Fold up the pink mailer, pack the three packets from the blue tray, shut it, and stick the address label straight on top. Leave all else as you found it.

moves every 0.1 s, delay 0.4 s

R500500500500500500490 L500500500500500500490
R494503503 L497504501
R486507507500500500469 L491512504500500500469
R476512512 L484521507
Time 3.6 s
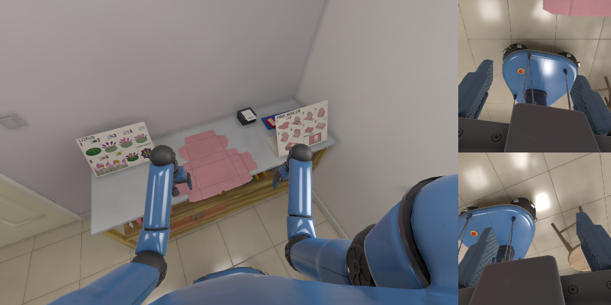C553 R565696353500600500598500521094e554652275 L448683341500600500598500521094e446649265

R466518518500500500461 L478529510500500500460
R460521521 L475534512500500500471
R459521521500500500468 L474534512500500500464
R459521521 L474534512
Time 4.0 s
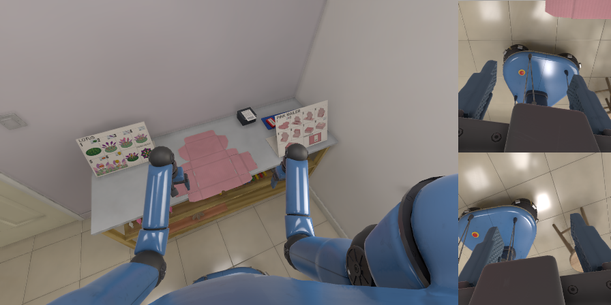C553 R560698355500600500598500520074e553652276 L445686342500600500598500521078e445649265

R459521521501500501480 L475534511501500500480
R462520519 L477531510
R468517516500500500493 L480526509501500501493
R476513513 L484520508
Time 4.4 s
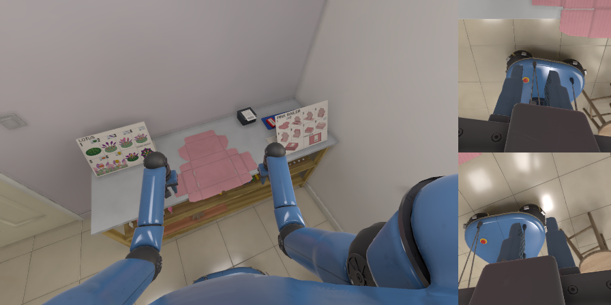C553 R544707364501600499598500521022e550650283 L434701347500600499598500521022e443648268

R483508509 L489514505
R490504505 L494507502
L499502500500500500500
hold
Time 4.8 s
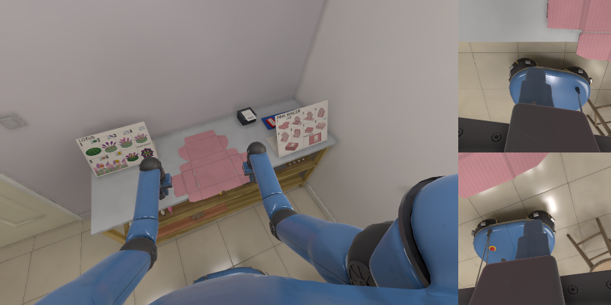C553 R528715372501600499598500521000e544646293 L425714351500600500598500521000e439645273

hold
hold
B501499501
B504497502
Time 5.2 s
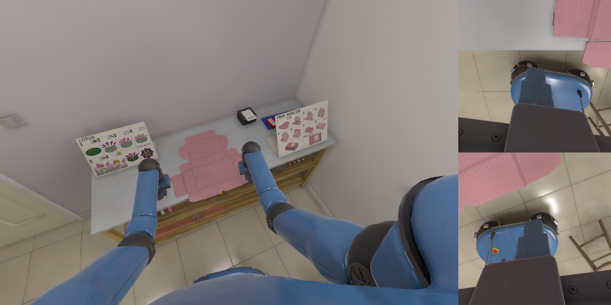C553 R524717374500600500598500521000e542644297 L423717353500600500598500521000e437644275

B509494504
B513491506
B517488508
B521486509
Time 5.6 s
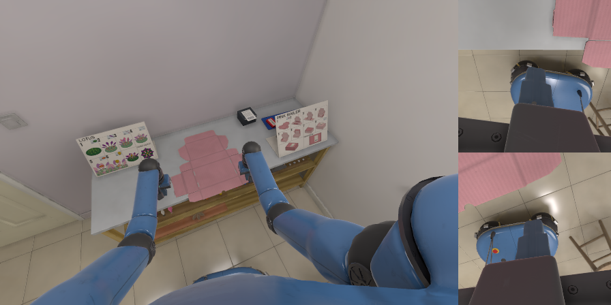C553 R525717374500600500598500521000e542644297 L423717353500600500598500521000e438644275

B525484511
B527482513
B529480514
B531479514
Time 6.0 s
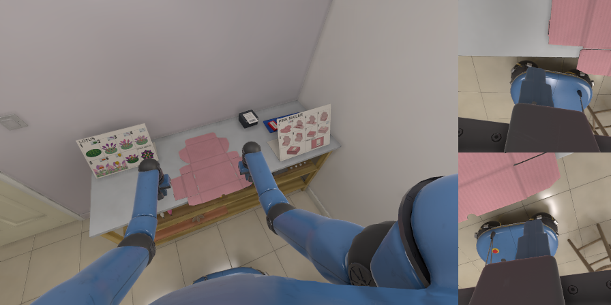C552 R525717374500600500598500521000e541644296 L423717353500600500598500521000e437644275

B532478515
B533478516
B534477516
B534477515
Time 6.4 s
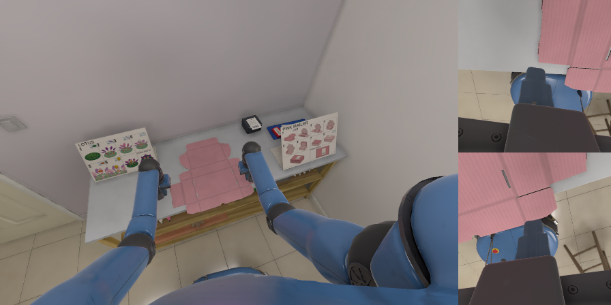C553 R525717374500600500598500521000e542644298 L423717353500600500598500521000e438644276

B533478515
B532479515
B530480514
B527482513
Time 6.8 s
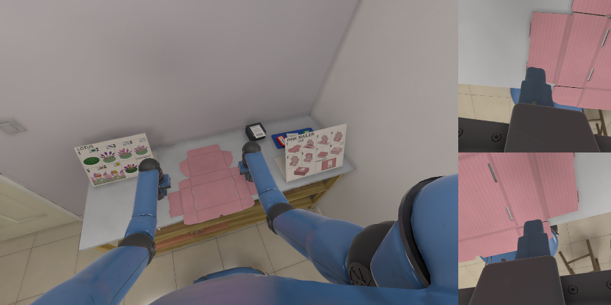C553 R524717374500600500598500521000e541644295 L423717353500600500598500521000e437644274

B524484512
B521486510
B518488508
B514490506
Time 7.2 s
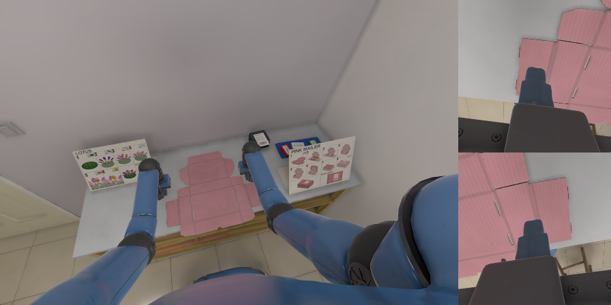C553 R524717374500600500598500521000e541644295 L423717352500600500598500521000e437644274

B510493505
B505496503
hold
hold
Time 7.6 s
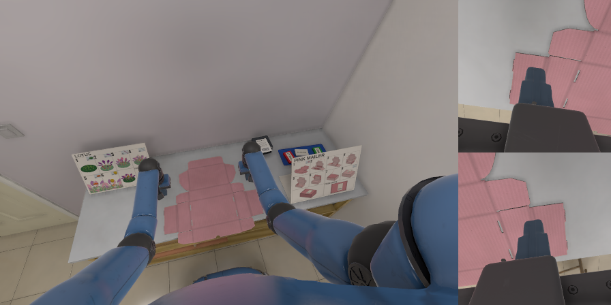C553 R524717374500600500598500521000e541644296 L423717352500600500598500521000e437644274

hold
hold
hold
hold
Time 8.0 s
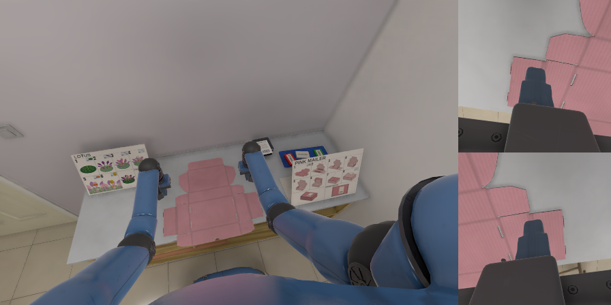C553 R524717374500600500598500521000e541644297 L423717352500600500598500521000e437644275

R500501500 L500501500
R500506499e500506500 L500506499e500506500
R500514499e500515500 L500514499e500515500
R500521500e500520500 L500521500e500520500
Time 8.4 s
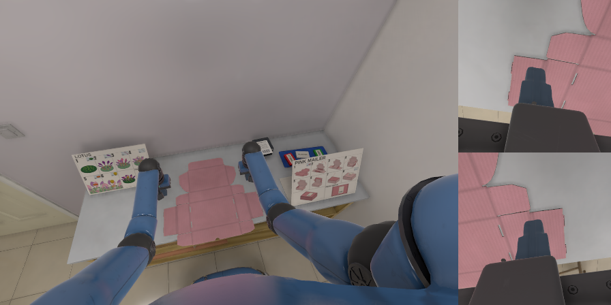C553 R525717374500600500598500521000e542644297 L423717353500600500598500521000e437644275

R500525501e500520501 L500525501e500520501
R500524501e500520501 L500524501e500520501
R500521500e500521500 L500521500e500521500
R500519500e500521500 L500519500e500521500
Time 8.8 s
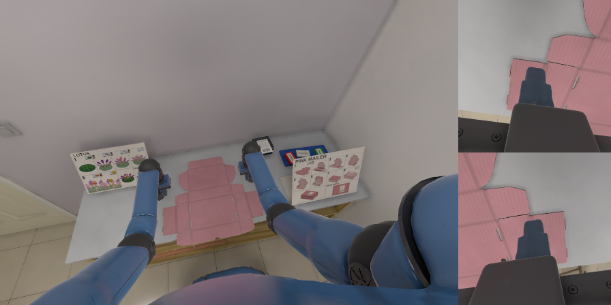C553 R525718374500600500598500521000e542643298 L423718353500600500598500521000e437643276

R500519499e500521500 L500519499e500521500
R500516499e500521499 L500517499e500521499
R500510500e500517498 L500510500e500517498
hold
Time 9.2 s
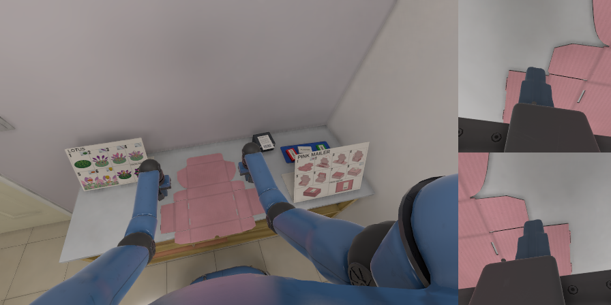C553 R525719374500600500598500521000e541643297 L423719352500600500598500521000e437643275

hold
hold
hold
hold
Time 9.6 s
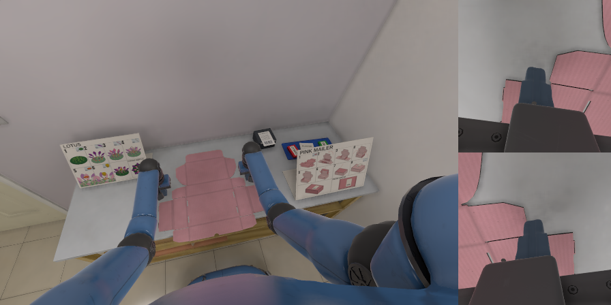C553 R525717374500600500598500521000e542644297 L423717353500600500598500521000e437644275

R501503499 L502503500
R502507499 L504507500
R502512498 L505511501
R502514499500501500500 L505514501500501500500
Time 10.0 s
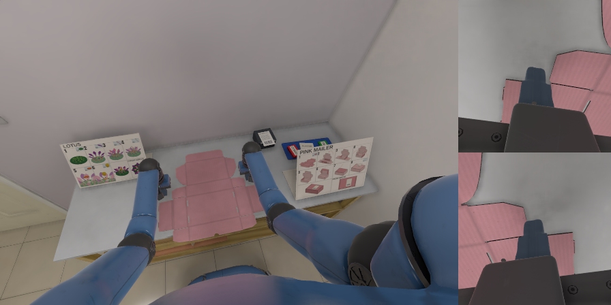C553 R525717374500600500598500521000e542644297 L423717353500600500598500521000e437644276

R502514499 L504514501
R501511499 L502512501
R500508499 L500509500
R499505500 L500506499
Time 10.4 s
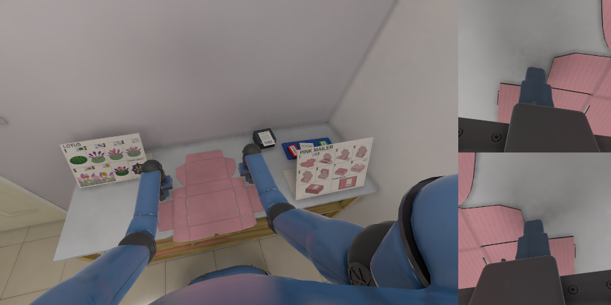C553 R525722373500600500598500520000e542644298 L425722353500600500598500520000e438643277

R499504500
hold
hold
R496503499 L504504500
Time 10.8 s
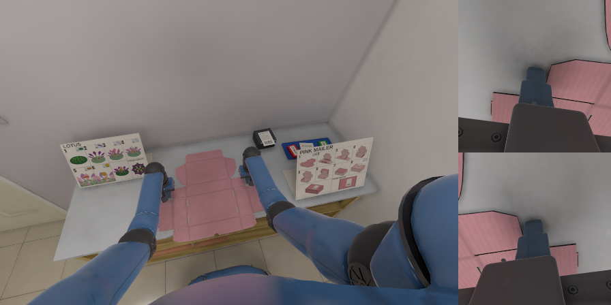C553 R525725374500600500598500520000e541644299 L425725354500600500598500520000e438643278

R493503499 L507503501
R492502499 L508502501
R494501500 L505502502
R495501504 L502501505
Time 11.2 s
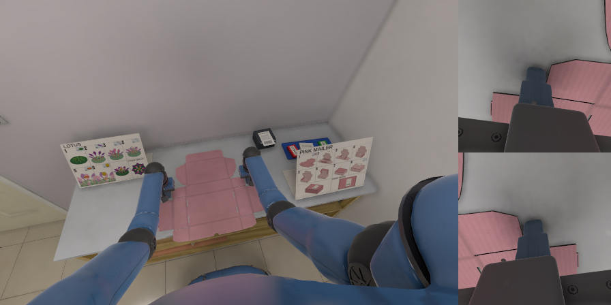C552 R525725374500600500598500520000e541643299 L425725354500600500598500520000e438643279

R495500507 L501501509
R495498507 L501499509
R495496503 L502496506
R495492500 L504492502
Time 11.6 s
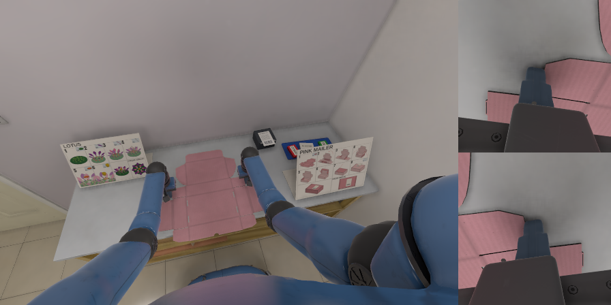C552 R524725374501600500598499519000e541643299 L427725354499600499598501520000e438643279

R495487498 L506487500
R492483497 L508483500
R490482497 L511482501
R486482497 L514481503
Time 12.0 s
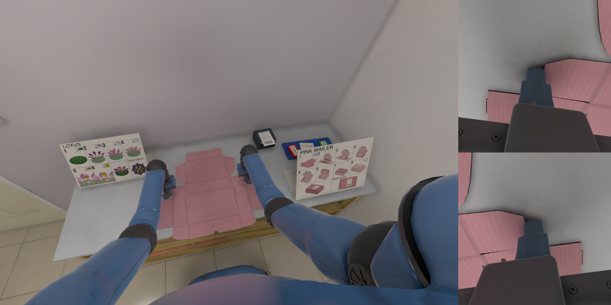C553 R523724375501600500598499519000e540642300 L426724355499600499598501520000e438641280

R482482496 L517482504
R479484495 L521484504
R480488496 L520488504
R493495498 L508495502
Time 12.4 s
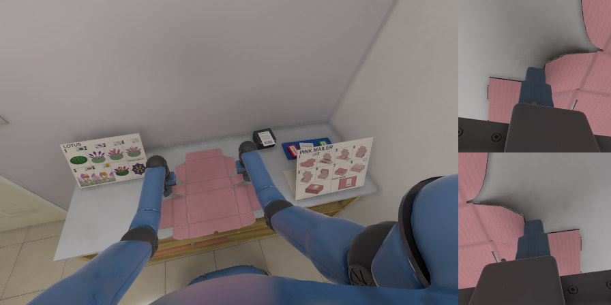C552 R520715375501600500598499519000e539643299 L429716357499600500598501520000e440642279

R507501501 L494500499
R518506504 L482506496
R523509505 L477509495
R521512503 L479512495
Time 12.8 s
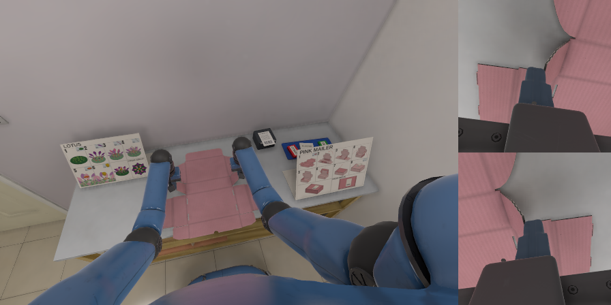C552 R514709374501600500598499520000e538643299 L435710358499600500598501520000e442642279

R516513502 L484513496
R510511502 L490511497
R506508502 L494508499
R503504501 L497504500
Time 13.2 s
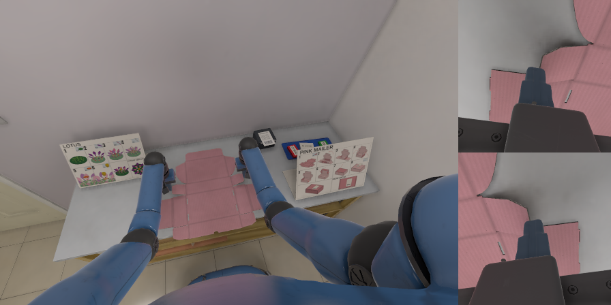C553 R522712375500600500598500520000e540643298 L428713356500600500598500520000e439643278

hold
hold
L500500499
R500500499
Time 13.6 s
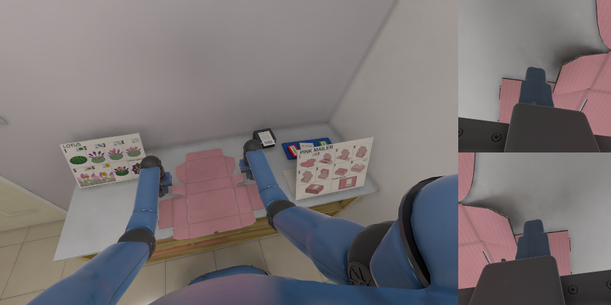C553 R526717376500600500598500520000e542643299 L424717355500600500598500520000e437642278

hold
R500500499
hold
hold
hold
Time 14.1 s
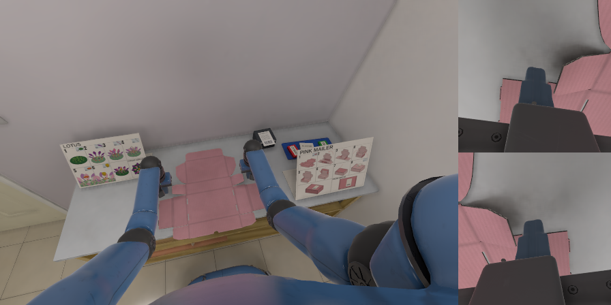C553 R526717376500600500598500520000e542643299 L423717355500600500598500520000e437642278

R493506498 L507506502
R487511497 L513512503
R487506497 L512506503
R490496498 L510496502
R489488498 L511488502
R486484496 L515484502
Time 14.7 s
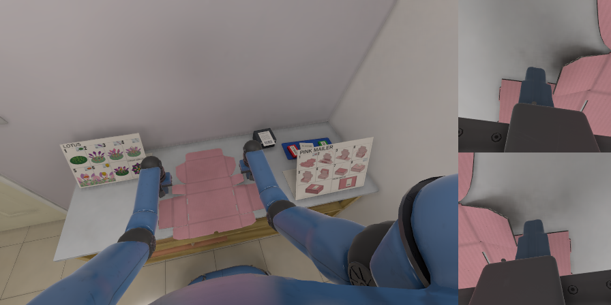C553 R525718376500600500598500520000e541643299 L425718356500600500598500520000e438642279

R480484495 L520484504
R476487495 L524486505
R474492495 L527491505
R474495495 L527495506
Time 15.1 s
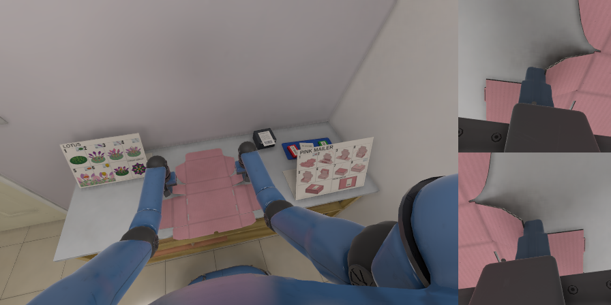C553 R520717375501600500598499520000e540643299 L429718357500600500598500520000e440642279

R474501495 L527501505
R475507495 L526507505
R478513495 L522513504
R482517496 L518517503
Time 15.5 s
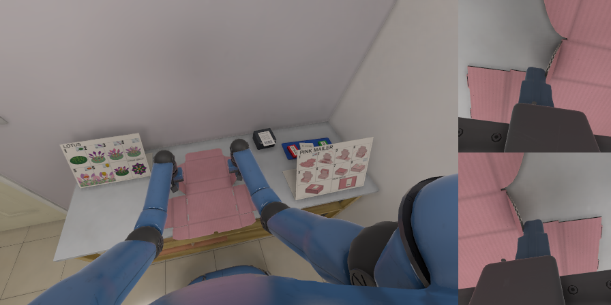C553 R509711372501600500598500520000e535643298 L441711359500600500598500520000e444642280

R487518497 L513518503
R490518498 L509518502
R494515499 L506514501
R497509499 L503509500
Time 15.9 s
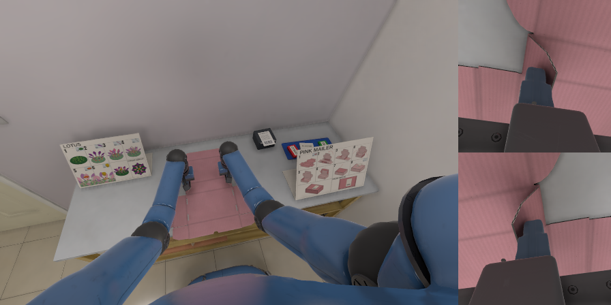C553 R500714371501600500598500520000e532642299 L450714361500600500598500520000e447640283

R500494500 L500495500
R503481500 L498481499
R509469501 L491469498
R516462500 L485463494
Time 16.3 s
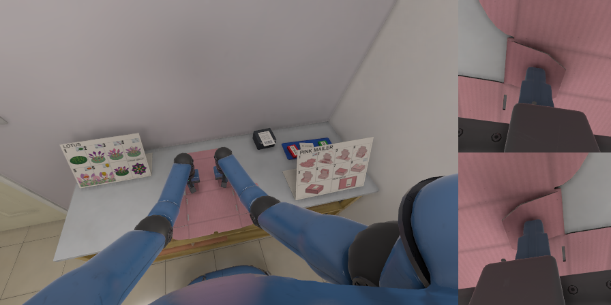C553 R495722369500600500598500520000e529639301 L455722362500600500598500520000e449638286

R522467492 L482467483
R528478481 L482477471
R529489471 L485489462
R529498465 L487499456
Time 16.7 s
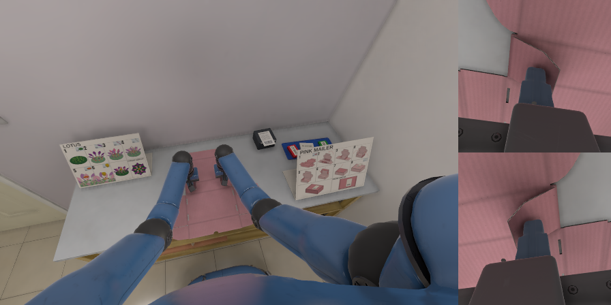C553 R497715370500600500598500520000e530641299 L453715361500600500598500520000e448640283

R528507462 L489507454
R528512463 L489512455
R527515465 L488515458
R527517466 L488517458
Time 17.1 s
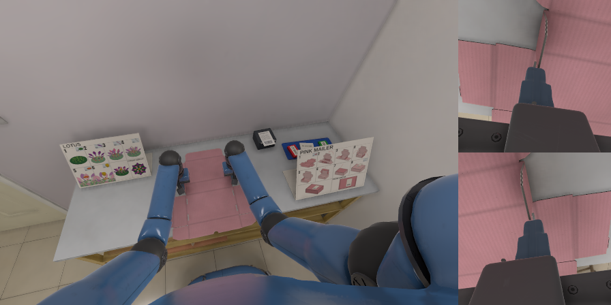C553 R508704362500600500598500520000e538648288 L446705350500600500598500520000e446647270

R527518466 L489518458
R527517466 L489517459
R524514470 L490514463
R520512475 L492512469
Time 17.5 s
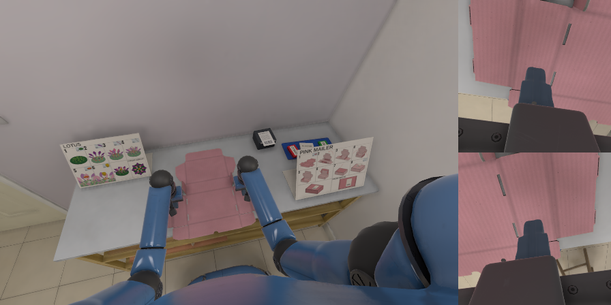C553 R520709347500600500598500520000e546653271 L441709331500600500598500520000e444653251

R514509482 L494509478
R509506488 L496506486
R504503494 L498503493
hold
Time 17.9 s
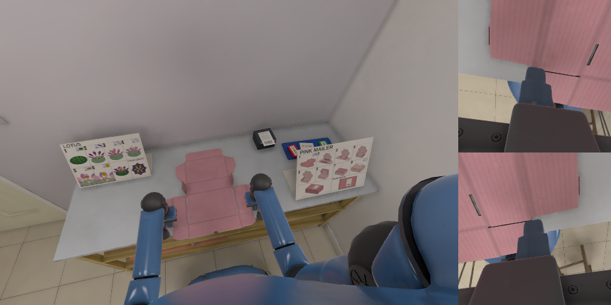C553 R531716332500600500598500520000e551655255 L436716314500600500598500520000e445655234

hold
hold
hold
R499504500 L501504500
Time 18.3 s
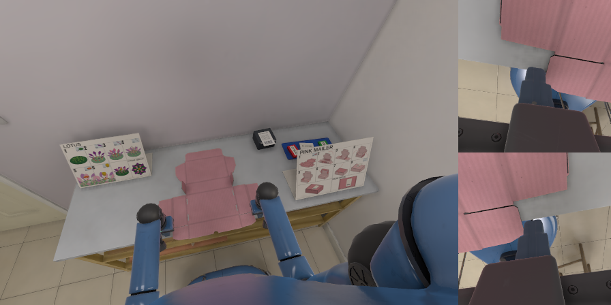C553 R535719326500600500598500520000e552654249 L434719306500600500598500520000e446654228

R499509500 L501509500
R498512500 L501512500
R498513499 L501513500
R498511499 L501511500
R498507500 L502507500
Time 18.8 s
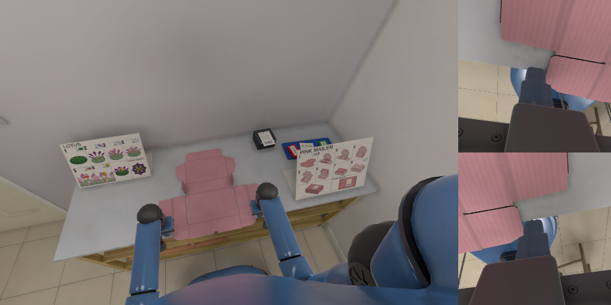C553 R535719326500600500598500520000e552654249 L434720306500600500598500520000e446654228

R496503500 L504503501
R494502499 L506503501
R494501499 L507503501
R496501500 L506502501
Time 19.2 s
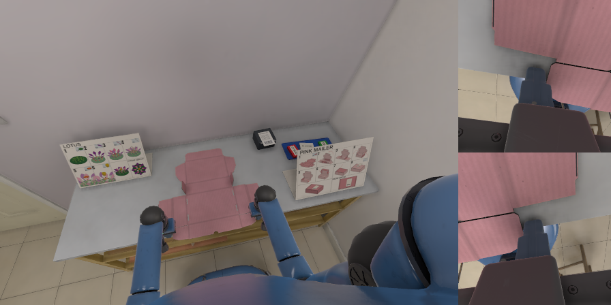C553 R535725326500600500598500520000e552654249 L434725306500600500598500520000e446654228

R497498500 L505500501
R497495500 L505496501
R496491500 L505491501
R494488499 L506487501
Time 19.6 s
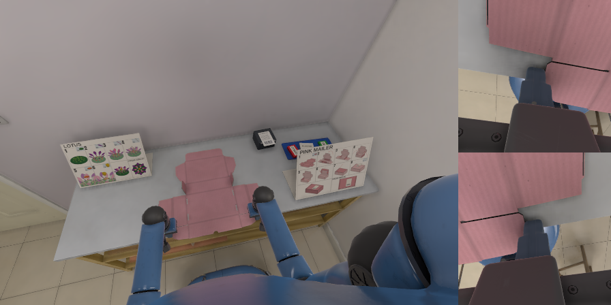C552 R533725326501600500598499519000e553654250 L436725307499600500598501520000e446654229

R492484498 L508485501
R490482497 L510482502
R486481497 L514481503
R483481496 L518481504
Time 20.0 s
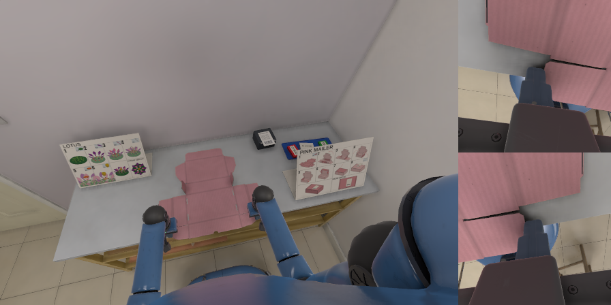C553 R533723326502600500598499519000e553654249 L436723306498600499598502520000e446654228

R480484496 L521484504
R481488496 L519488504
R492494499 L508494502
R507500502 L493500499
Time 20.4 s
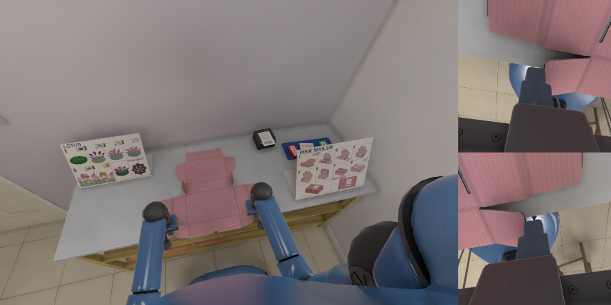C553 R530715326502600500598498519000e553654249 L439716308498600500598502520000e446654228

R518505504 L482505496
R523509504 L477509494
R521512503 L479513495
R516513502 L484514497
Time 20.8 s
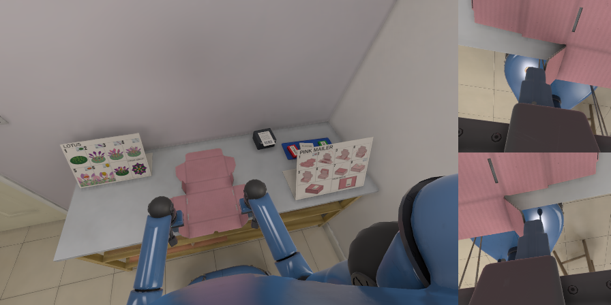C553 R524709324501600500598499520000e553654250 L445710309499600500598501520000e445654229

R510512502 L490511498
R506508502 L494508499
R503504501 L497504499
hold
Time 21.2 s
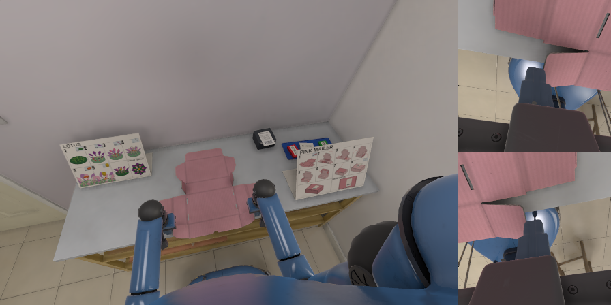C553 R533713326500600500598500520000e553654249 L436713307500600500598500520000e446654228

hold
hold
hold
R493506499 L507506502
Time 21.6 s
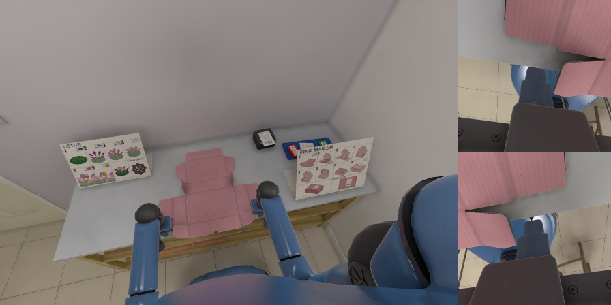C553 R536717326500600500598500520000e552654248 L433717306500600500598500520000e446654227

R487511498 L513511504
R487506498 L512506504
R490496498 L510497503
R489488498 L511489502
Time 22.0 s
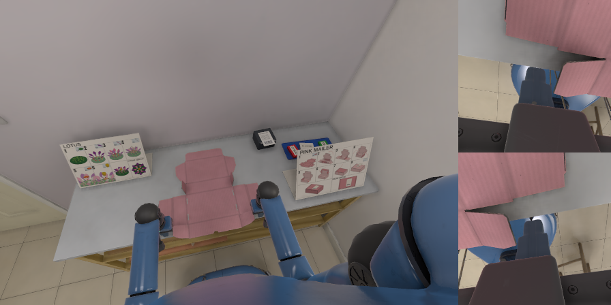C553 R535717327500600500598500520000e552654249 L434717306500600500598500520000e446654227

R485484497 L515484503
R480485496 L520484504
R477487495 L524487505
R475491495 L526491505
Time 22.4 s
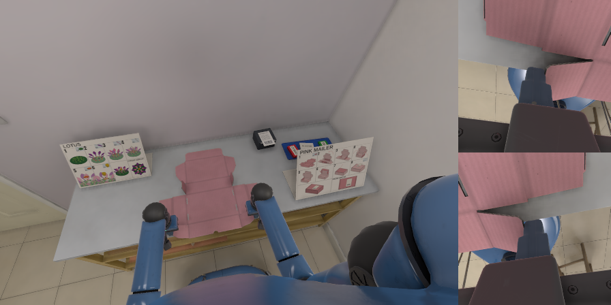C553 R530718326501600500598499520000e553654249 L438719307499600500598501520000e446654228

R474494495 L527494506
R474501494 L526501505
R474508494 L525508505
R478513496 L522513504
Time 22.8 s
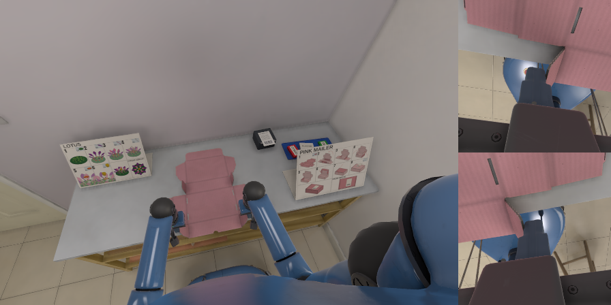C553 R521712324501600500598499520000e553654250 L447712309499600500598501520000e445654229

R482517497 L518517504
R487519497 L514519503
R490518498 L510518502
R494515499 L506514501
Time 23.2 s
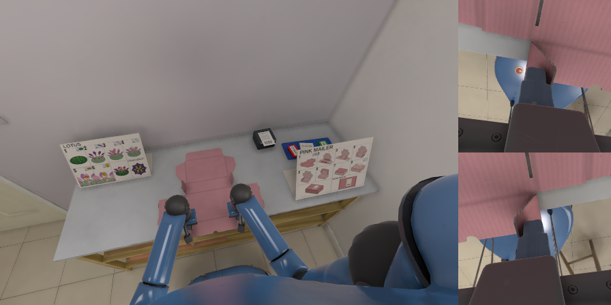C553 R510713322501600500598499520000e552655254 L459714312499600500598501520000e445655233

R497509499 L503509500
R500495500 L500495500
R503480500 L497480500
R510467502 L490467498
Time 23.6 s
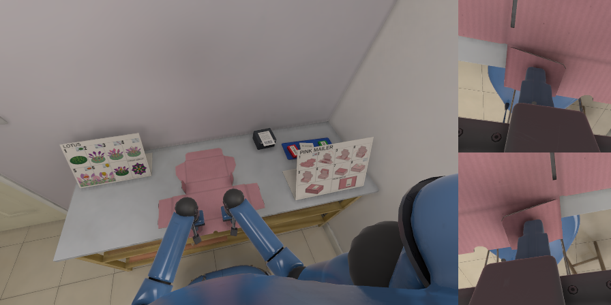C553 R505721320501600500598500520000e551655256 L464721313500600500598500520000e446655235

R517461505 L482461498
R524468515 L472468503
R529479525 L463479511
R532491533 L458491518
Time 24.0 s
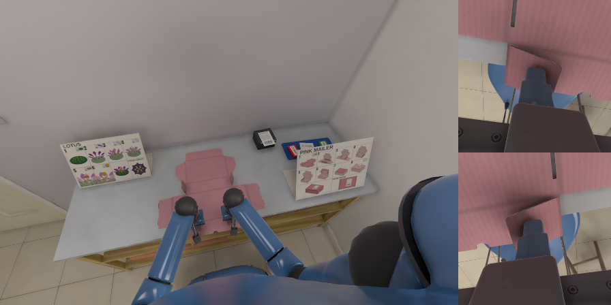C553 R506716320500600500598500520000e551655255 L463717313500600500598500520000e446655235

R532501536 L456502520
R533511534 L456511518
R534517531 L457517515
R535520528 L457520512
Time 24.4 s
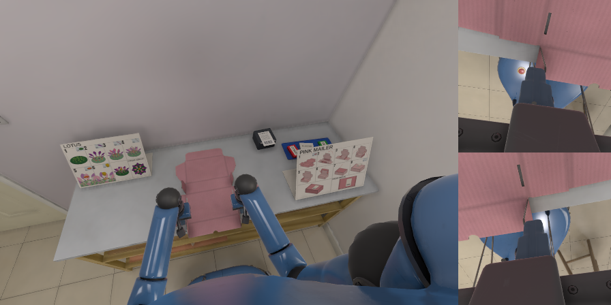C552 R516704329500600500598500520000e551655256 L450705316500600500598500520000e445655236

R534521527 L458521512
R530519524 L463519511
R525516521 L469516509
R519512516 L477512506
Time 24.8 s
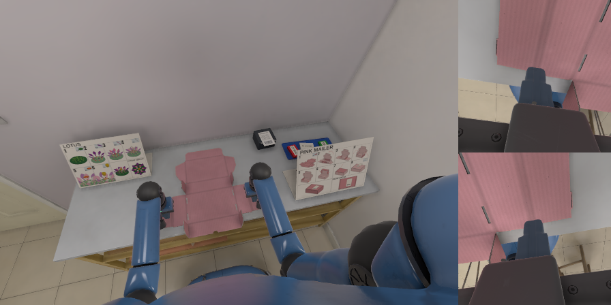C553 R531710343500600499598500520000e549654264 L431710323501600500598500520000e444654243

R513508510 L485507504
R506503504 L492503502
R502500501
hold
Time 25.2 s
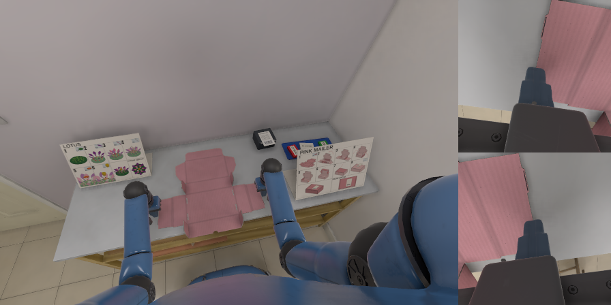C553 R543717352500600499598500520000e549653272 L416718327500600500598500520000e440653250

hold
hold
R499504499 L501504501
R498509499 L501509502
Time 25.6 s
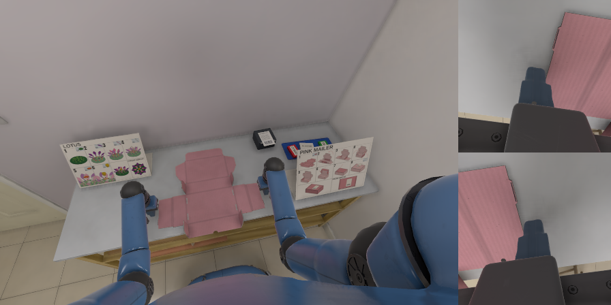C553 R546719354500600500598500520000e550653275 L413719328500600500598500520000e439652253

R497512499 L501512502
R497513500 L501513501
R499511500 L501511500
R499507500 L501507500
R497503499 L503503501
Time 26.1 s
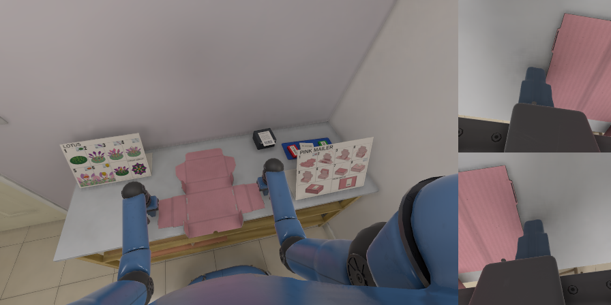C553 R545721354500600500598500520000e550653275 L413721328500600500598500520000e439652253

R494502498 L506503501
R494502498 L507503501
R495501499 L506502501
R496499499 L505500501
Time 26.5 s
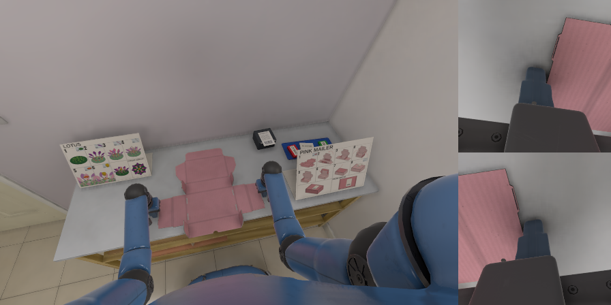C553 R545725354500600500598500520000e549652276 L414725329500600500598500520000e438652254

R497496500 L504497501
R497491499 L504492501
R495488499 L505488500
R493485498 L507485500
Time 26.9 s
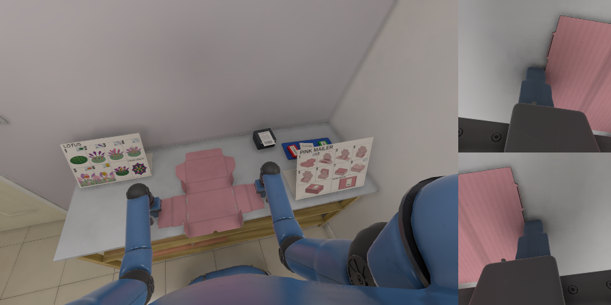C553 R543725354501600500598499519000e549653275 L415725329499600500598501520000e439652254

R491483497 L510484501
R487483497 L513483502
R484484497 L516484503
R482486496 L518486503
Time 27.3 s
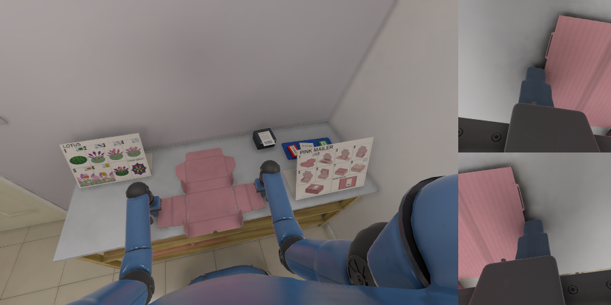C553 R543722354501600500598499519000e549653275 L416722329499600500598501520000e439652253

R481489496 L520489504
R482493496 L519492504
R484495497500500501510 L516495503
R490493498500500501508 L507494499502501499500
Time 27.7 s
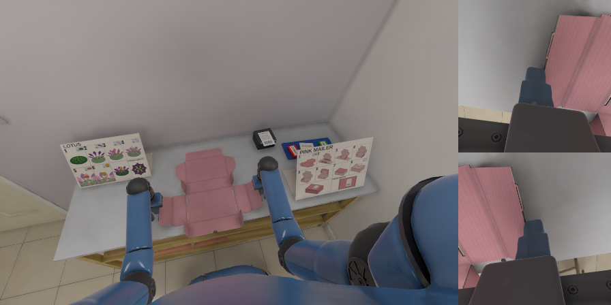C553 R539714353502600500598498519000e548653274 L419715330498600500598502520000e440652253

R493491498500500501526 L498491494505501500511
R480493495 L503491485512500502500
R462497492500500500540 L514492478519500504521
R453499490500500499540 L520493474522500504500
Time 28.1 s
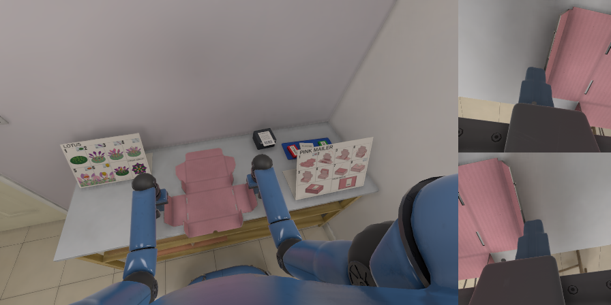C553 R532710352501600500598499519000e547653274 L426710331499600500598501520000e442652253

R451499489500500499540 L521493474523500504520
R452500490500500500536 L521494475523500504500
R452501491500500501540 L522494476522500505508
R452501491500500500527 L524494477522500505500
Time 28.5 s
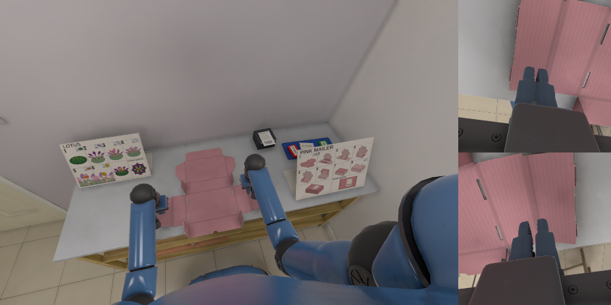C553 R523707350501600500598499519016e546653273 L429707325496599517598501519011e445654237

R454502491500500500520 L527494479520500503500
R465510493 L528497488513501502500
R477519496 L526502498507501501500
R489520499 L521504503
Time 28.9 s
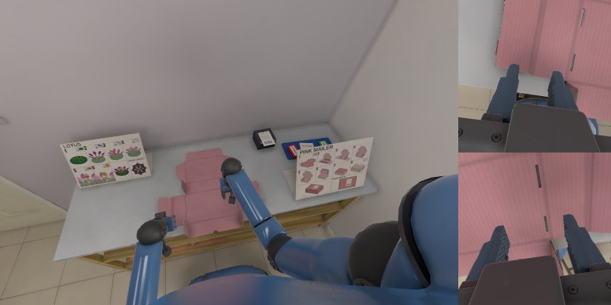C553 R499708345502600500598498519081e537651277 L439703313488585552598501520039e443648200

R498516500 L515503503
R501508501 L508502501
R501502500 L502500500
hold
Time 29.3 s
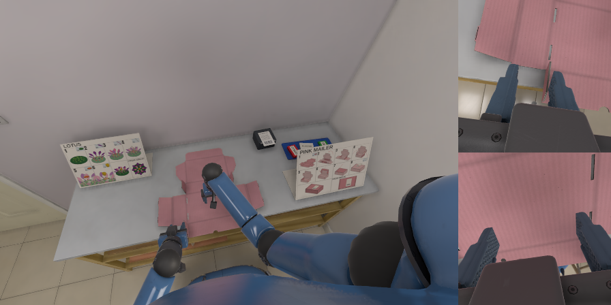C552 R486712343502600500598498519094e533650280 L450703309487574566598501519039e433645196

hold
hold
hold
hold
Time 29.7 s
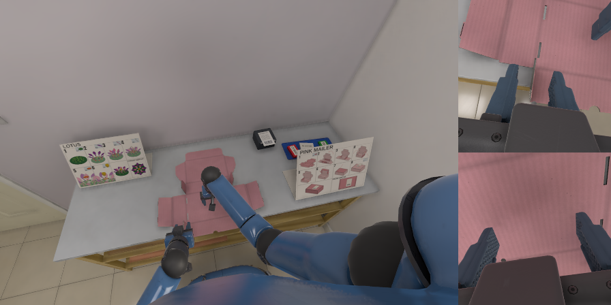C553 R485716342502600500598498519094e532650279 L453703309487574566598501519039e430646198

hold
hold
R500507500 L500508500500500500497
R501514500 L500517500
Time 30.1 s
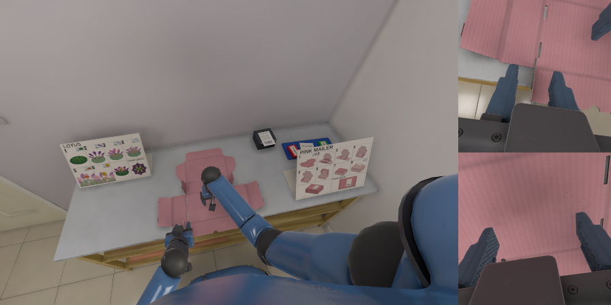C553 R485716342502600500598498519094e533650279 L453703309487574566598500519039e431646198

R501519500 L500523501
R501521500 L501524501
R501517500 L501519500
R501511499 L500513500500500500495
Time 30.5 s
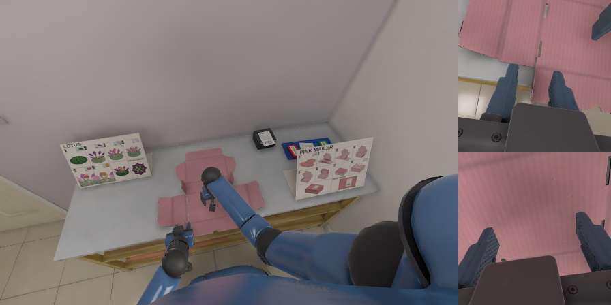C553 R485718342502600500598498519094e533650280 L453706310487574566598500519039e431646199

R501511499 L499507500
R502511499 L500503501499500500495
L500501502
L499500502500500499495
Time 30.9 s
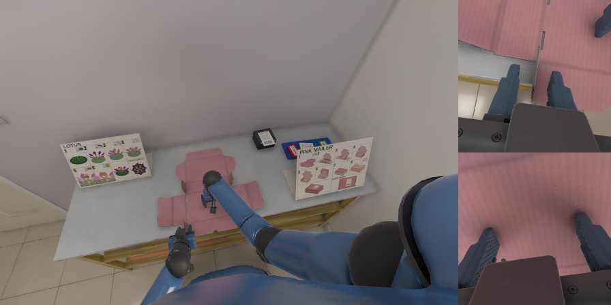C552 R485725343500600500598500519093e532649281 L453715310487574566598500519031e431647201

L499500502
L500500501500500500495
hold
L499501502499500500495
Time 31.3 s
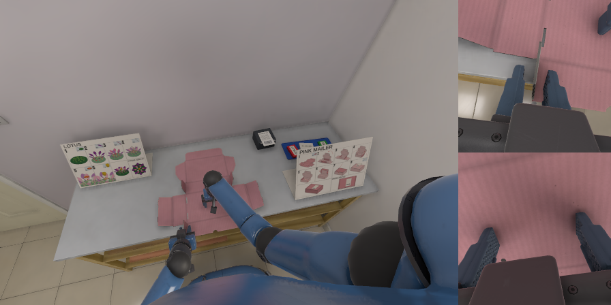C552 R485725344500600500598500519093e532649282 L453716310487574566598500519021e432648202

L499501502
L500500502500500500497
L500500501
L499501501500500500497
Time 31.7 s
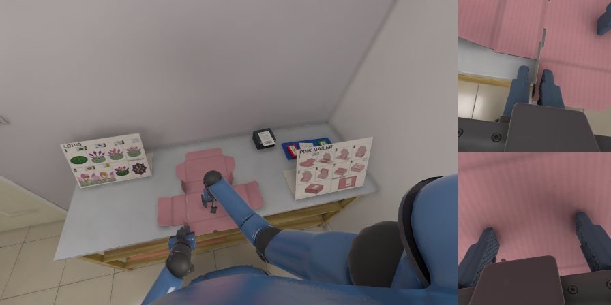C552 R485724344500600500598500519093e532649282 L453716310487574566598500519011e431648202

hold
hold
L500499503499500501505
L501498505
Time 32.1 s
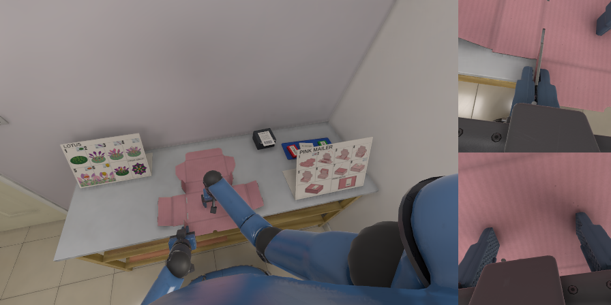C552 R485724344500600500598500519093e532649282 L454716311487574566598500519006e432648202

L500495509498500500500
L498494512496500499500
L497494515487499498500
L497495516478499496500
R502511498 L497497518475500494500
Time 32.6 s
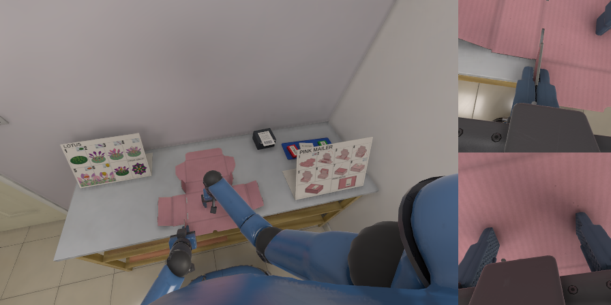C552 R485724344500600500598500519093e532649282 L454715311487575565598501519006e433648204

L497499517474501494500
L497502517473500495500
L497504517474500495500
L497507517475500495500
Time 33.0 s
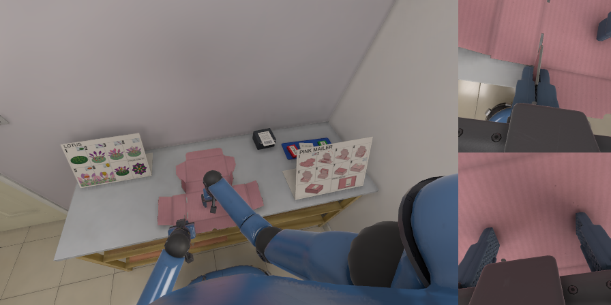C552 R485724344500600501598500519093e532649282 L453713316489586549598501520006e439651212

L496510517477500496500
L496512517487499498500
L497514515496499499500
L497515512500500500505
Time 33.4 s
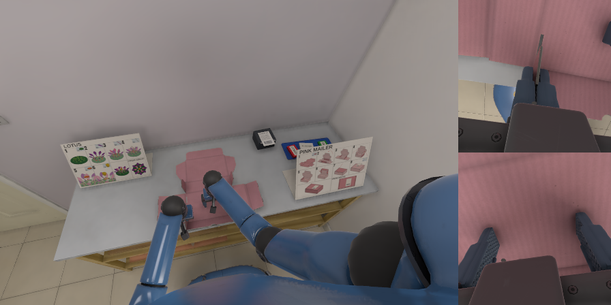C552 R484725344500600501598500518093e532649282 L452713322498599511598500519006e445655237

L498515509501500500519
L499512505
hold
hold
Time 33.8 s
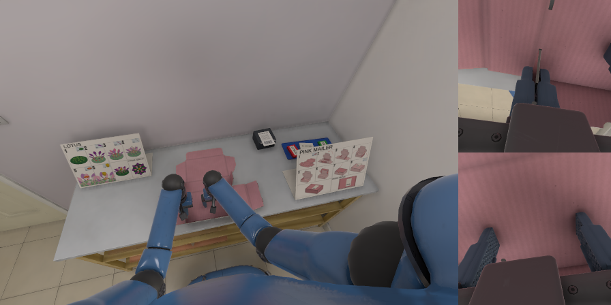C552 R485725344500600500598500518093e532649282 L451715328502599489598500519007e446652256

hold
hold
L499501502
L497502508
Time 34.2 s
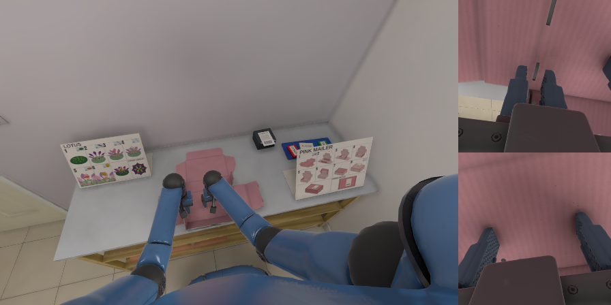C552 R485724344500600500598500518093e532649281 L450719330502599489598500519026e446652258

L496502516500500500505
L494502524
L493502530501500500507
L493502529
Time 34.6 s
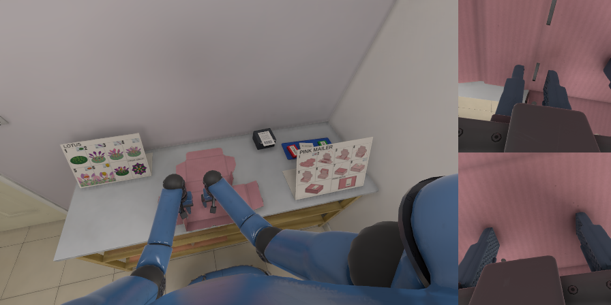C552 R485724344500600500598500518093e532649282 L450719330502599490598500519026e446652258

L494502524
L495502518
L497502512
L498501507
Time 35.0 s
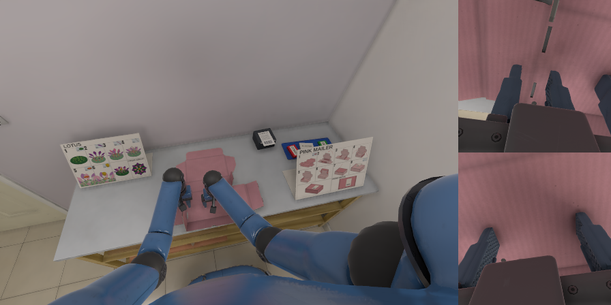C552 R485724344500600500598500518093e532649281 L448720341502600491598500519033e445648270

hold
hold
hold
hold
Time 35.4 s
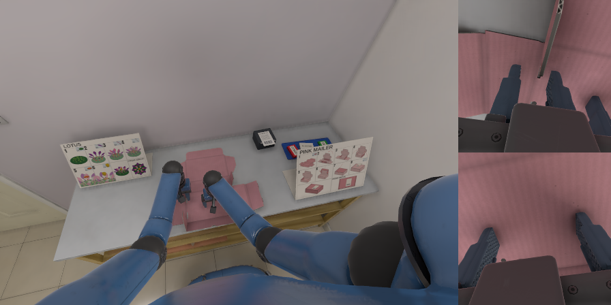C552 R485724344500600500598500518093e532649281 L446720348502600491598500519033e445645276

hold
L499502502
hold
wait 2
L499501508500500499497
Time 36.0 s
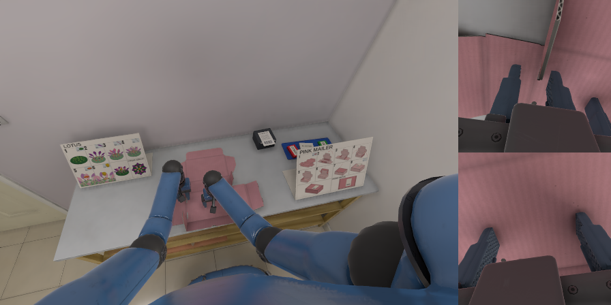C552 R485724344500600500598500518093e532649282 L446720348502600491598500519033e445645276

L497501517501500499500
L495501527501500500500
L494501533501500500500
L494501533502501500496
L495501527502501500496
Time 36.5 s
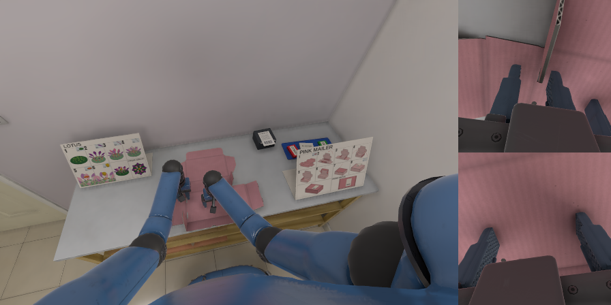C552 R485724344500600500598500518093e532649282 L446721349503600491598499519033e445644277

L496500520501500500496
L498500514501500500496
L499501507500500500496
L499501503500500500496
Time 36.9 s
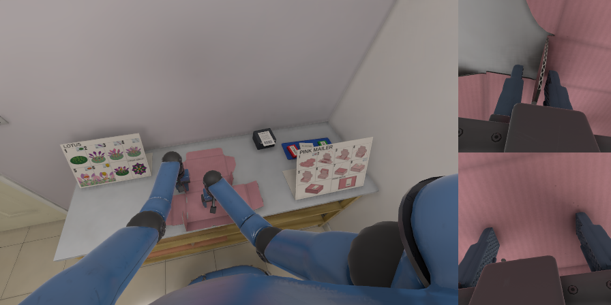C552 R485724344500600500598500518093e532649281 L443721361503600493598498518028e444635291

L499501502500500500496
L500502501500500500496
L500501501500500500496
L500501501500500500496
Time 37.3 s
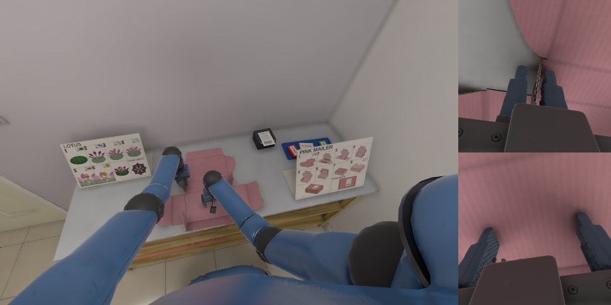C552 R485724344500600500598500518093e532649281 L443721367503600494598498518020e443627299

L500501501500500500497
L499501501500500500497
hold
L498501500499500501500
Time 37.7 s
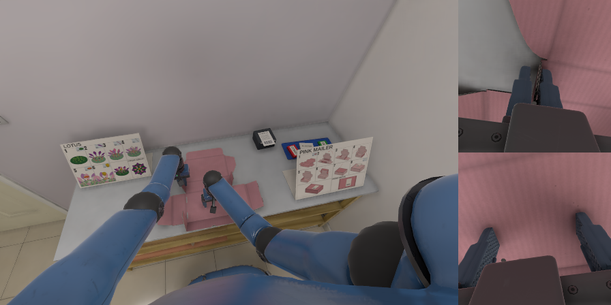C552 R485724344500600500598500518093e532649282 L442721368503600494598498518012e443628299

L500500500498500501500
L501498499498500502497
L500496498503500503500
L500494497508500503506
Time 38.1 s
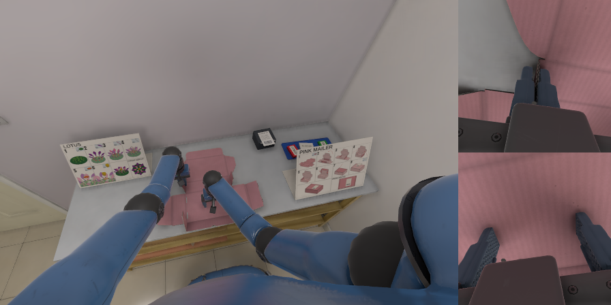C552 R484724344500600500598500518093e532649282 L443721368503600495598498518007e443628299

L500493496511501503500
L500493496514501503500
L501492495519500504500
L501491493523500505500
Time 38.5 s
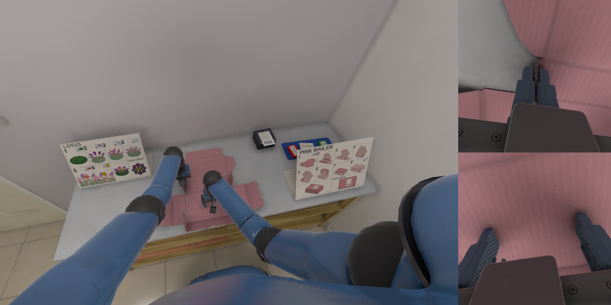C553 R485724343500600500598500519094e532649281 L444720367501600496598500518006e444631295

L502491489523500504500
L503492484518500503500
L505494480511501502500
L506497478504501501500
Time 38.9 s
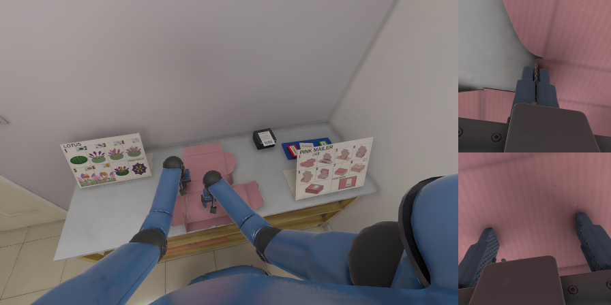C552 R485724343500600500598500520094e532649281 L444718365496598519598500518006e446645275

L506501478500501500506
L506506478
L505509479
L505511483
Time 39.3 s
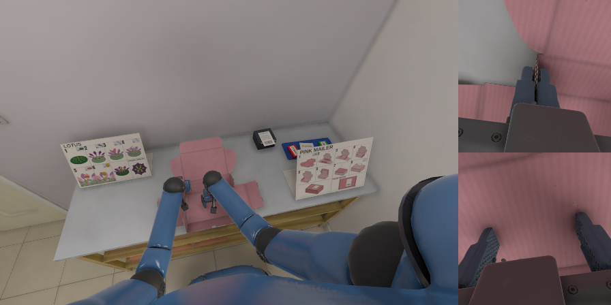C552 R485724343500600500598500521093e532649281 L445715359491588546598500519007e446653253

R503505500 L504509488
R503495501
R501479502500502498500 L501505497
R499460503
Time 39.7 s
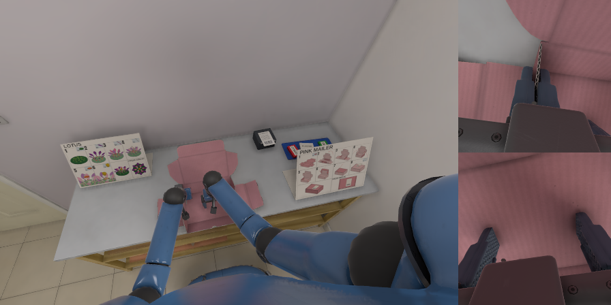C552 R485725343500600500598500521094e532649281 L446716351491587548598499519007e446654244

R503457500500494499500 L501504498499501500506
R512465496500480499500
R520478492500468499495
R525490489500460499500
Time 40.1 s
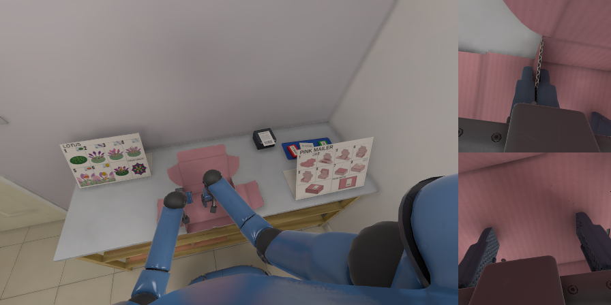C553 R485718343501600500598499519094e533649280 L447717347491588547598500518007e446654241

R527496487500457500500
R528497487500457500500
R527496488501457499496
R527496488501457499500 L500504499
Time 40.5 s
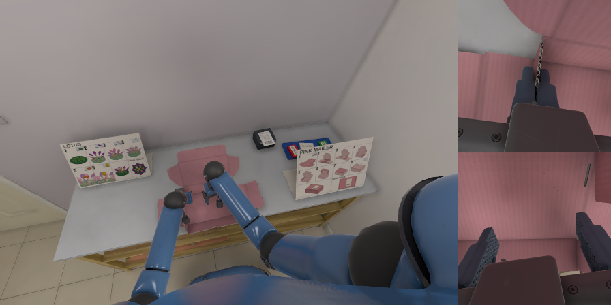C553 R490705341502600501590498545094e536651277 L447717348492588547598500518007e446654241

R524497488500460499497
R521498490500465499500
R517498493500472499500
R512499495500480500500
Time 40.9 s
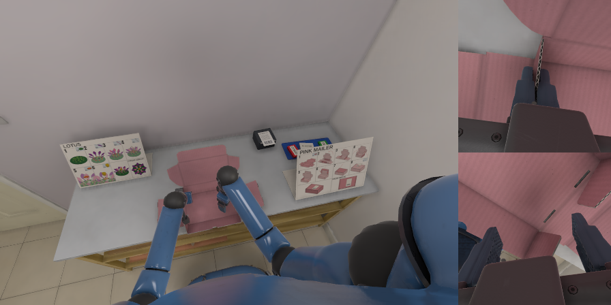C553 R501703336501600503544497590085e544654267 L447717348492588547598500518007e446654241

R506500497500488500500
R502500499
hold
hold
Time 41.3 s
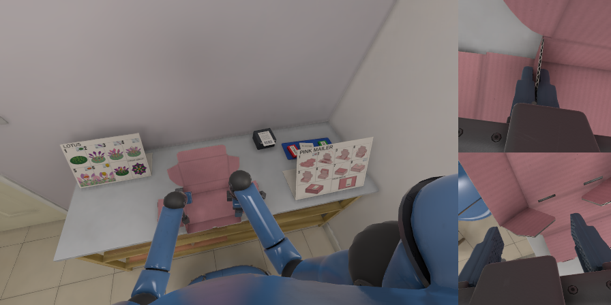C553 R511702331500600504493496600082e549655260 L447717348492588547598500518007e446654241

hold
R500513502500498500500 L500504499499500500505
R500523505500497500500
R500518507500498500500
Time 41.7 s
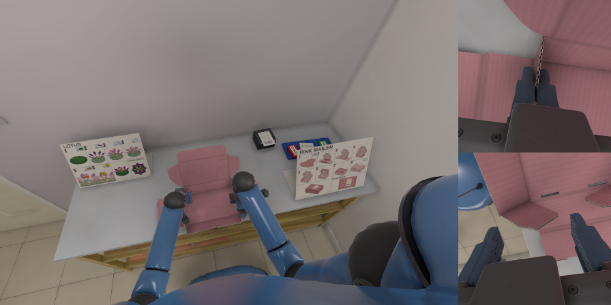C553 R513702330500600504482496598082e550655258 L447717348492588547598500518007e446654241

R498508510
R497501513 L500505499502500501500
R496498518 L501505498504500502500
R495499523 L501506497508500502500
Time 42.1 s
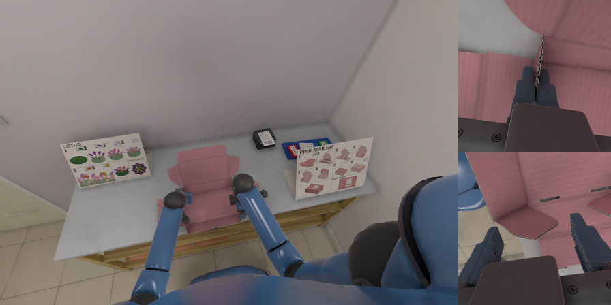C553 R512708332500600504479496598082e550655258 L447717348492588547598500518006e446654241

R494503524 L501507497511501503500
R495507523 L501508496512501503500
R496511520 L501508497511500503500
R497513513499500500500 L501507497508500502500
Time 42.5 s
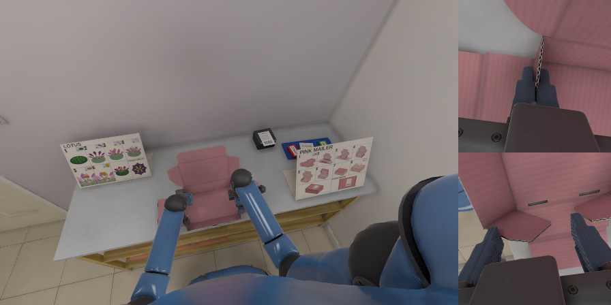C552 R511708338500600503479497598082e547654264 L447718348490585551598500519006e446654240

R498514505497500499500 L501506498505501501518
R499513500497500499500
hold
hold
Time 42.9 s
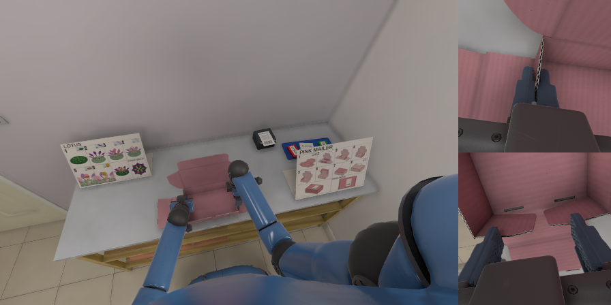C552 R509709348500600502479498598081e542652275 L447719347487572568598501518006e445655231

L500499501
L500490501
L499480501500500500503
L495469501500501499500
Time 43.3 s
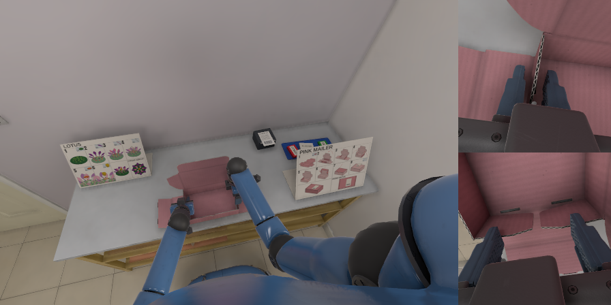C552 R509710349501600500479501598081e542652277 L447720346487571569598501518024e445655230

L490465500499502496495
L479478499498506491500
L469495497498510488500
L463502497499511486500
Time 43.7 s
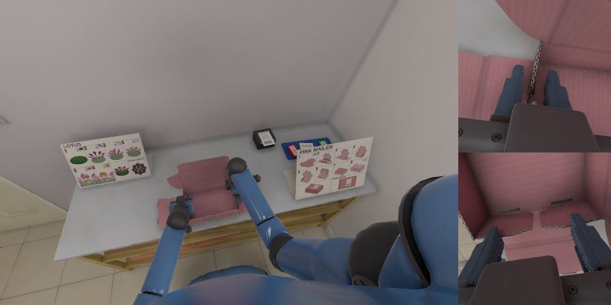C552 R509710349501600500479500598081e542652276 L447714346487571569598501517027e444654229

L462502497499511484495
L460503496500510486500
L459506495500508490495
L458513493500505494500
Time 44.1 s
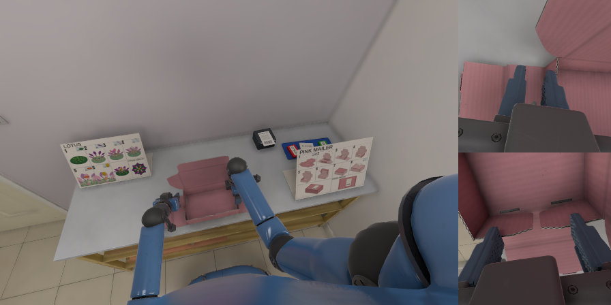C552 R509710349501600500479500598081e541652276 L437706344505573568599487507022e446654226

L459518493500502498497
L472524495
L488529498499500501497
L498527500
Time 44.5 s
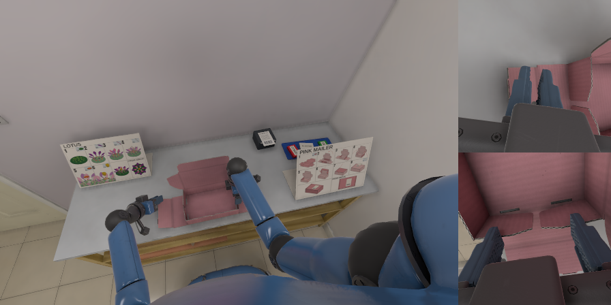C552 R509710348501600500479500598081e542652276 L417709341529570565594467493012e443655238

L501519501499500500497
L502510501
hold
L500501501
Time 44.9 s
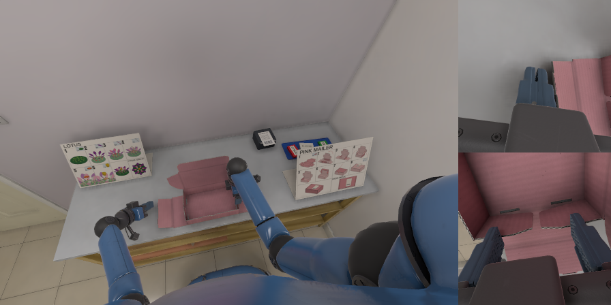C552 R509710349501600500479500598081e542652276 L409719340529570565594467492002e440654242

hold
hold
L506501503500499500500
L514501505
L524498506
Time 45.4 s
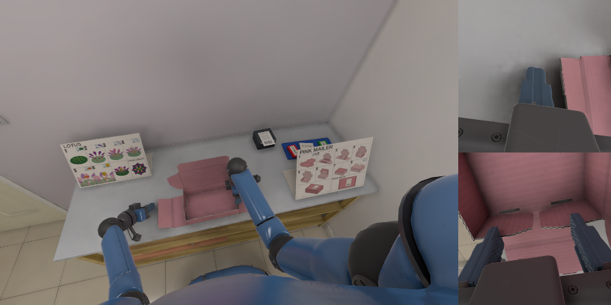C552 R509710349501600500479500598081e542652276 L410722340530570565594467493000e438654243

L529493507
L529484507500500500500
L524476506500499501500
L520474505499496505500
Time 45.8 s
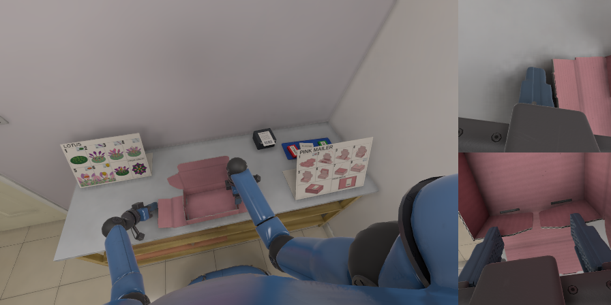C552 R509710349501600500479500598081e542652276 L414722341529570565594467493000e440654242

L518477504497492510510
L516480504497490512508
L515482504497489513520
L515483504497489513500
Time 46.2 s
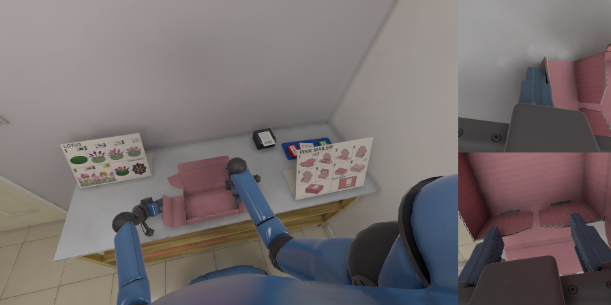C552 R509710349501600500479500598081e542652276 L424714343526571565595469495000e444655237

L516484503497489513540
L518486504498492510500
L521490505499496505540
L521497506500498501529
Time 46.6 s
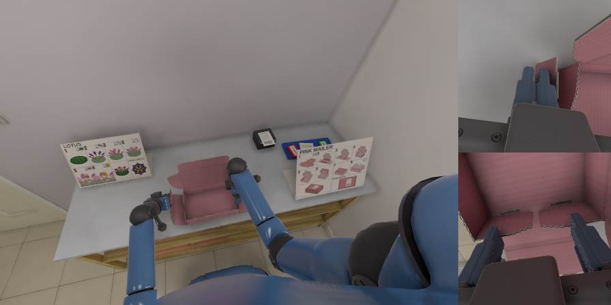C552 R508710349501600500479500598081e542652276 L431705344502577564599488512006e447655229

L520505506500500500515
L517517506
L514529505499500499494
R501510498 L506534503
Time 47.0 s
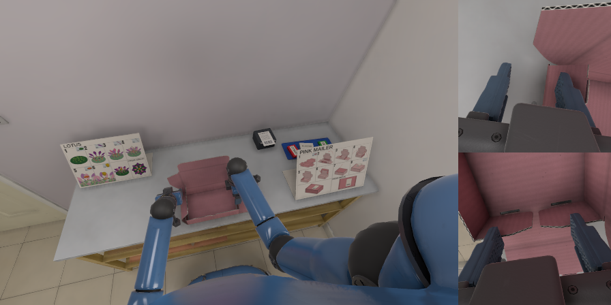C552 R508710349501600500479500598081e542652276 L440699346486577562598500522062e445655229

R501509499 L497535500499500500478
R502509500 L497533499499499502500
R502509500 L501534497497498503476
L502528500498499503500
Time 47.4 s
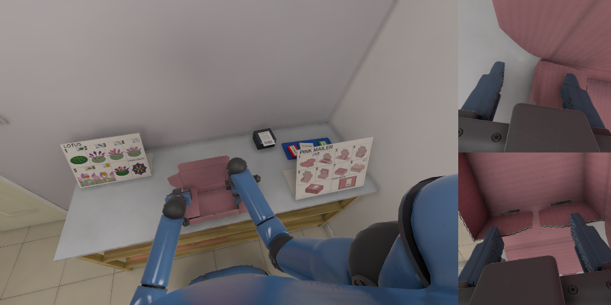C552 R508710349501600500479500598081e542652277 L446708348486577562597500522069e445655232

R501508499 L502516502
R501500499 L500510501
R502490499499500500479
R513481501500500501500
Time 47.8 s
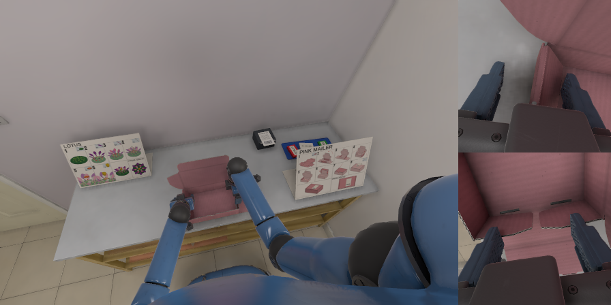C552 R509710349500600500479500598081e542652277 L447720347483577562597502524070e445655235

R527478501500502502469
R526487503500511507500 L497507501501499501500
R516498508500520512476
R508504511499524515500
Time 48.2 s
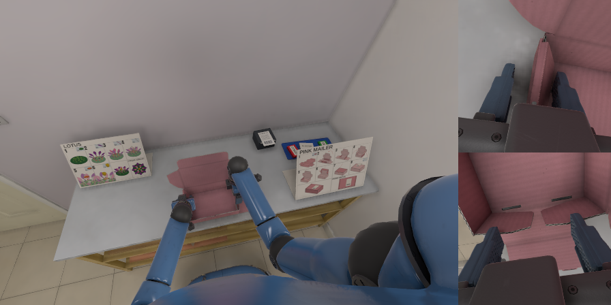C552 R510707348500600500479500598082e542652276 L447721347484578561597502523047e445655236

R505504512500525516491
R505504513500526516500
R506504513500525516491
R506504513500525516500
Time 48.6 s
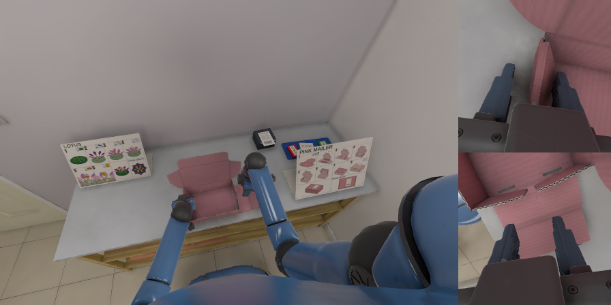C552 R519702350487599502499498600042e546653273 L447721347483578560597502524047e445655236

R506503513500525516492
R506503514501525516500
R507503514501526516493
R507503514500525516500
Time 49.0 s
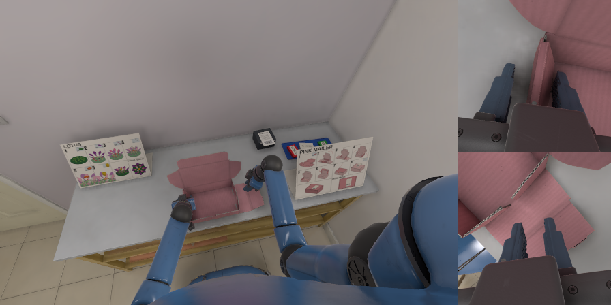C552 R522704355465593511537503593024e549654270 L447721347483578560597502524047e445655236

R508503514500525516492
R514505515500524514500
R520508514500521513500
R530513513501513508500
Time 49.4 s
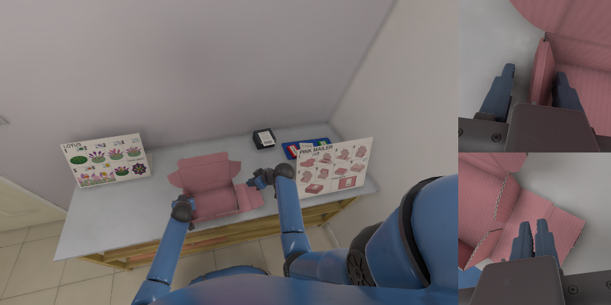C552 R525704361451582528567516572008e551654265 L447721347483578560597502524047e445655236

R538518512500505503500
R529524509
R513531504
R502528501
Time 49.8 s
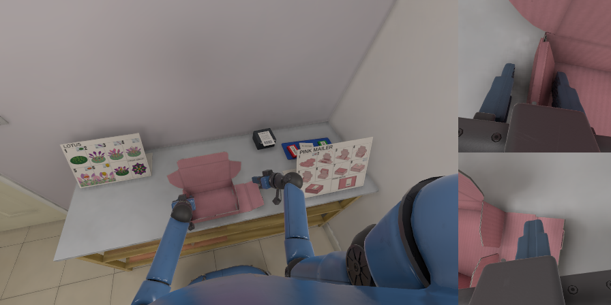C552 R532707367446571546582532547000e551654262 L447721347483578560597502524047e445655236

R498519500
R497511500
hold
hold
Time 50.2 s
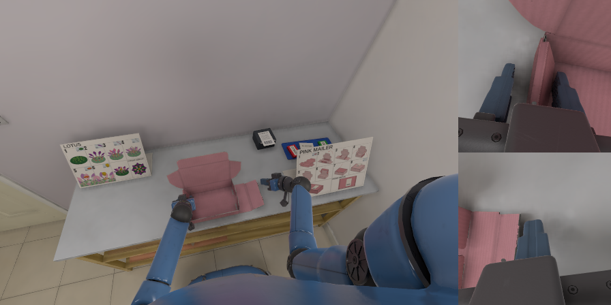C552 R542718369446570547583533545000e553654268 L447721347483578560597503524047e445655236

hold
hold
hold
hold
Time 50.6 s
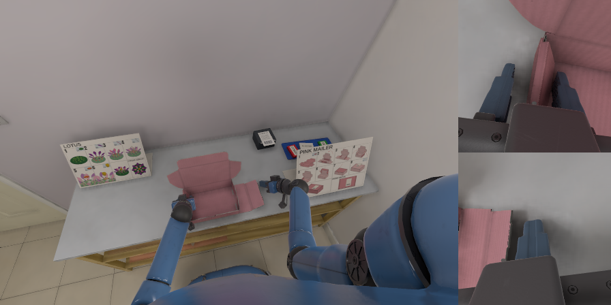C552 R542722369447570547583533545000e554654269 L447721347483578560597503524047e445655236

R499501502
hold
R499501501
hold
R500501501
R497501501
R490501499
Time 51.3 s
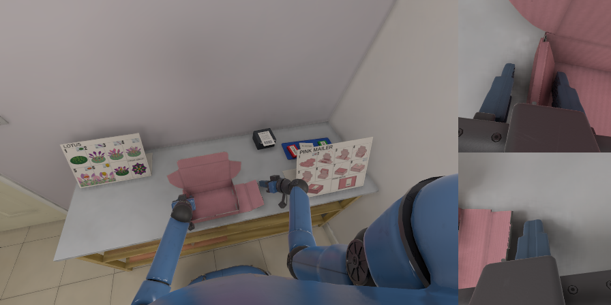C552 R542722369447570547583533545000e554654269 L447721347483578560597503524047e445655236

R482500497
R474496495
R472488494
R474480494500500499500
R479475496501502497500
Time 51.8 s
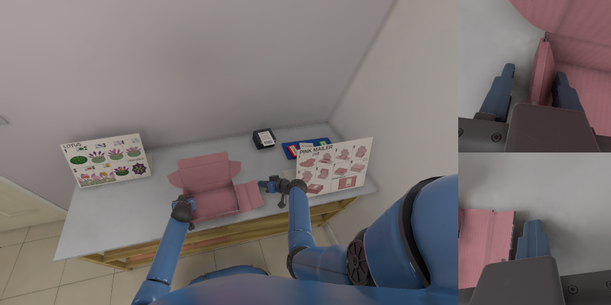C552 R540722369447570547583533545000e553654269 L447721347483578560597503524047e445655236

R482476497501505493500
R483479497502508490510
R485482497503510488507
R486483497503511487517
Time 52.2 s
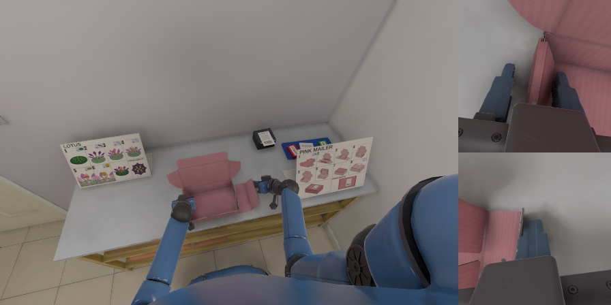C552 R528715366448571547584531545000e551655260 L447721347483578560597503524047e445655236

R486484497503511487500
R484486497503509489533
R481487497502507492500
R480491496501504496540
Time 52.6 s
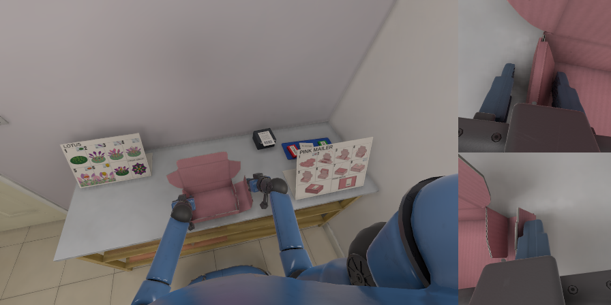C552 R522706364467576556593515534002e551655252 L447721347483578560597503524047e445655236

R480497497500501499529
R481506497500500500519
R483519498
R488529498
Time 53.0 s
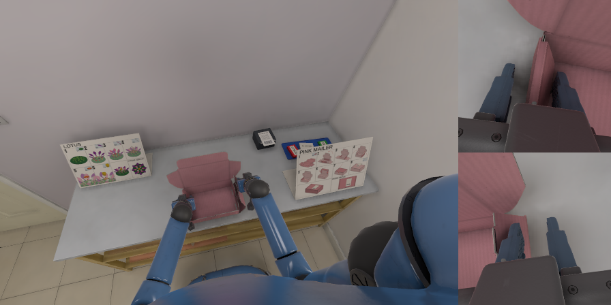C552 R516700363485578561597501523037e552655252 L447721347483578560597503524047e445655236

R497532500
R502534501499500499476 L498505501
R498535499499501498500 L498500501
R497530498499502497463 L496497500502499501487
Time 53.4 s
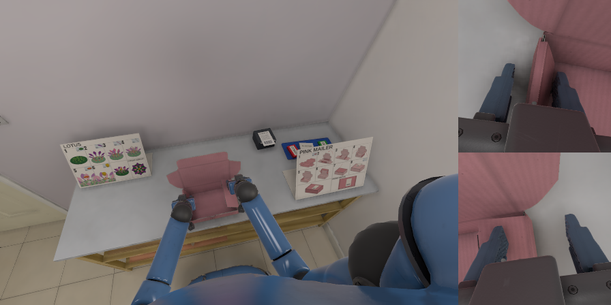C552 R508702361487577562598499522070e552655254 L447721347483578560597503524047e445655236

R503514500500502497500 L492496500502499502500
R509502502501502497460 L489496498501498503483
R511498502501502498470 L489497497
R511499502500501498483 L489499496500499501488
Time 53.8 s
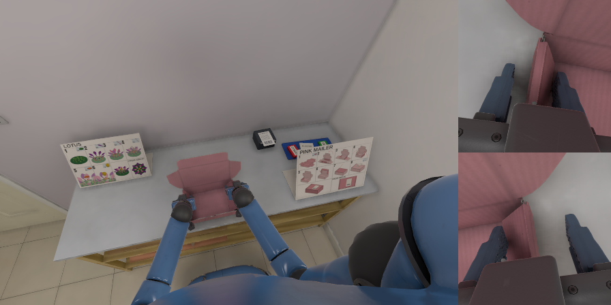C552 R507716360488577562598499521070e551655255 L447721347483578560597503524047e446655236

R511500502 L488501496499499502500
R511503502 L489503497
R510508501500501498500 L491509497
R509513500500501498506 L492513496499499501506
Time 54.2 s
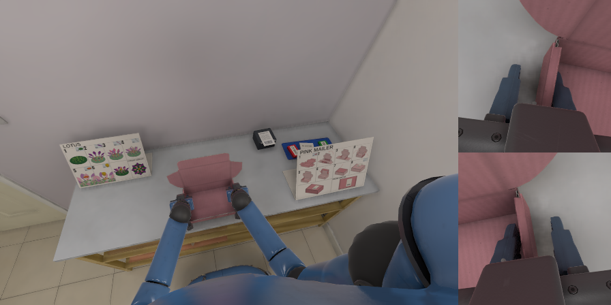C553 R508719360491577563598496518032e551655256 L445720347481577561597504525032e445655234

R507515499 L494516496
R506516498 L496517496
R505516499 L496517496
R504517498 L497519496501498503500
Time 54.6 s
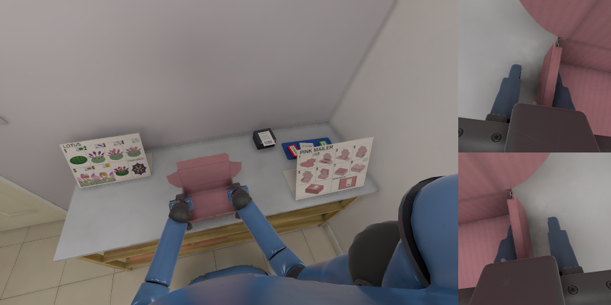C553 R508720361492578562598496518032e551655256 L444720347481577561597504525032e445655234

R503517498 L498518496
hold
L497516497
hold
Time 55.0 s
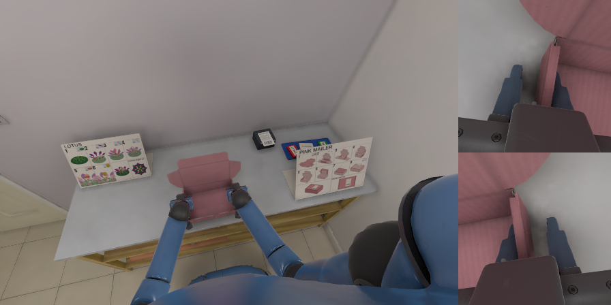C552 R507722363491579561598497519029e549655260 L445722349483578560597503524029e445655239

hold
hold
hold
hold
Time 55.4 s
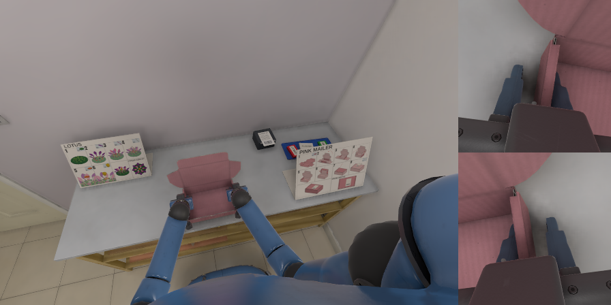C552 R507722362490579560598497520028e549655260 L445723349484579559597503523029e445655238

hold
hold
hold
hold
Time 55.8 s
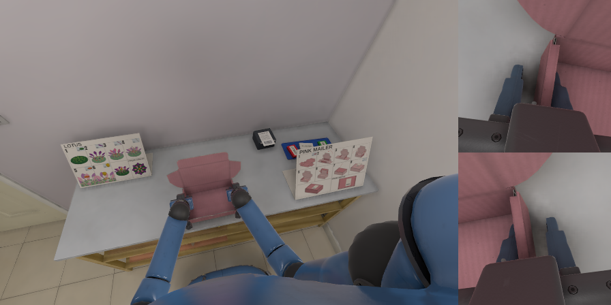C552 R507722362490579560598497520028e549655260 L445722349484579559597503523028e445655238

hold
hold
hold
hold
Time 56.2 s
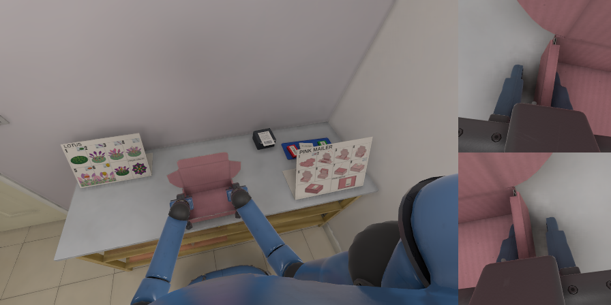C552 R507722362490579560598497520028e549655260 L445722349484579559597503523028e445655238

hold
hold
hold
hold
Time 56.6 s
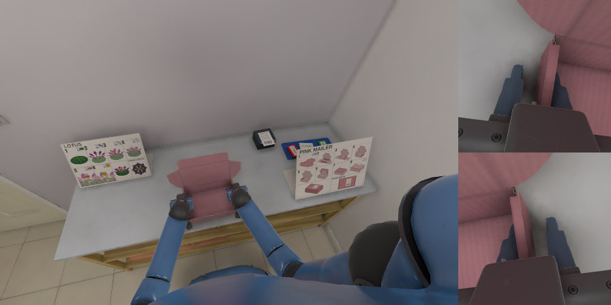C552 R507722362490579560598497520028e549655260 L445722349483579559597503523028e445655238

hold
hold
R505516499 L496517497
R506518499 L495519496
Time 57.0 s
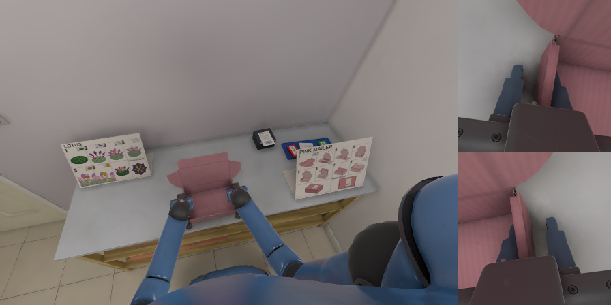C552 R507722362491579561598497520028e549655260 L445722349483579559597503523028e445655238

R506519499 L495520496
R505520499 L495521496
R504521499 L497522497
R503521498 L498522497
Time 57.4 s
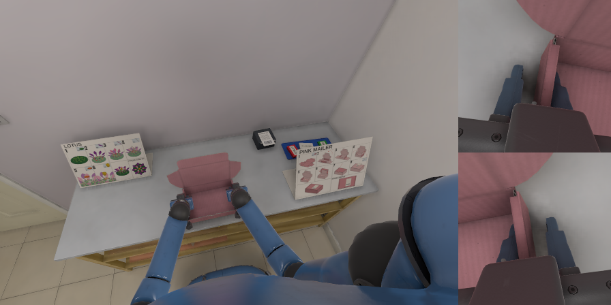C552 R507722363491579561598497520028e549655260 L445723349483579559597503523028e445655239

hold
hold
hold
R506516500507503499500 L494517497506497505500
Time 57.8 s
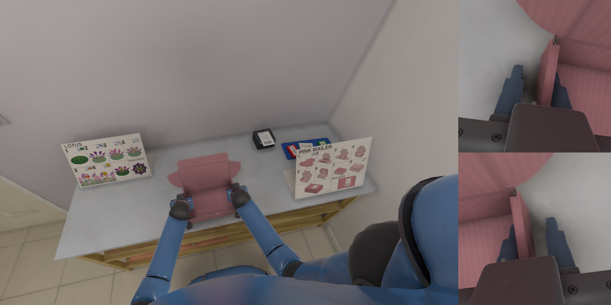C552 R507722363490579561598497520028e549655261 L445723350483579559597503523028e445655240

R508513501510503499500 L492514497509497505500
R509514501509503499500
R508517500 L492518496505497504500
R507519499 L494519496505497504500
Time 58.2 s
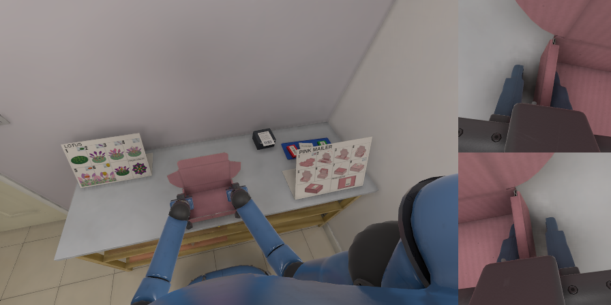C552 R507722363490578561598497520028e549655261 L445723349483578560597503523028e445655239

R506519499 L495519496
hold
hold
hold
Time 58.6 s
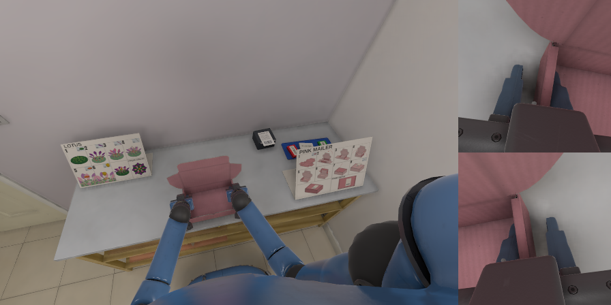C552 R507721363490575565598497519028e550655259 L445722349482576563597503524029e445655238

R504508498505502499500 L498509496504498503500
R502498498505501499500 L500499497504499503500
R499491501507501500500 L501493501506499503500
R497488501506501501500 L502489502506499502500
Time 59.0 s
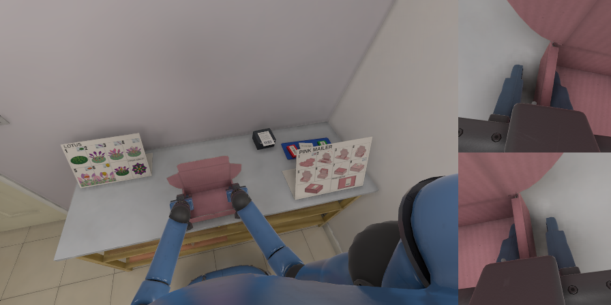C552 R507722363489576564598497520028e550655259 L444722349482575563597503524029e445655237

R498490500 L502490501
hold
L500500500501500500500
hold
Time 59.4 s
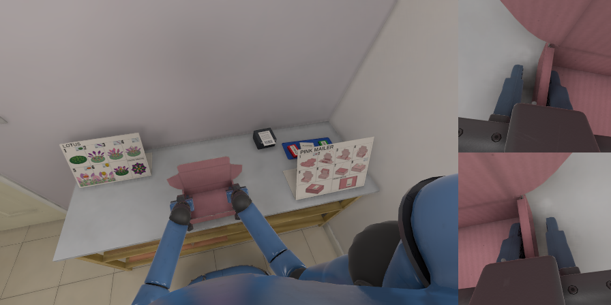C553 R507719360489575566598497520028e552655254 L446719346482575564597503524028e445655232

hold
hold
hold
R501501499 L500500498
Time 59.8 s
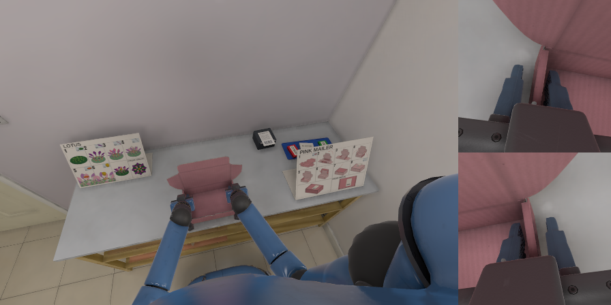C553 R506717361489573567598497519028e552655254 L446718347482573566597503524028e445655232

R501501498
hold
hold
hold
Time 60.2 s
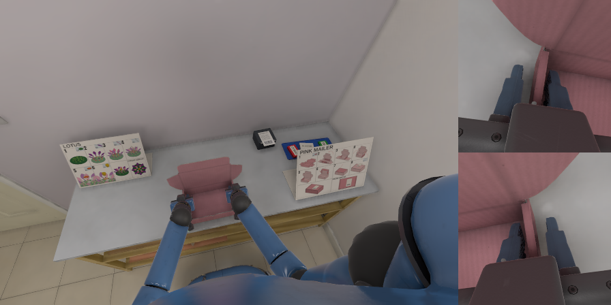C553 R506717361489573568598497519028e552655254 L446718347482573566597503524028e445655232

R505504501500501499500 L495504498500499502500
R509506502501502497500 L490507497500498503500
R511506502501502497500 L488506497499497502500
R513507502500502498500 L486507496499497502500
R515511502 L485511495
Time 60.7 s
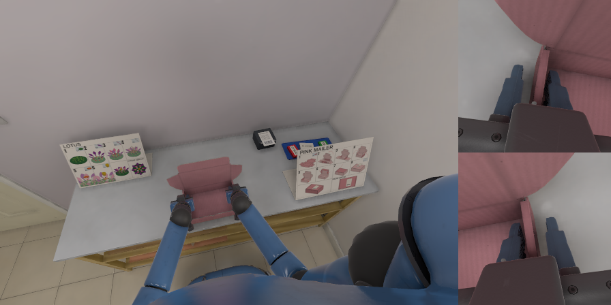C553 R507718360489573568598497519028e552655253 L446718347482573566597503524028e445655232

R515516502 L485516495
R514522501499502497500 L486522495
R513527501 L487528495
R511528500497501497505 L489528495496499502505
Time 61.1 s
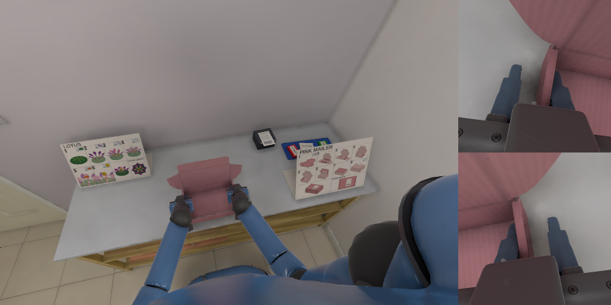C552 R508718361491572569598495517032e552655255 L444719347479572566596504526033e445655233

R508526500 L492527496496499502500
R505522500 L494523498
R504517501502502498500 L495518499501497503500
R504515502 L495515500
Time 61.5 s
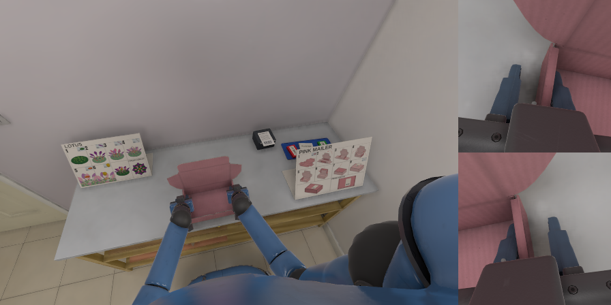C552 R508720363491571570598496517032e551655258 L444720349480571568597503526032e445655236

R504514502505503498510
hold
R504514502504503498500
L495515500
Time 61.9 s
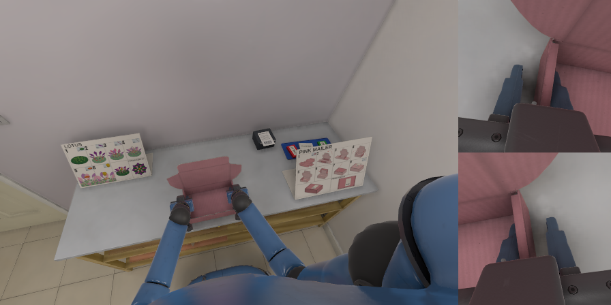C552 R507721362489575565598497520028e550655258 L445722348483575564597503524029e445655236

hold
R504514502505503498490
hold
R504515501504503499500
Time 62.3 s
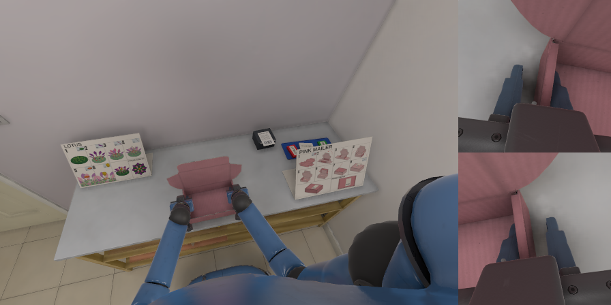C552 R507721362489575565598497520031e550655258 L445721348482575564597503524029e445655236

hold
hold
R502511501 L496514500
R500507501504502499500 L497512501
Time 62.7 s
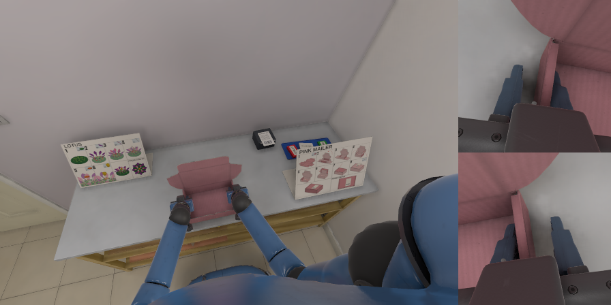C552 R507721362490575566598496520038e551655258 L445722348482575564597503524029e445655236

R497501501504501500500 L498510501
R496492501504501501500 L499508501503497504510
R496475502 L499507501
R498459502502501500497
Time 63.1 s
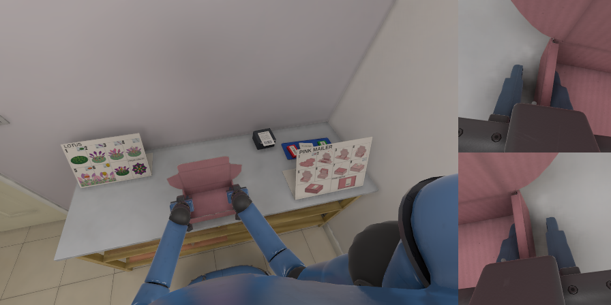C552 R507721361489575565598497520028e551655257 L445721348483575564597503523029e445655235

R497455500498499503497
R495456499494497506494 L499508501
R491461498490495510500 L499508501503497503490
R488466497486493513495
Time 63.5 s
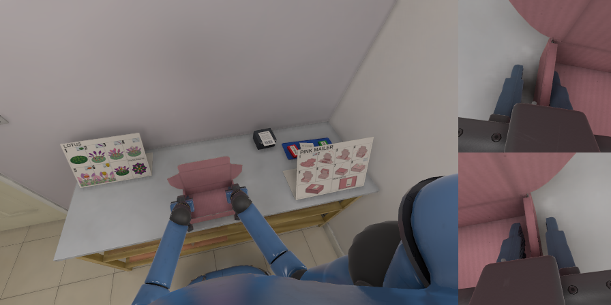C553 R506715360488574567598498520028e552655254 L446721347482575563597503523028e446655234

R487467496485492514500
R487466495485491514496
R487465495484491515500
R488465495484492515496
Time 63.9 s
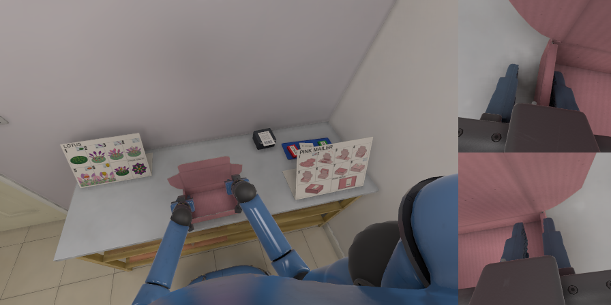C552 R504696359479578559597508523022e552655254 L446721347480574564597504525039e445655234

R488465495484492514500
R488464495484491514500
R488463496484491515500 L498509501502498502500
R488464496484492515492
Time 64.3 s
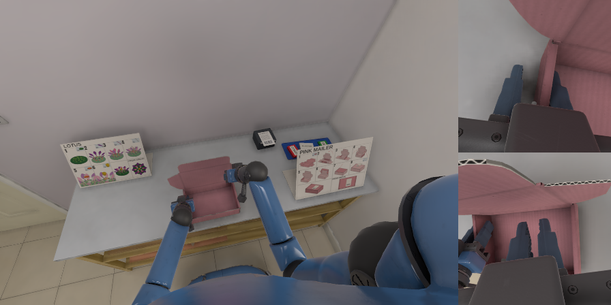C552 R498681356456582537589534530013e549654262 L446721347480574564597504525029e445655234

R487466502485492513500
R484471510487493511500
R483484520492496507500
R484497526
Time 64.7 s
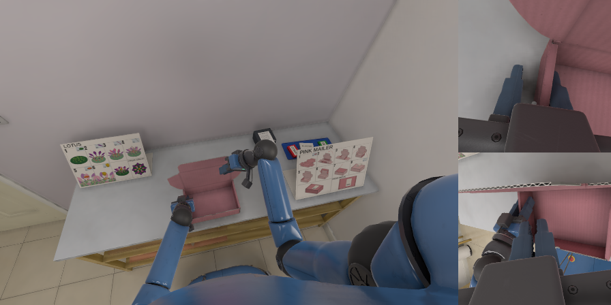C552 R493664353435575512575559530008e547653275 L446721347481574564597504525029e445655234

R488502523499500501500
R492502517
R496502509
R499502504
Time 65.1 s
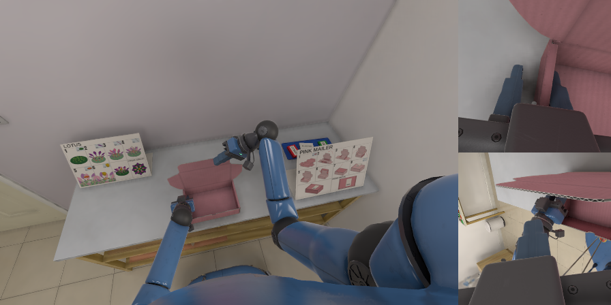C552 R486652356424565493562575524000e544648290 L446721347481574564597504525029e445655234

hold
hold
hold
hold
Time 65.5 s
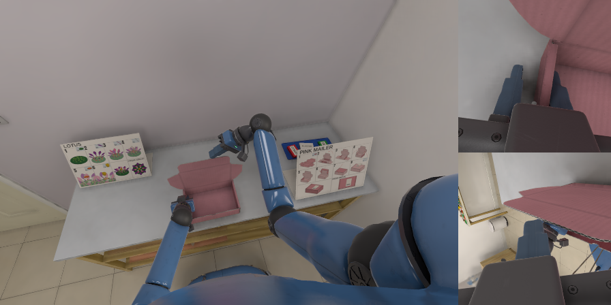C552 R483652363424564492561576524000e543645296 L446721347481574564597504525029e445655234

R500502503
R499502504
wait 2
R501505502
R502510502500499500500
R502511501
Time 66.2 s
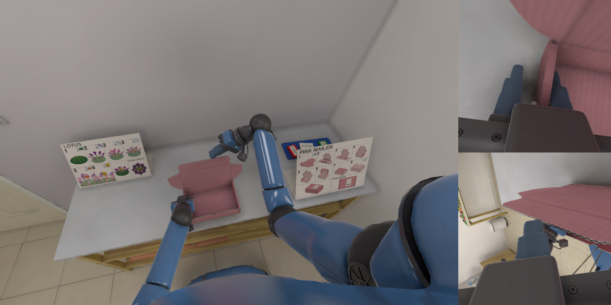C552 R483653364424564492561576524000e543645296 L446721347481574564597504525029e445655234

R501509501
R500508500
R501507499
R501507496
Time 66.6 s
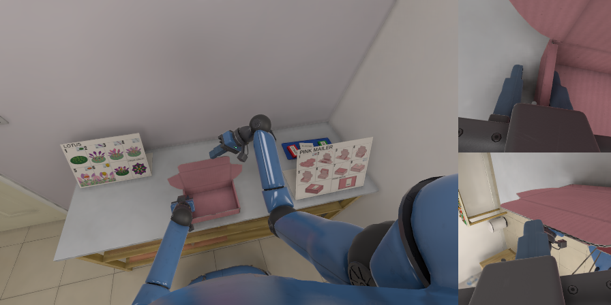C552 R483655364424564492561576524000e543645296 L446721347481574564597504525029e445655234

R502508494
R502509491
R503510489
R503514487
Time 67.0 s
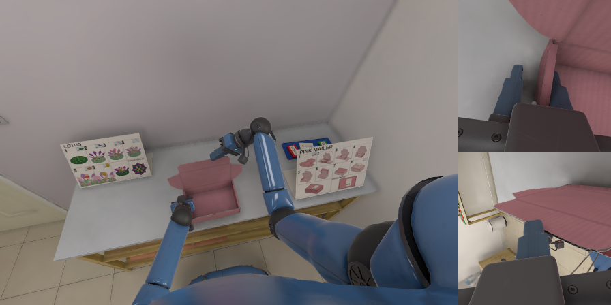C552 R483657364423564492560576525000e543646295 L446721347481574564597504525029e445655235

R504520486
R504527486
R503534488
R502540493
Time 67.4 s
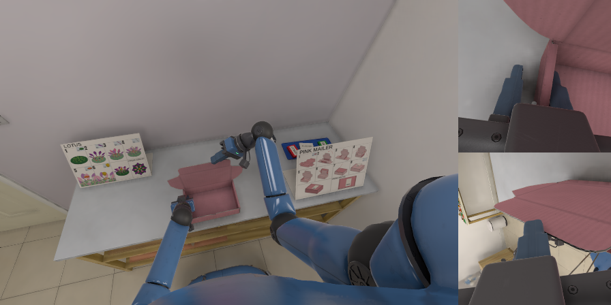C552 R484658360423563492560576525000e544648291 L446721348480574564597504525029e445655235

R501534499
R500528502
R499525504
R499520506
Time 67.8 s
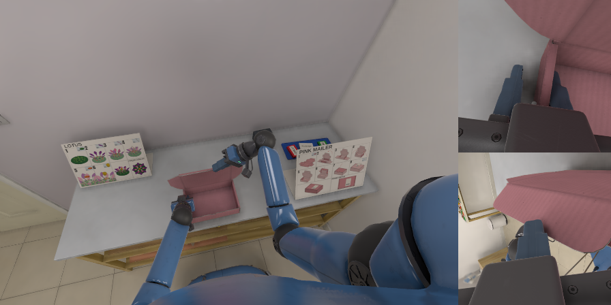C552 R486666352423563492559576525000e546651282 L446721348480574564597504525029e445655235

R499514506
R501507499
R503503490
R505501481
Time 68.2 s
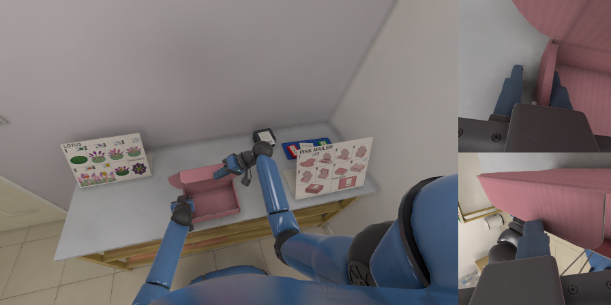C552 R486675352423563491560576525000e546652280 L446721347481574564597504525029e445655235

R507500476 L499507501
R510500480 L501498500503499501500
R515501487499501499510 L504486499503500500500
R525503490498503497507 L504468496503500500500
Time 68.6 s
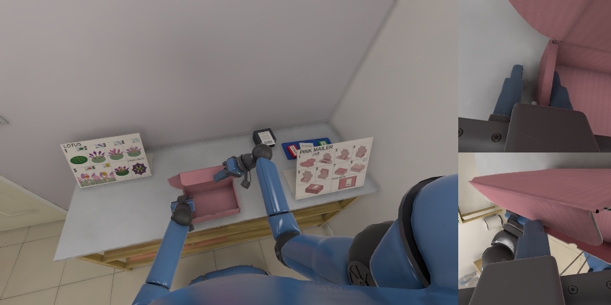C552 R487678349423564492560576525000e547653276 L446721347481574564597504525029e445655234

R532504490497506494510 L503455490502500500506
R535507493496510491500 L492456483
R534509499495513489512 L480464479501500500516
R532511503495514488500 L467478477
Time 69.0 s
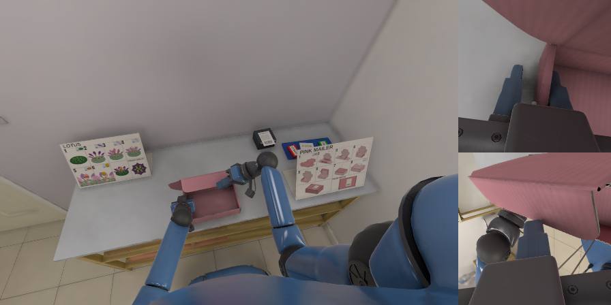C553 R491677341423564492561576524000e549654268 L447718346481574565597503525029e445655232

R531511504494514488506 L460489479500502500520
R532510505494514488500 L466490486499509501500
R533510505495514488506 L478485495498517503500
R532510503495514488500 L491482503498523503497
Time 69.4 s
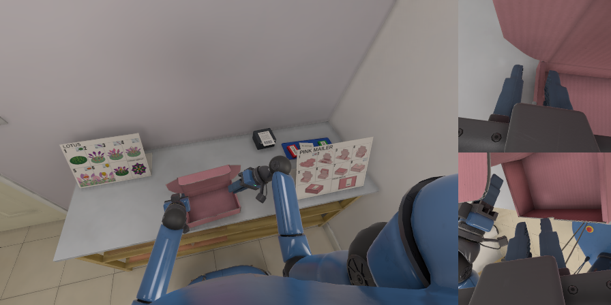C553 R507680339432574500573567508016e550654261 L442699339482573566597502524029e444653219

R532510503495514488507 L500482509498526503495
R532510503495514488500 L504482511498527504500
R532510503494514488506 L505482510497526504497
R532510503494513488500 L504482510497526503500
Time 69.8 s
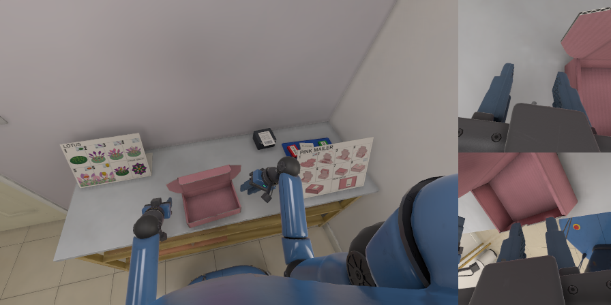C553 R519684341445583505583555489028e551655260 L430695333490574567599504511049e448653215

R532509503495513488506 L504482510497526503500
R533509502495514488500 L504482509497526503500
R533509502495514488507 L503482508497526503496
R532508502495514488500 L503482508497526503500
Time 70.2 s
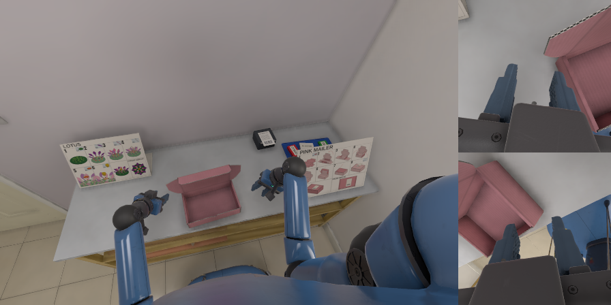C553 R533688342462592508586538467041e551655260 L431687337512576564596509472041e448654225

R531508502495514489504 L503483508497526503500
R528507501495512490500 L502485507497523502500
R524506501496510491500 L502487506498519502497
R518504501498507493500 L502490504499514502500
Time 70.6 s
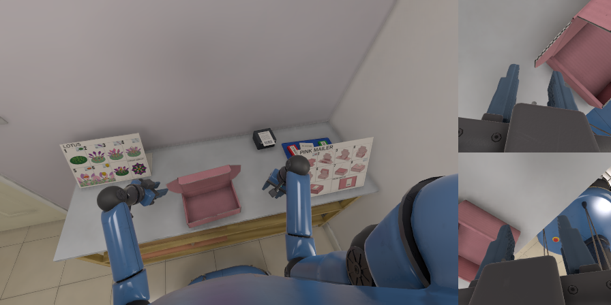C553 R548693343481598506582520447054e551654262 L432679341532579552577511437037e443654240

R511503500498505496500 L501493502499509501500
R505501500
R502500500500500499503 L500499500500501500500
hold
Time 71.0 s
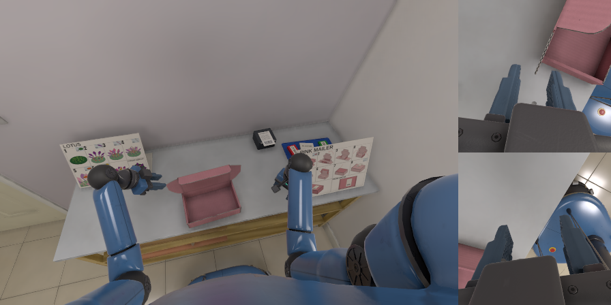C553 R560696343496600501572504431058e552654265 L433672344544583535550510414034e436652254

hold
hold
hold
hold
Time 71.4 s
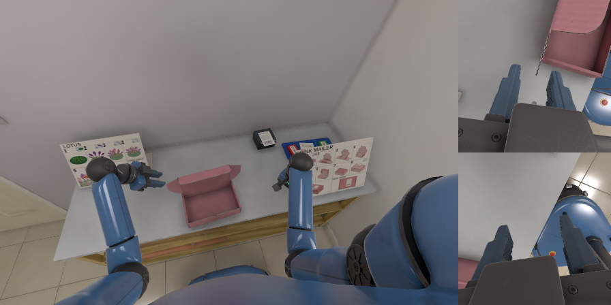C553 R563697344500600500569499428058e552654266 L433670345546583531542510410034e435651258

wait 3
R500499498
hold
R500499499
hold
hold
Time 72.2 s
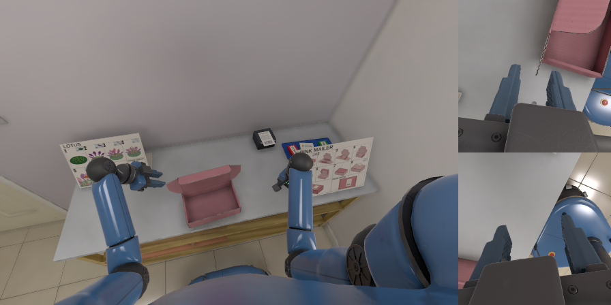C553 R563697344500600500570500428061e552654266 L433670345546583531542510410034e435651258

hold
R500497500 L500497500
R500489500e500491500 L500490500e500491501
R500481500e500482500 L500481500e500482501
R500476500e500478500 L500475499e499478501
R500475499e500479501 L500475499e499479502
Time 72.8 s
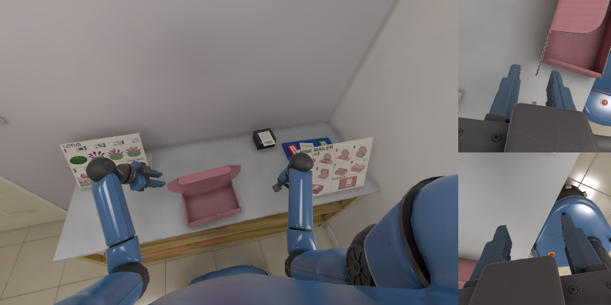C553 R563696343500600500570500428061e552654266 L433670345546583531542510410034e435651258

R500479499e500480500 L500479500e500480501
R500482500e500480500 L500481500e500480500
R500485500e500480499 L500485500e501480499
R500491500e500485499 L500492500e501486498
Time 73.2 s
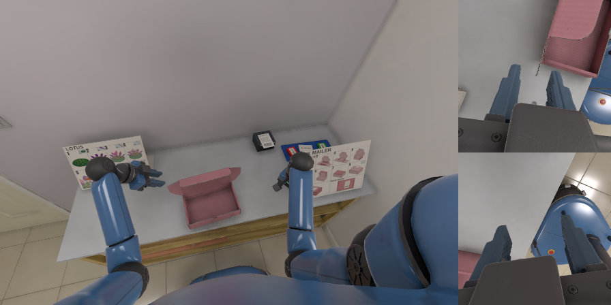C553 R563695343500600500570500428061e552654266 L433669345546583531542510410034e435650258

hold
hold
hold
hold
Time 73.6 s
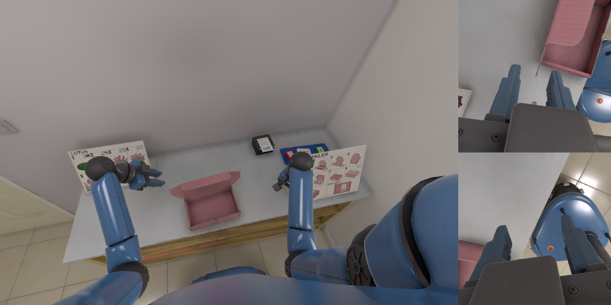C553 R563695343500600500570500428061e552654266 L433669345546583531542510410034e435650259

hold
B499498503
B497494509
B495489516
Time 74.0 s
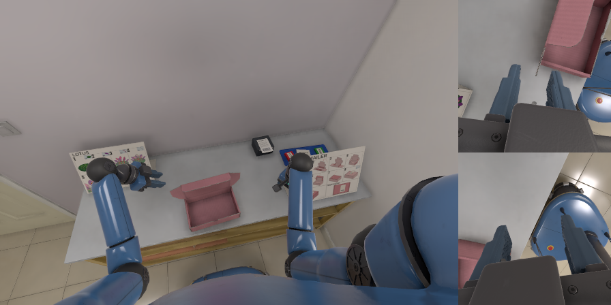C553 R563696343500600500570499428061e552654266 L433670345546583531542510410034e435651258

B493484523
B491478530
B490473536
B489469542
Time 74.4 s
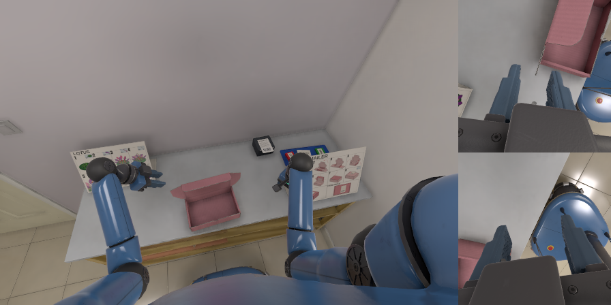C553 R563696343501600500570499428061e553654265 L434670345546583531542510410034e436651258

B487466548
B486463553
R500500500 B485459558
B485456561
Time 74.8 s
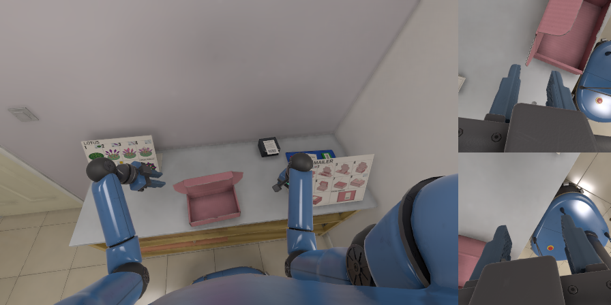C553 R563696343501600500570499428061e553654266 L434670345546583531542510410034e436651258

B484454564
B483452566
B482451569
B482450570
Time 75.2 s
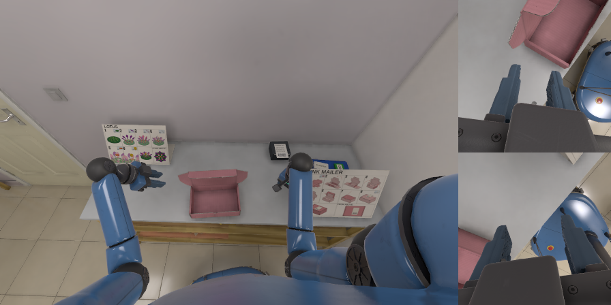C553 R563696343501600500570499428061e553654266 L434670345546583531542510410034e436651258

B483450570
B483450569
B483451568
B483453566
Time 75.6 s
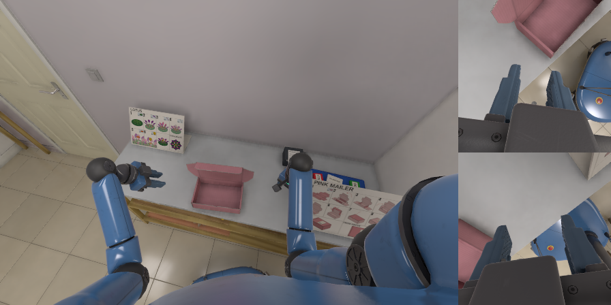C553 R563696343500600500570499428061e552654266 L433670345546583531542510410034e435651258

B484455563
B485457560
B485460556
B486464551
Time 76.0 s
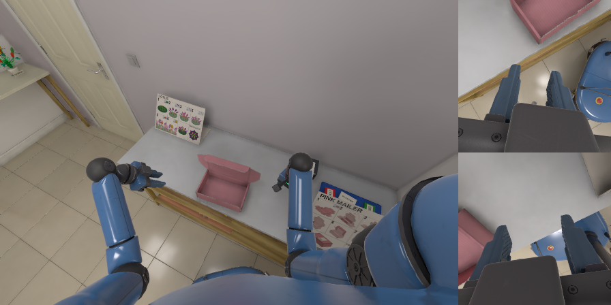C553 R563696343500600500570500428061e552654266 L433670345546583531542510410034e435651258

B488468545
B490472540
B491476534
B492481527
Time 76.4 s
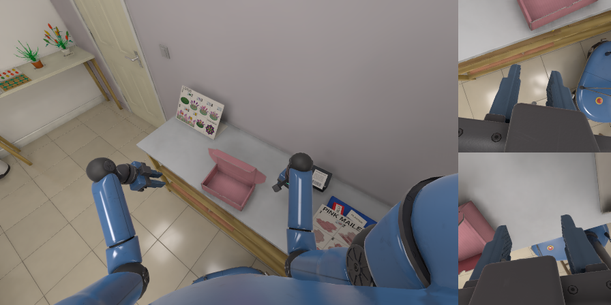C553 R563696343500600500570500428061e552654266 L433670345546583531542510410034e435651258

B494486520
B496491513
hold
hold
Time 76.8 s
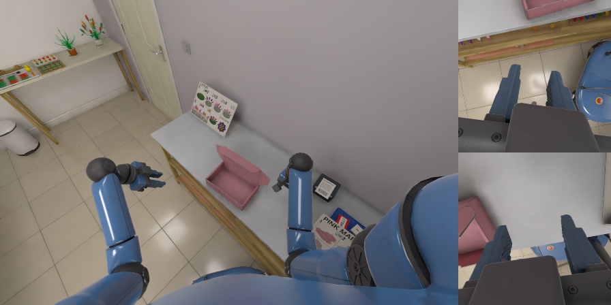C553 R563696343500600500570500428061e552654266 L433670345546583531542510410034e435651258

hold
hold
hold
hold
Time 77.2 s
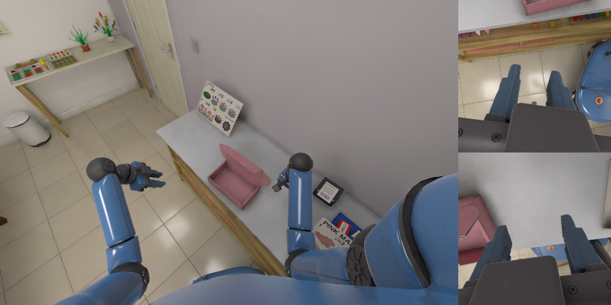C553 R563696343500600500570500428061e552654266 L433670345546583531542510410034e434651258

R512502498
R524505497499499501500
R536508495498499502500
R545510494498499502500
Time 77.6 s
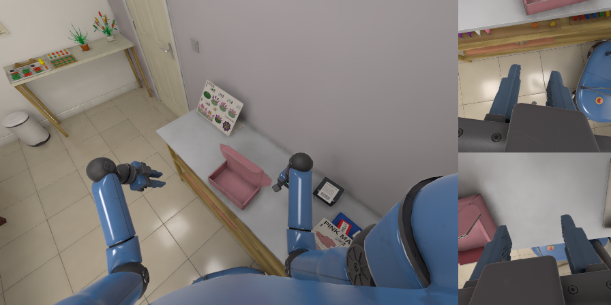C553 R563696343500600500570499428061e553654266 L434670345546583531542510410034e435651258

R550511493498499502500
R552512493497499502497
R551513491497499502500
R550515489497498502500
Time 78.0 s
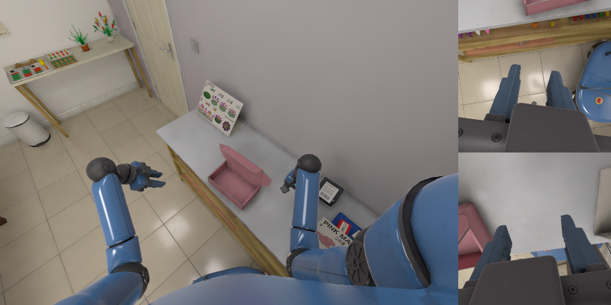C553 R575699341498600498570500429061e555654268 L433670345546583531542510410034e435651258

R548517487497497502500
R547518484496497503500
R546520482496497503500
R544521480497498502500
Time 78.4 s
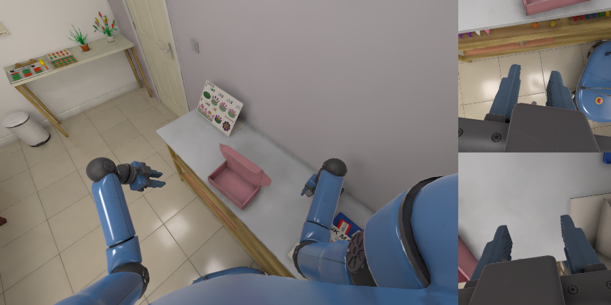C553 R594704338495600494571500430058e559653272 L433670345546583531542510410034e435651258

R542523478498499501500
R539523476499499500500
R534521477
R527517480
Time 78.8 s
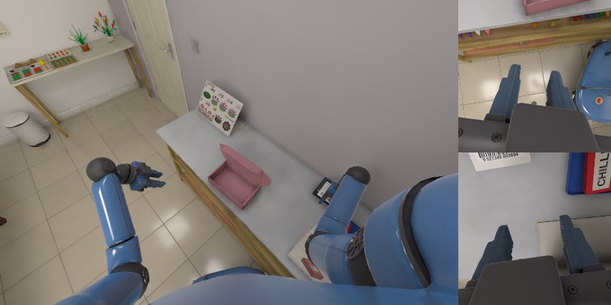C553 R618713331489599488575500433058e572649278 L433670345546583531542510410034e435651258

R520512485
R513508490
R506504495
hold
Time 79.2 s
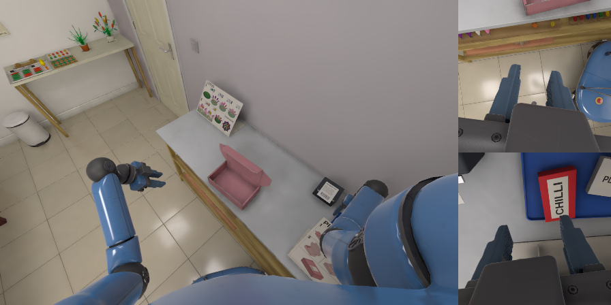C553 R632722322488598487575500434058e579647279 L433670345546583531542510410034e435651258

R500500500
hold
R500500500
R500504500
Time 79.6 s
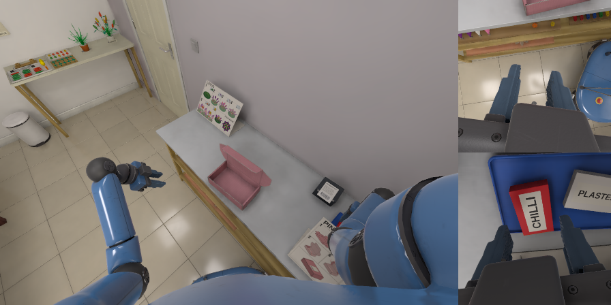C553 R638726317489599487575500434058e583645279 L433670345546583531542510410034e435651258

R499510500
R499516500500499501500
R500520501
R500519501
R500516500
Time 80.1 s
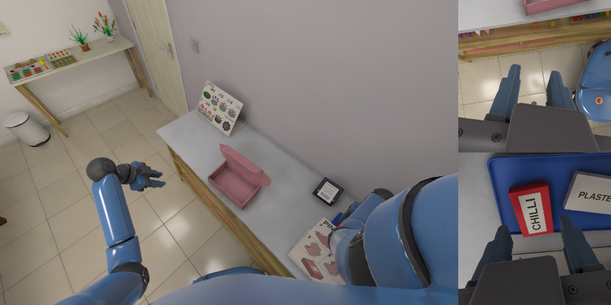C553 R638728317489599487575500434058e583645280 L433670345546583531542510410034e435651258

R500512500
R500507500
R500503500
hold
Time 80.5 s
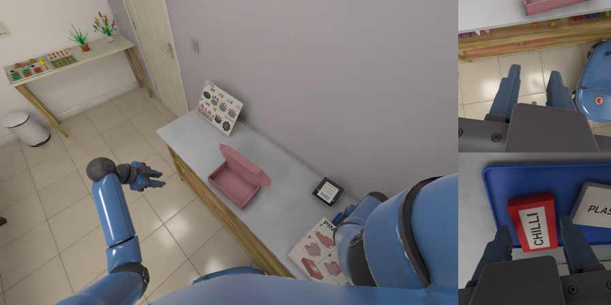C553 R638736317488598487576500435058e587643282 L433670345546583531542510410034e435651258

hold
R499500499500500500497
R499500499500500500496
hold
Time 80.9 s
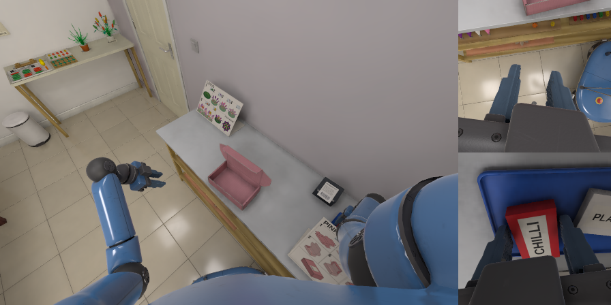C553 R638739317488598487576500435058e589641284 L433670345546583531542510410034e435651258

hold
R500500500500500500497
hold
R500499500500500500497
hold
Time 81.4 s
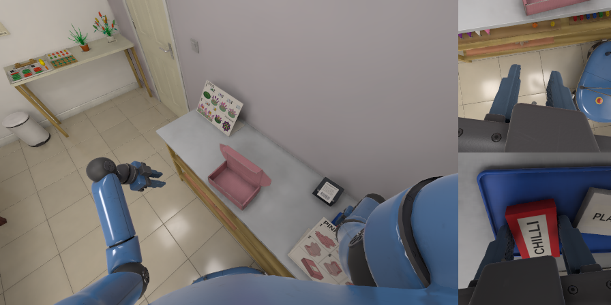C553 R638739317488598487576500435054e589642284 L433670345546583531542510410034e435651258

R500497500
R501481500
R500466500
R499474500
R499490500
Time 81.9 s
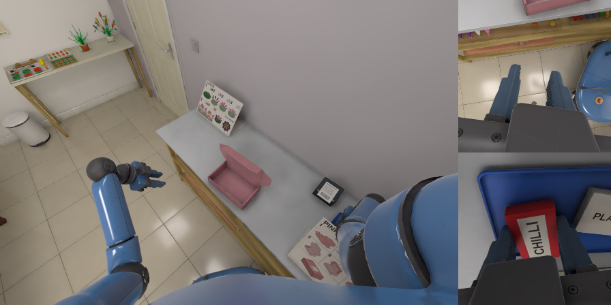C553 R638739317488598487576500435050e589642284 L433670345546583531542510410034e435651258

hold
R501500500
hold
hold
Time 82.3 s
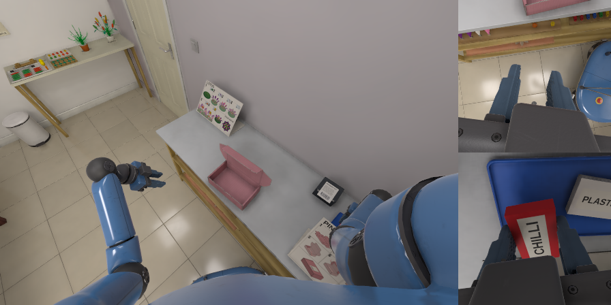C553 R638729317489598487576500435050e584645280 L433670345546583531542510410034e435651258

R492493505
R483485510
R474477516
R467472520
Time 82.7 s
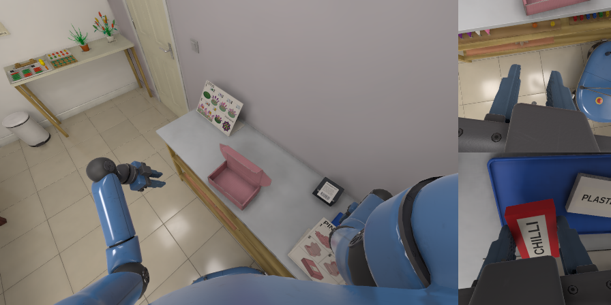C553 R638729317488598487576500435050e584645280 L433670345546583531542510410034e435651258

R462471521
R460474520500501500500
R457479518
R453483515
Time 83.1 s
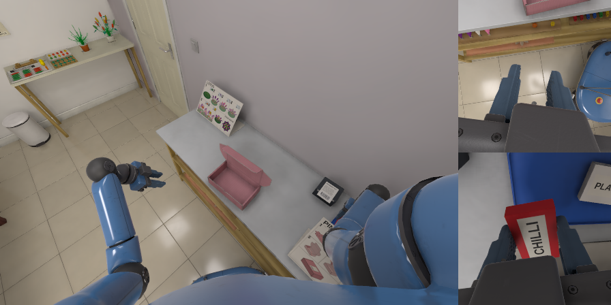C553 R631723321489598487576500435050e578647279 L433670345546583531542510410034e435651258

R450488512500500500500
R449491510501500499500
R450496507503500498500
R449501503505500497500
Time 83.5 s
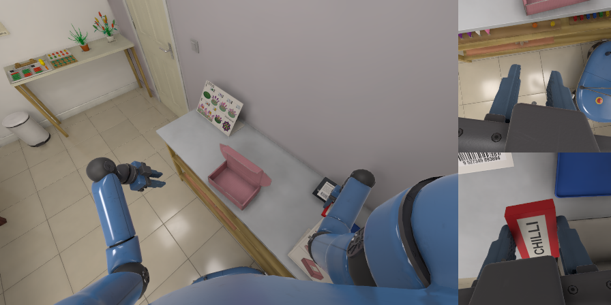C553 R611711331489599487575499434050e566651276 L433670345546583531542510410034e435651258

R449504501507500496500
R449505501507500495500
R449505501507500495500
R450505501507500495500
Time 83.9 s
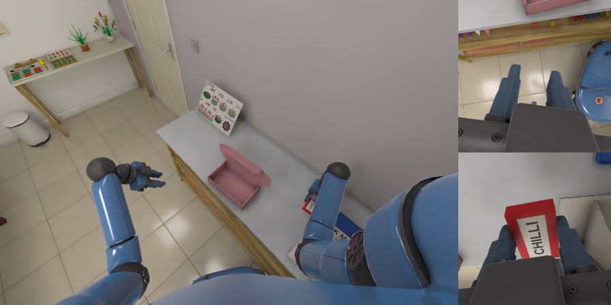C553 R592708335492599489575499434050e559653271 L433670345546583531542510410034e435651258

R450506503507500495500
R450507506507501495500
R450507510506501495500
R451507513505501496500
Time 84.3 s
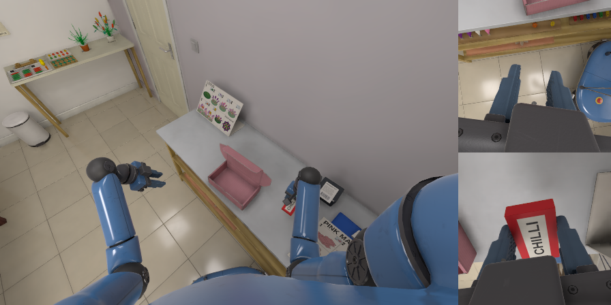C553 R567710335501600500575499434050e551655256 L433670345546583531542510410034e435651258

R453506520505500497500
R455505526505500497500
R458503532504500497500
R461503536503500498500
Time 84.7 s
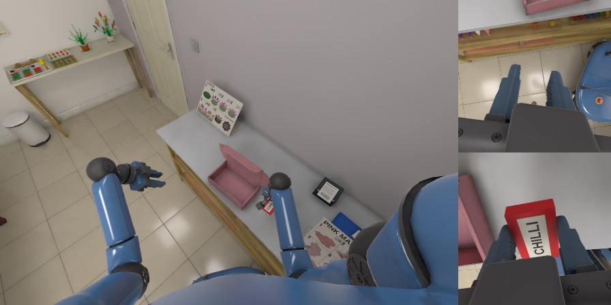C553 R545712339509599509575499434050e551655255 L433670345546583531542510410034e435651258

R464508536
R467517533
R477531525498500502500
R487541515496500504500
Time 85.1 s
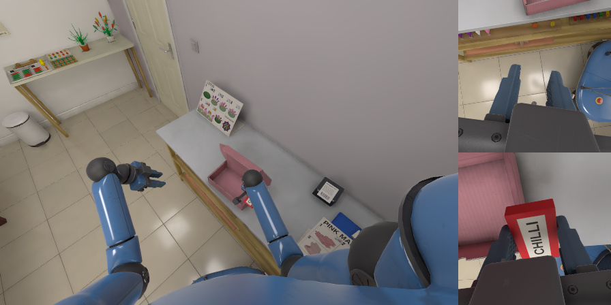C553 R526714350514598515574499433050e545653269 L433670345546583531542510410034e435651258

R495537507495500506500
R499528502495500506500
R501520500496500504500
R502515500498500503500
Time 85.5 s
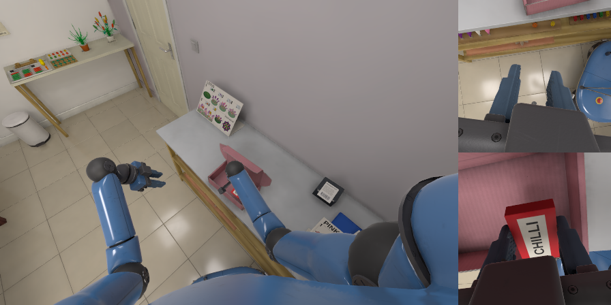C553 R514722362514598514574499433050e539650282 L433670345546583531542510410034e435651258

R502510501499500502500
R502508500499500501512
R501504500
hold
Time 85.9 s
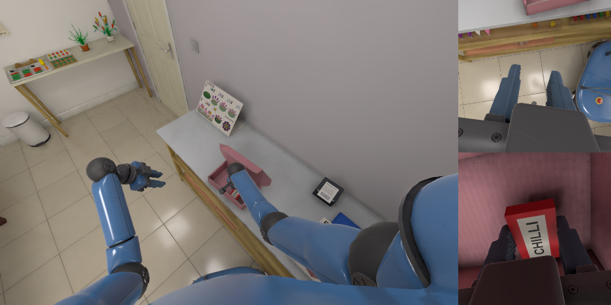C553 R513736364507600507574499433050e536646292 L433670345546583531542510410034e435651258

hold
hold
hold
R500498500
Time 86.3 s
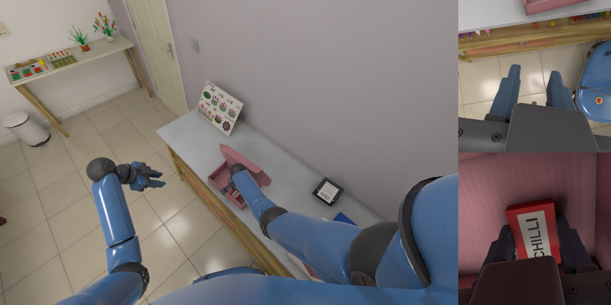C553 R513739365505600506574500433050e536645294 L433670345546583531542510410034e435651258

R499488499501499499500
R498476498503499497500
R500463494505500496503
R504455488505501495506
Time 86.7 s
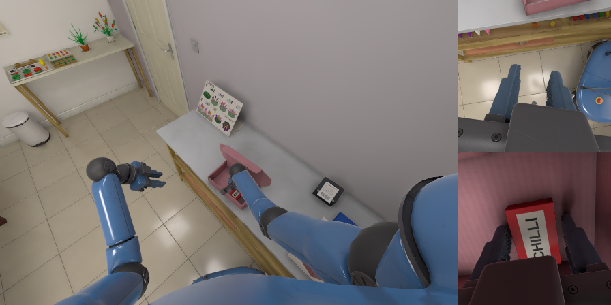C553 R513739364505600506574500433062e536645294 L433670345546583531542510410034e435651258

R516464478
R529478469501500499505
R537489463499500501500
R540494462498500501506
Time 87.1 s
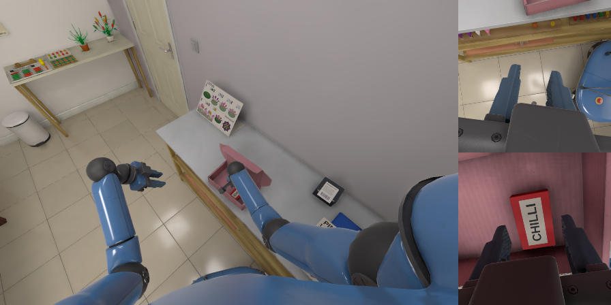C553 R513727362509599511575500433063e538648287 L433670345546583531542510410034e435651258

R542495466498501501500
R544494472498503501504
R548494482498506502500
R551495491497507502500
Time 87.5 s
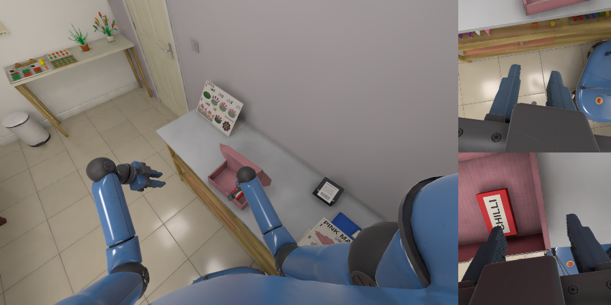C553 R526718349510599512574500433079e546653269 L433670345546583531542510410034e435651258

R553496497497507502500
R554497499497507503500
R553498499497507504500
R554498499496507504503
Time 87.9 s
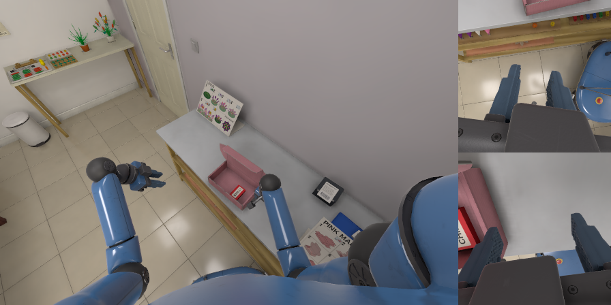C553 R546715339508599509570501429083e551655255 L433670345546583531542510410034e435651258

R554497500496507503500
R554497500496507503505
R553497499497507503500
R553497498497506503507
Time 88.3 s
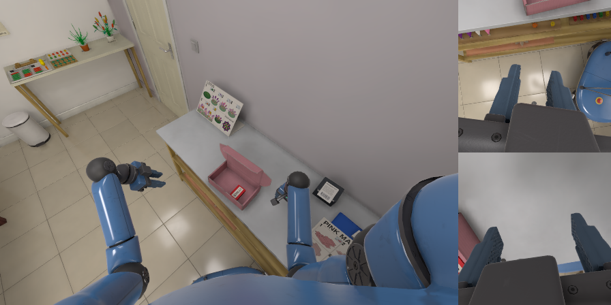C553 R572714337501600503562501421083e552655258 L433670345546583531542510410034e435651258

R553500495497505502500
R553502491498504502500
R553504487
R552505484500501500504
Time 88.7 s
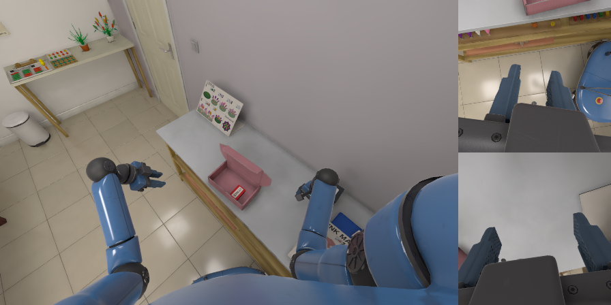C553 R592713337497600499554501416090e556654266 L433670345546583531542510410034e435651258

R549507480
R547509476499501499500
R543511471
R541513468
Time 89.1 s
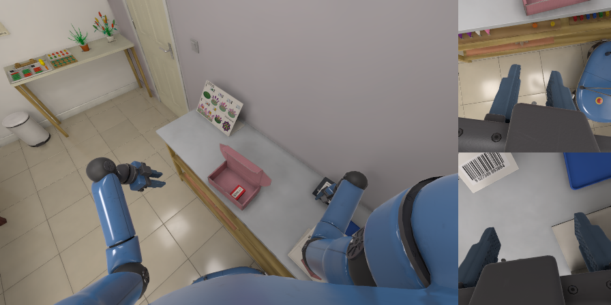C553 R615714332493600497550500414094e565652273 L433670345546583531542510410034e435651258

R539514466
R537514466500500500500
R533512470
R528510475
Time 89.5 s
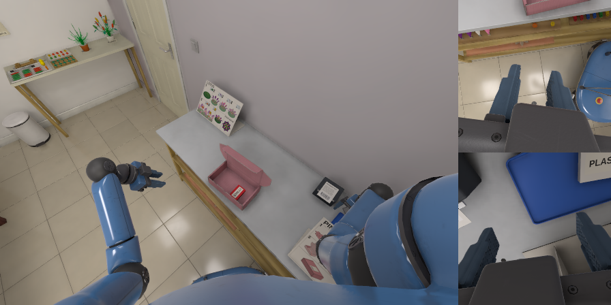C553 R635719321493600496549500413094e575649275 L433670345546583531542510410034e435651258

R521508482
R513505488
R506501494
R502500498
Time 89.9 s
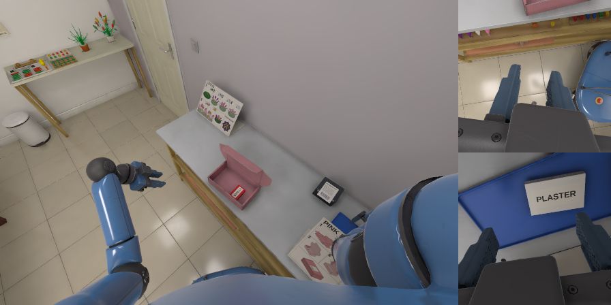C553 R650724307493600496549500413094e584646274 L433670345546583531542510410034e435651258

hold
hold
hold
hold
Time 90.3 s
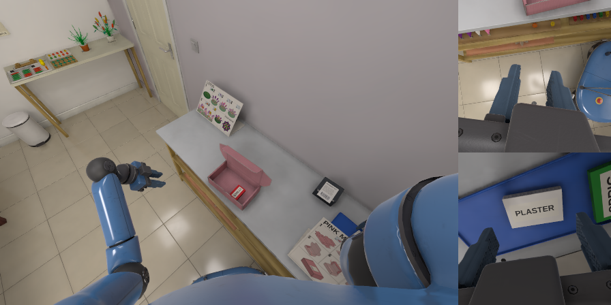C553 R655726303493600496549500413094e590644273 L433670345546583531542510410034e435651258

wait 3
R499505500
R499511500
R500516501
R501520500
R500520500
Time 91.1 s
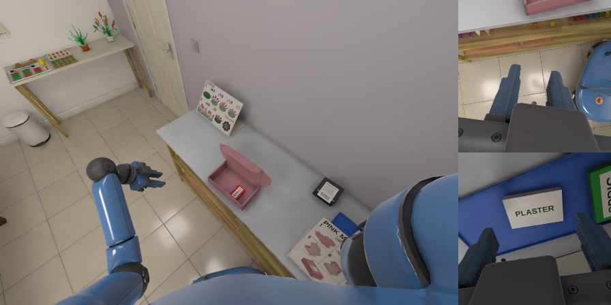C553 R655726303494600496549500413094e590644273 L433670345546583531542510410034e435651258

R500516500
R500512500
R500508500
hold
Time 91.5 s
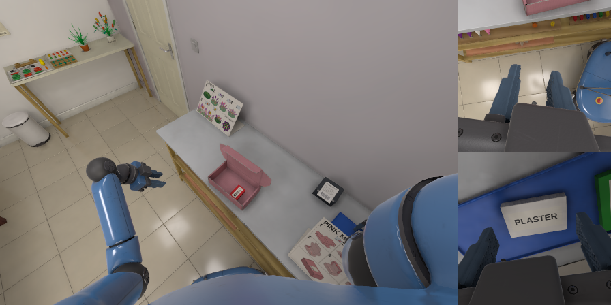C553 R655733303493600496549500413094e593642275 L433670345546583531542510410034e435651258

hold
hold
R500500499500500500497
R500500500500500500496
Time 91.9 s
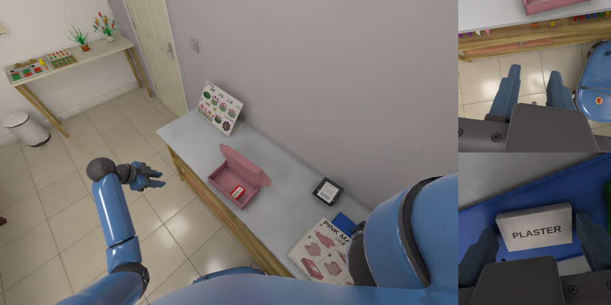C553 R655739303493600496549500413094e597639277 L433670345546583531542510410034e435651258

hold
R500499500500500500497
hold
R500500499500500500497
hold
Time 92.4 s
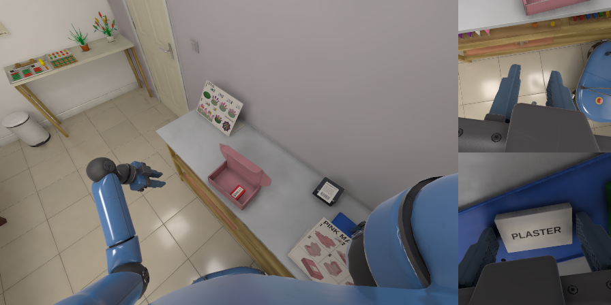C553 R655739303494600496549500413090e597639277 L433670345546583531542510410034e435651258

R500500500500500500497
hold
R500500501500500500497
hold
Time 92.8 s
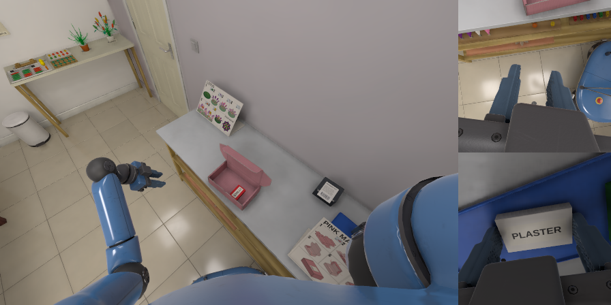C553 R655739303494600496549500413084e597639277 L433670345546583531542510410034e435651258

hold
R500497500
R500482500
R500466500
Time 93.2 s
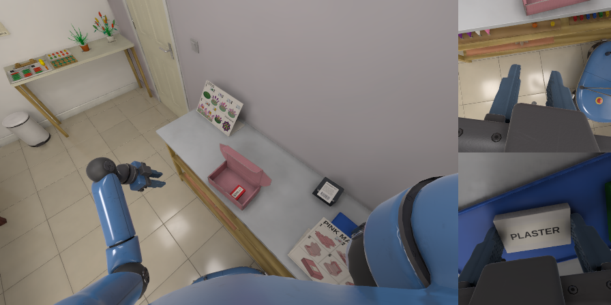C553 R655739303494600496549500413081e597639277 L433670345546583531542510410034e435651258

R499473499
R499489499
hold
hold
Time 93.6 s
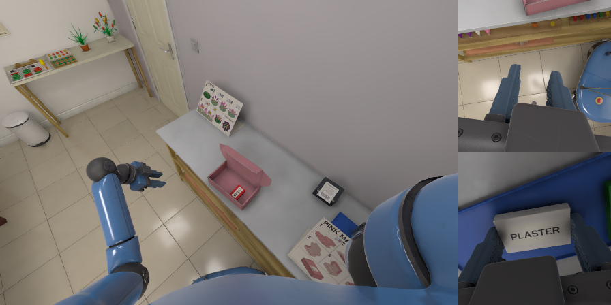C553 R655736303494600496549500413080e594641276 L433670345546583531542510410034e435651258

hold
hold
R492495507
R482491515500499500500
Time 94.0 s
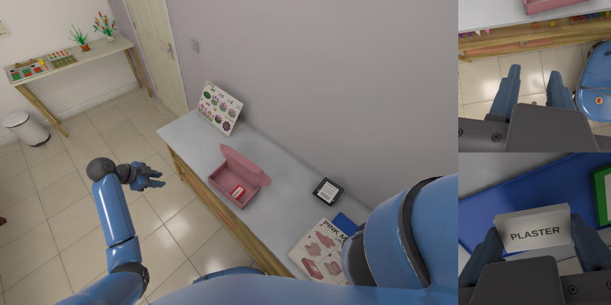C553 R655729303494600496549500413080e591644274 L433670345546583531542510410034e435651258

R471487523499498501500
R463484530499497502500
R460482533499497502500
R460482533499497502500
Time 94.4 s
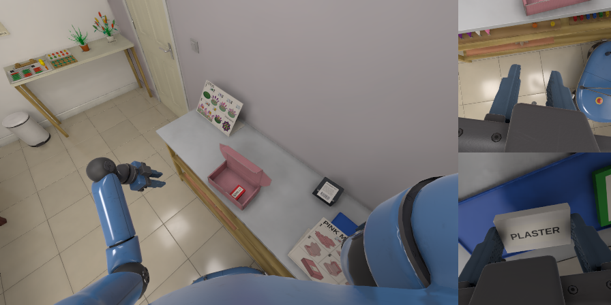C553 R654729304494600496549500413080e589644274 L433670345546583531542510410034e435651258

R460482532500497502500
R459483530500497502500
R455486526500497501500
R452489522500497501500
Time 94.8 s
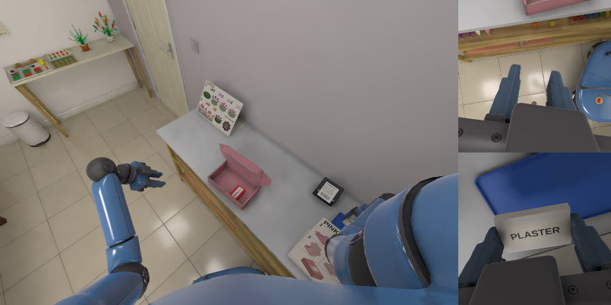C553 R637721318492599494553499415080e577648276 L433670345546583531542510410034e435651258

R450492518500497500500
R449495514501497499500
R447499508502496498500
R447501503503496498500
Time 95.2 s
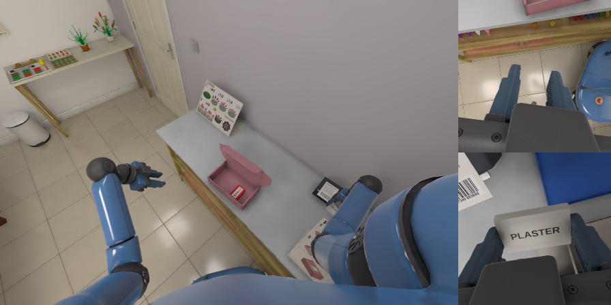C553 R621715329491599493557500418080e570650276 L433670345546583531542510410034e435651258

R447502500504496497500
R447502499504495497500
R447503499504495497500
R447503499504496497500
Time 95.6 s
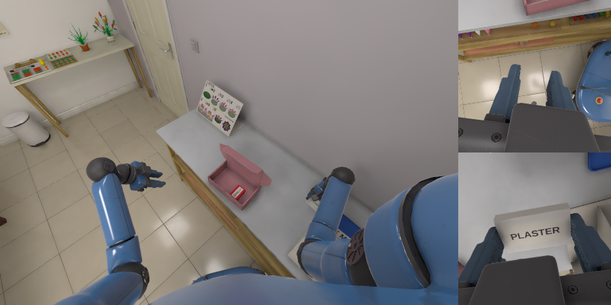C553 R598713335493600494561499421080e560653271 L433670345546583531542510410034e435651258

R447503500504496497500
R447503501503495497500
R447504503503495497500
R446504506503495498500
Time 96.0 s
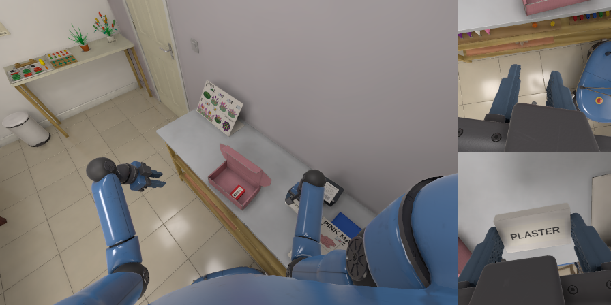C553 R575714336499600499566500425080e552655260 L433670345546583531542510410034e435651258

R448504513502496499500
R451503521502497499500
R455503530503498498500
R458503536503499498500
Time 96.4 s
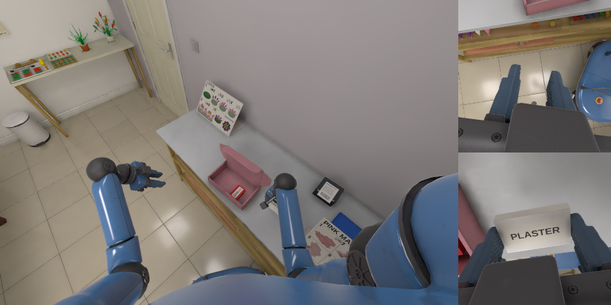C553 R551715336505600504571499430080e551655254 L433670345546583531542510410034e435651258

R460503538503500498500
R463507537
R469521530499500502500
R478534522496500505500
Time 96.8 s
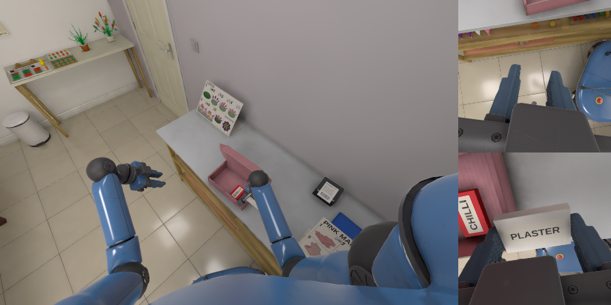C553 R530717344508599508574499433080e549654263 L433670345546583531542510410034e435651258

R490534512495500506500
R499527504496500505500
R502519500498500503500
R501511500499500502512
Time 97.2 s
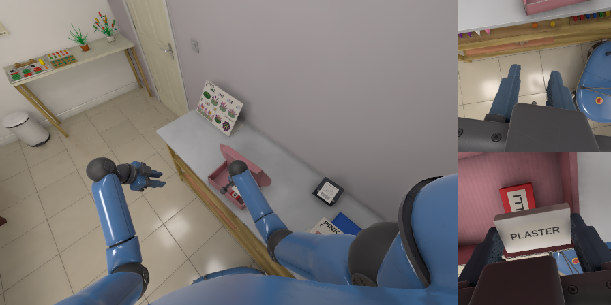C553 R514722359509599509574499433080e540650282 L433670345546583531542510410034e435651258

R500504500
hold
hold
R500498500
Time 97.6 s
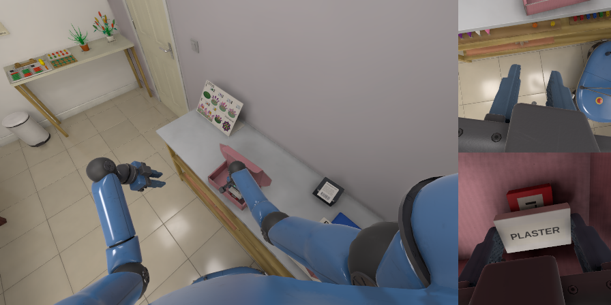C553 R511734362503600503574500433080e537646291 L433670345546583531542510410034e435651258

R500488500501500498500
R501476499503500497500
R504463495506500495500
R509457487506500494497
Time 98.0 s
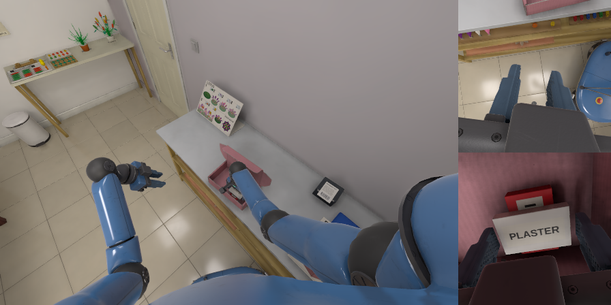C553 R511736363502600502574500433092e537646292 L433670345546583531542510410034e435651258

R522469476503500497496
R535486467
R541496463498500501500
R543498463497501502500
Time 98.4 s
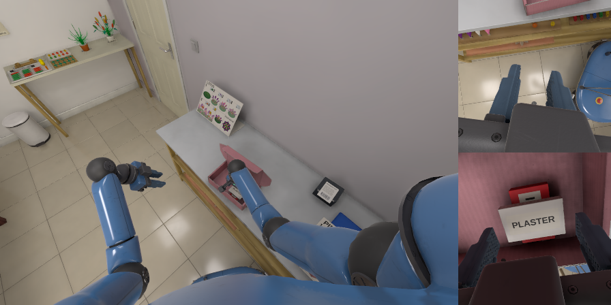C553 R512726362506600507574500433092e538649285 L433670345546583531542510410034e435651258

R546498468497503502497
R549496475497504503500
R552495484496505503497
R553494490495506503500
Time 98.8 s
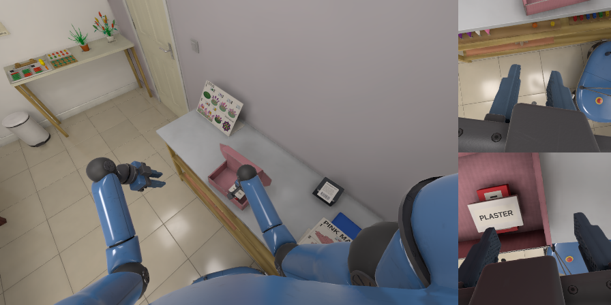C553 R527717347507599509575500433088e548654264 L433670345546583531542510410034e435651258

R554494496495505503497
R555495502497503503500
R556495505498501502497
R556495505498500501500
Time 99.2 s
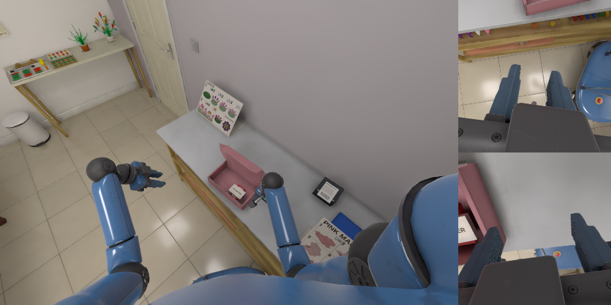C553 R546715338503600504571501429082e551655256 L433670345546583531542510410034e435651258

R556495505497500501497
R556495505497500501500
R556495504498500501497
R556496501499500501500
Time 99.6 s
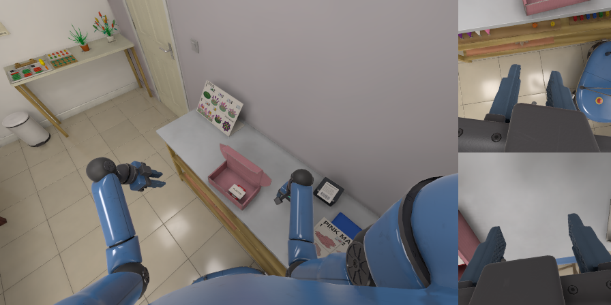C553 R570713337498600499567501426076e552654260 L433670345546583531542510410034e435651258

R554499493499500500497
R553503484
R552505478500500499497
R550505475501500498500
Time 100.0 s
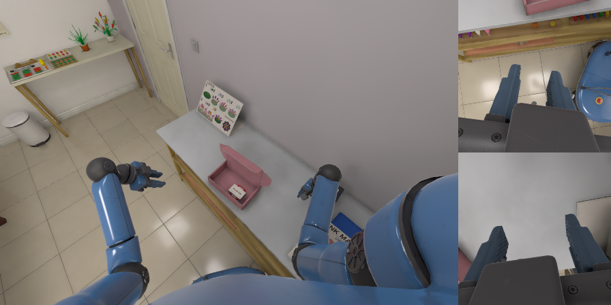C553 R594711339495600496567500426070e559653271 L433670345546583531542510410034e435651258

R547507471
R543509466502500498500
R540510463502500497500
R538512461502501497500
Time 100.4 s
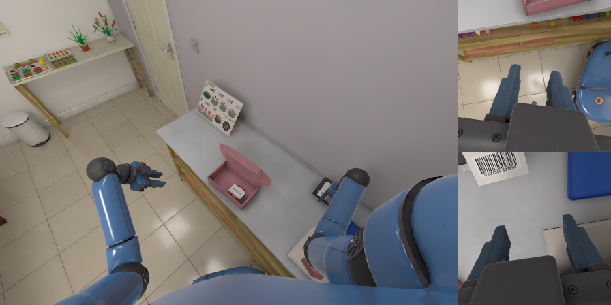C553 R617712333494600495567500426064e568651275 L433670345546583531542510410034e435651258

R537512460502501497500
R537511460502501497500
R537511460501501497500
R536511461501500497500
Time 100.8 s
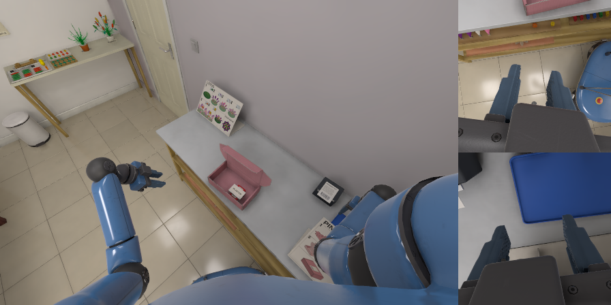C553 R636716318497600498567500426064e574650272 L433670345546583531542510410034e435651258

R532510465501500497500
R527508471501501498500
R519506479501501499500
R513503486501500499500
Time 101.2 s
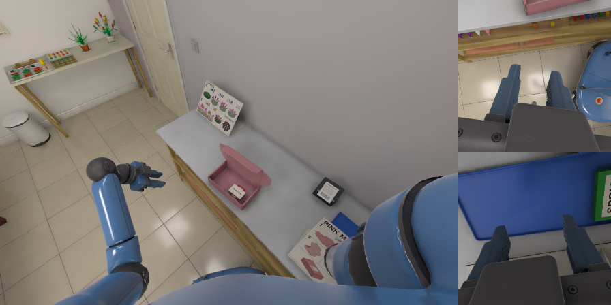C553 R653721301501600501566500425064e580649269 L433670345546583531542510410034e435651258

R506501493
R502500498
hold
hold
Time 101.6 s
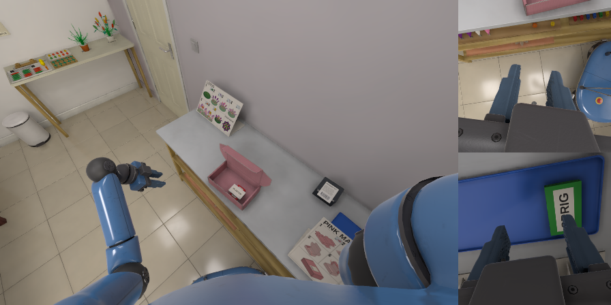C553 R664725288503600503566500425064e588646266 L433670345546583531542510410034e435651258

R503504497
R506510493
R510516489
R512520488
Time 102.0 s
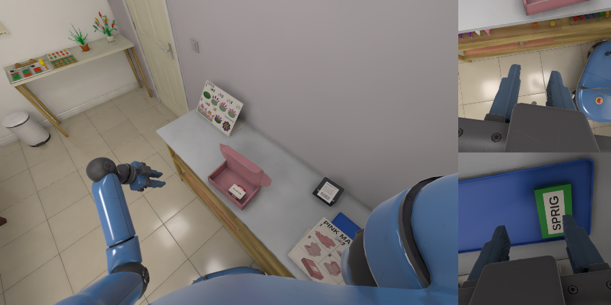C553 R666725286504600504566500425064e589646265 L433670345546583531542510410034e435651258

R508521491500501499500
R503520496
R500515499
R500509500
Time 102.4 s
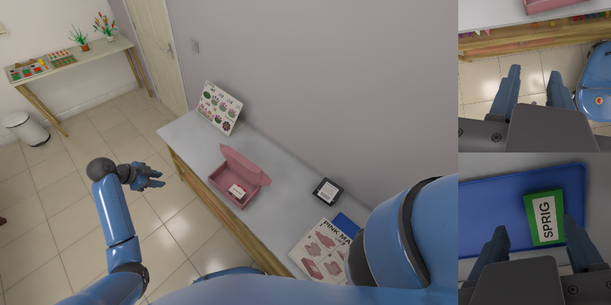C553 R669731283504600504566500425064e593644265 L433670345546583531542510410034e435651258

hold
hold
R500500499
R500500499500500501497
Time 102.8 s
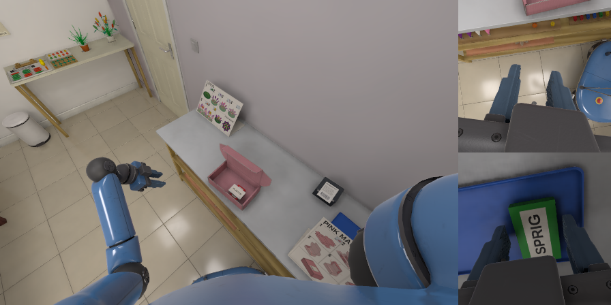C553 R671738281504600504565500424064e600640265 L433670345546583531542510410034e435651258

R500500500500500500496
R500500500500500500500
R499500500500500500497
hold
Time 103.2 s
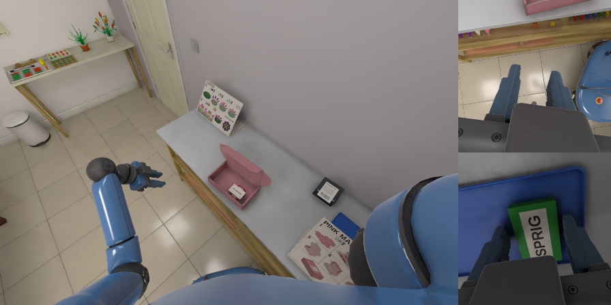C553 R671739281504600503565500424064e601639266 L433670345546583531542510410034e435651258

R500500500500500500497
hold
R500500500500500500497
hold
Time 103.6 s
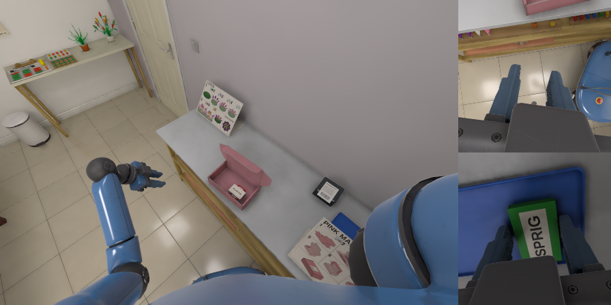C553 R671739281504600503565500424058e601639266 L433670345546583531542510410034e435651258

R500499500500500500497
R500499500
hold
R500497500
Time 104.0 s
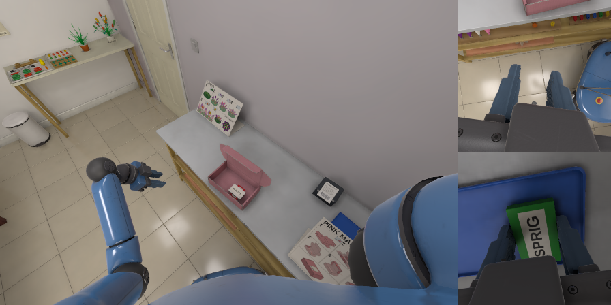C553 R671739281504600503565500424052e601639266 L433670345546583531542510410034e435651258

R501482500
R500467500
R499474500500500500497
R499489500500500500496
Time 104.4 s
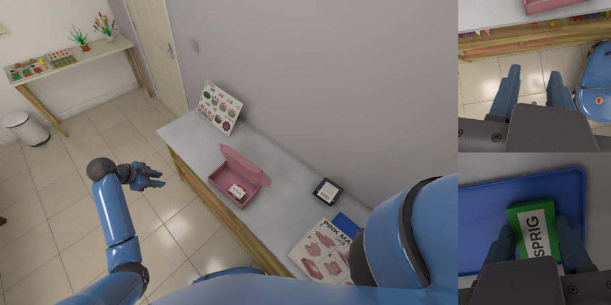C553 R671739281504600503565500424050e601639266 L433670345546583531542510410034e435651258

R500498500500500500508
hold
hold
hold
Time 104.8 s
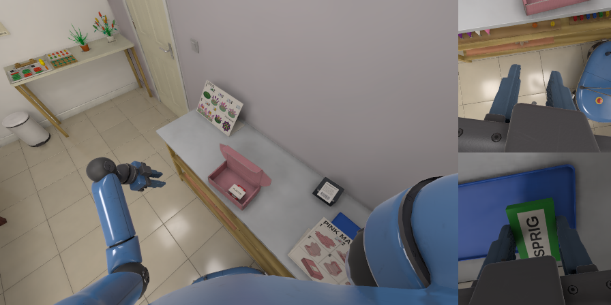C553 R671729281504600503565500424050e595643265 L434670345546583531542510410034e435651258

hold
hold
hold
hold
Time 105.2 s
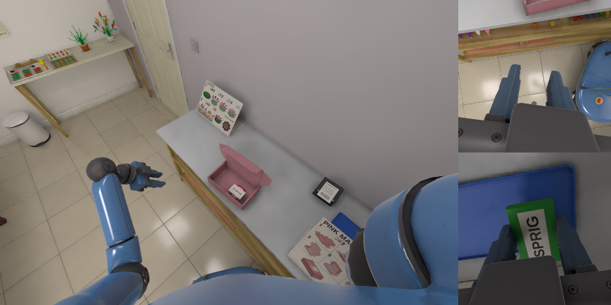C553 R671729281504600503565500424049e594643264 L433670345546583531542510410034e435651258

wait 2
R492497507499500501500
R483493517
R473489527499500501500
R466487533499500502500
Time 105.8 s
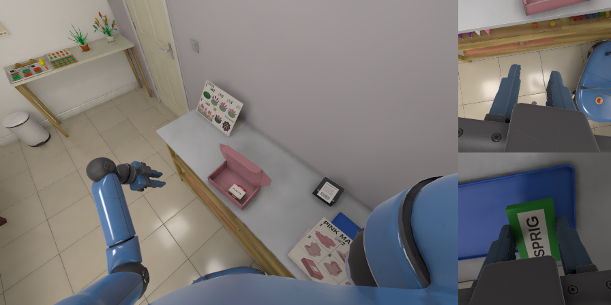C553 R671729281504600503565500424050e594643264 L433670345546583531542510410034e435651258

R462486536498501502500
R462486537498501502500
R463486537499500503500
R463486537499500503500
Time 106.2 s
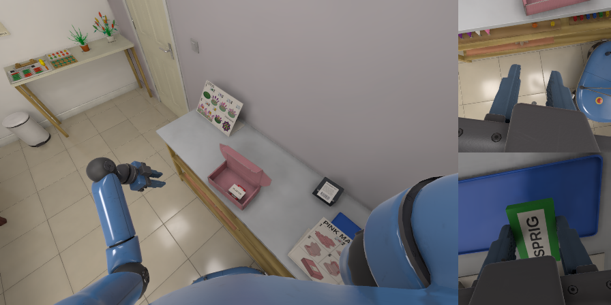C553 R662726290503600502565499424050e588646266 L433670345546583531542510410034e435651258

R463486537499500502500
R463486537499501502500
R463486537499501503500
R462486537499500503500
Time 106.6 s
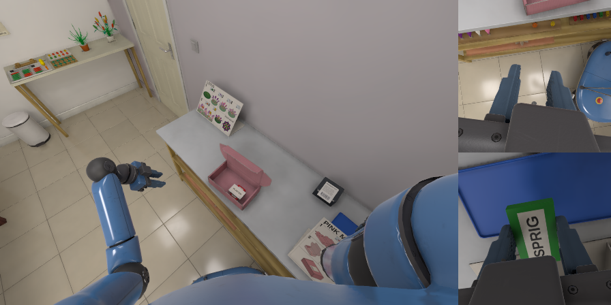C553 R646719306500600499565499424050e577650269 L433670345546583531542510410034e435651258

R461487536499500502500
R459489532
R454493523501499500500
R450497515503498498500
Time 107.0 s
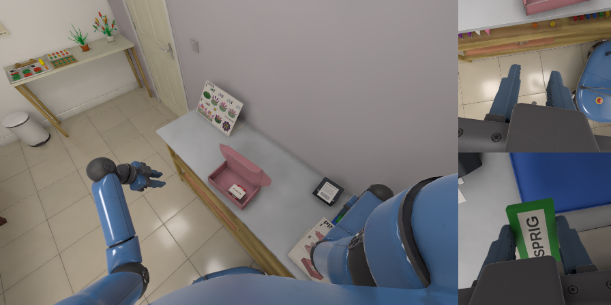C553 R629713322497600497564499423050e570651272 L433670345546583531542510410034e435651258

R447500509504498497500
R447501507504498497500
R447502506504498497500
R447503505504497497500
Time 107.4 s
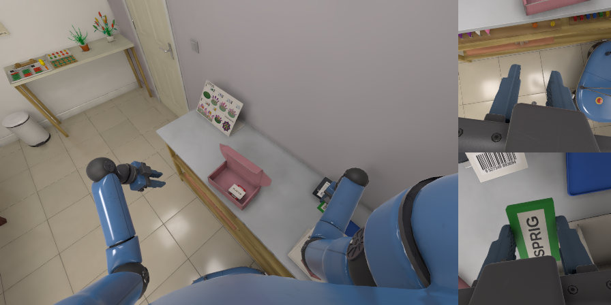C553 R610709334497600497565499424050e565652273 L433670345546583531542510410034e435651258

R448505504503497497500
R448506502503497497500
R447507501504497497500
R447508500504497498500
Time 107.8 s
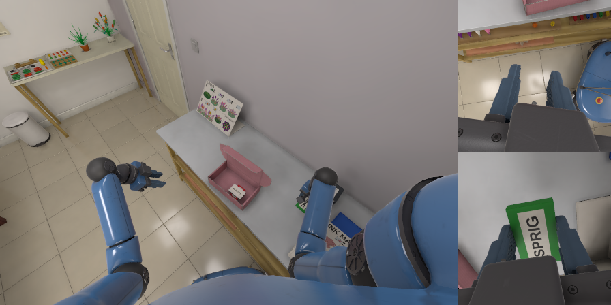C553 R583710338504600503568500426050e553654261 L433670345546583531542510410034e435651258

R447508501502497499500
R447508504501497499500
R448508509501497499500
R449508516501497500500
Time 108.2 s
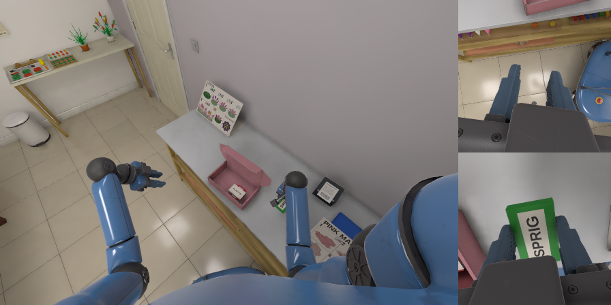C553 R563713338508599507570499429050e551655255 L433670345546583531542510410034e435651258

R453505526502498500500
R457503533503499499500
R460503537503499498500
R462507538
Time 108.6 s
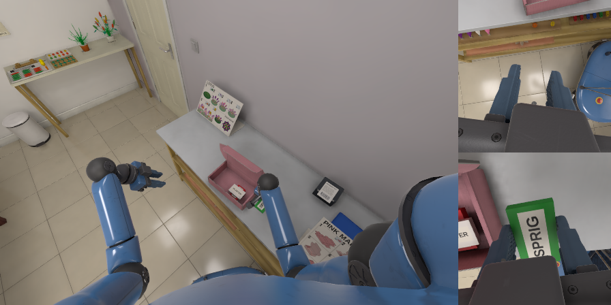C553 R540716341510599510573499432050e551655256 L433670345546583531542510410034e435651258

R468519533500500501500
R477529525498500503500
R488528514496500504500
R497521505495500505500
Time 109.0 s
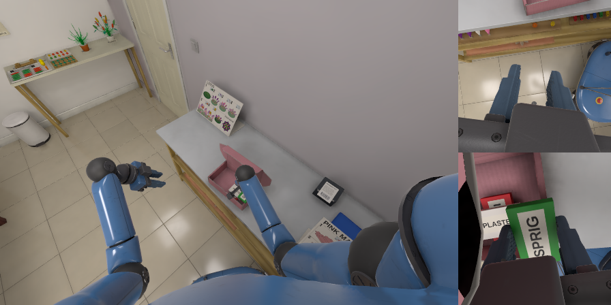C553 R519719357513598513574499433050e542652276 L433670345546583531542510410034e435651258

R502514500496500504500
R502508500498500503513
hold
hold
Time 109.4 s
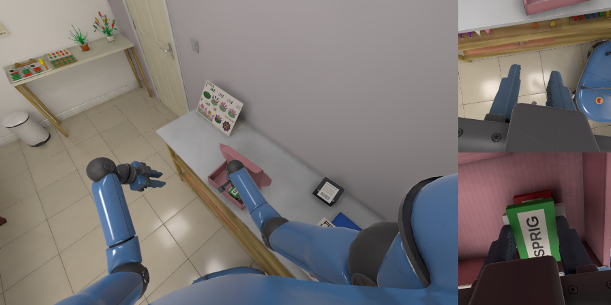C553 R513729364509599509574499433050e537648287 L433670345546583531542510410034e435651258

R500501500
R500499500
R499489499503500497500
R498476497506500495497
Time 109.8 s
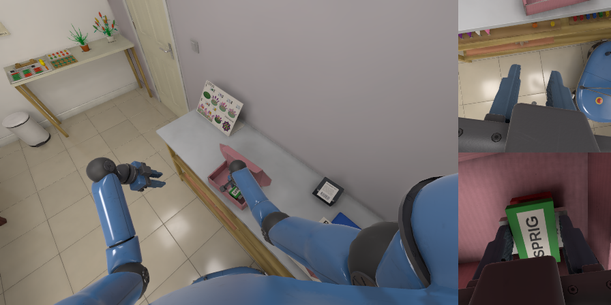C553 R513732365505600506574500433062e537646291 L433670345546583531542510410034e435651258

R496462492508499493500
R493453488510496492500
R492455489509486495497
R493461493507477498500
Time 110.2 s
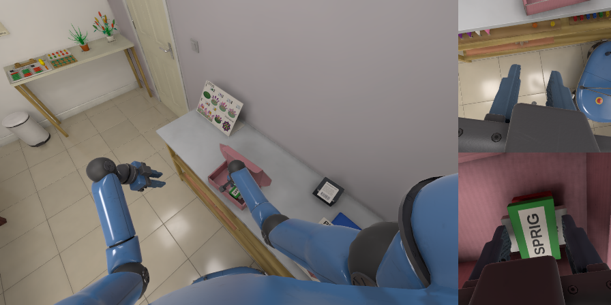C553 R513729364508599509574500433063e537647289 L433670345546583531542510410034e435651258

R494467496506472500497
R494470497505470501500
R493471497504469502500
R493472497504470502497
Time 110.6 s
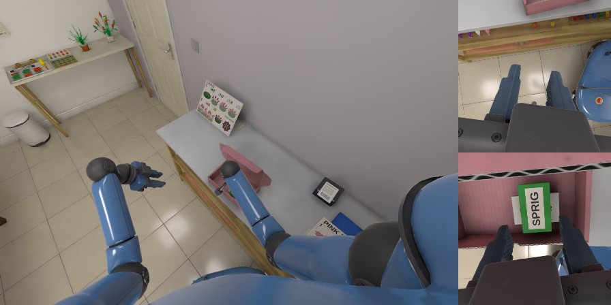C553 R510710360513596524583502445057e540651277 L433670345546583531542510410034e435651258

R496473499504470502500
R499473501504470502497
R501474503504470502500
R502475503504470502497
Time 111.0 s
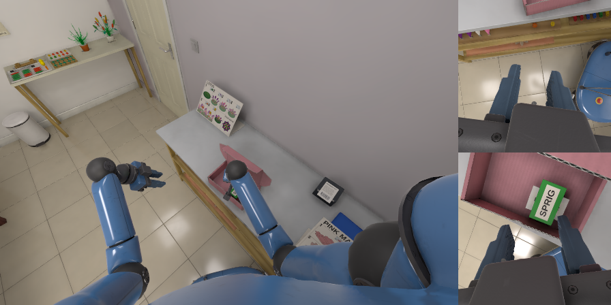C553 R507697359498594534599507487051e544653269 L433670345546583531542510410034e435651258

R502475504504470502500
R503476504504471501497
R505479505505471501500
R508484506505470502497
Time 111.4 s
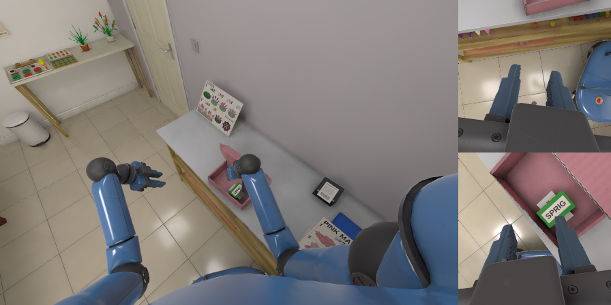C553 R507685359479591534594509532045e546654267 L433670345546583531542510410034e435651258

R511489508504470502500
R513492510504470502500
R514494511504470502500
R515495510504471502497
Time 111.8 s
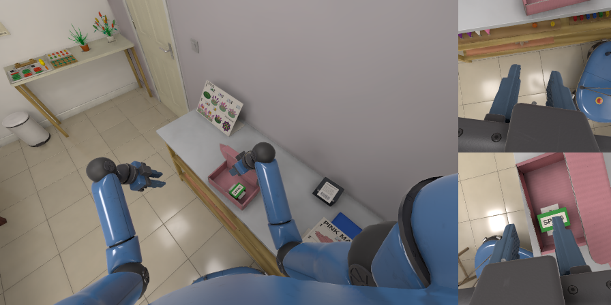C553 R509676361463589528570508571039e547653272 L433670345546583531542510410034e435651258

R514495509504474501500
R512495507504478501500
R508496505503484501500
R505498503502490501500
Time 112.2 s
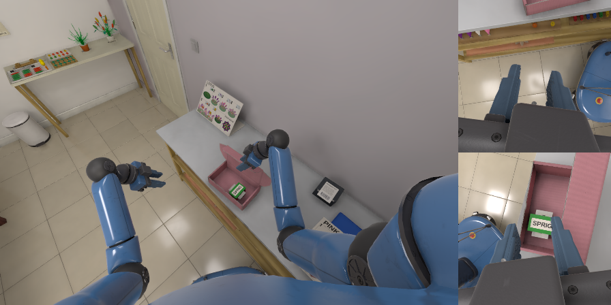C553 R514672365450586513532504595036e548651282 L433670345546583531542510410034e435651258

R502499501501495500500
R501499500
hold
hold
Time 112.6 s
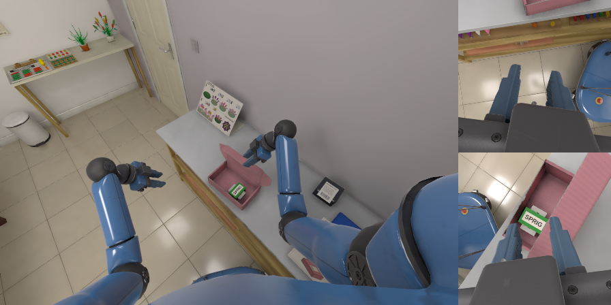C553 R519671368446584501501499600036e551647292 L433670345546583531542510410034e435651258

hold
B502504495
B505510486
B508517475
B511524466
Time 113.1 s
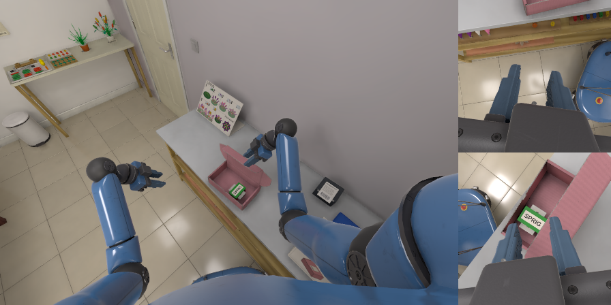C553 R519670369447584501500499600036e551647293 L433670345546583531542510410034e435651258

B514530457
B517535449
B520540442
B523544435
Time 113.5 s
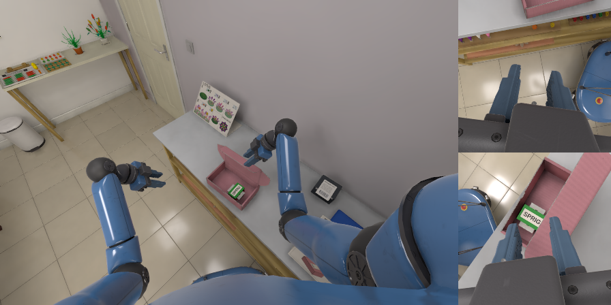C553 R519670369446584501500499600036e550647293 L433670345546583531542511410034e434651258

B525547429
B526549426
B527551423
B528552421
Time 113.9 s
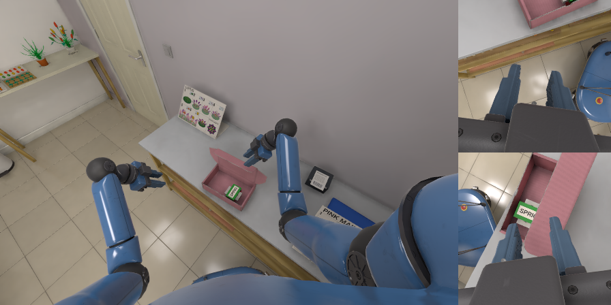C552 R519670369447584501500499600036e551647293 L433670345546583531542510410034e435651259

B528553421
B527552422
B526550424
B525548428
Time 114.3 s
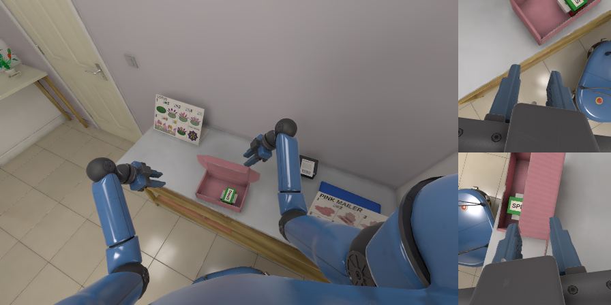C553 R519670369447585501500499600036e551647293 L433670345546583531542510410034e435651258

B523545433
B521541439
B518536446
B515531454
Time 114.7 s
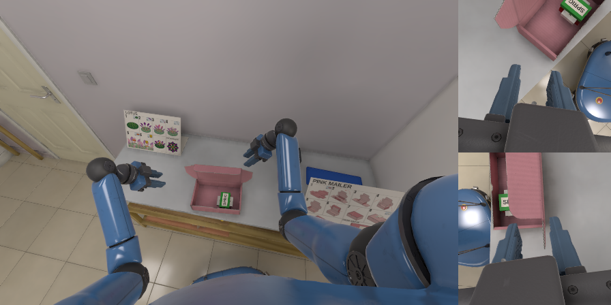C553 R519670369447585501500499600036e551647293 L434670345546583531542510410034e436651258

B512525463
B509519471
B505512481
B502506492
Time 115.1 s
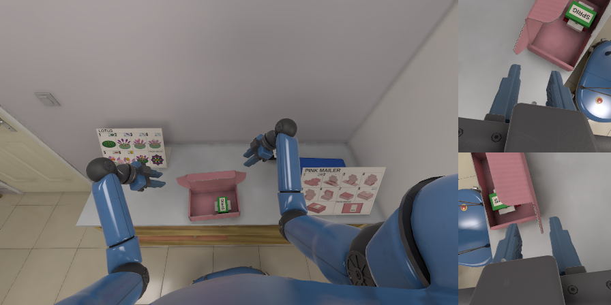C553 R519670369447585501500499600036e551647292 L434670345546583531542510410034e436651258

hold
hold
hold
hold
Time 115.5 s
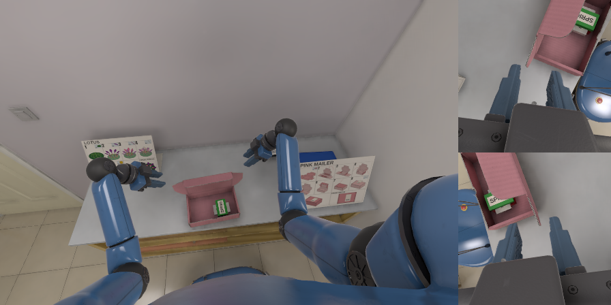C553 R520671368447585501500499600036e552647292 L434670345546583531542510410034e436651258

hold
hold
R500503500e500504500 L500503500e500504500
R500511499e500511500 L500511499e500511500
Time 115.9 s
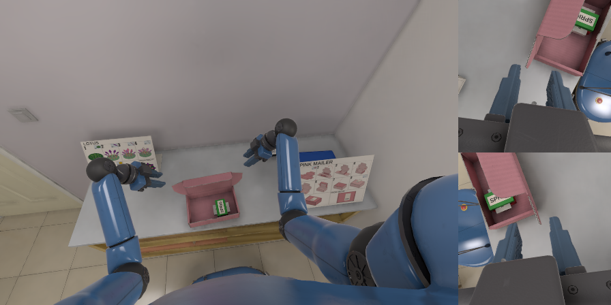C553 R519670369446584501500499600036e550647293 L433670345546583531542510410034e435651258

R501519499e500518499 L501519499e500518499
R500524500e500521499 L500524500e501521499
R500525501e500521499 L500524501e500521499
R500521500e500520500 L500521500e500520500
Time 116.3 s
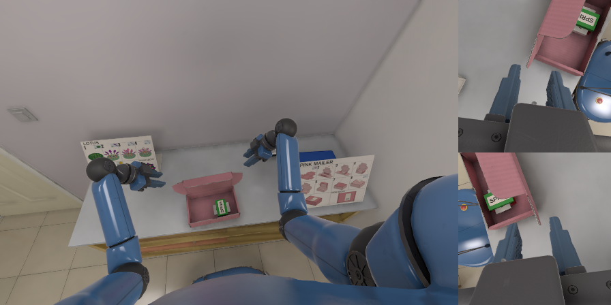C553 R519671369447585501500499600036e551647292 L433670345546583531542510410034e435651258

R500518500e500520500 L500519500e500520500
R500514500e500520502 L500514500e499520502
Re500512502 Le499512502
hold
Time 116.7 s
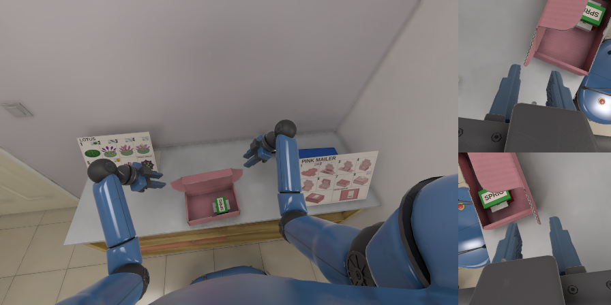C553 R519672369447585501500499600036e551648292 L433672345546583531542510410034e435652257

hold
L500501499
hold
R499501499 L501501500
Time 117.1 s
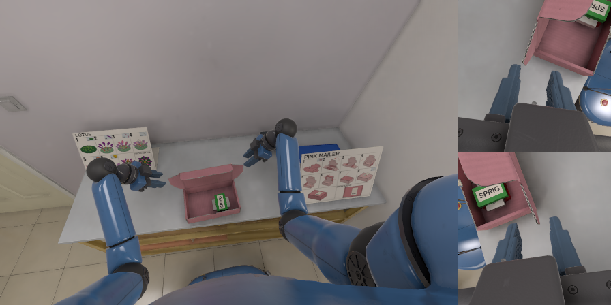C553 R519670369447584501500499600036e551647293 L433670345546583531542510410034e435651258

R496506499 L503505504498500500500
R493511499500499500497 L507510509496501499500
R488518498500498500500 L511517514495502499500
R485522497500496500500 L514522516494503499500
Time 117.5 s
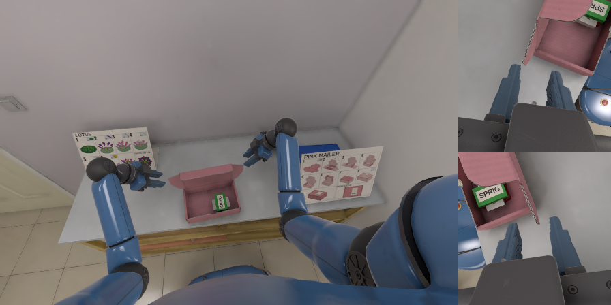C553 R519670369447585501500499600036e551647293 L433670345546583531542510410034e435651258

R486521497500495500500 L515523512496505499500
R488518497500494500500 L513521506499507500500
R492514498501495500500 L510516502500506500500
R495509499501497500495 L507510501500504500495
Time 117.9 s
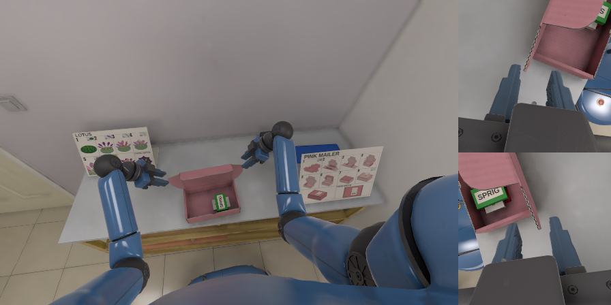C553 R516675368447585500498499600035e550647291 L436675349547584526541505409034e435649262

R497504499 L503504500
R499500499500500500495
L500500500500500500495
R500500500500500500495 L500500500
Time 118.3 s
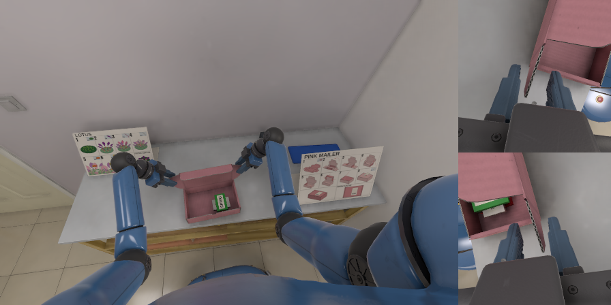C553 R511683367447585496490499600033e548648291 L442684352550585518533501405034e436648266

L500500500500500500495
R500500500500500500495
L500500499500500500495
R500499500500500500497
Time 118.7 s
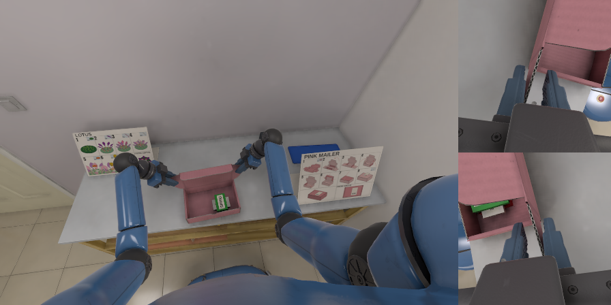C553 R510684367447585495489499599018e548648291 L443685352550585518531501405024e436648266

L500500500500500500496
R500499499500500500497 L500499500
L500499500500500500497
hold
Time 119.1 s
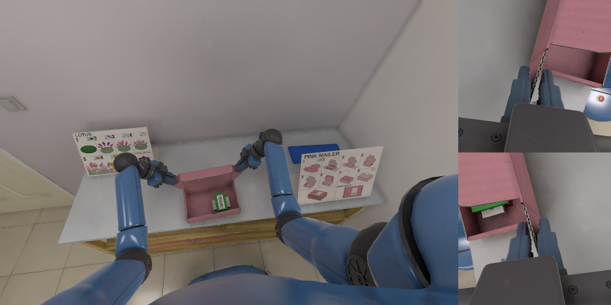C553 R510685367447585495489499599013e548648291 L443685352550585518531501405014e436648266

R500500500
R500500500500501500497 L500500499500499500500
R500500499500506500500 L500500499500494500497
R500500498500512501500 L501499498500488500500
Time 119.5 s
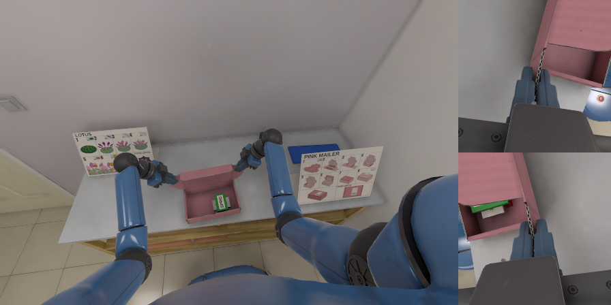C553 R510684367447585495489499599006e548648291 L443685352550585518531501405007e436648266

R500500497500519501505 L502500497500481500500
R499500496500524501500 L503500497500475500500
R498500495500530501500 L504500497500470500500
R497500495500535501500 L505500497501466499500
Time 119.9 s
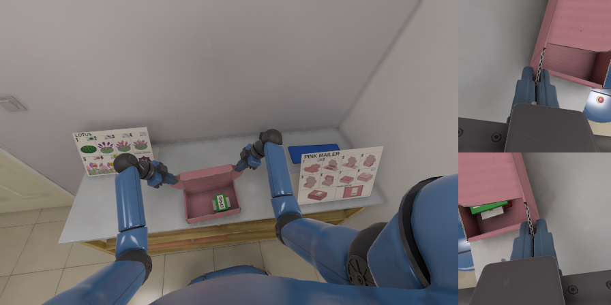C553 R510685367447585497493499600006e548648290 L443685352549585519535501406006e436648265

R495501494500537501500 L507500496502463499500
R495501493502538502500 L508501496503462499500
R494502492504537503500 L509502496505463499500
R493503491506536504500 L509503496508464499500
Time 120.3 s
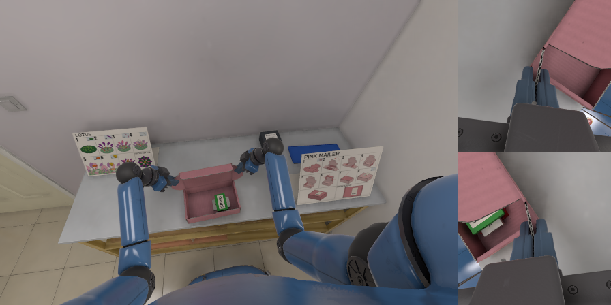C553 R510684365448584516527499596006e548652278 L444685351540585535565501424006e440652254

R494505490509533506500 L509505494511467498500
R495507490511529507500 L509507493513470498500
R496509489513523508500 L508509492516476499500
R498511488515518508500 L507511490517483499505
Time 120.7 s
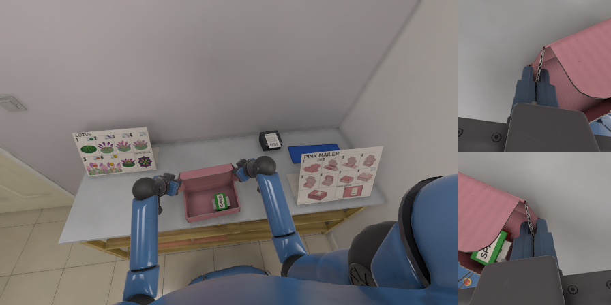C553 R508685363464582544575498566006e549654261 L447685349514582555596503471006e445654239

R500513488517511507500 L506513489518490500500
R501515488518506506500 L504515489518495502500
R501515490517502505500 L503516490516498503500
R501515492515500504500 L502515492515500503500
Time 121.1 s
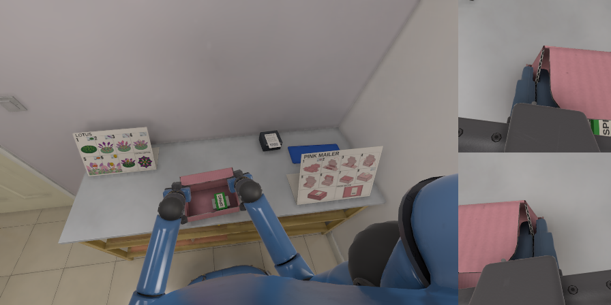C552 R506686358481569570596499527006e555654248 L450687346487568572599502516006e444654226

R501515493514500503500 L502515493514501503500
R501514493513500503500 L502515494513500503500
R501514493513500503500 L502514494512500503500
R501513495512500502500 L501513495511500503500
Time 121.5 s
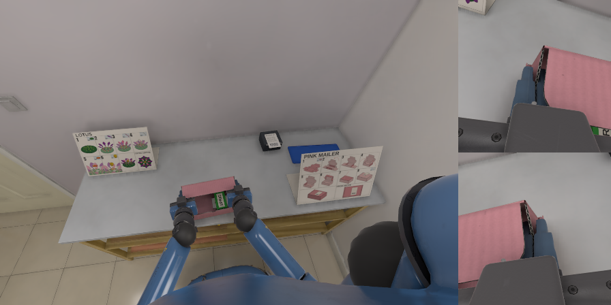C552 R506691352484543589599503517006e565652238 L452691340477542588596497526006e438652215

R501511496510500502500 L501511496509500502518
R500507498506500501500 L501507498505501501500
L501504500
L501502501500500500500
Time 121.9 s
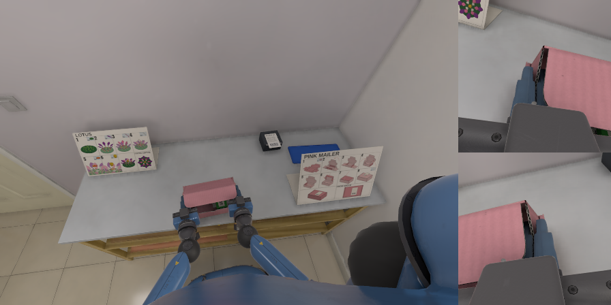C553 R507695349482524595598504517006e567651238 L453696337476524594597496525006e437652214

hold
hold
L499500500
L500499494499501501500
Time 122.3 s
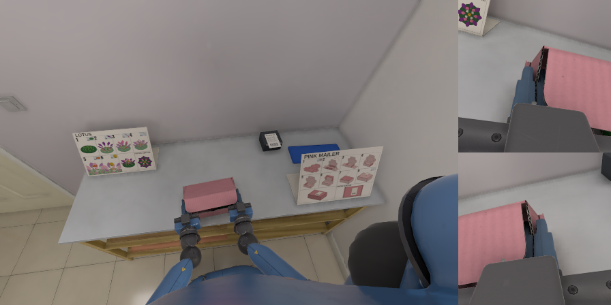C553 R507698347482514597598504518006e567652240 L453698336477513596597496524006e437652216

L502499484499502503500
L499501476494504500500
L493503472485506495503
R500501500 L491502478484507493500
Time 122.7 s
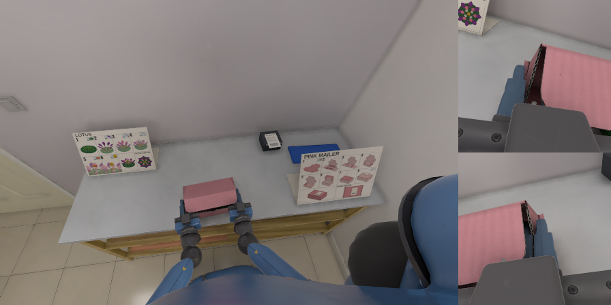C553 R507698347482514597598504518006e567652239 L454699336477513596597496524024e437653216

L493500489488505493500
L494500497491503495500
L495500499492503496500
L494500499492503496500
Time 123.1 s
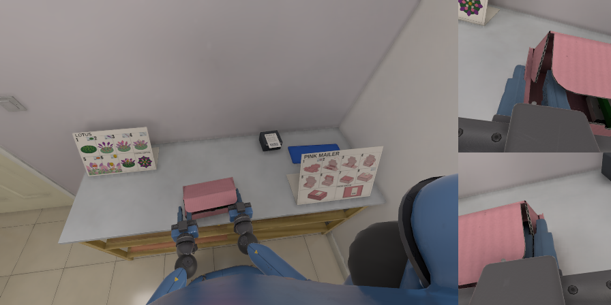C553 R507698347482514597598504518006e567652240 L452699327482525595598497519024e432649206

L494499499493503496500
L494500499493503496500
L495500499493503495505
L496499501494504494500
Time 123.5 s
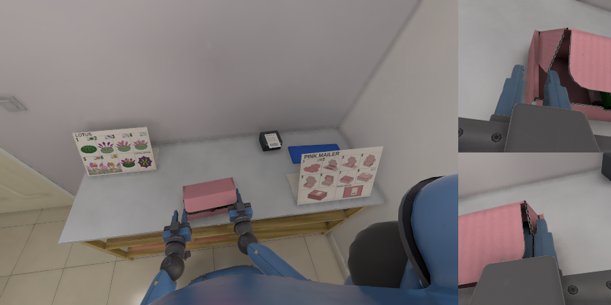C553 R507698347482514597598504518006e567652240 L450699323491541591599491514027e436647198

L496498504496504494500
L496497506497505494500
L496497506496505494500
L496496507496506492512
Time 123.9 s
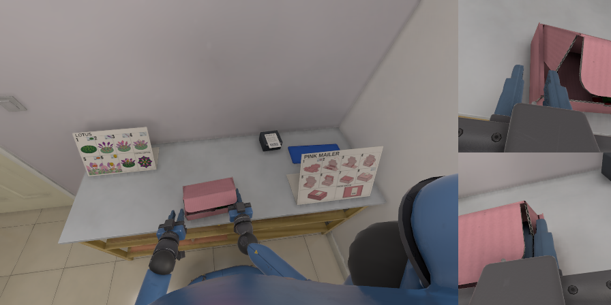C553 R507698347482514597598504518006e567652240 L447699323498550586598486511027e443646196

L495492514496509486500
L494487522496512481500
L494484526495514479517
L499480529488517477500
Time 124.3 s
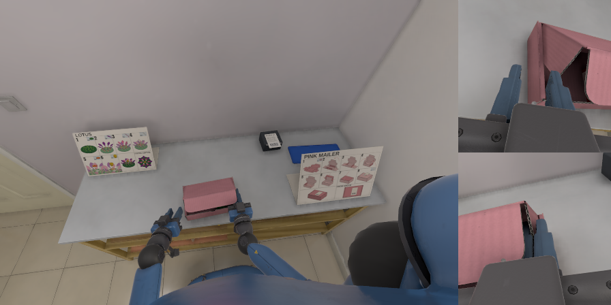C553 R507698347482514597598504518006e567652240 L445698325508555583597477506032e450648199

L505476531481520475526
L511476530477521474500
L517478528476521475519
L527482524481517481500
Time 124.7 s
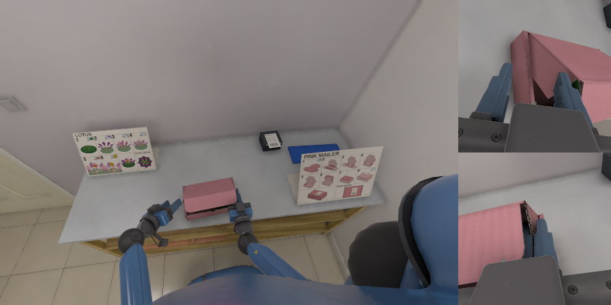C553 R507698347482514597598504518006e567652240 L442693333536555576588453492058e453652216

L537489519488511488500
L544496513494506494500
L547500509
L549503507
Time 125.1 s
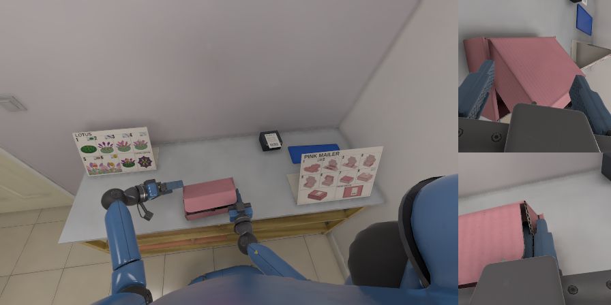C553 R507698347482514597598504518006e567652239 L447683346575551542560421489094e438653250

R500501500500500501500 L547506505
L541507503
L534508501
L525508499
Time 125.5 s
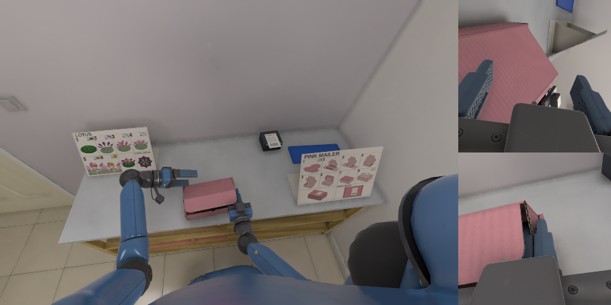C553 R507698347482514597598504518006e567652240 L465680353585546527549413493094e438650260

L515507497
L507504498
hold
hold
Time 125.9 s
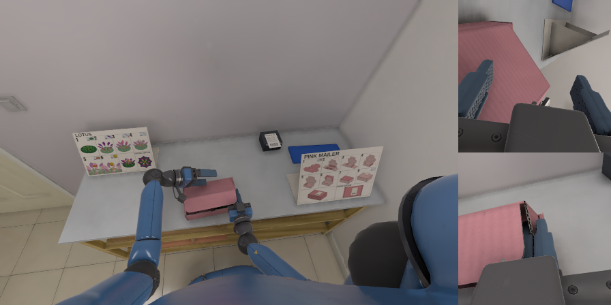C553 R507698347482514597598504518006e567652240 L483683354584546527550414493094e442651259

hold
hold
R500500501499500500518
hold
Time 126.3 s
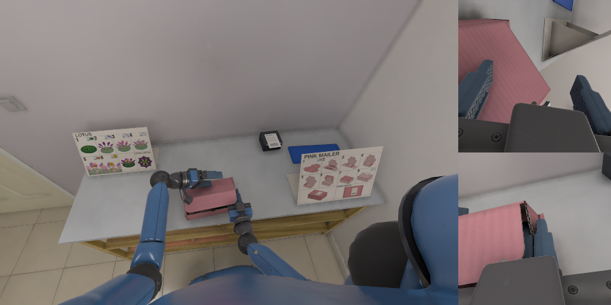C553 R507698347482514597598504518006e567652240 L487685354584546528550414493094e444651258

hold
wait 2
R500500500
R501499494500499499500
R503498484500498498500
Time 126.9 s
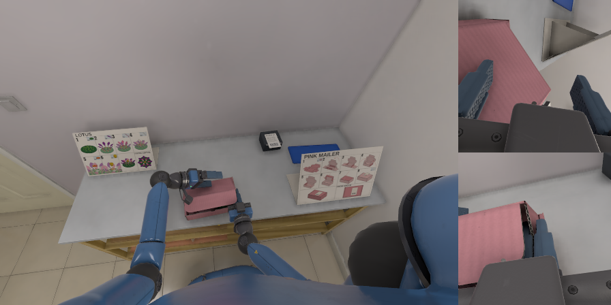C553 R507698348482514597598504518006e567652240 L487685354584546528550414492094e444651258

R504499473494497498500
R506499462486495499500 L500501499
R505498460481493500503
R503496468482492502500
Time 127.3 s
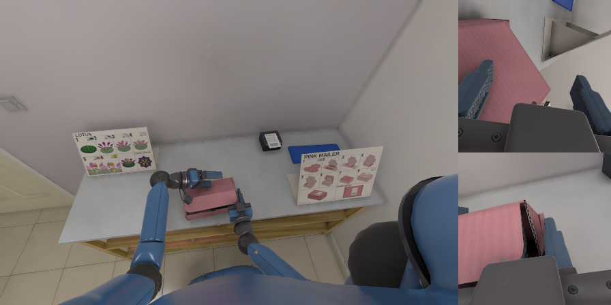C553 R507698346481515597598503519024e569651238 L487685353584546528550414493094e444651258

R500495476485493504500
R499496479486493505500
R498496481486493505505
R496494484488493505500
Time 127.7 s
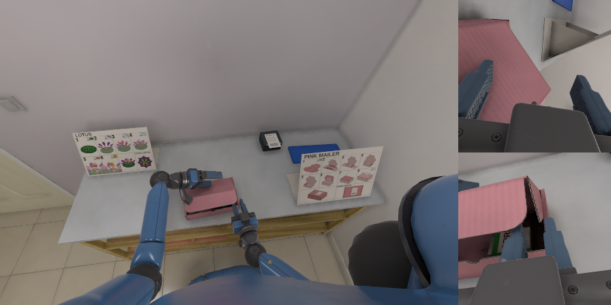C553 R509698332475532591597506525024e580646231 L487685354584546528550414492094e443651258

R495494487490494505500 L501502499
R495495488490494506509 L501502499499500500500
R493495489490493506500
R492494490490493507500
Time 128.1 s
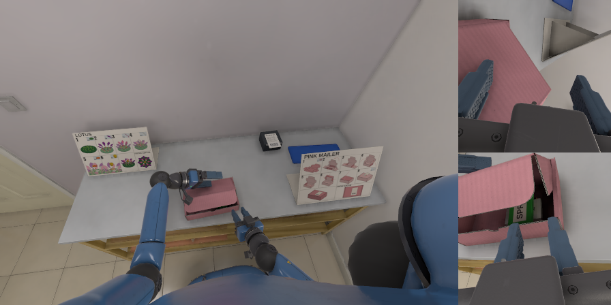C553 R509696322463549579593519532032e585641222 L487685353584546528550414492094e444651258

R491493489490493507500
R491493489490492507500
R487492490486490509518
R479488490480487512500
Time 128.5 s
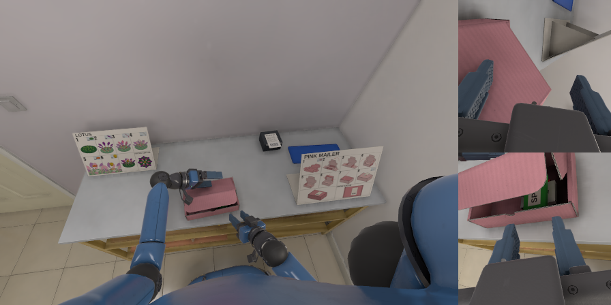C553 R507693317452556567588532536041e580639215 L487685353584546528550414493094e444651258

R473484491475484513527
R469485497470482514500
R466487505466480515521 L501502499
R468490512470482514500
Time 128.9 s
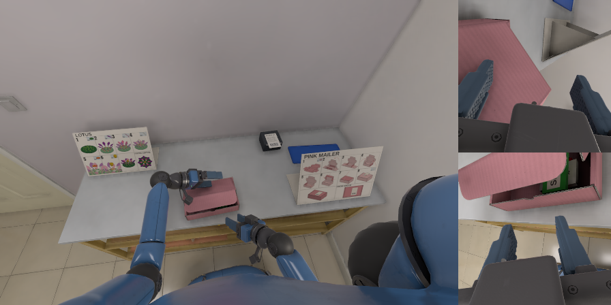C553 R503690312438560550579548539055e570640211 L487685353584546528550414493094e443651258

R473492517477486510500
R480495516486491505500 L500502499
R487498513495496502500
R493503509
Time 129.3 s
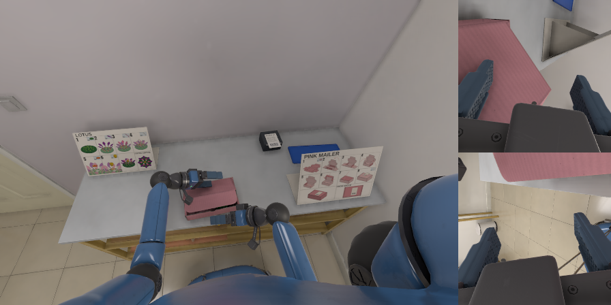C553 R490684311418556506555578530094e557651230 L487685354584546528550414492094e444651258

R497508505 L501502499
R499511505503499500500
R499513505505497501500 L501503499
R499514507507497502500
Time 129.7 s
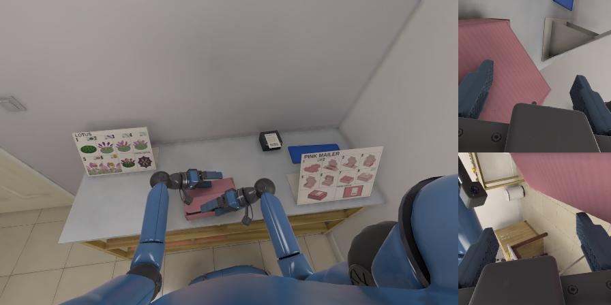C553 R481681317413546482543588518094e552654251 L487685353584546527550414493093e444651257

R499515508508496502500 L501504498498500500500
R499516507509496501500 L501505497
R499515506511497502500 L501506497498500499500
R500514504512498502500 L501507497498500499500
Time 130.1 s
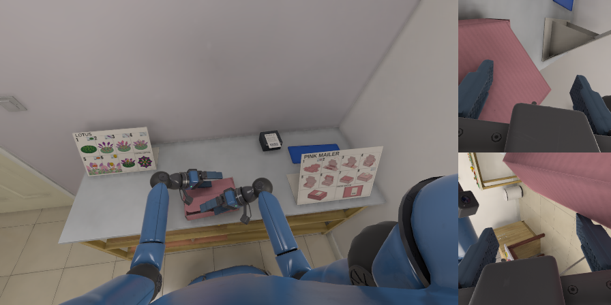C553 R480686320413546482542588522094e552655253 L487685353584546528550414493093e444651258

R500513501513500502500 L501507497
R500509500510500502500 L501509496497500500500
R500503500505500501500 L501511496496500499500
R500501500506500501500 L501513495495501499500
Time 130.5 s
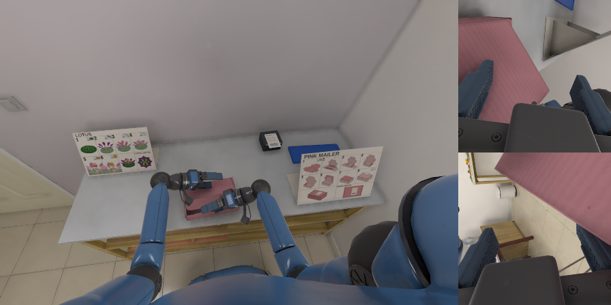C553 R480693322413546484538585538094e551655255 L487686353584546527549413494093e444651257

R501502497510500502500 L501513496
R501501497509500502500 L501510497497500500500
L501507498
hold
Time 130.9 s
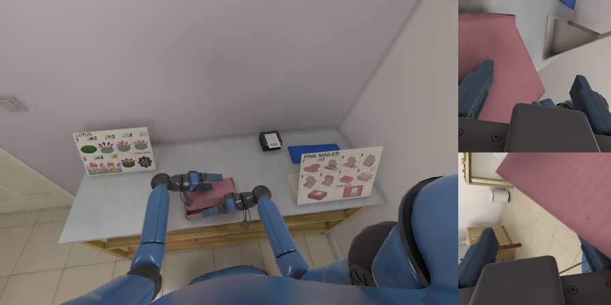C553 R480697322412546489536581547094e552655253 L487688352585546526549413496093e443651258

hold
R504496498
R509492494 L501505499
R515489489 L501505499
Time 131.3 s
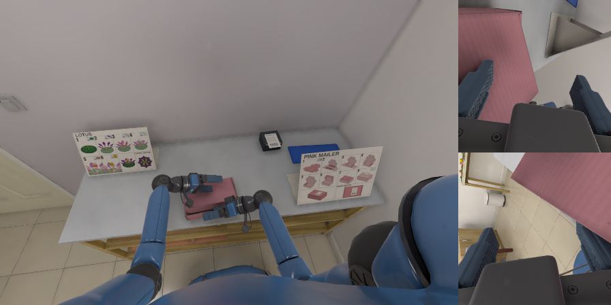C552 R480698321411545494535576554094e553654249 L487691351585546525548412498093e443651258

R519487486 L500505500499500500500
R521489490 L500507500498500500500
R521491496 L500509500497500500500
R520492500 L500511500497500500500
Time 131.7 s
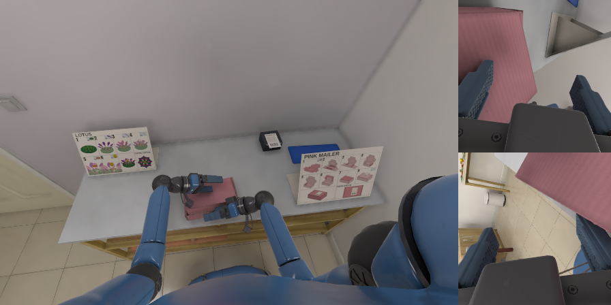C553 R482696319411545494535576555094e553654247 L488691351585546524548412499093e444651258

R519492500 L500511500498500500500
R517493500 L500509500498500500500
R515494500 L500507500
R511496500 L500507500
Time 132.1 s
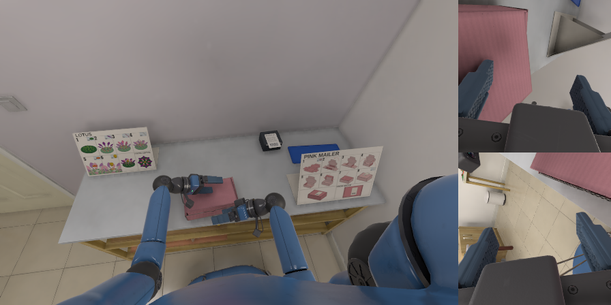C552 R491691315411545494535576555094e553653240 L487693351585547523548412501094e443651259

R507497500 L500506500
hold
hold
hold
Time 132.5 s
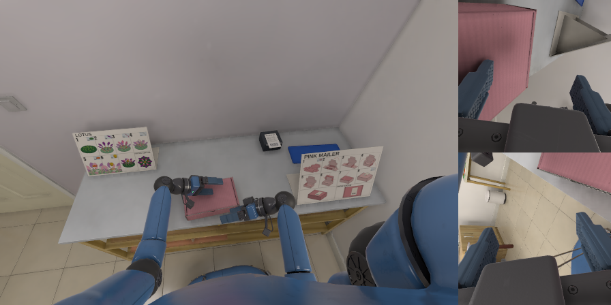C553 R499688315411545494535576555094e551653239 L488697351586547522547412503093e443651261

hold
hold
R501501502
hold
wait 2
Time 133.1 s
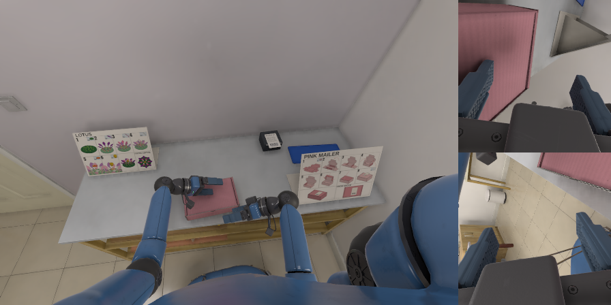C553 R500687315411545494535576555094e550653239 L488697351586547522547412503093e443650261

R507494508500504502500 L500499500
R515487517500509504493 L500494500
R523480526500514506500 L501487500
R529475533500518508489 L502480501500500501492
R533473536499520509500 L504479502500500504500
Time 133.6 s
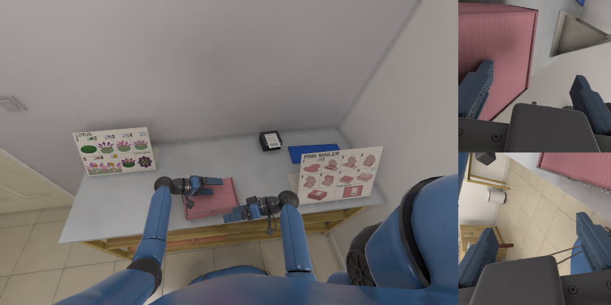C553 R501687316411545494535576555094e550653240 L488697351586547522547412503093e443651261

R534473536499520509495 L506480503500500507483
R534473536500520509500 L509482504500500508500
R534473536500520509495 L510483506500500509473
R536474535500520509500 L510484506500500510500
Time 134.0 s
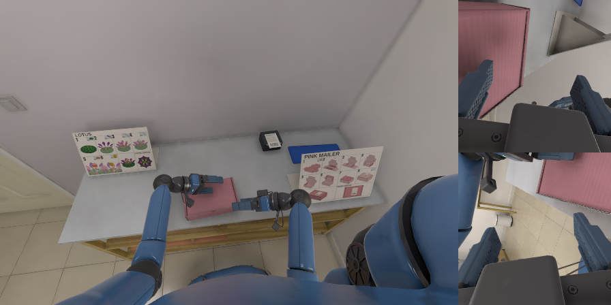C553 R510679326408537512538579548083e548653240 L488692351585548522548413504094e444651259

R538475533500521509494 L510485506499500511488
R542478530500521509500 L510485505499500511500
R545480527500522510494 L510483505500500510490
R547480526500522510500 L510484505500500510500
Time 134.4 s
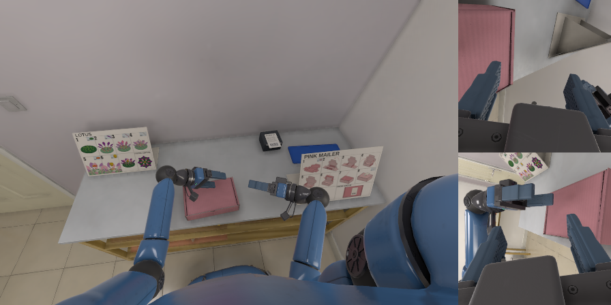C553 R526668342412525540539585535073e546654245 L491684353579558522559419504070e445651260

R548481525499522510494 L510484506500500511491
R549481524499522510500 L510484506499500511500
R549482524500522509493 L510484506499500510490
R549484524500522509500 L509484505500500510500
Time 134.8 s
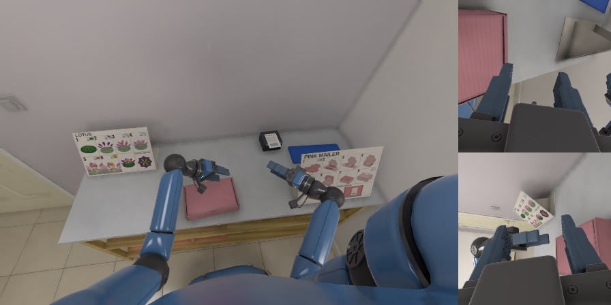C553 R544657355426513566536591523061e546654248 L496677355568570521571430505048e448649264

R550486525499522510494 L509484505500500511491
R549492527499523510500 L510483505499500511500
R549498529500523509494 L510484505499500511490
R549502529500523509500 L510484506500500511500
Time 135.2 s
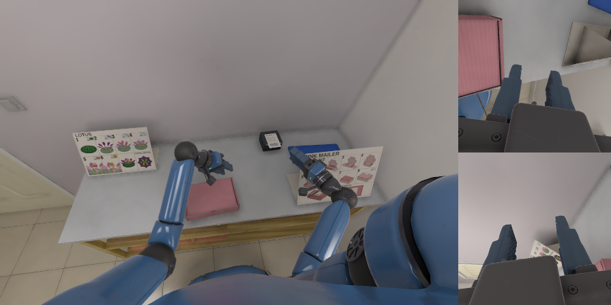C553 R566649366449504586527596511048e547654251 L500670358556580521581442505029e453647270

R548503529499522509496 L509484506500501510497
R543502525499520508500 L508485505499500509500
R536502520499517507500 L506488504499500508495
R525502515500512505500 L505491502500500506500
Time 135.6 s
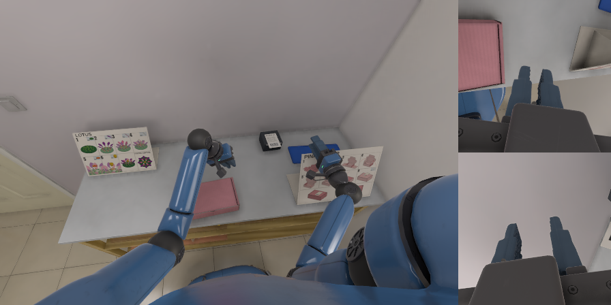C553 R588645377480500598515599503036e551655256 L504663360542589520590457506010e459642278

R516502510500508503500 L503494501500500504500
R507501505 L502497500
R501500501499502501497 L500498500
R499500500
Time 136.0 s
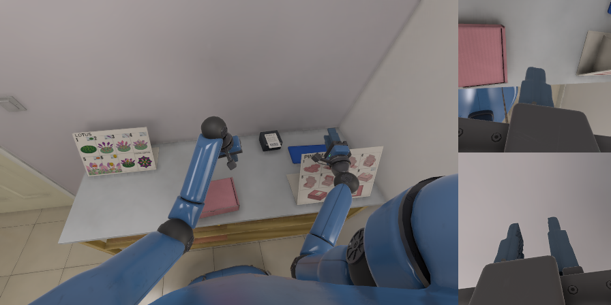C553 R607646388510500600503600500032e556654264 L508657362529594519595470506000e465637284

R499500500500500500500
L500500500
hold
hold
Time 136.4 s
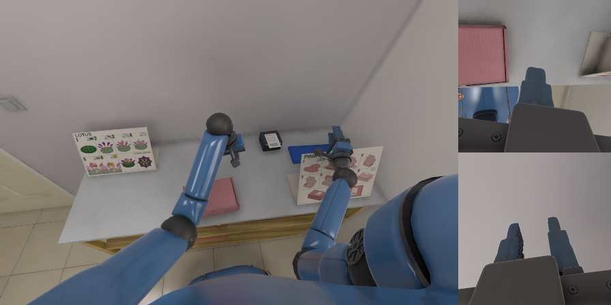C553 R611646391517500598499600500032e558654266 L509655362525595519596473506000e467636285

hold
hold
hold
R500500499 L500499500
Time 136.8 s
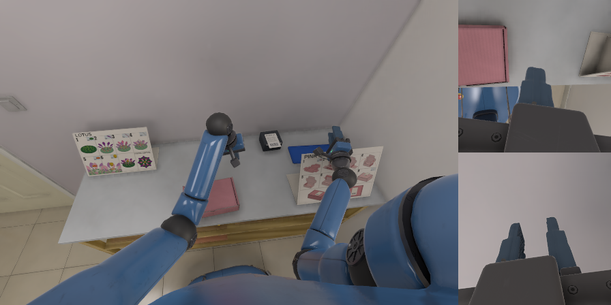C553 R611646391517500598499600500029e558654266 L509655362525595519596473506000e467636285

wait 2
R500499499
hold
L500500500
B499507503
B498520508
B497534513
B496545517
B495551519
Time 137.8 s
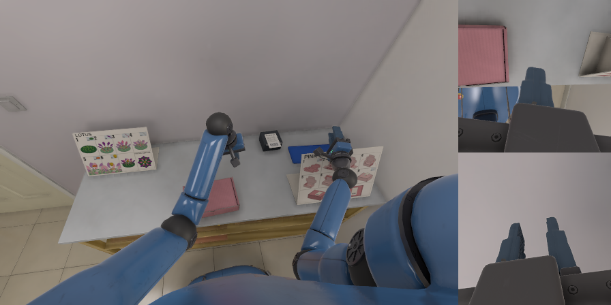C553 R611646391517500598499600500029e557654266 L509655363525595519596473506000e466635285

B495554520
B495550519
B495543517
B496531513
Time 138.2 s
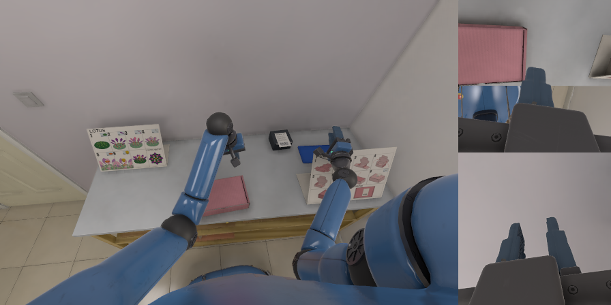C553 R611647390517501599499600500029e556654266 L508655362525595519596474506000e465635285

B498519508
hold
hold
hold
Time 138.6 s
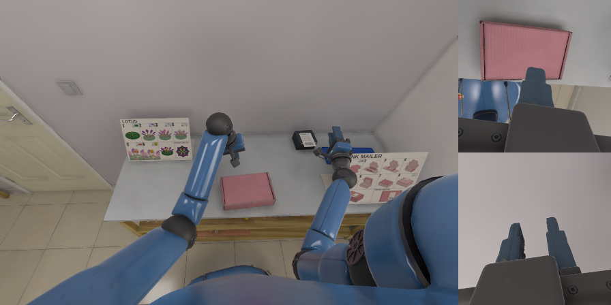C553 R612646391517500598500600500029e559654266 L509655363526595519596473506000e468635285

hold
hold
hold
hold
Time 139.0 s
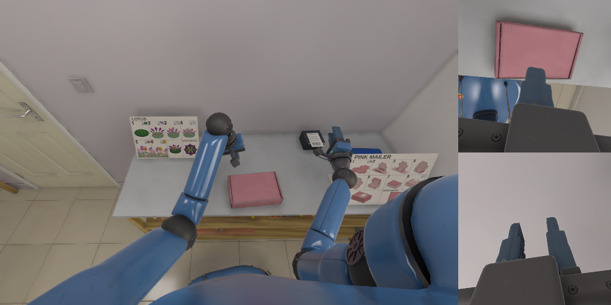C553 R611646391517500598500600500029e558654266 L509655363526595519596473506000e467636285

hold
hold
hold
R500500500 L500500500
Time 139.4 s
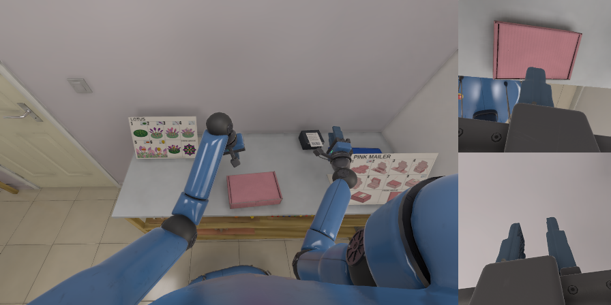C553 R611646391517500598499600500029e558654266 L509655363525595519596473506000e467635285

R499503499e500504500 L499503499e500504500
R499509499e500510500 L499509499e500510500
R500515500e500516500 L500516500e500516500
R501520501e500519500 L500520501e500520500
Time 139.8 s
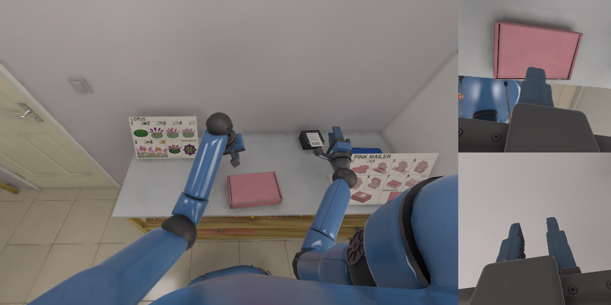C553 R611646391517500598499600500029e557654266 L509655363525595519596473506000e466635285

R500525500e500521500 L500525500e499522499
R500526500e500521499 L500526500e499522498
R500523500e500520500 L500522500e500521499
R500518500e500520500 L500518500e500520501
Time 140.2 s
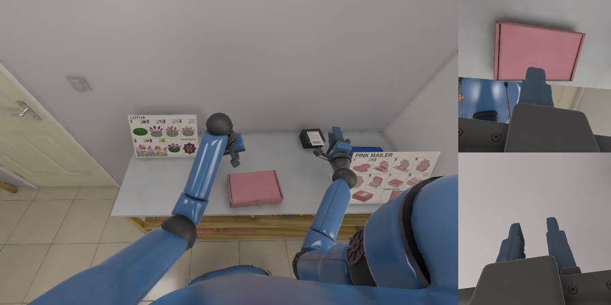C553 R611646391517500598499600500029e558654266 L509655363525595519596473506000e467636285

R500518499e500521500 L500518500e500520501
R500519499e500521500 L500519500e500521500
R500520500e500521500 L500520500e500521500
R500520500e500521500 L500520500e500521500
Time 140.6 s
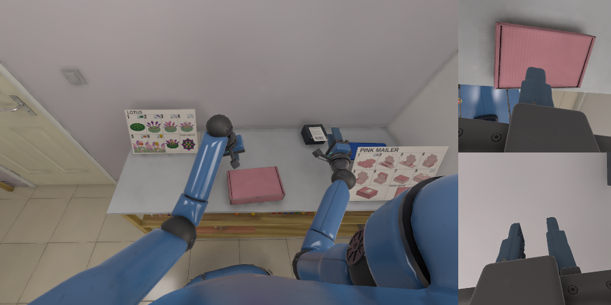C553 R611648391517500598499600500029e557655266 L509657363525595519596473506000e466637285

R500522500e500521500 L500522499e500521499
R500521500e500520500 L500521499e500521499
R500519500e500520500 L500519500e500520500
R500518500e500520500 L500518500e500520501
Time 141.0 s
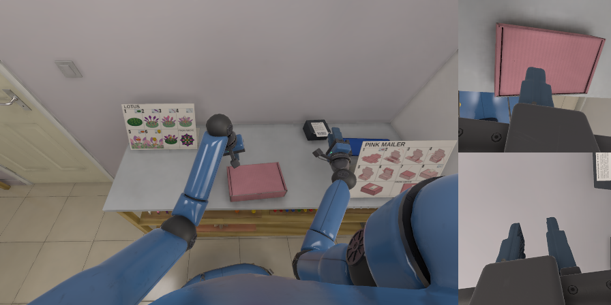C553 R611648391517500598499600500029e557654266 L509657363525595519596473506000e466636285

R500519500e500520500 L500519500e500520500
R500519500e500520500 L500520500e500520500
R500518499e500520500 L500518500e500520501
R500514499e500520500 L500514500e501519502
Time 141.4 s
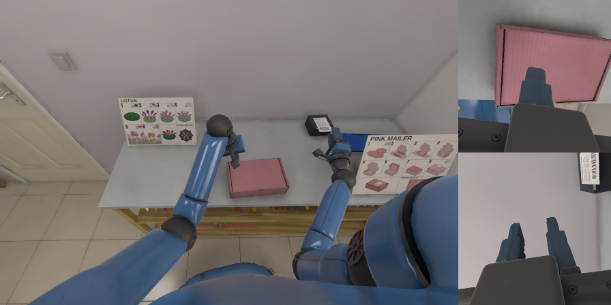C553 R611648391517500598499600500029e557654266 L509657363525595519596473506000e466636285

R500508500e500513500 L500508500e501512502
hold
hold
hold
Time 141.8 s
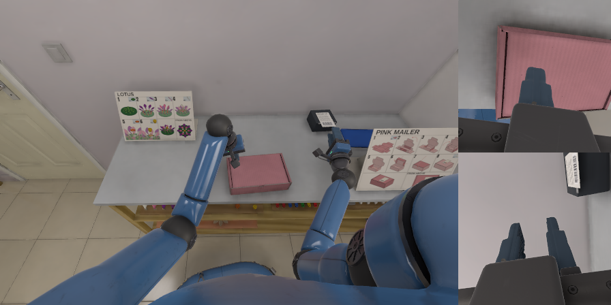C553 R611647391517500598499600500029e557654266 L509656363525595519596473506000e466636285

hold
hold
R502505505
R505509511
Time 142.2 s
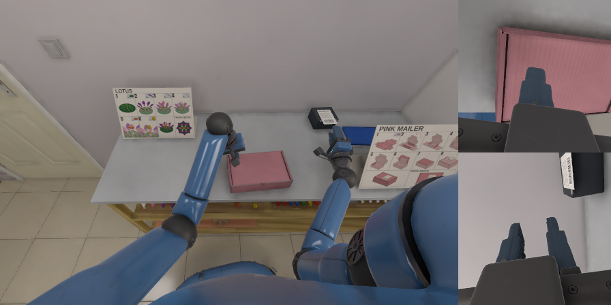C553 R611646391517500598499600500029e558654266 L509655363526595519596473506000e467635285

R509513517
R512516521
R513518524
R512519524
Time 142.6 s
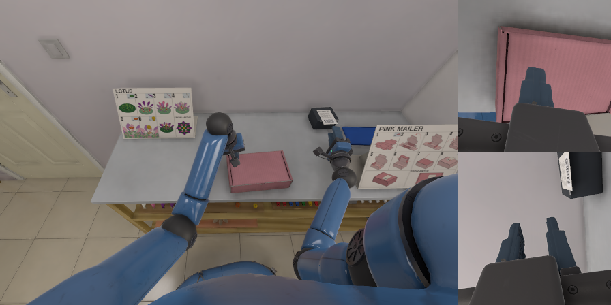C553 R612648392517500599499600500029e558654267 L509655363525595519596473506000e467635285

R512519523
R512518523
R512517524500501499500
R511516525
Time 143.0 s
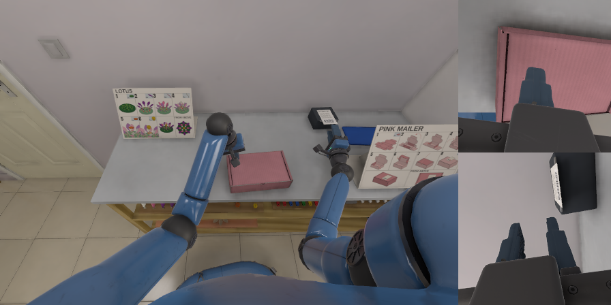C553 R618656403517500599499600500029e565651278 L509655363525595519596473506000e467635285

R509511524
R506505522
R503502516
R501500510
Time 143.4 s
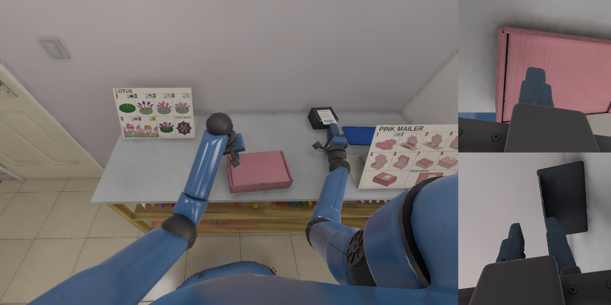C553 R622662412518500598500600500029e570647286 L509655363525595519596473506000e467635285

R501500505
hold
R500500500
R500500499500500500471
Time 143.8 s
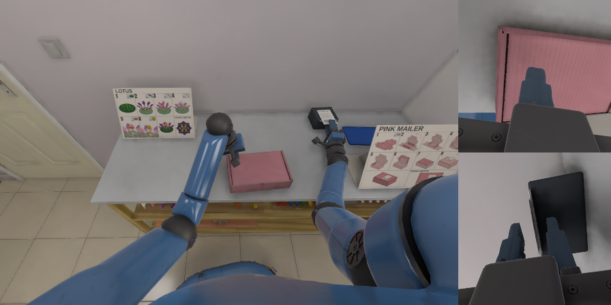C553 R625665421518500598500600500029e575641297 L509655363525595519596473506000e467635285

hold
hold
hold
hold
hold
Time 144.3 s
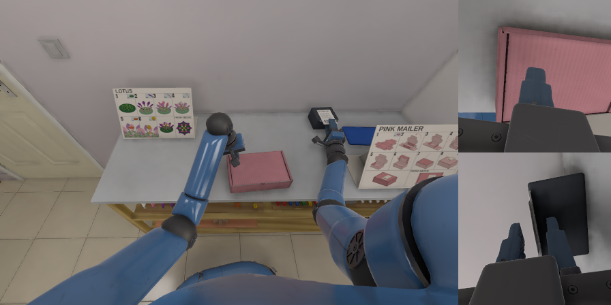C553 R625665422518500598500600500029e576640298 L509655363525595519596473506000e467635285

hold
hold
R499495500
R499488499
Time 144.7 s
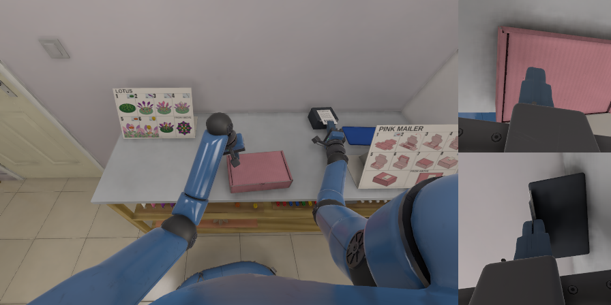C553 R625665422518500598500600500000e576640298 L509655363525595519596473506000e467635285

R500480496
R501475492
R501474489
R499477487
R492486486
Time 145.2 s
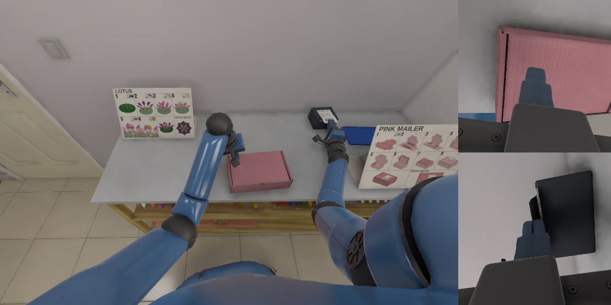C553 R624661421518500598500600500000e575641297 L509655363525595519596473506000e466635285

R483495484499499500500
R472499478498499500500
R464499471497500500500
R461498468497500500500
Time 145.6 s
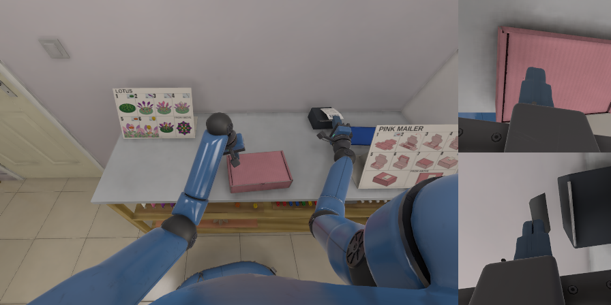C553 R624651416518500598500600500000e573644292 L509655363525595519596473506000e467635285

R460498468498499500500
R460499470498499500500
R461498470497499500500
R460497471
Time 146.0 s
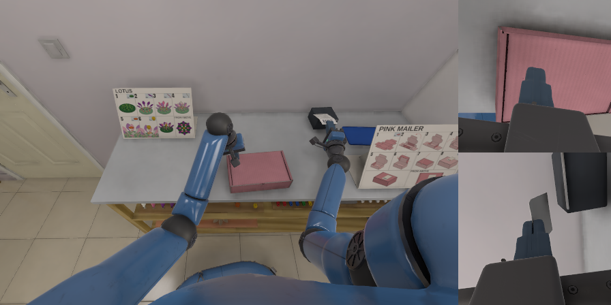C553 R611651406518504598500600496000e564650280 L509655363525595519596473506000e467635285

R459496471498499500500
R458495471498499499500
R459495471498499499500
R459496472498499500500 L499500500
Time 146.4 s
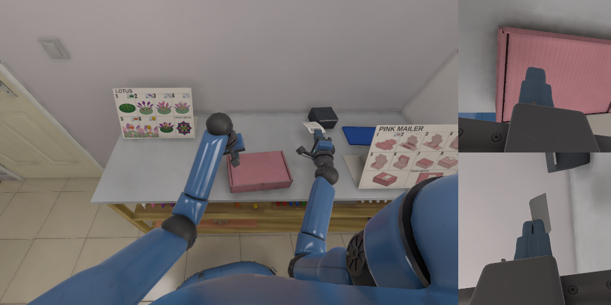C553 R594650392517508598500600492000e554654263 L509655363525595519596473506000e467635285

R459497472497499500500
R459497472497499500500
R459498471498499500500
R459500471498499500500
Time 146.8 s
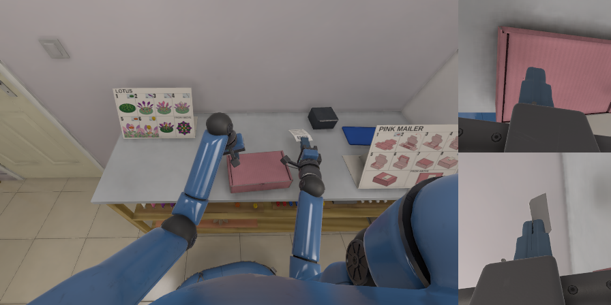C553 R576648379516511598501599489000e548654247 L509655363525595519596473506000e467635285

R459503471497499500500
R459505472497499500500
R460505472497499500500
R465505475497500500500
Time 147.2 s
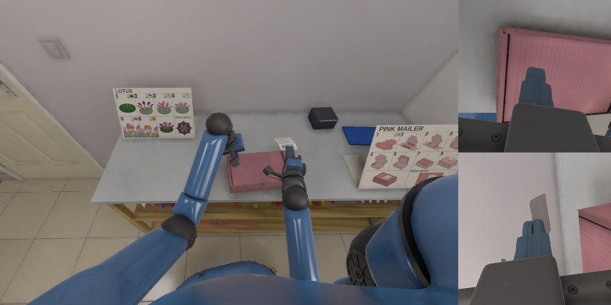C553 R558647366515515598501599485000e551651232 L509655363525595519596473506000e467636285

R471504479498500499500
R478503485498499499500
R485503490
R493502495
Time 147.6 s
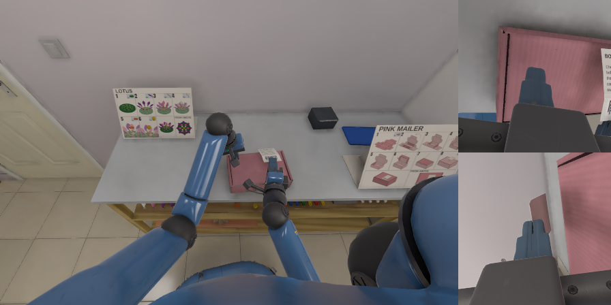C553 R540649354514520597502598480000e563648224 L509655363525595519596473506000e467636285

R498501499
hold
hold
hold
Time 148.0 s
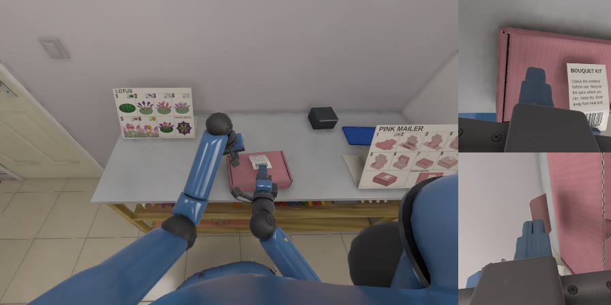C553 R532650348513521597503598478000e572648228 L509655363525595519596473506000e466636285

hold
R499500500 L499499500
hold
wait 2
R500503500 L507501501499500500500
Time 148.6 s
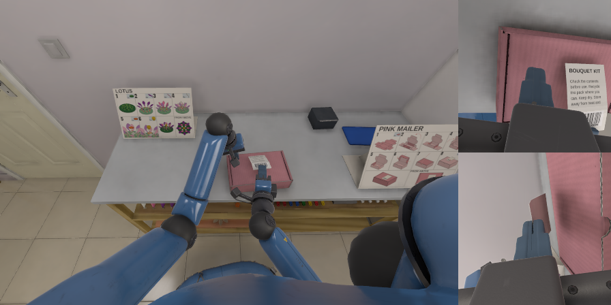C553 R532650348513522597503597478000e572648228 L509655363525595519596473506000e467636285

R500508500 L515502503498500500500
R500514500 L524502505497500500500
R501518501500501501500 L530503507496500499500
R501518501 L533503507496500499500
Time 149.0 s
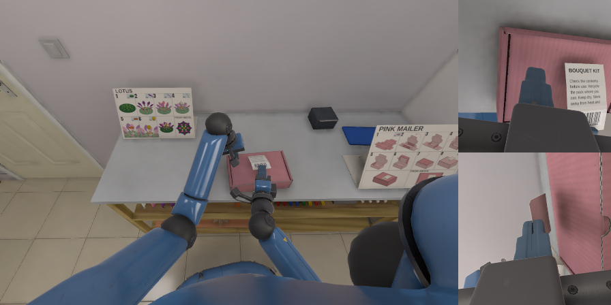C553 R532651348513522597503597478000e572648228 L510655363525595519596473506000e467635286

R500517500 L532504506496500499500
R500511499 L528508504
L521513503499500500500
R500500500 L513515501
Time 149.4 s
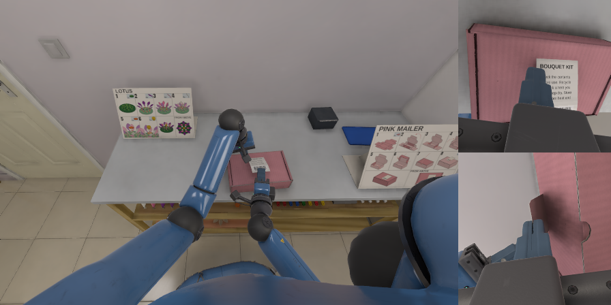C553 R532658348514522597502598478000e572648228 L522657366526596513596473507000e473629291

L507515501
L503512500
R500499500500500500514 L501508500
R500497500 L500505500
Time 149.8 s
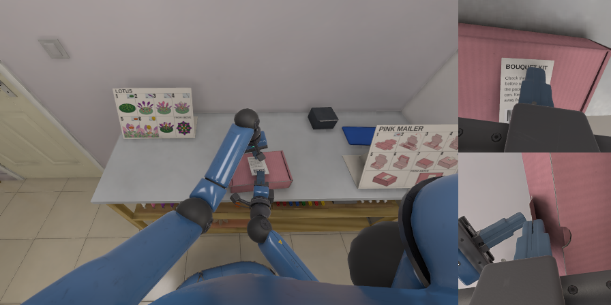C553 R532661348514522597502598478000e572648228 L531661367526596511596473508000e478625293

R500496500
hold
hold
hold
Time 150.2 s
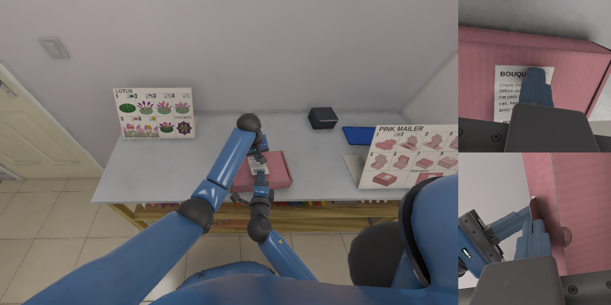C553 R532661348514522597502597478000e572648228 L532665367526596511596473508000e478625293

hold
hold
hold
R499499494
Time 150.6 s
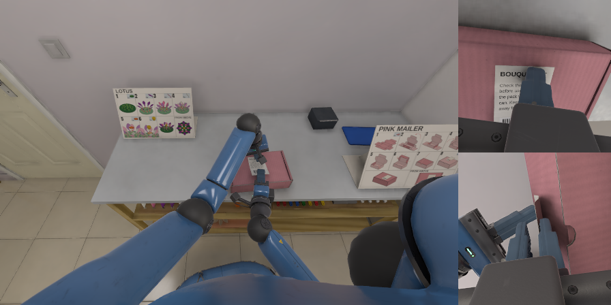C553 R532660348514522597502598478014e572648228 L532665367526596511596473508000e478625293

R498498486
R497497478
R498496474500500500503
R504496482 L500500500
R511494493500500500511 L500496499
R518492498 L501494494
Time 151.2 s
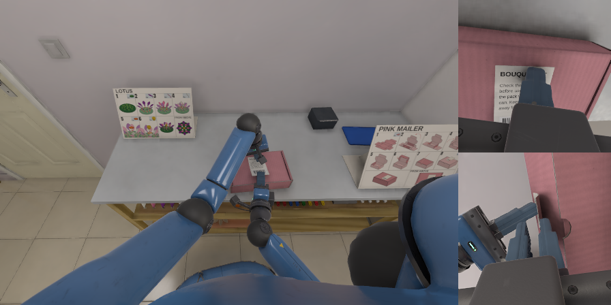C553 R531659344514522597502597478014e575647228 L532665367526596511596473508000e478625293

R524489497500500500517 L501493489
R526488495 L501496484
R526488496500500500506 L501500484
R523490497 L501506489
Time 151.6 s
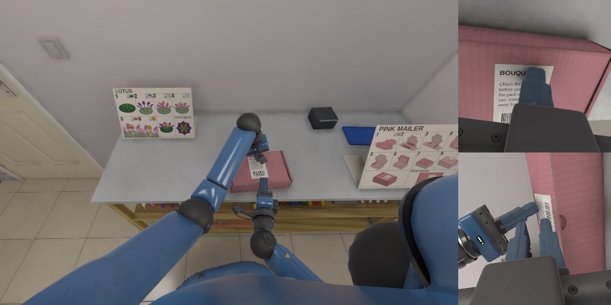C553 R534657337514522597502597478023e583643225 L532664367526596511596473508000e478625292

R519491498 L501509496
R514493498 L500509499
R510496499 L500506500
R505498500 L500502500
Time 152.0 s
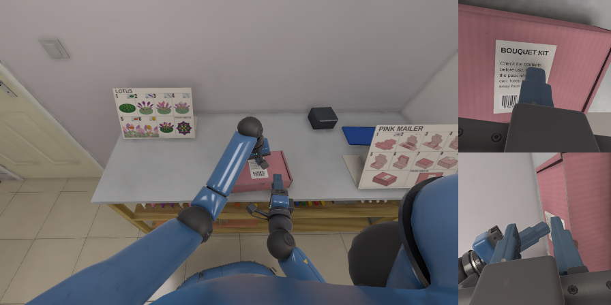C553 R545652336514522597502597477038e579638212 L533663361526596511596473508000e478629289

R502500501500501500503 L500497499
L500494493
L501492486
R499499499 L502495481
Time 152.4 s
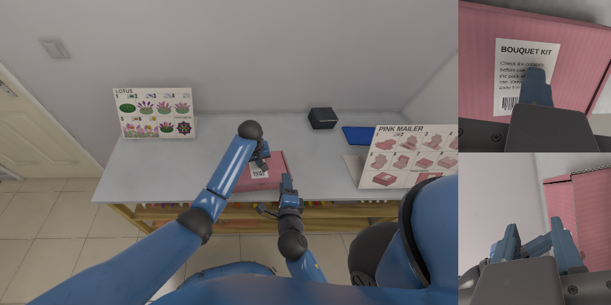C552 R551650335514522597502597478038e571635204 L533665360527596511596473508000e478630288

L502499480
L502506486
L501510493
L500510498
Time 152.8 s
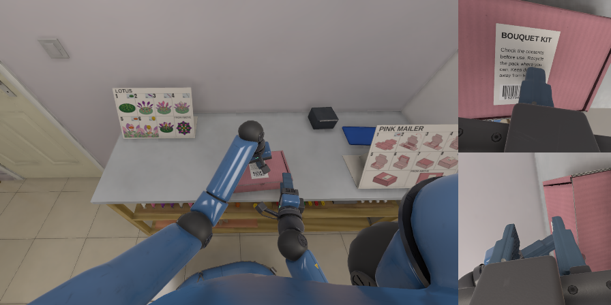C553 R551650335515522596502597477041e571635203 L533663356526596511596473508000e477631286

L500507500
L500507500
L500505500
L500499500
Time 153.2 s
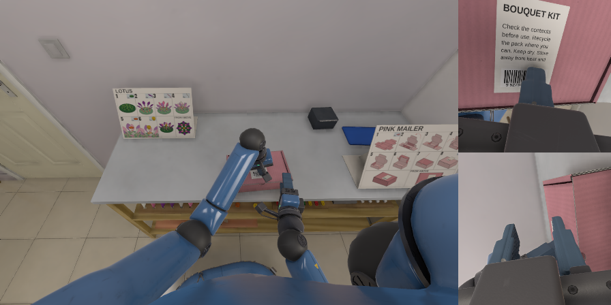C553 R551650335515522596502597477041e571635204 L534665351526596511596473508000e477635281

L499493502
L498491514
L497492526
L497495532
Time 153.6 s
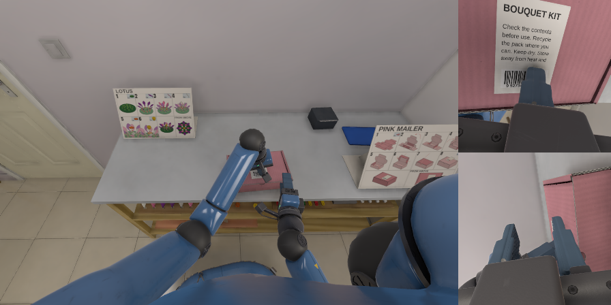C553 R551650335515522596502597477041e571635204 L534665351526596511596473508000e477635281

L496499533
L496503527
L497507519
L499509510
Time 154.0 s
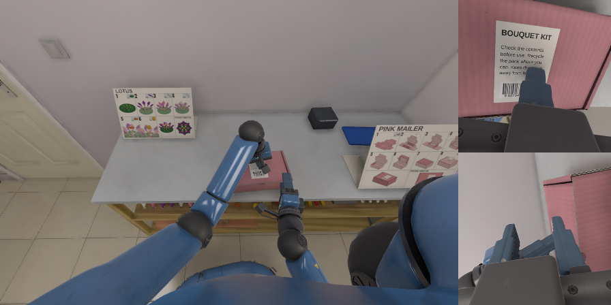C553 R551650335515522596502597478041e571635204 L533663358526596511596473508000e478631286

L500508503
L500507500
hold
hold
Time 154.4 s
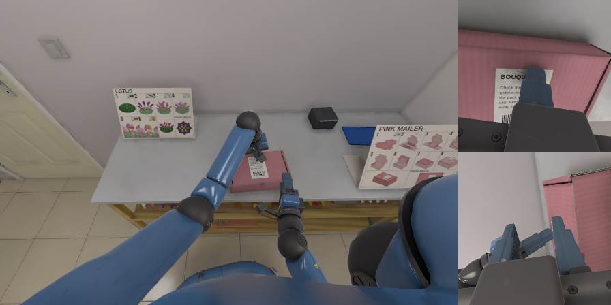C553 R551650335515522596502597477041e571635204 L532665369526596510596473508000e478624293

hold
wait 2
R501500502
hold
R500501501
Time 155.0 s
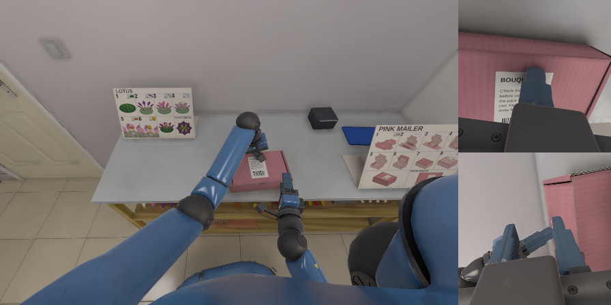C552 R551650335515522596502597478041e571635204 L532665370527596511596473508000e479623295

hold
hold
R500500501500499500505 L499496499
R500500501500499500517 L496485499501500500522
L483477497502499499500
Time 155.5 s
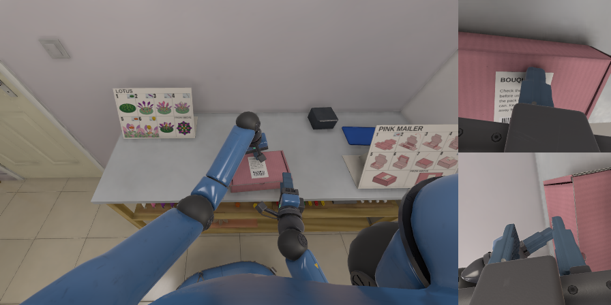C552 R551650336515522596502597478041e571636204 L532665370527596511596473508000e479623295

R500499499500501500520 L469475494504499498540
L460477492505499498540
R500500500500500500512 L457480492504499498540
L457482492504499498540
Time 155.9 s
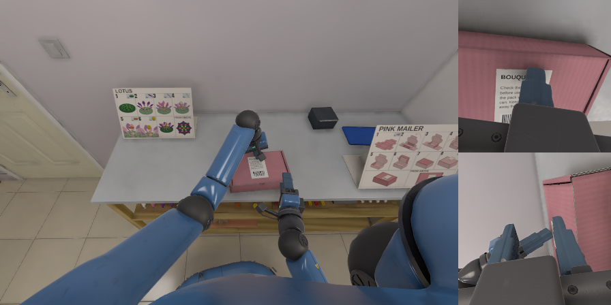C553 R551650335514522597502597478050e570635203 L531662369526596511596473508000e478623294

R500500500500500500509 L458483492504499499540
L462485493504499499532
R500500500500500500503 L469487494503499499524
R500500500 L477491496502500499500
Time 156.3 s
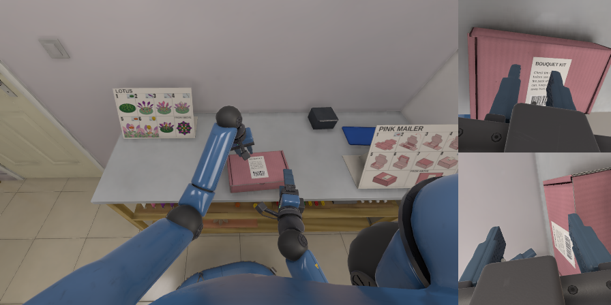C553 R551650335514522597502597478082e570635204 L515652366529594518595469508041e470631290

L485494497502500499500
L493497498
L497499500
hold
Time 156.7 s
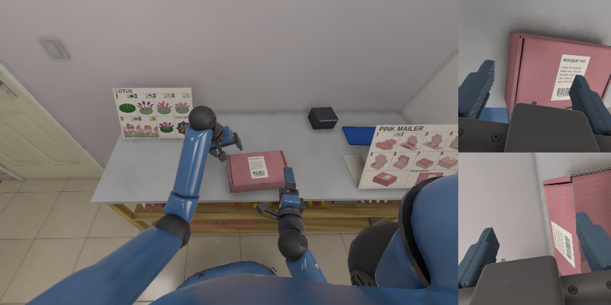C553 R551650335514522597502597478094e570635203 L499646363531592524594467507094e461636286

hold
hold
hold
hold
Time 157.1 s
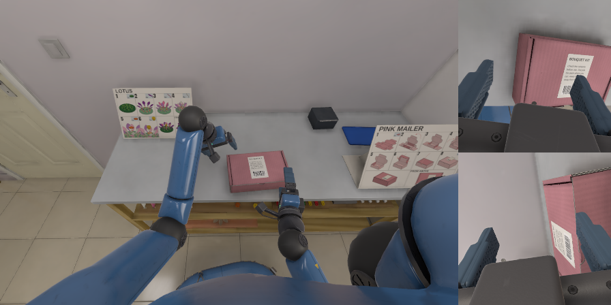C553 R551650335514522597502597477094e570635203 L495644363532591526594466507094e459637285

R500499499
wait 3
B496500500
B483500500
B467500500
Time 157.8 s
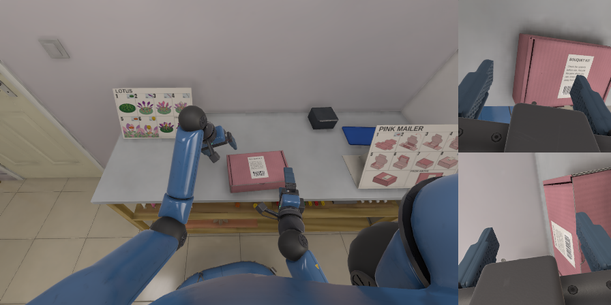C553 R551650335514522596502597477094e570635203 L495644363532591526594466507094e459637285

B456500500
R501497494 B455500500
L501498497 B463500500
B479500500
hold
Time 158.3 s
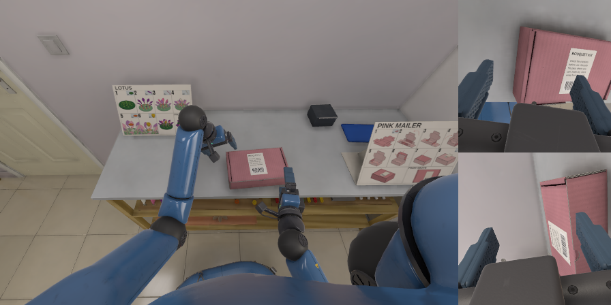C553 R551650334514523596502597477094e571635201 L495645362532592525594466507094e460637283

hold
hold
hold
hold
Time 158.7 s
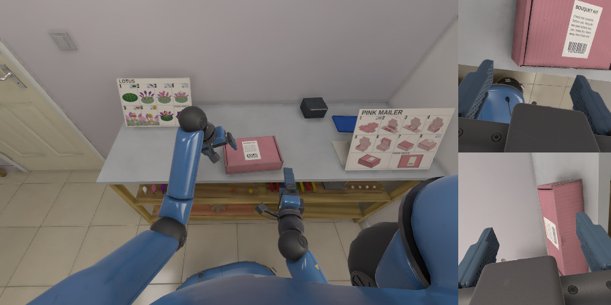C552 R551649336514521597502598478094e570635206 L495643364531591526594466506094e459638288

hold
hold
hold
hold
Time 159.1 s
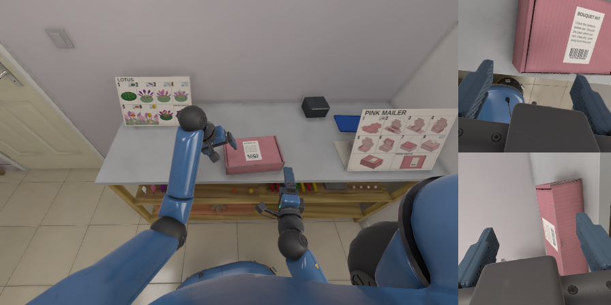C553 R551650335514522596502597477094e571635202 L495644362532591525594466507094e459637284

hold
hold
hold
hold
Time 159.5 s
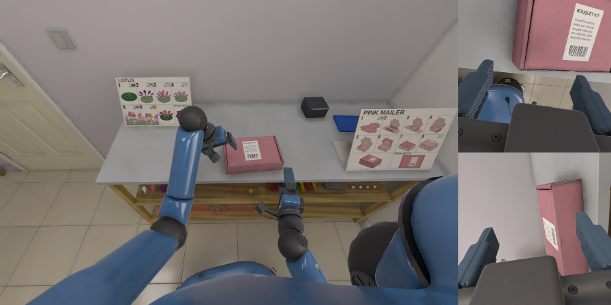C553 R551650335514522596502597477094e571635203 L495644363532591526594466507094e459637285

hold
hold
hold
hold
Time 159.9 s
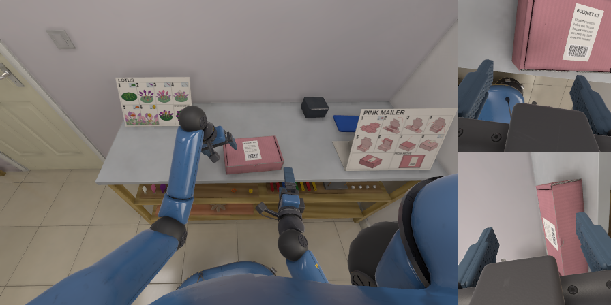C553 R551650335514522597502597478094e570635203 L495644363532591526594466507094e459637285

hold
hold
hold
hold
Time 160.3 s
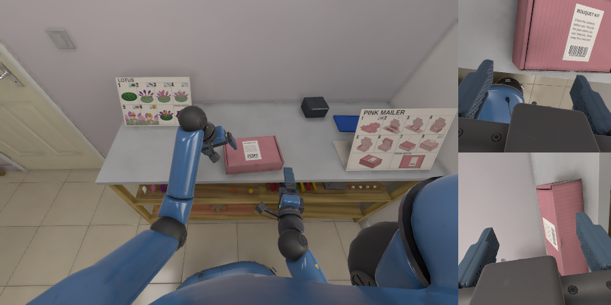C553 R551650335514522596502597477094e570635203 L495644363532591526594466507094e459637285

hold
hold
hold
hold
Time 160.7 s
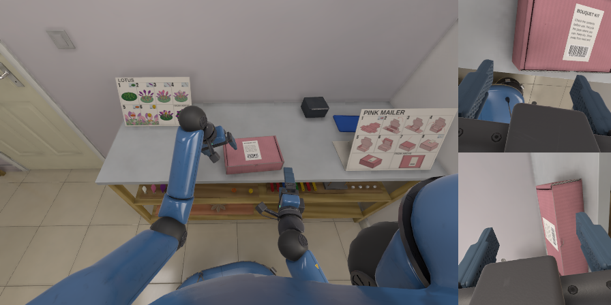C553 R551650335514522596502597477094e570635203 L495644363532591526594466507094e459637285

done
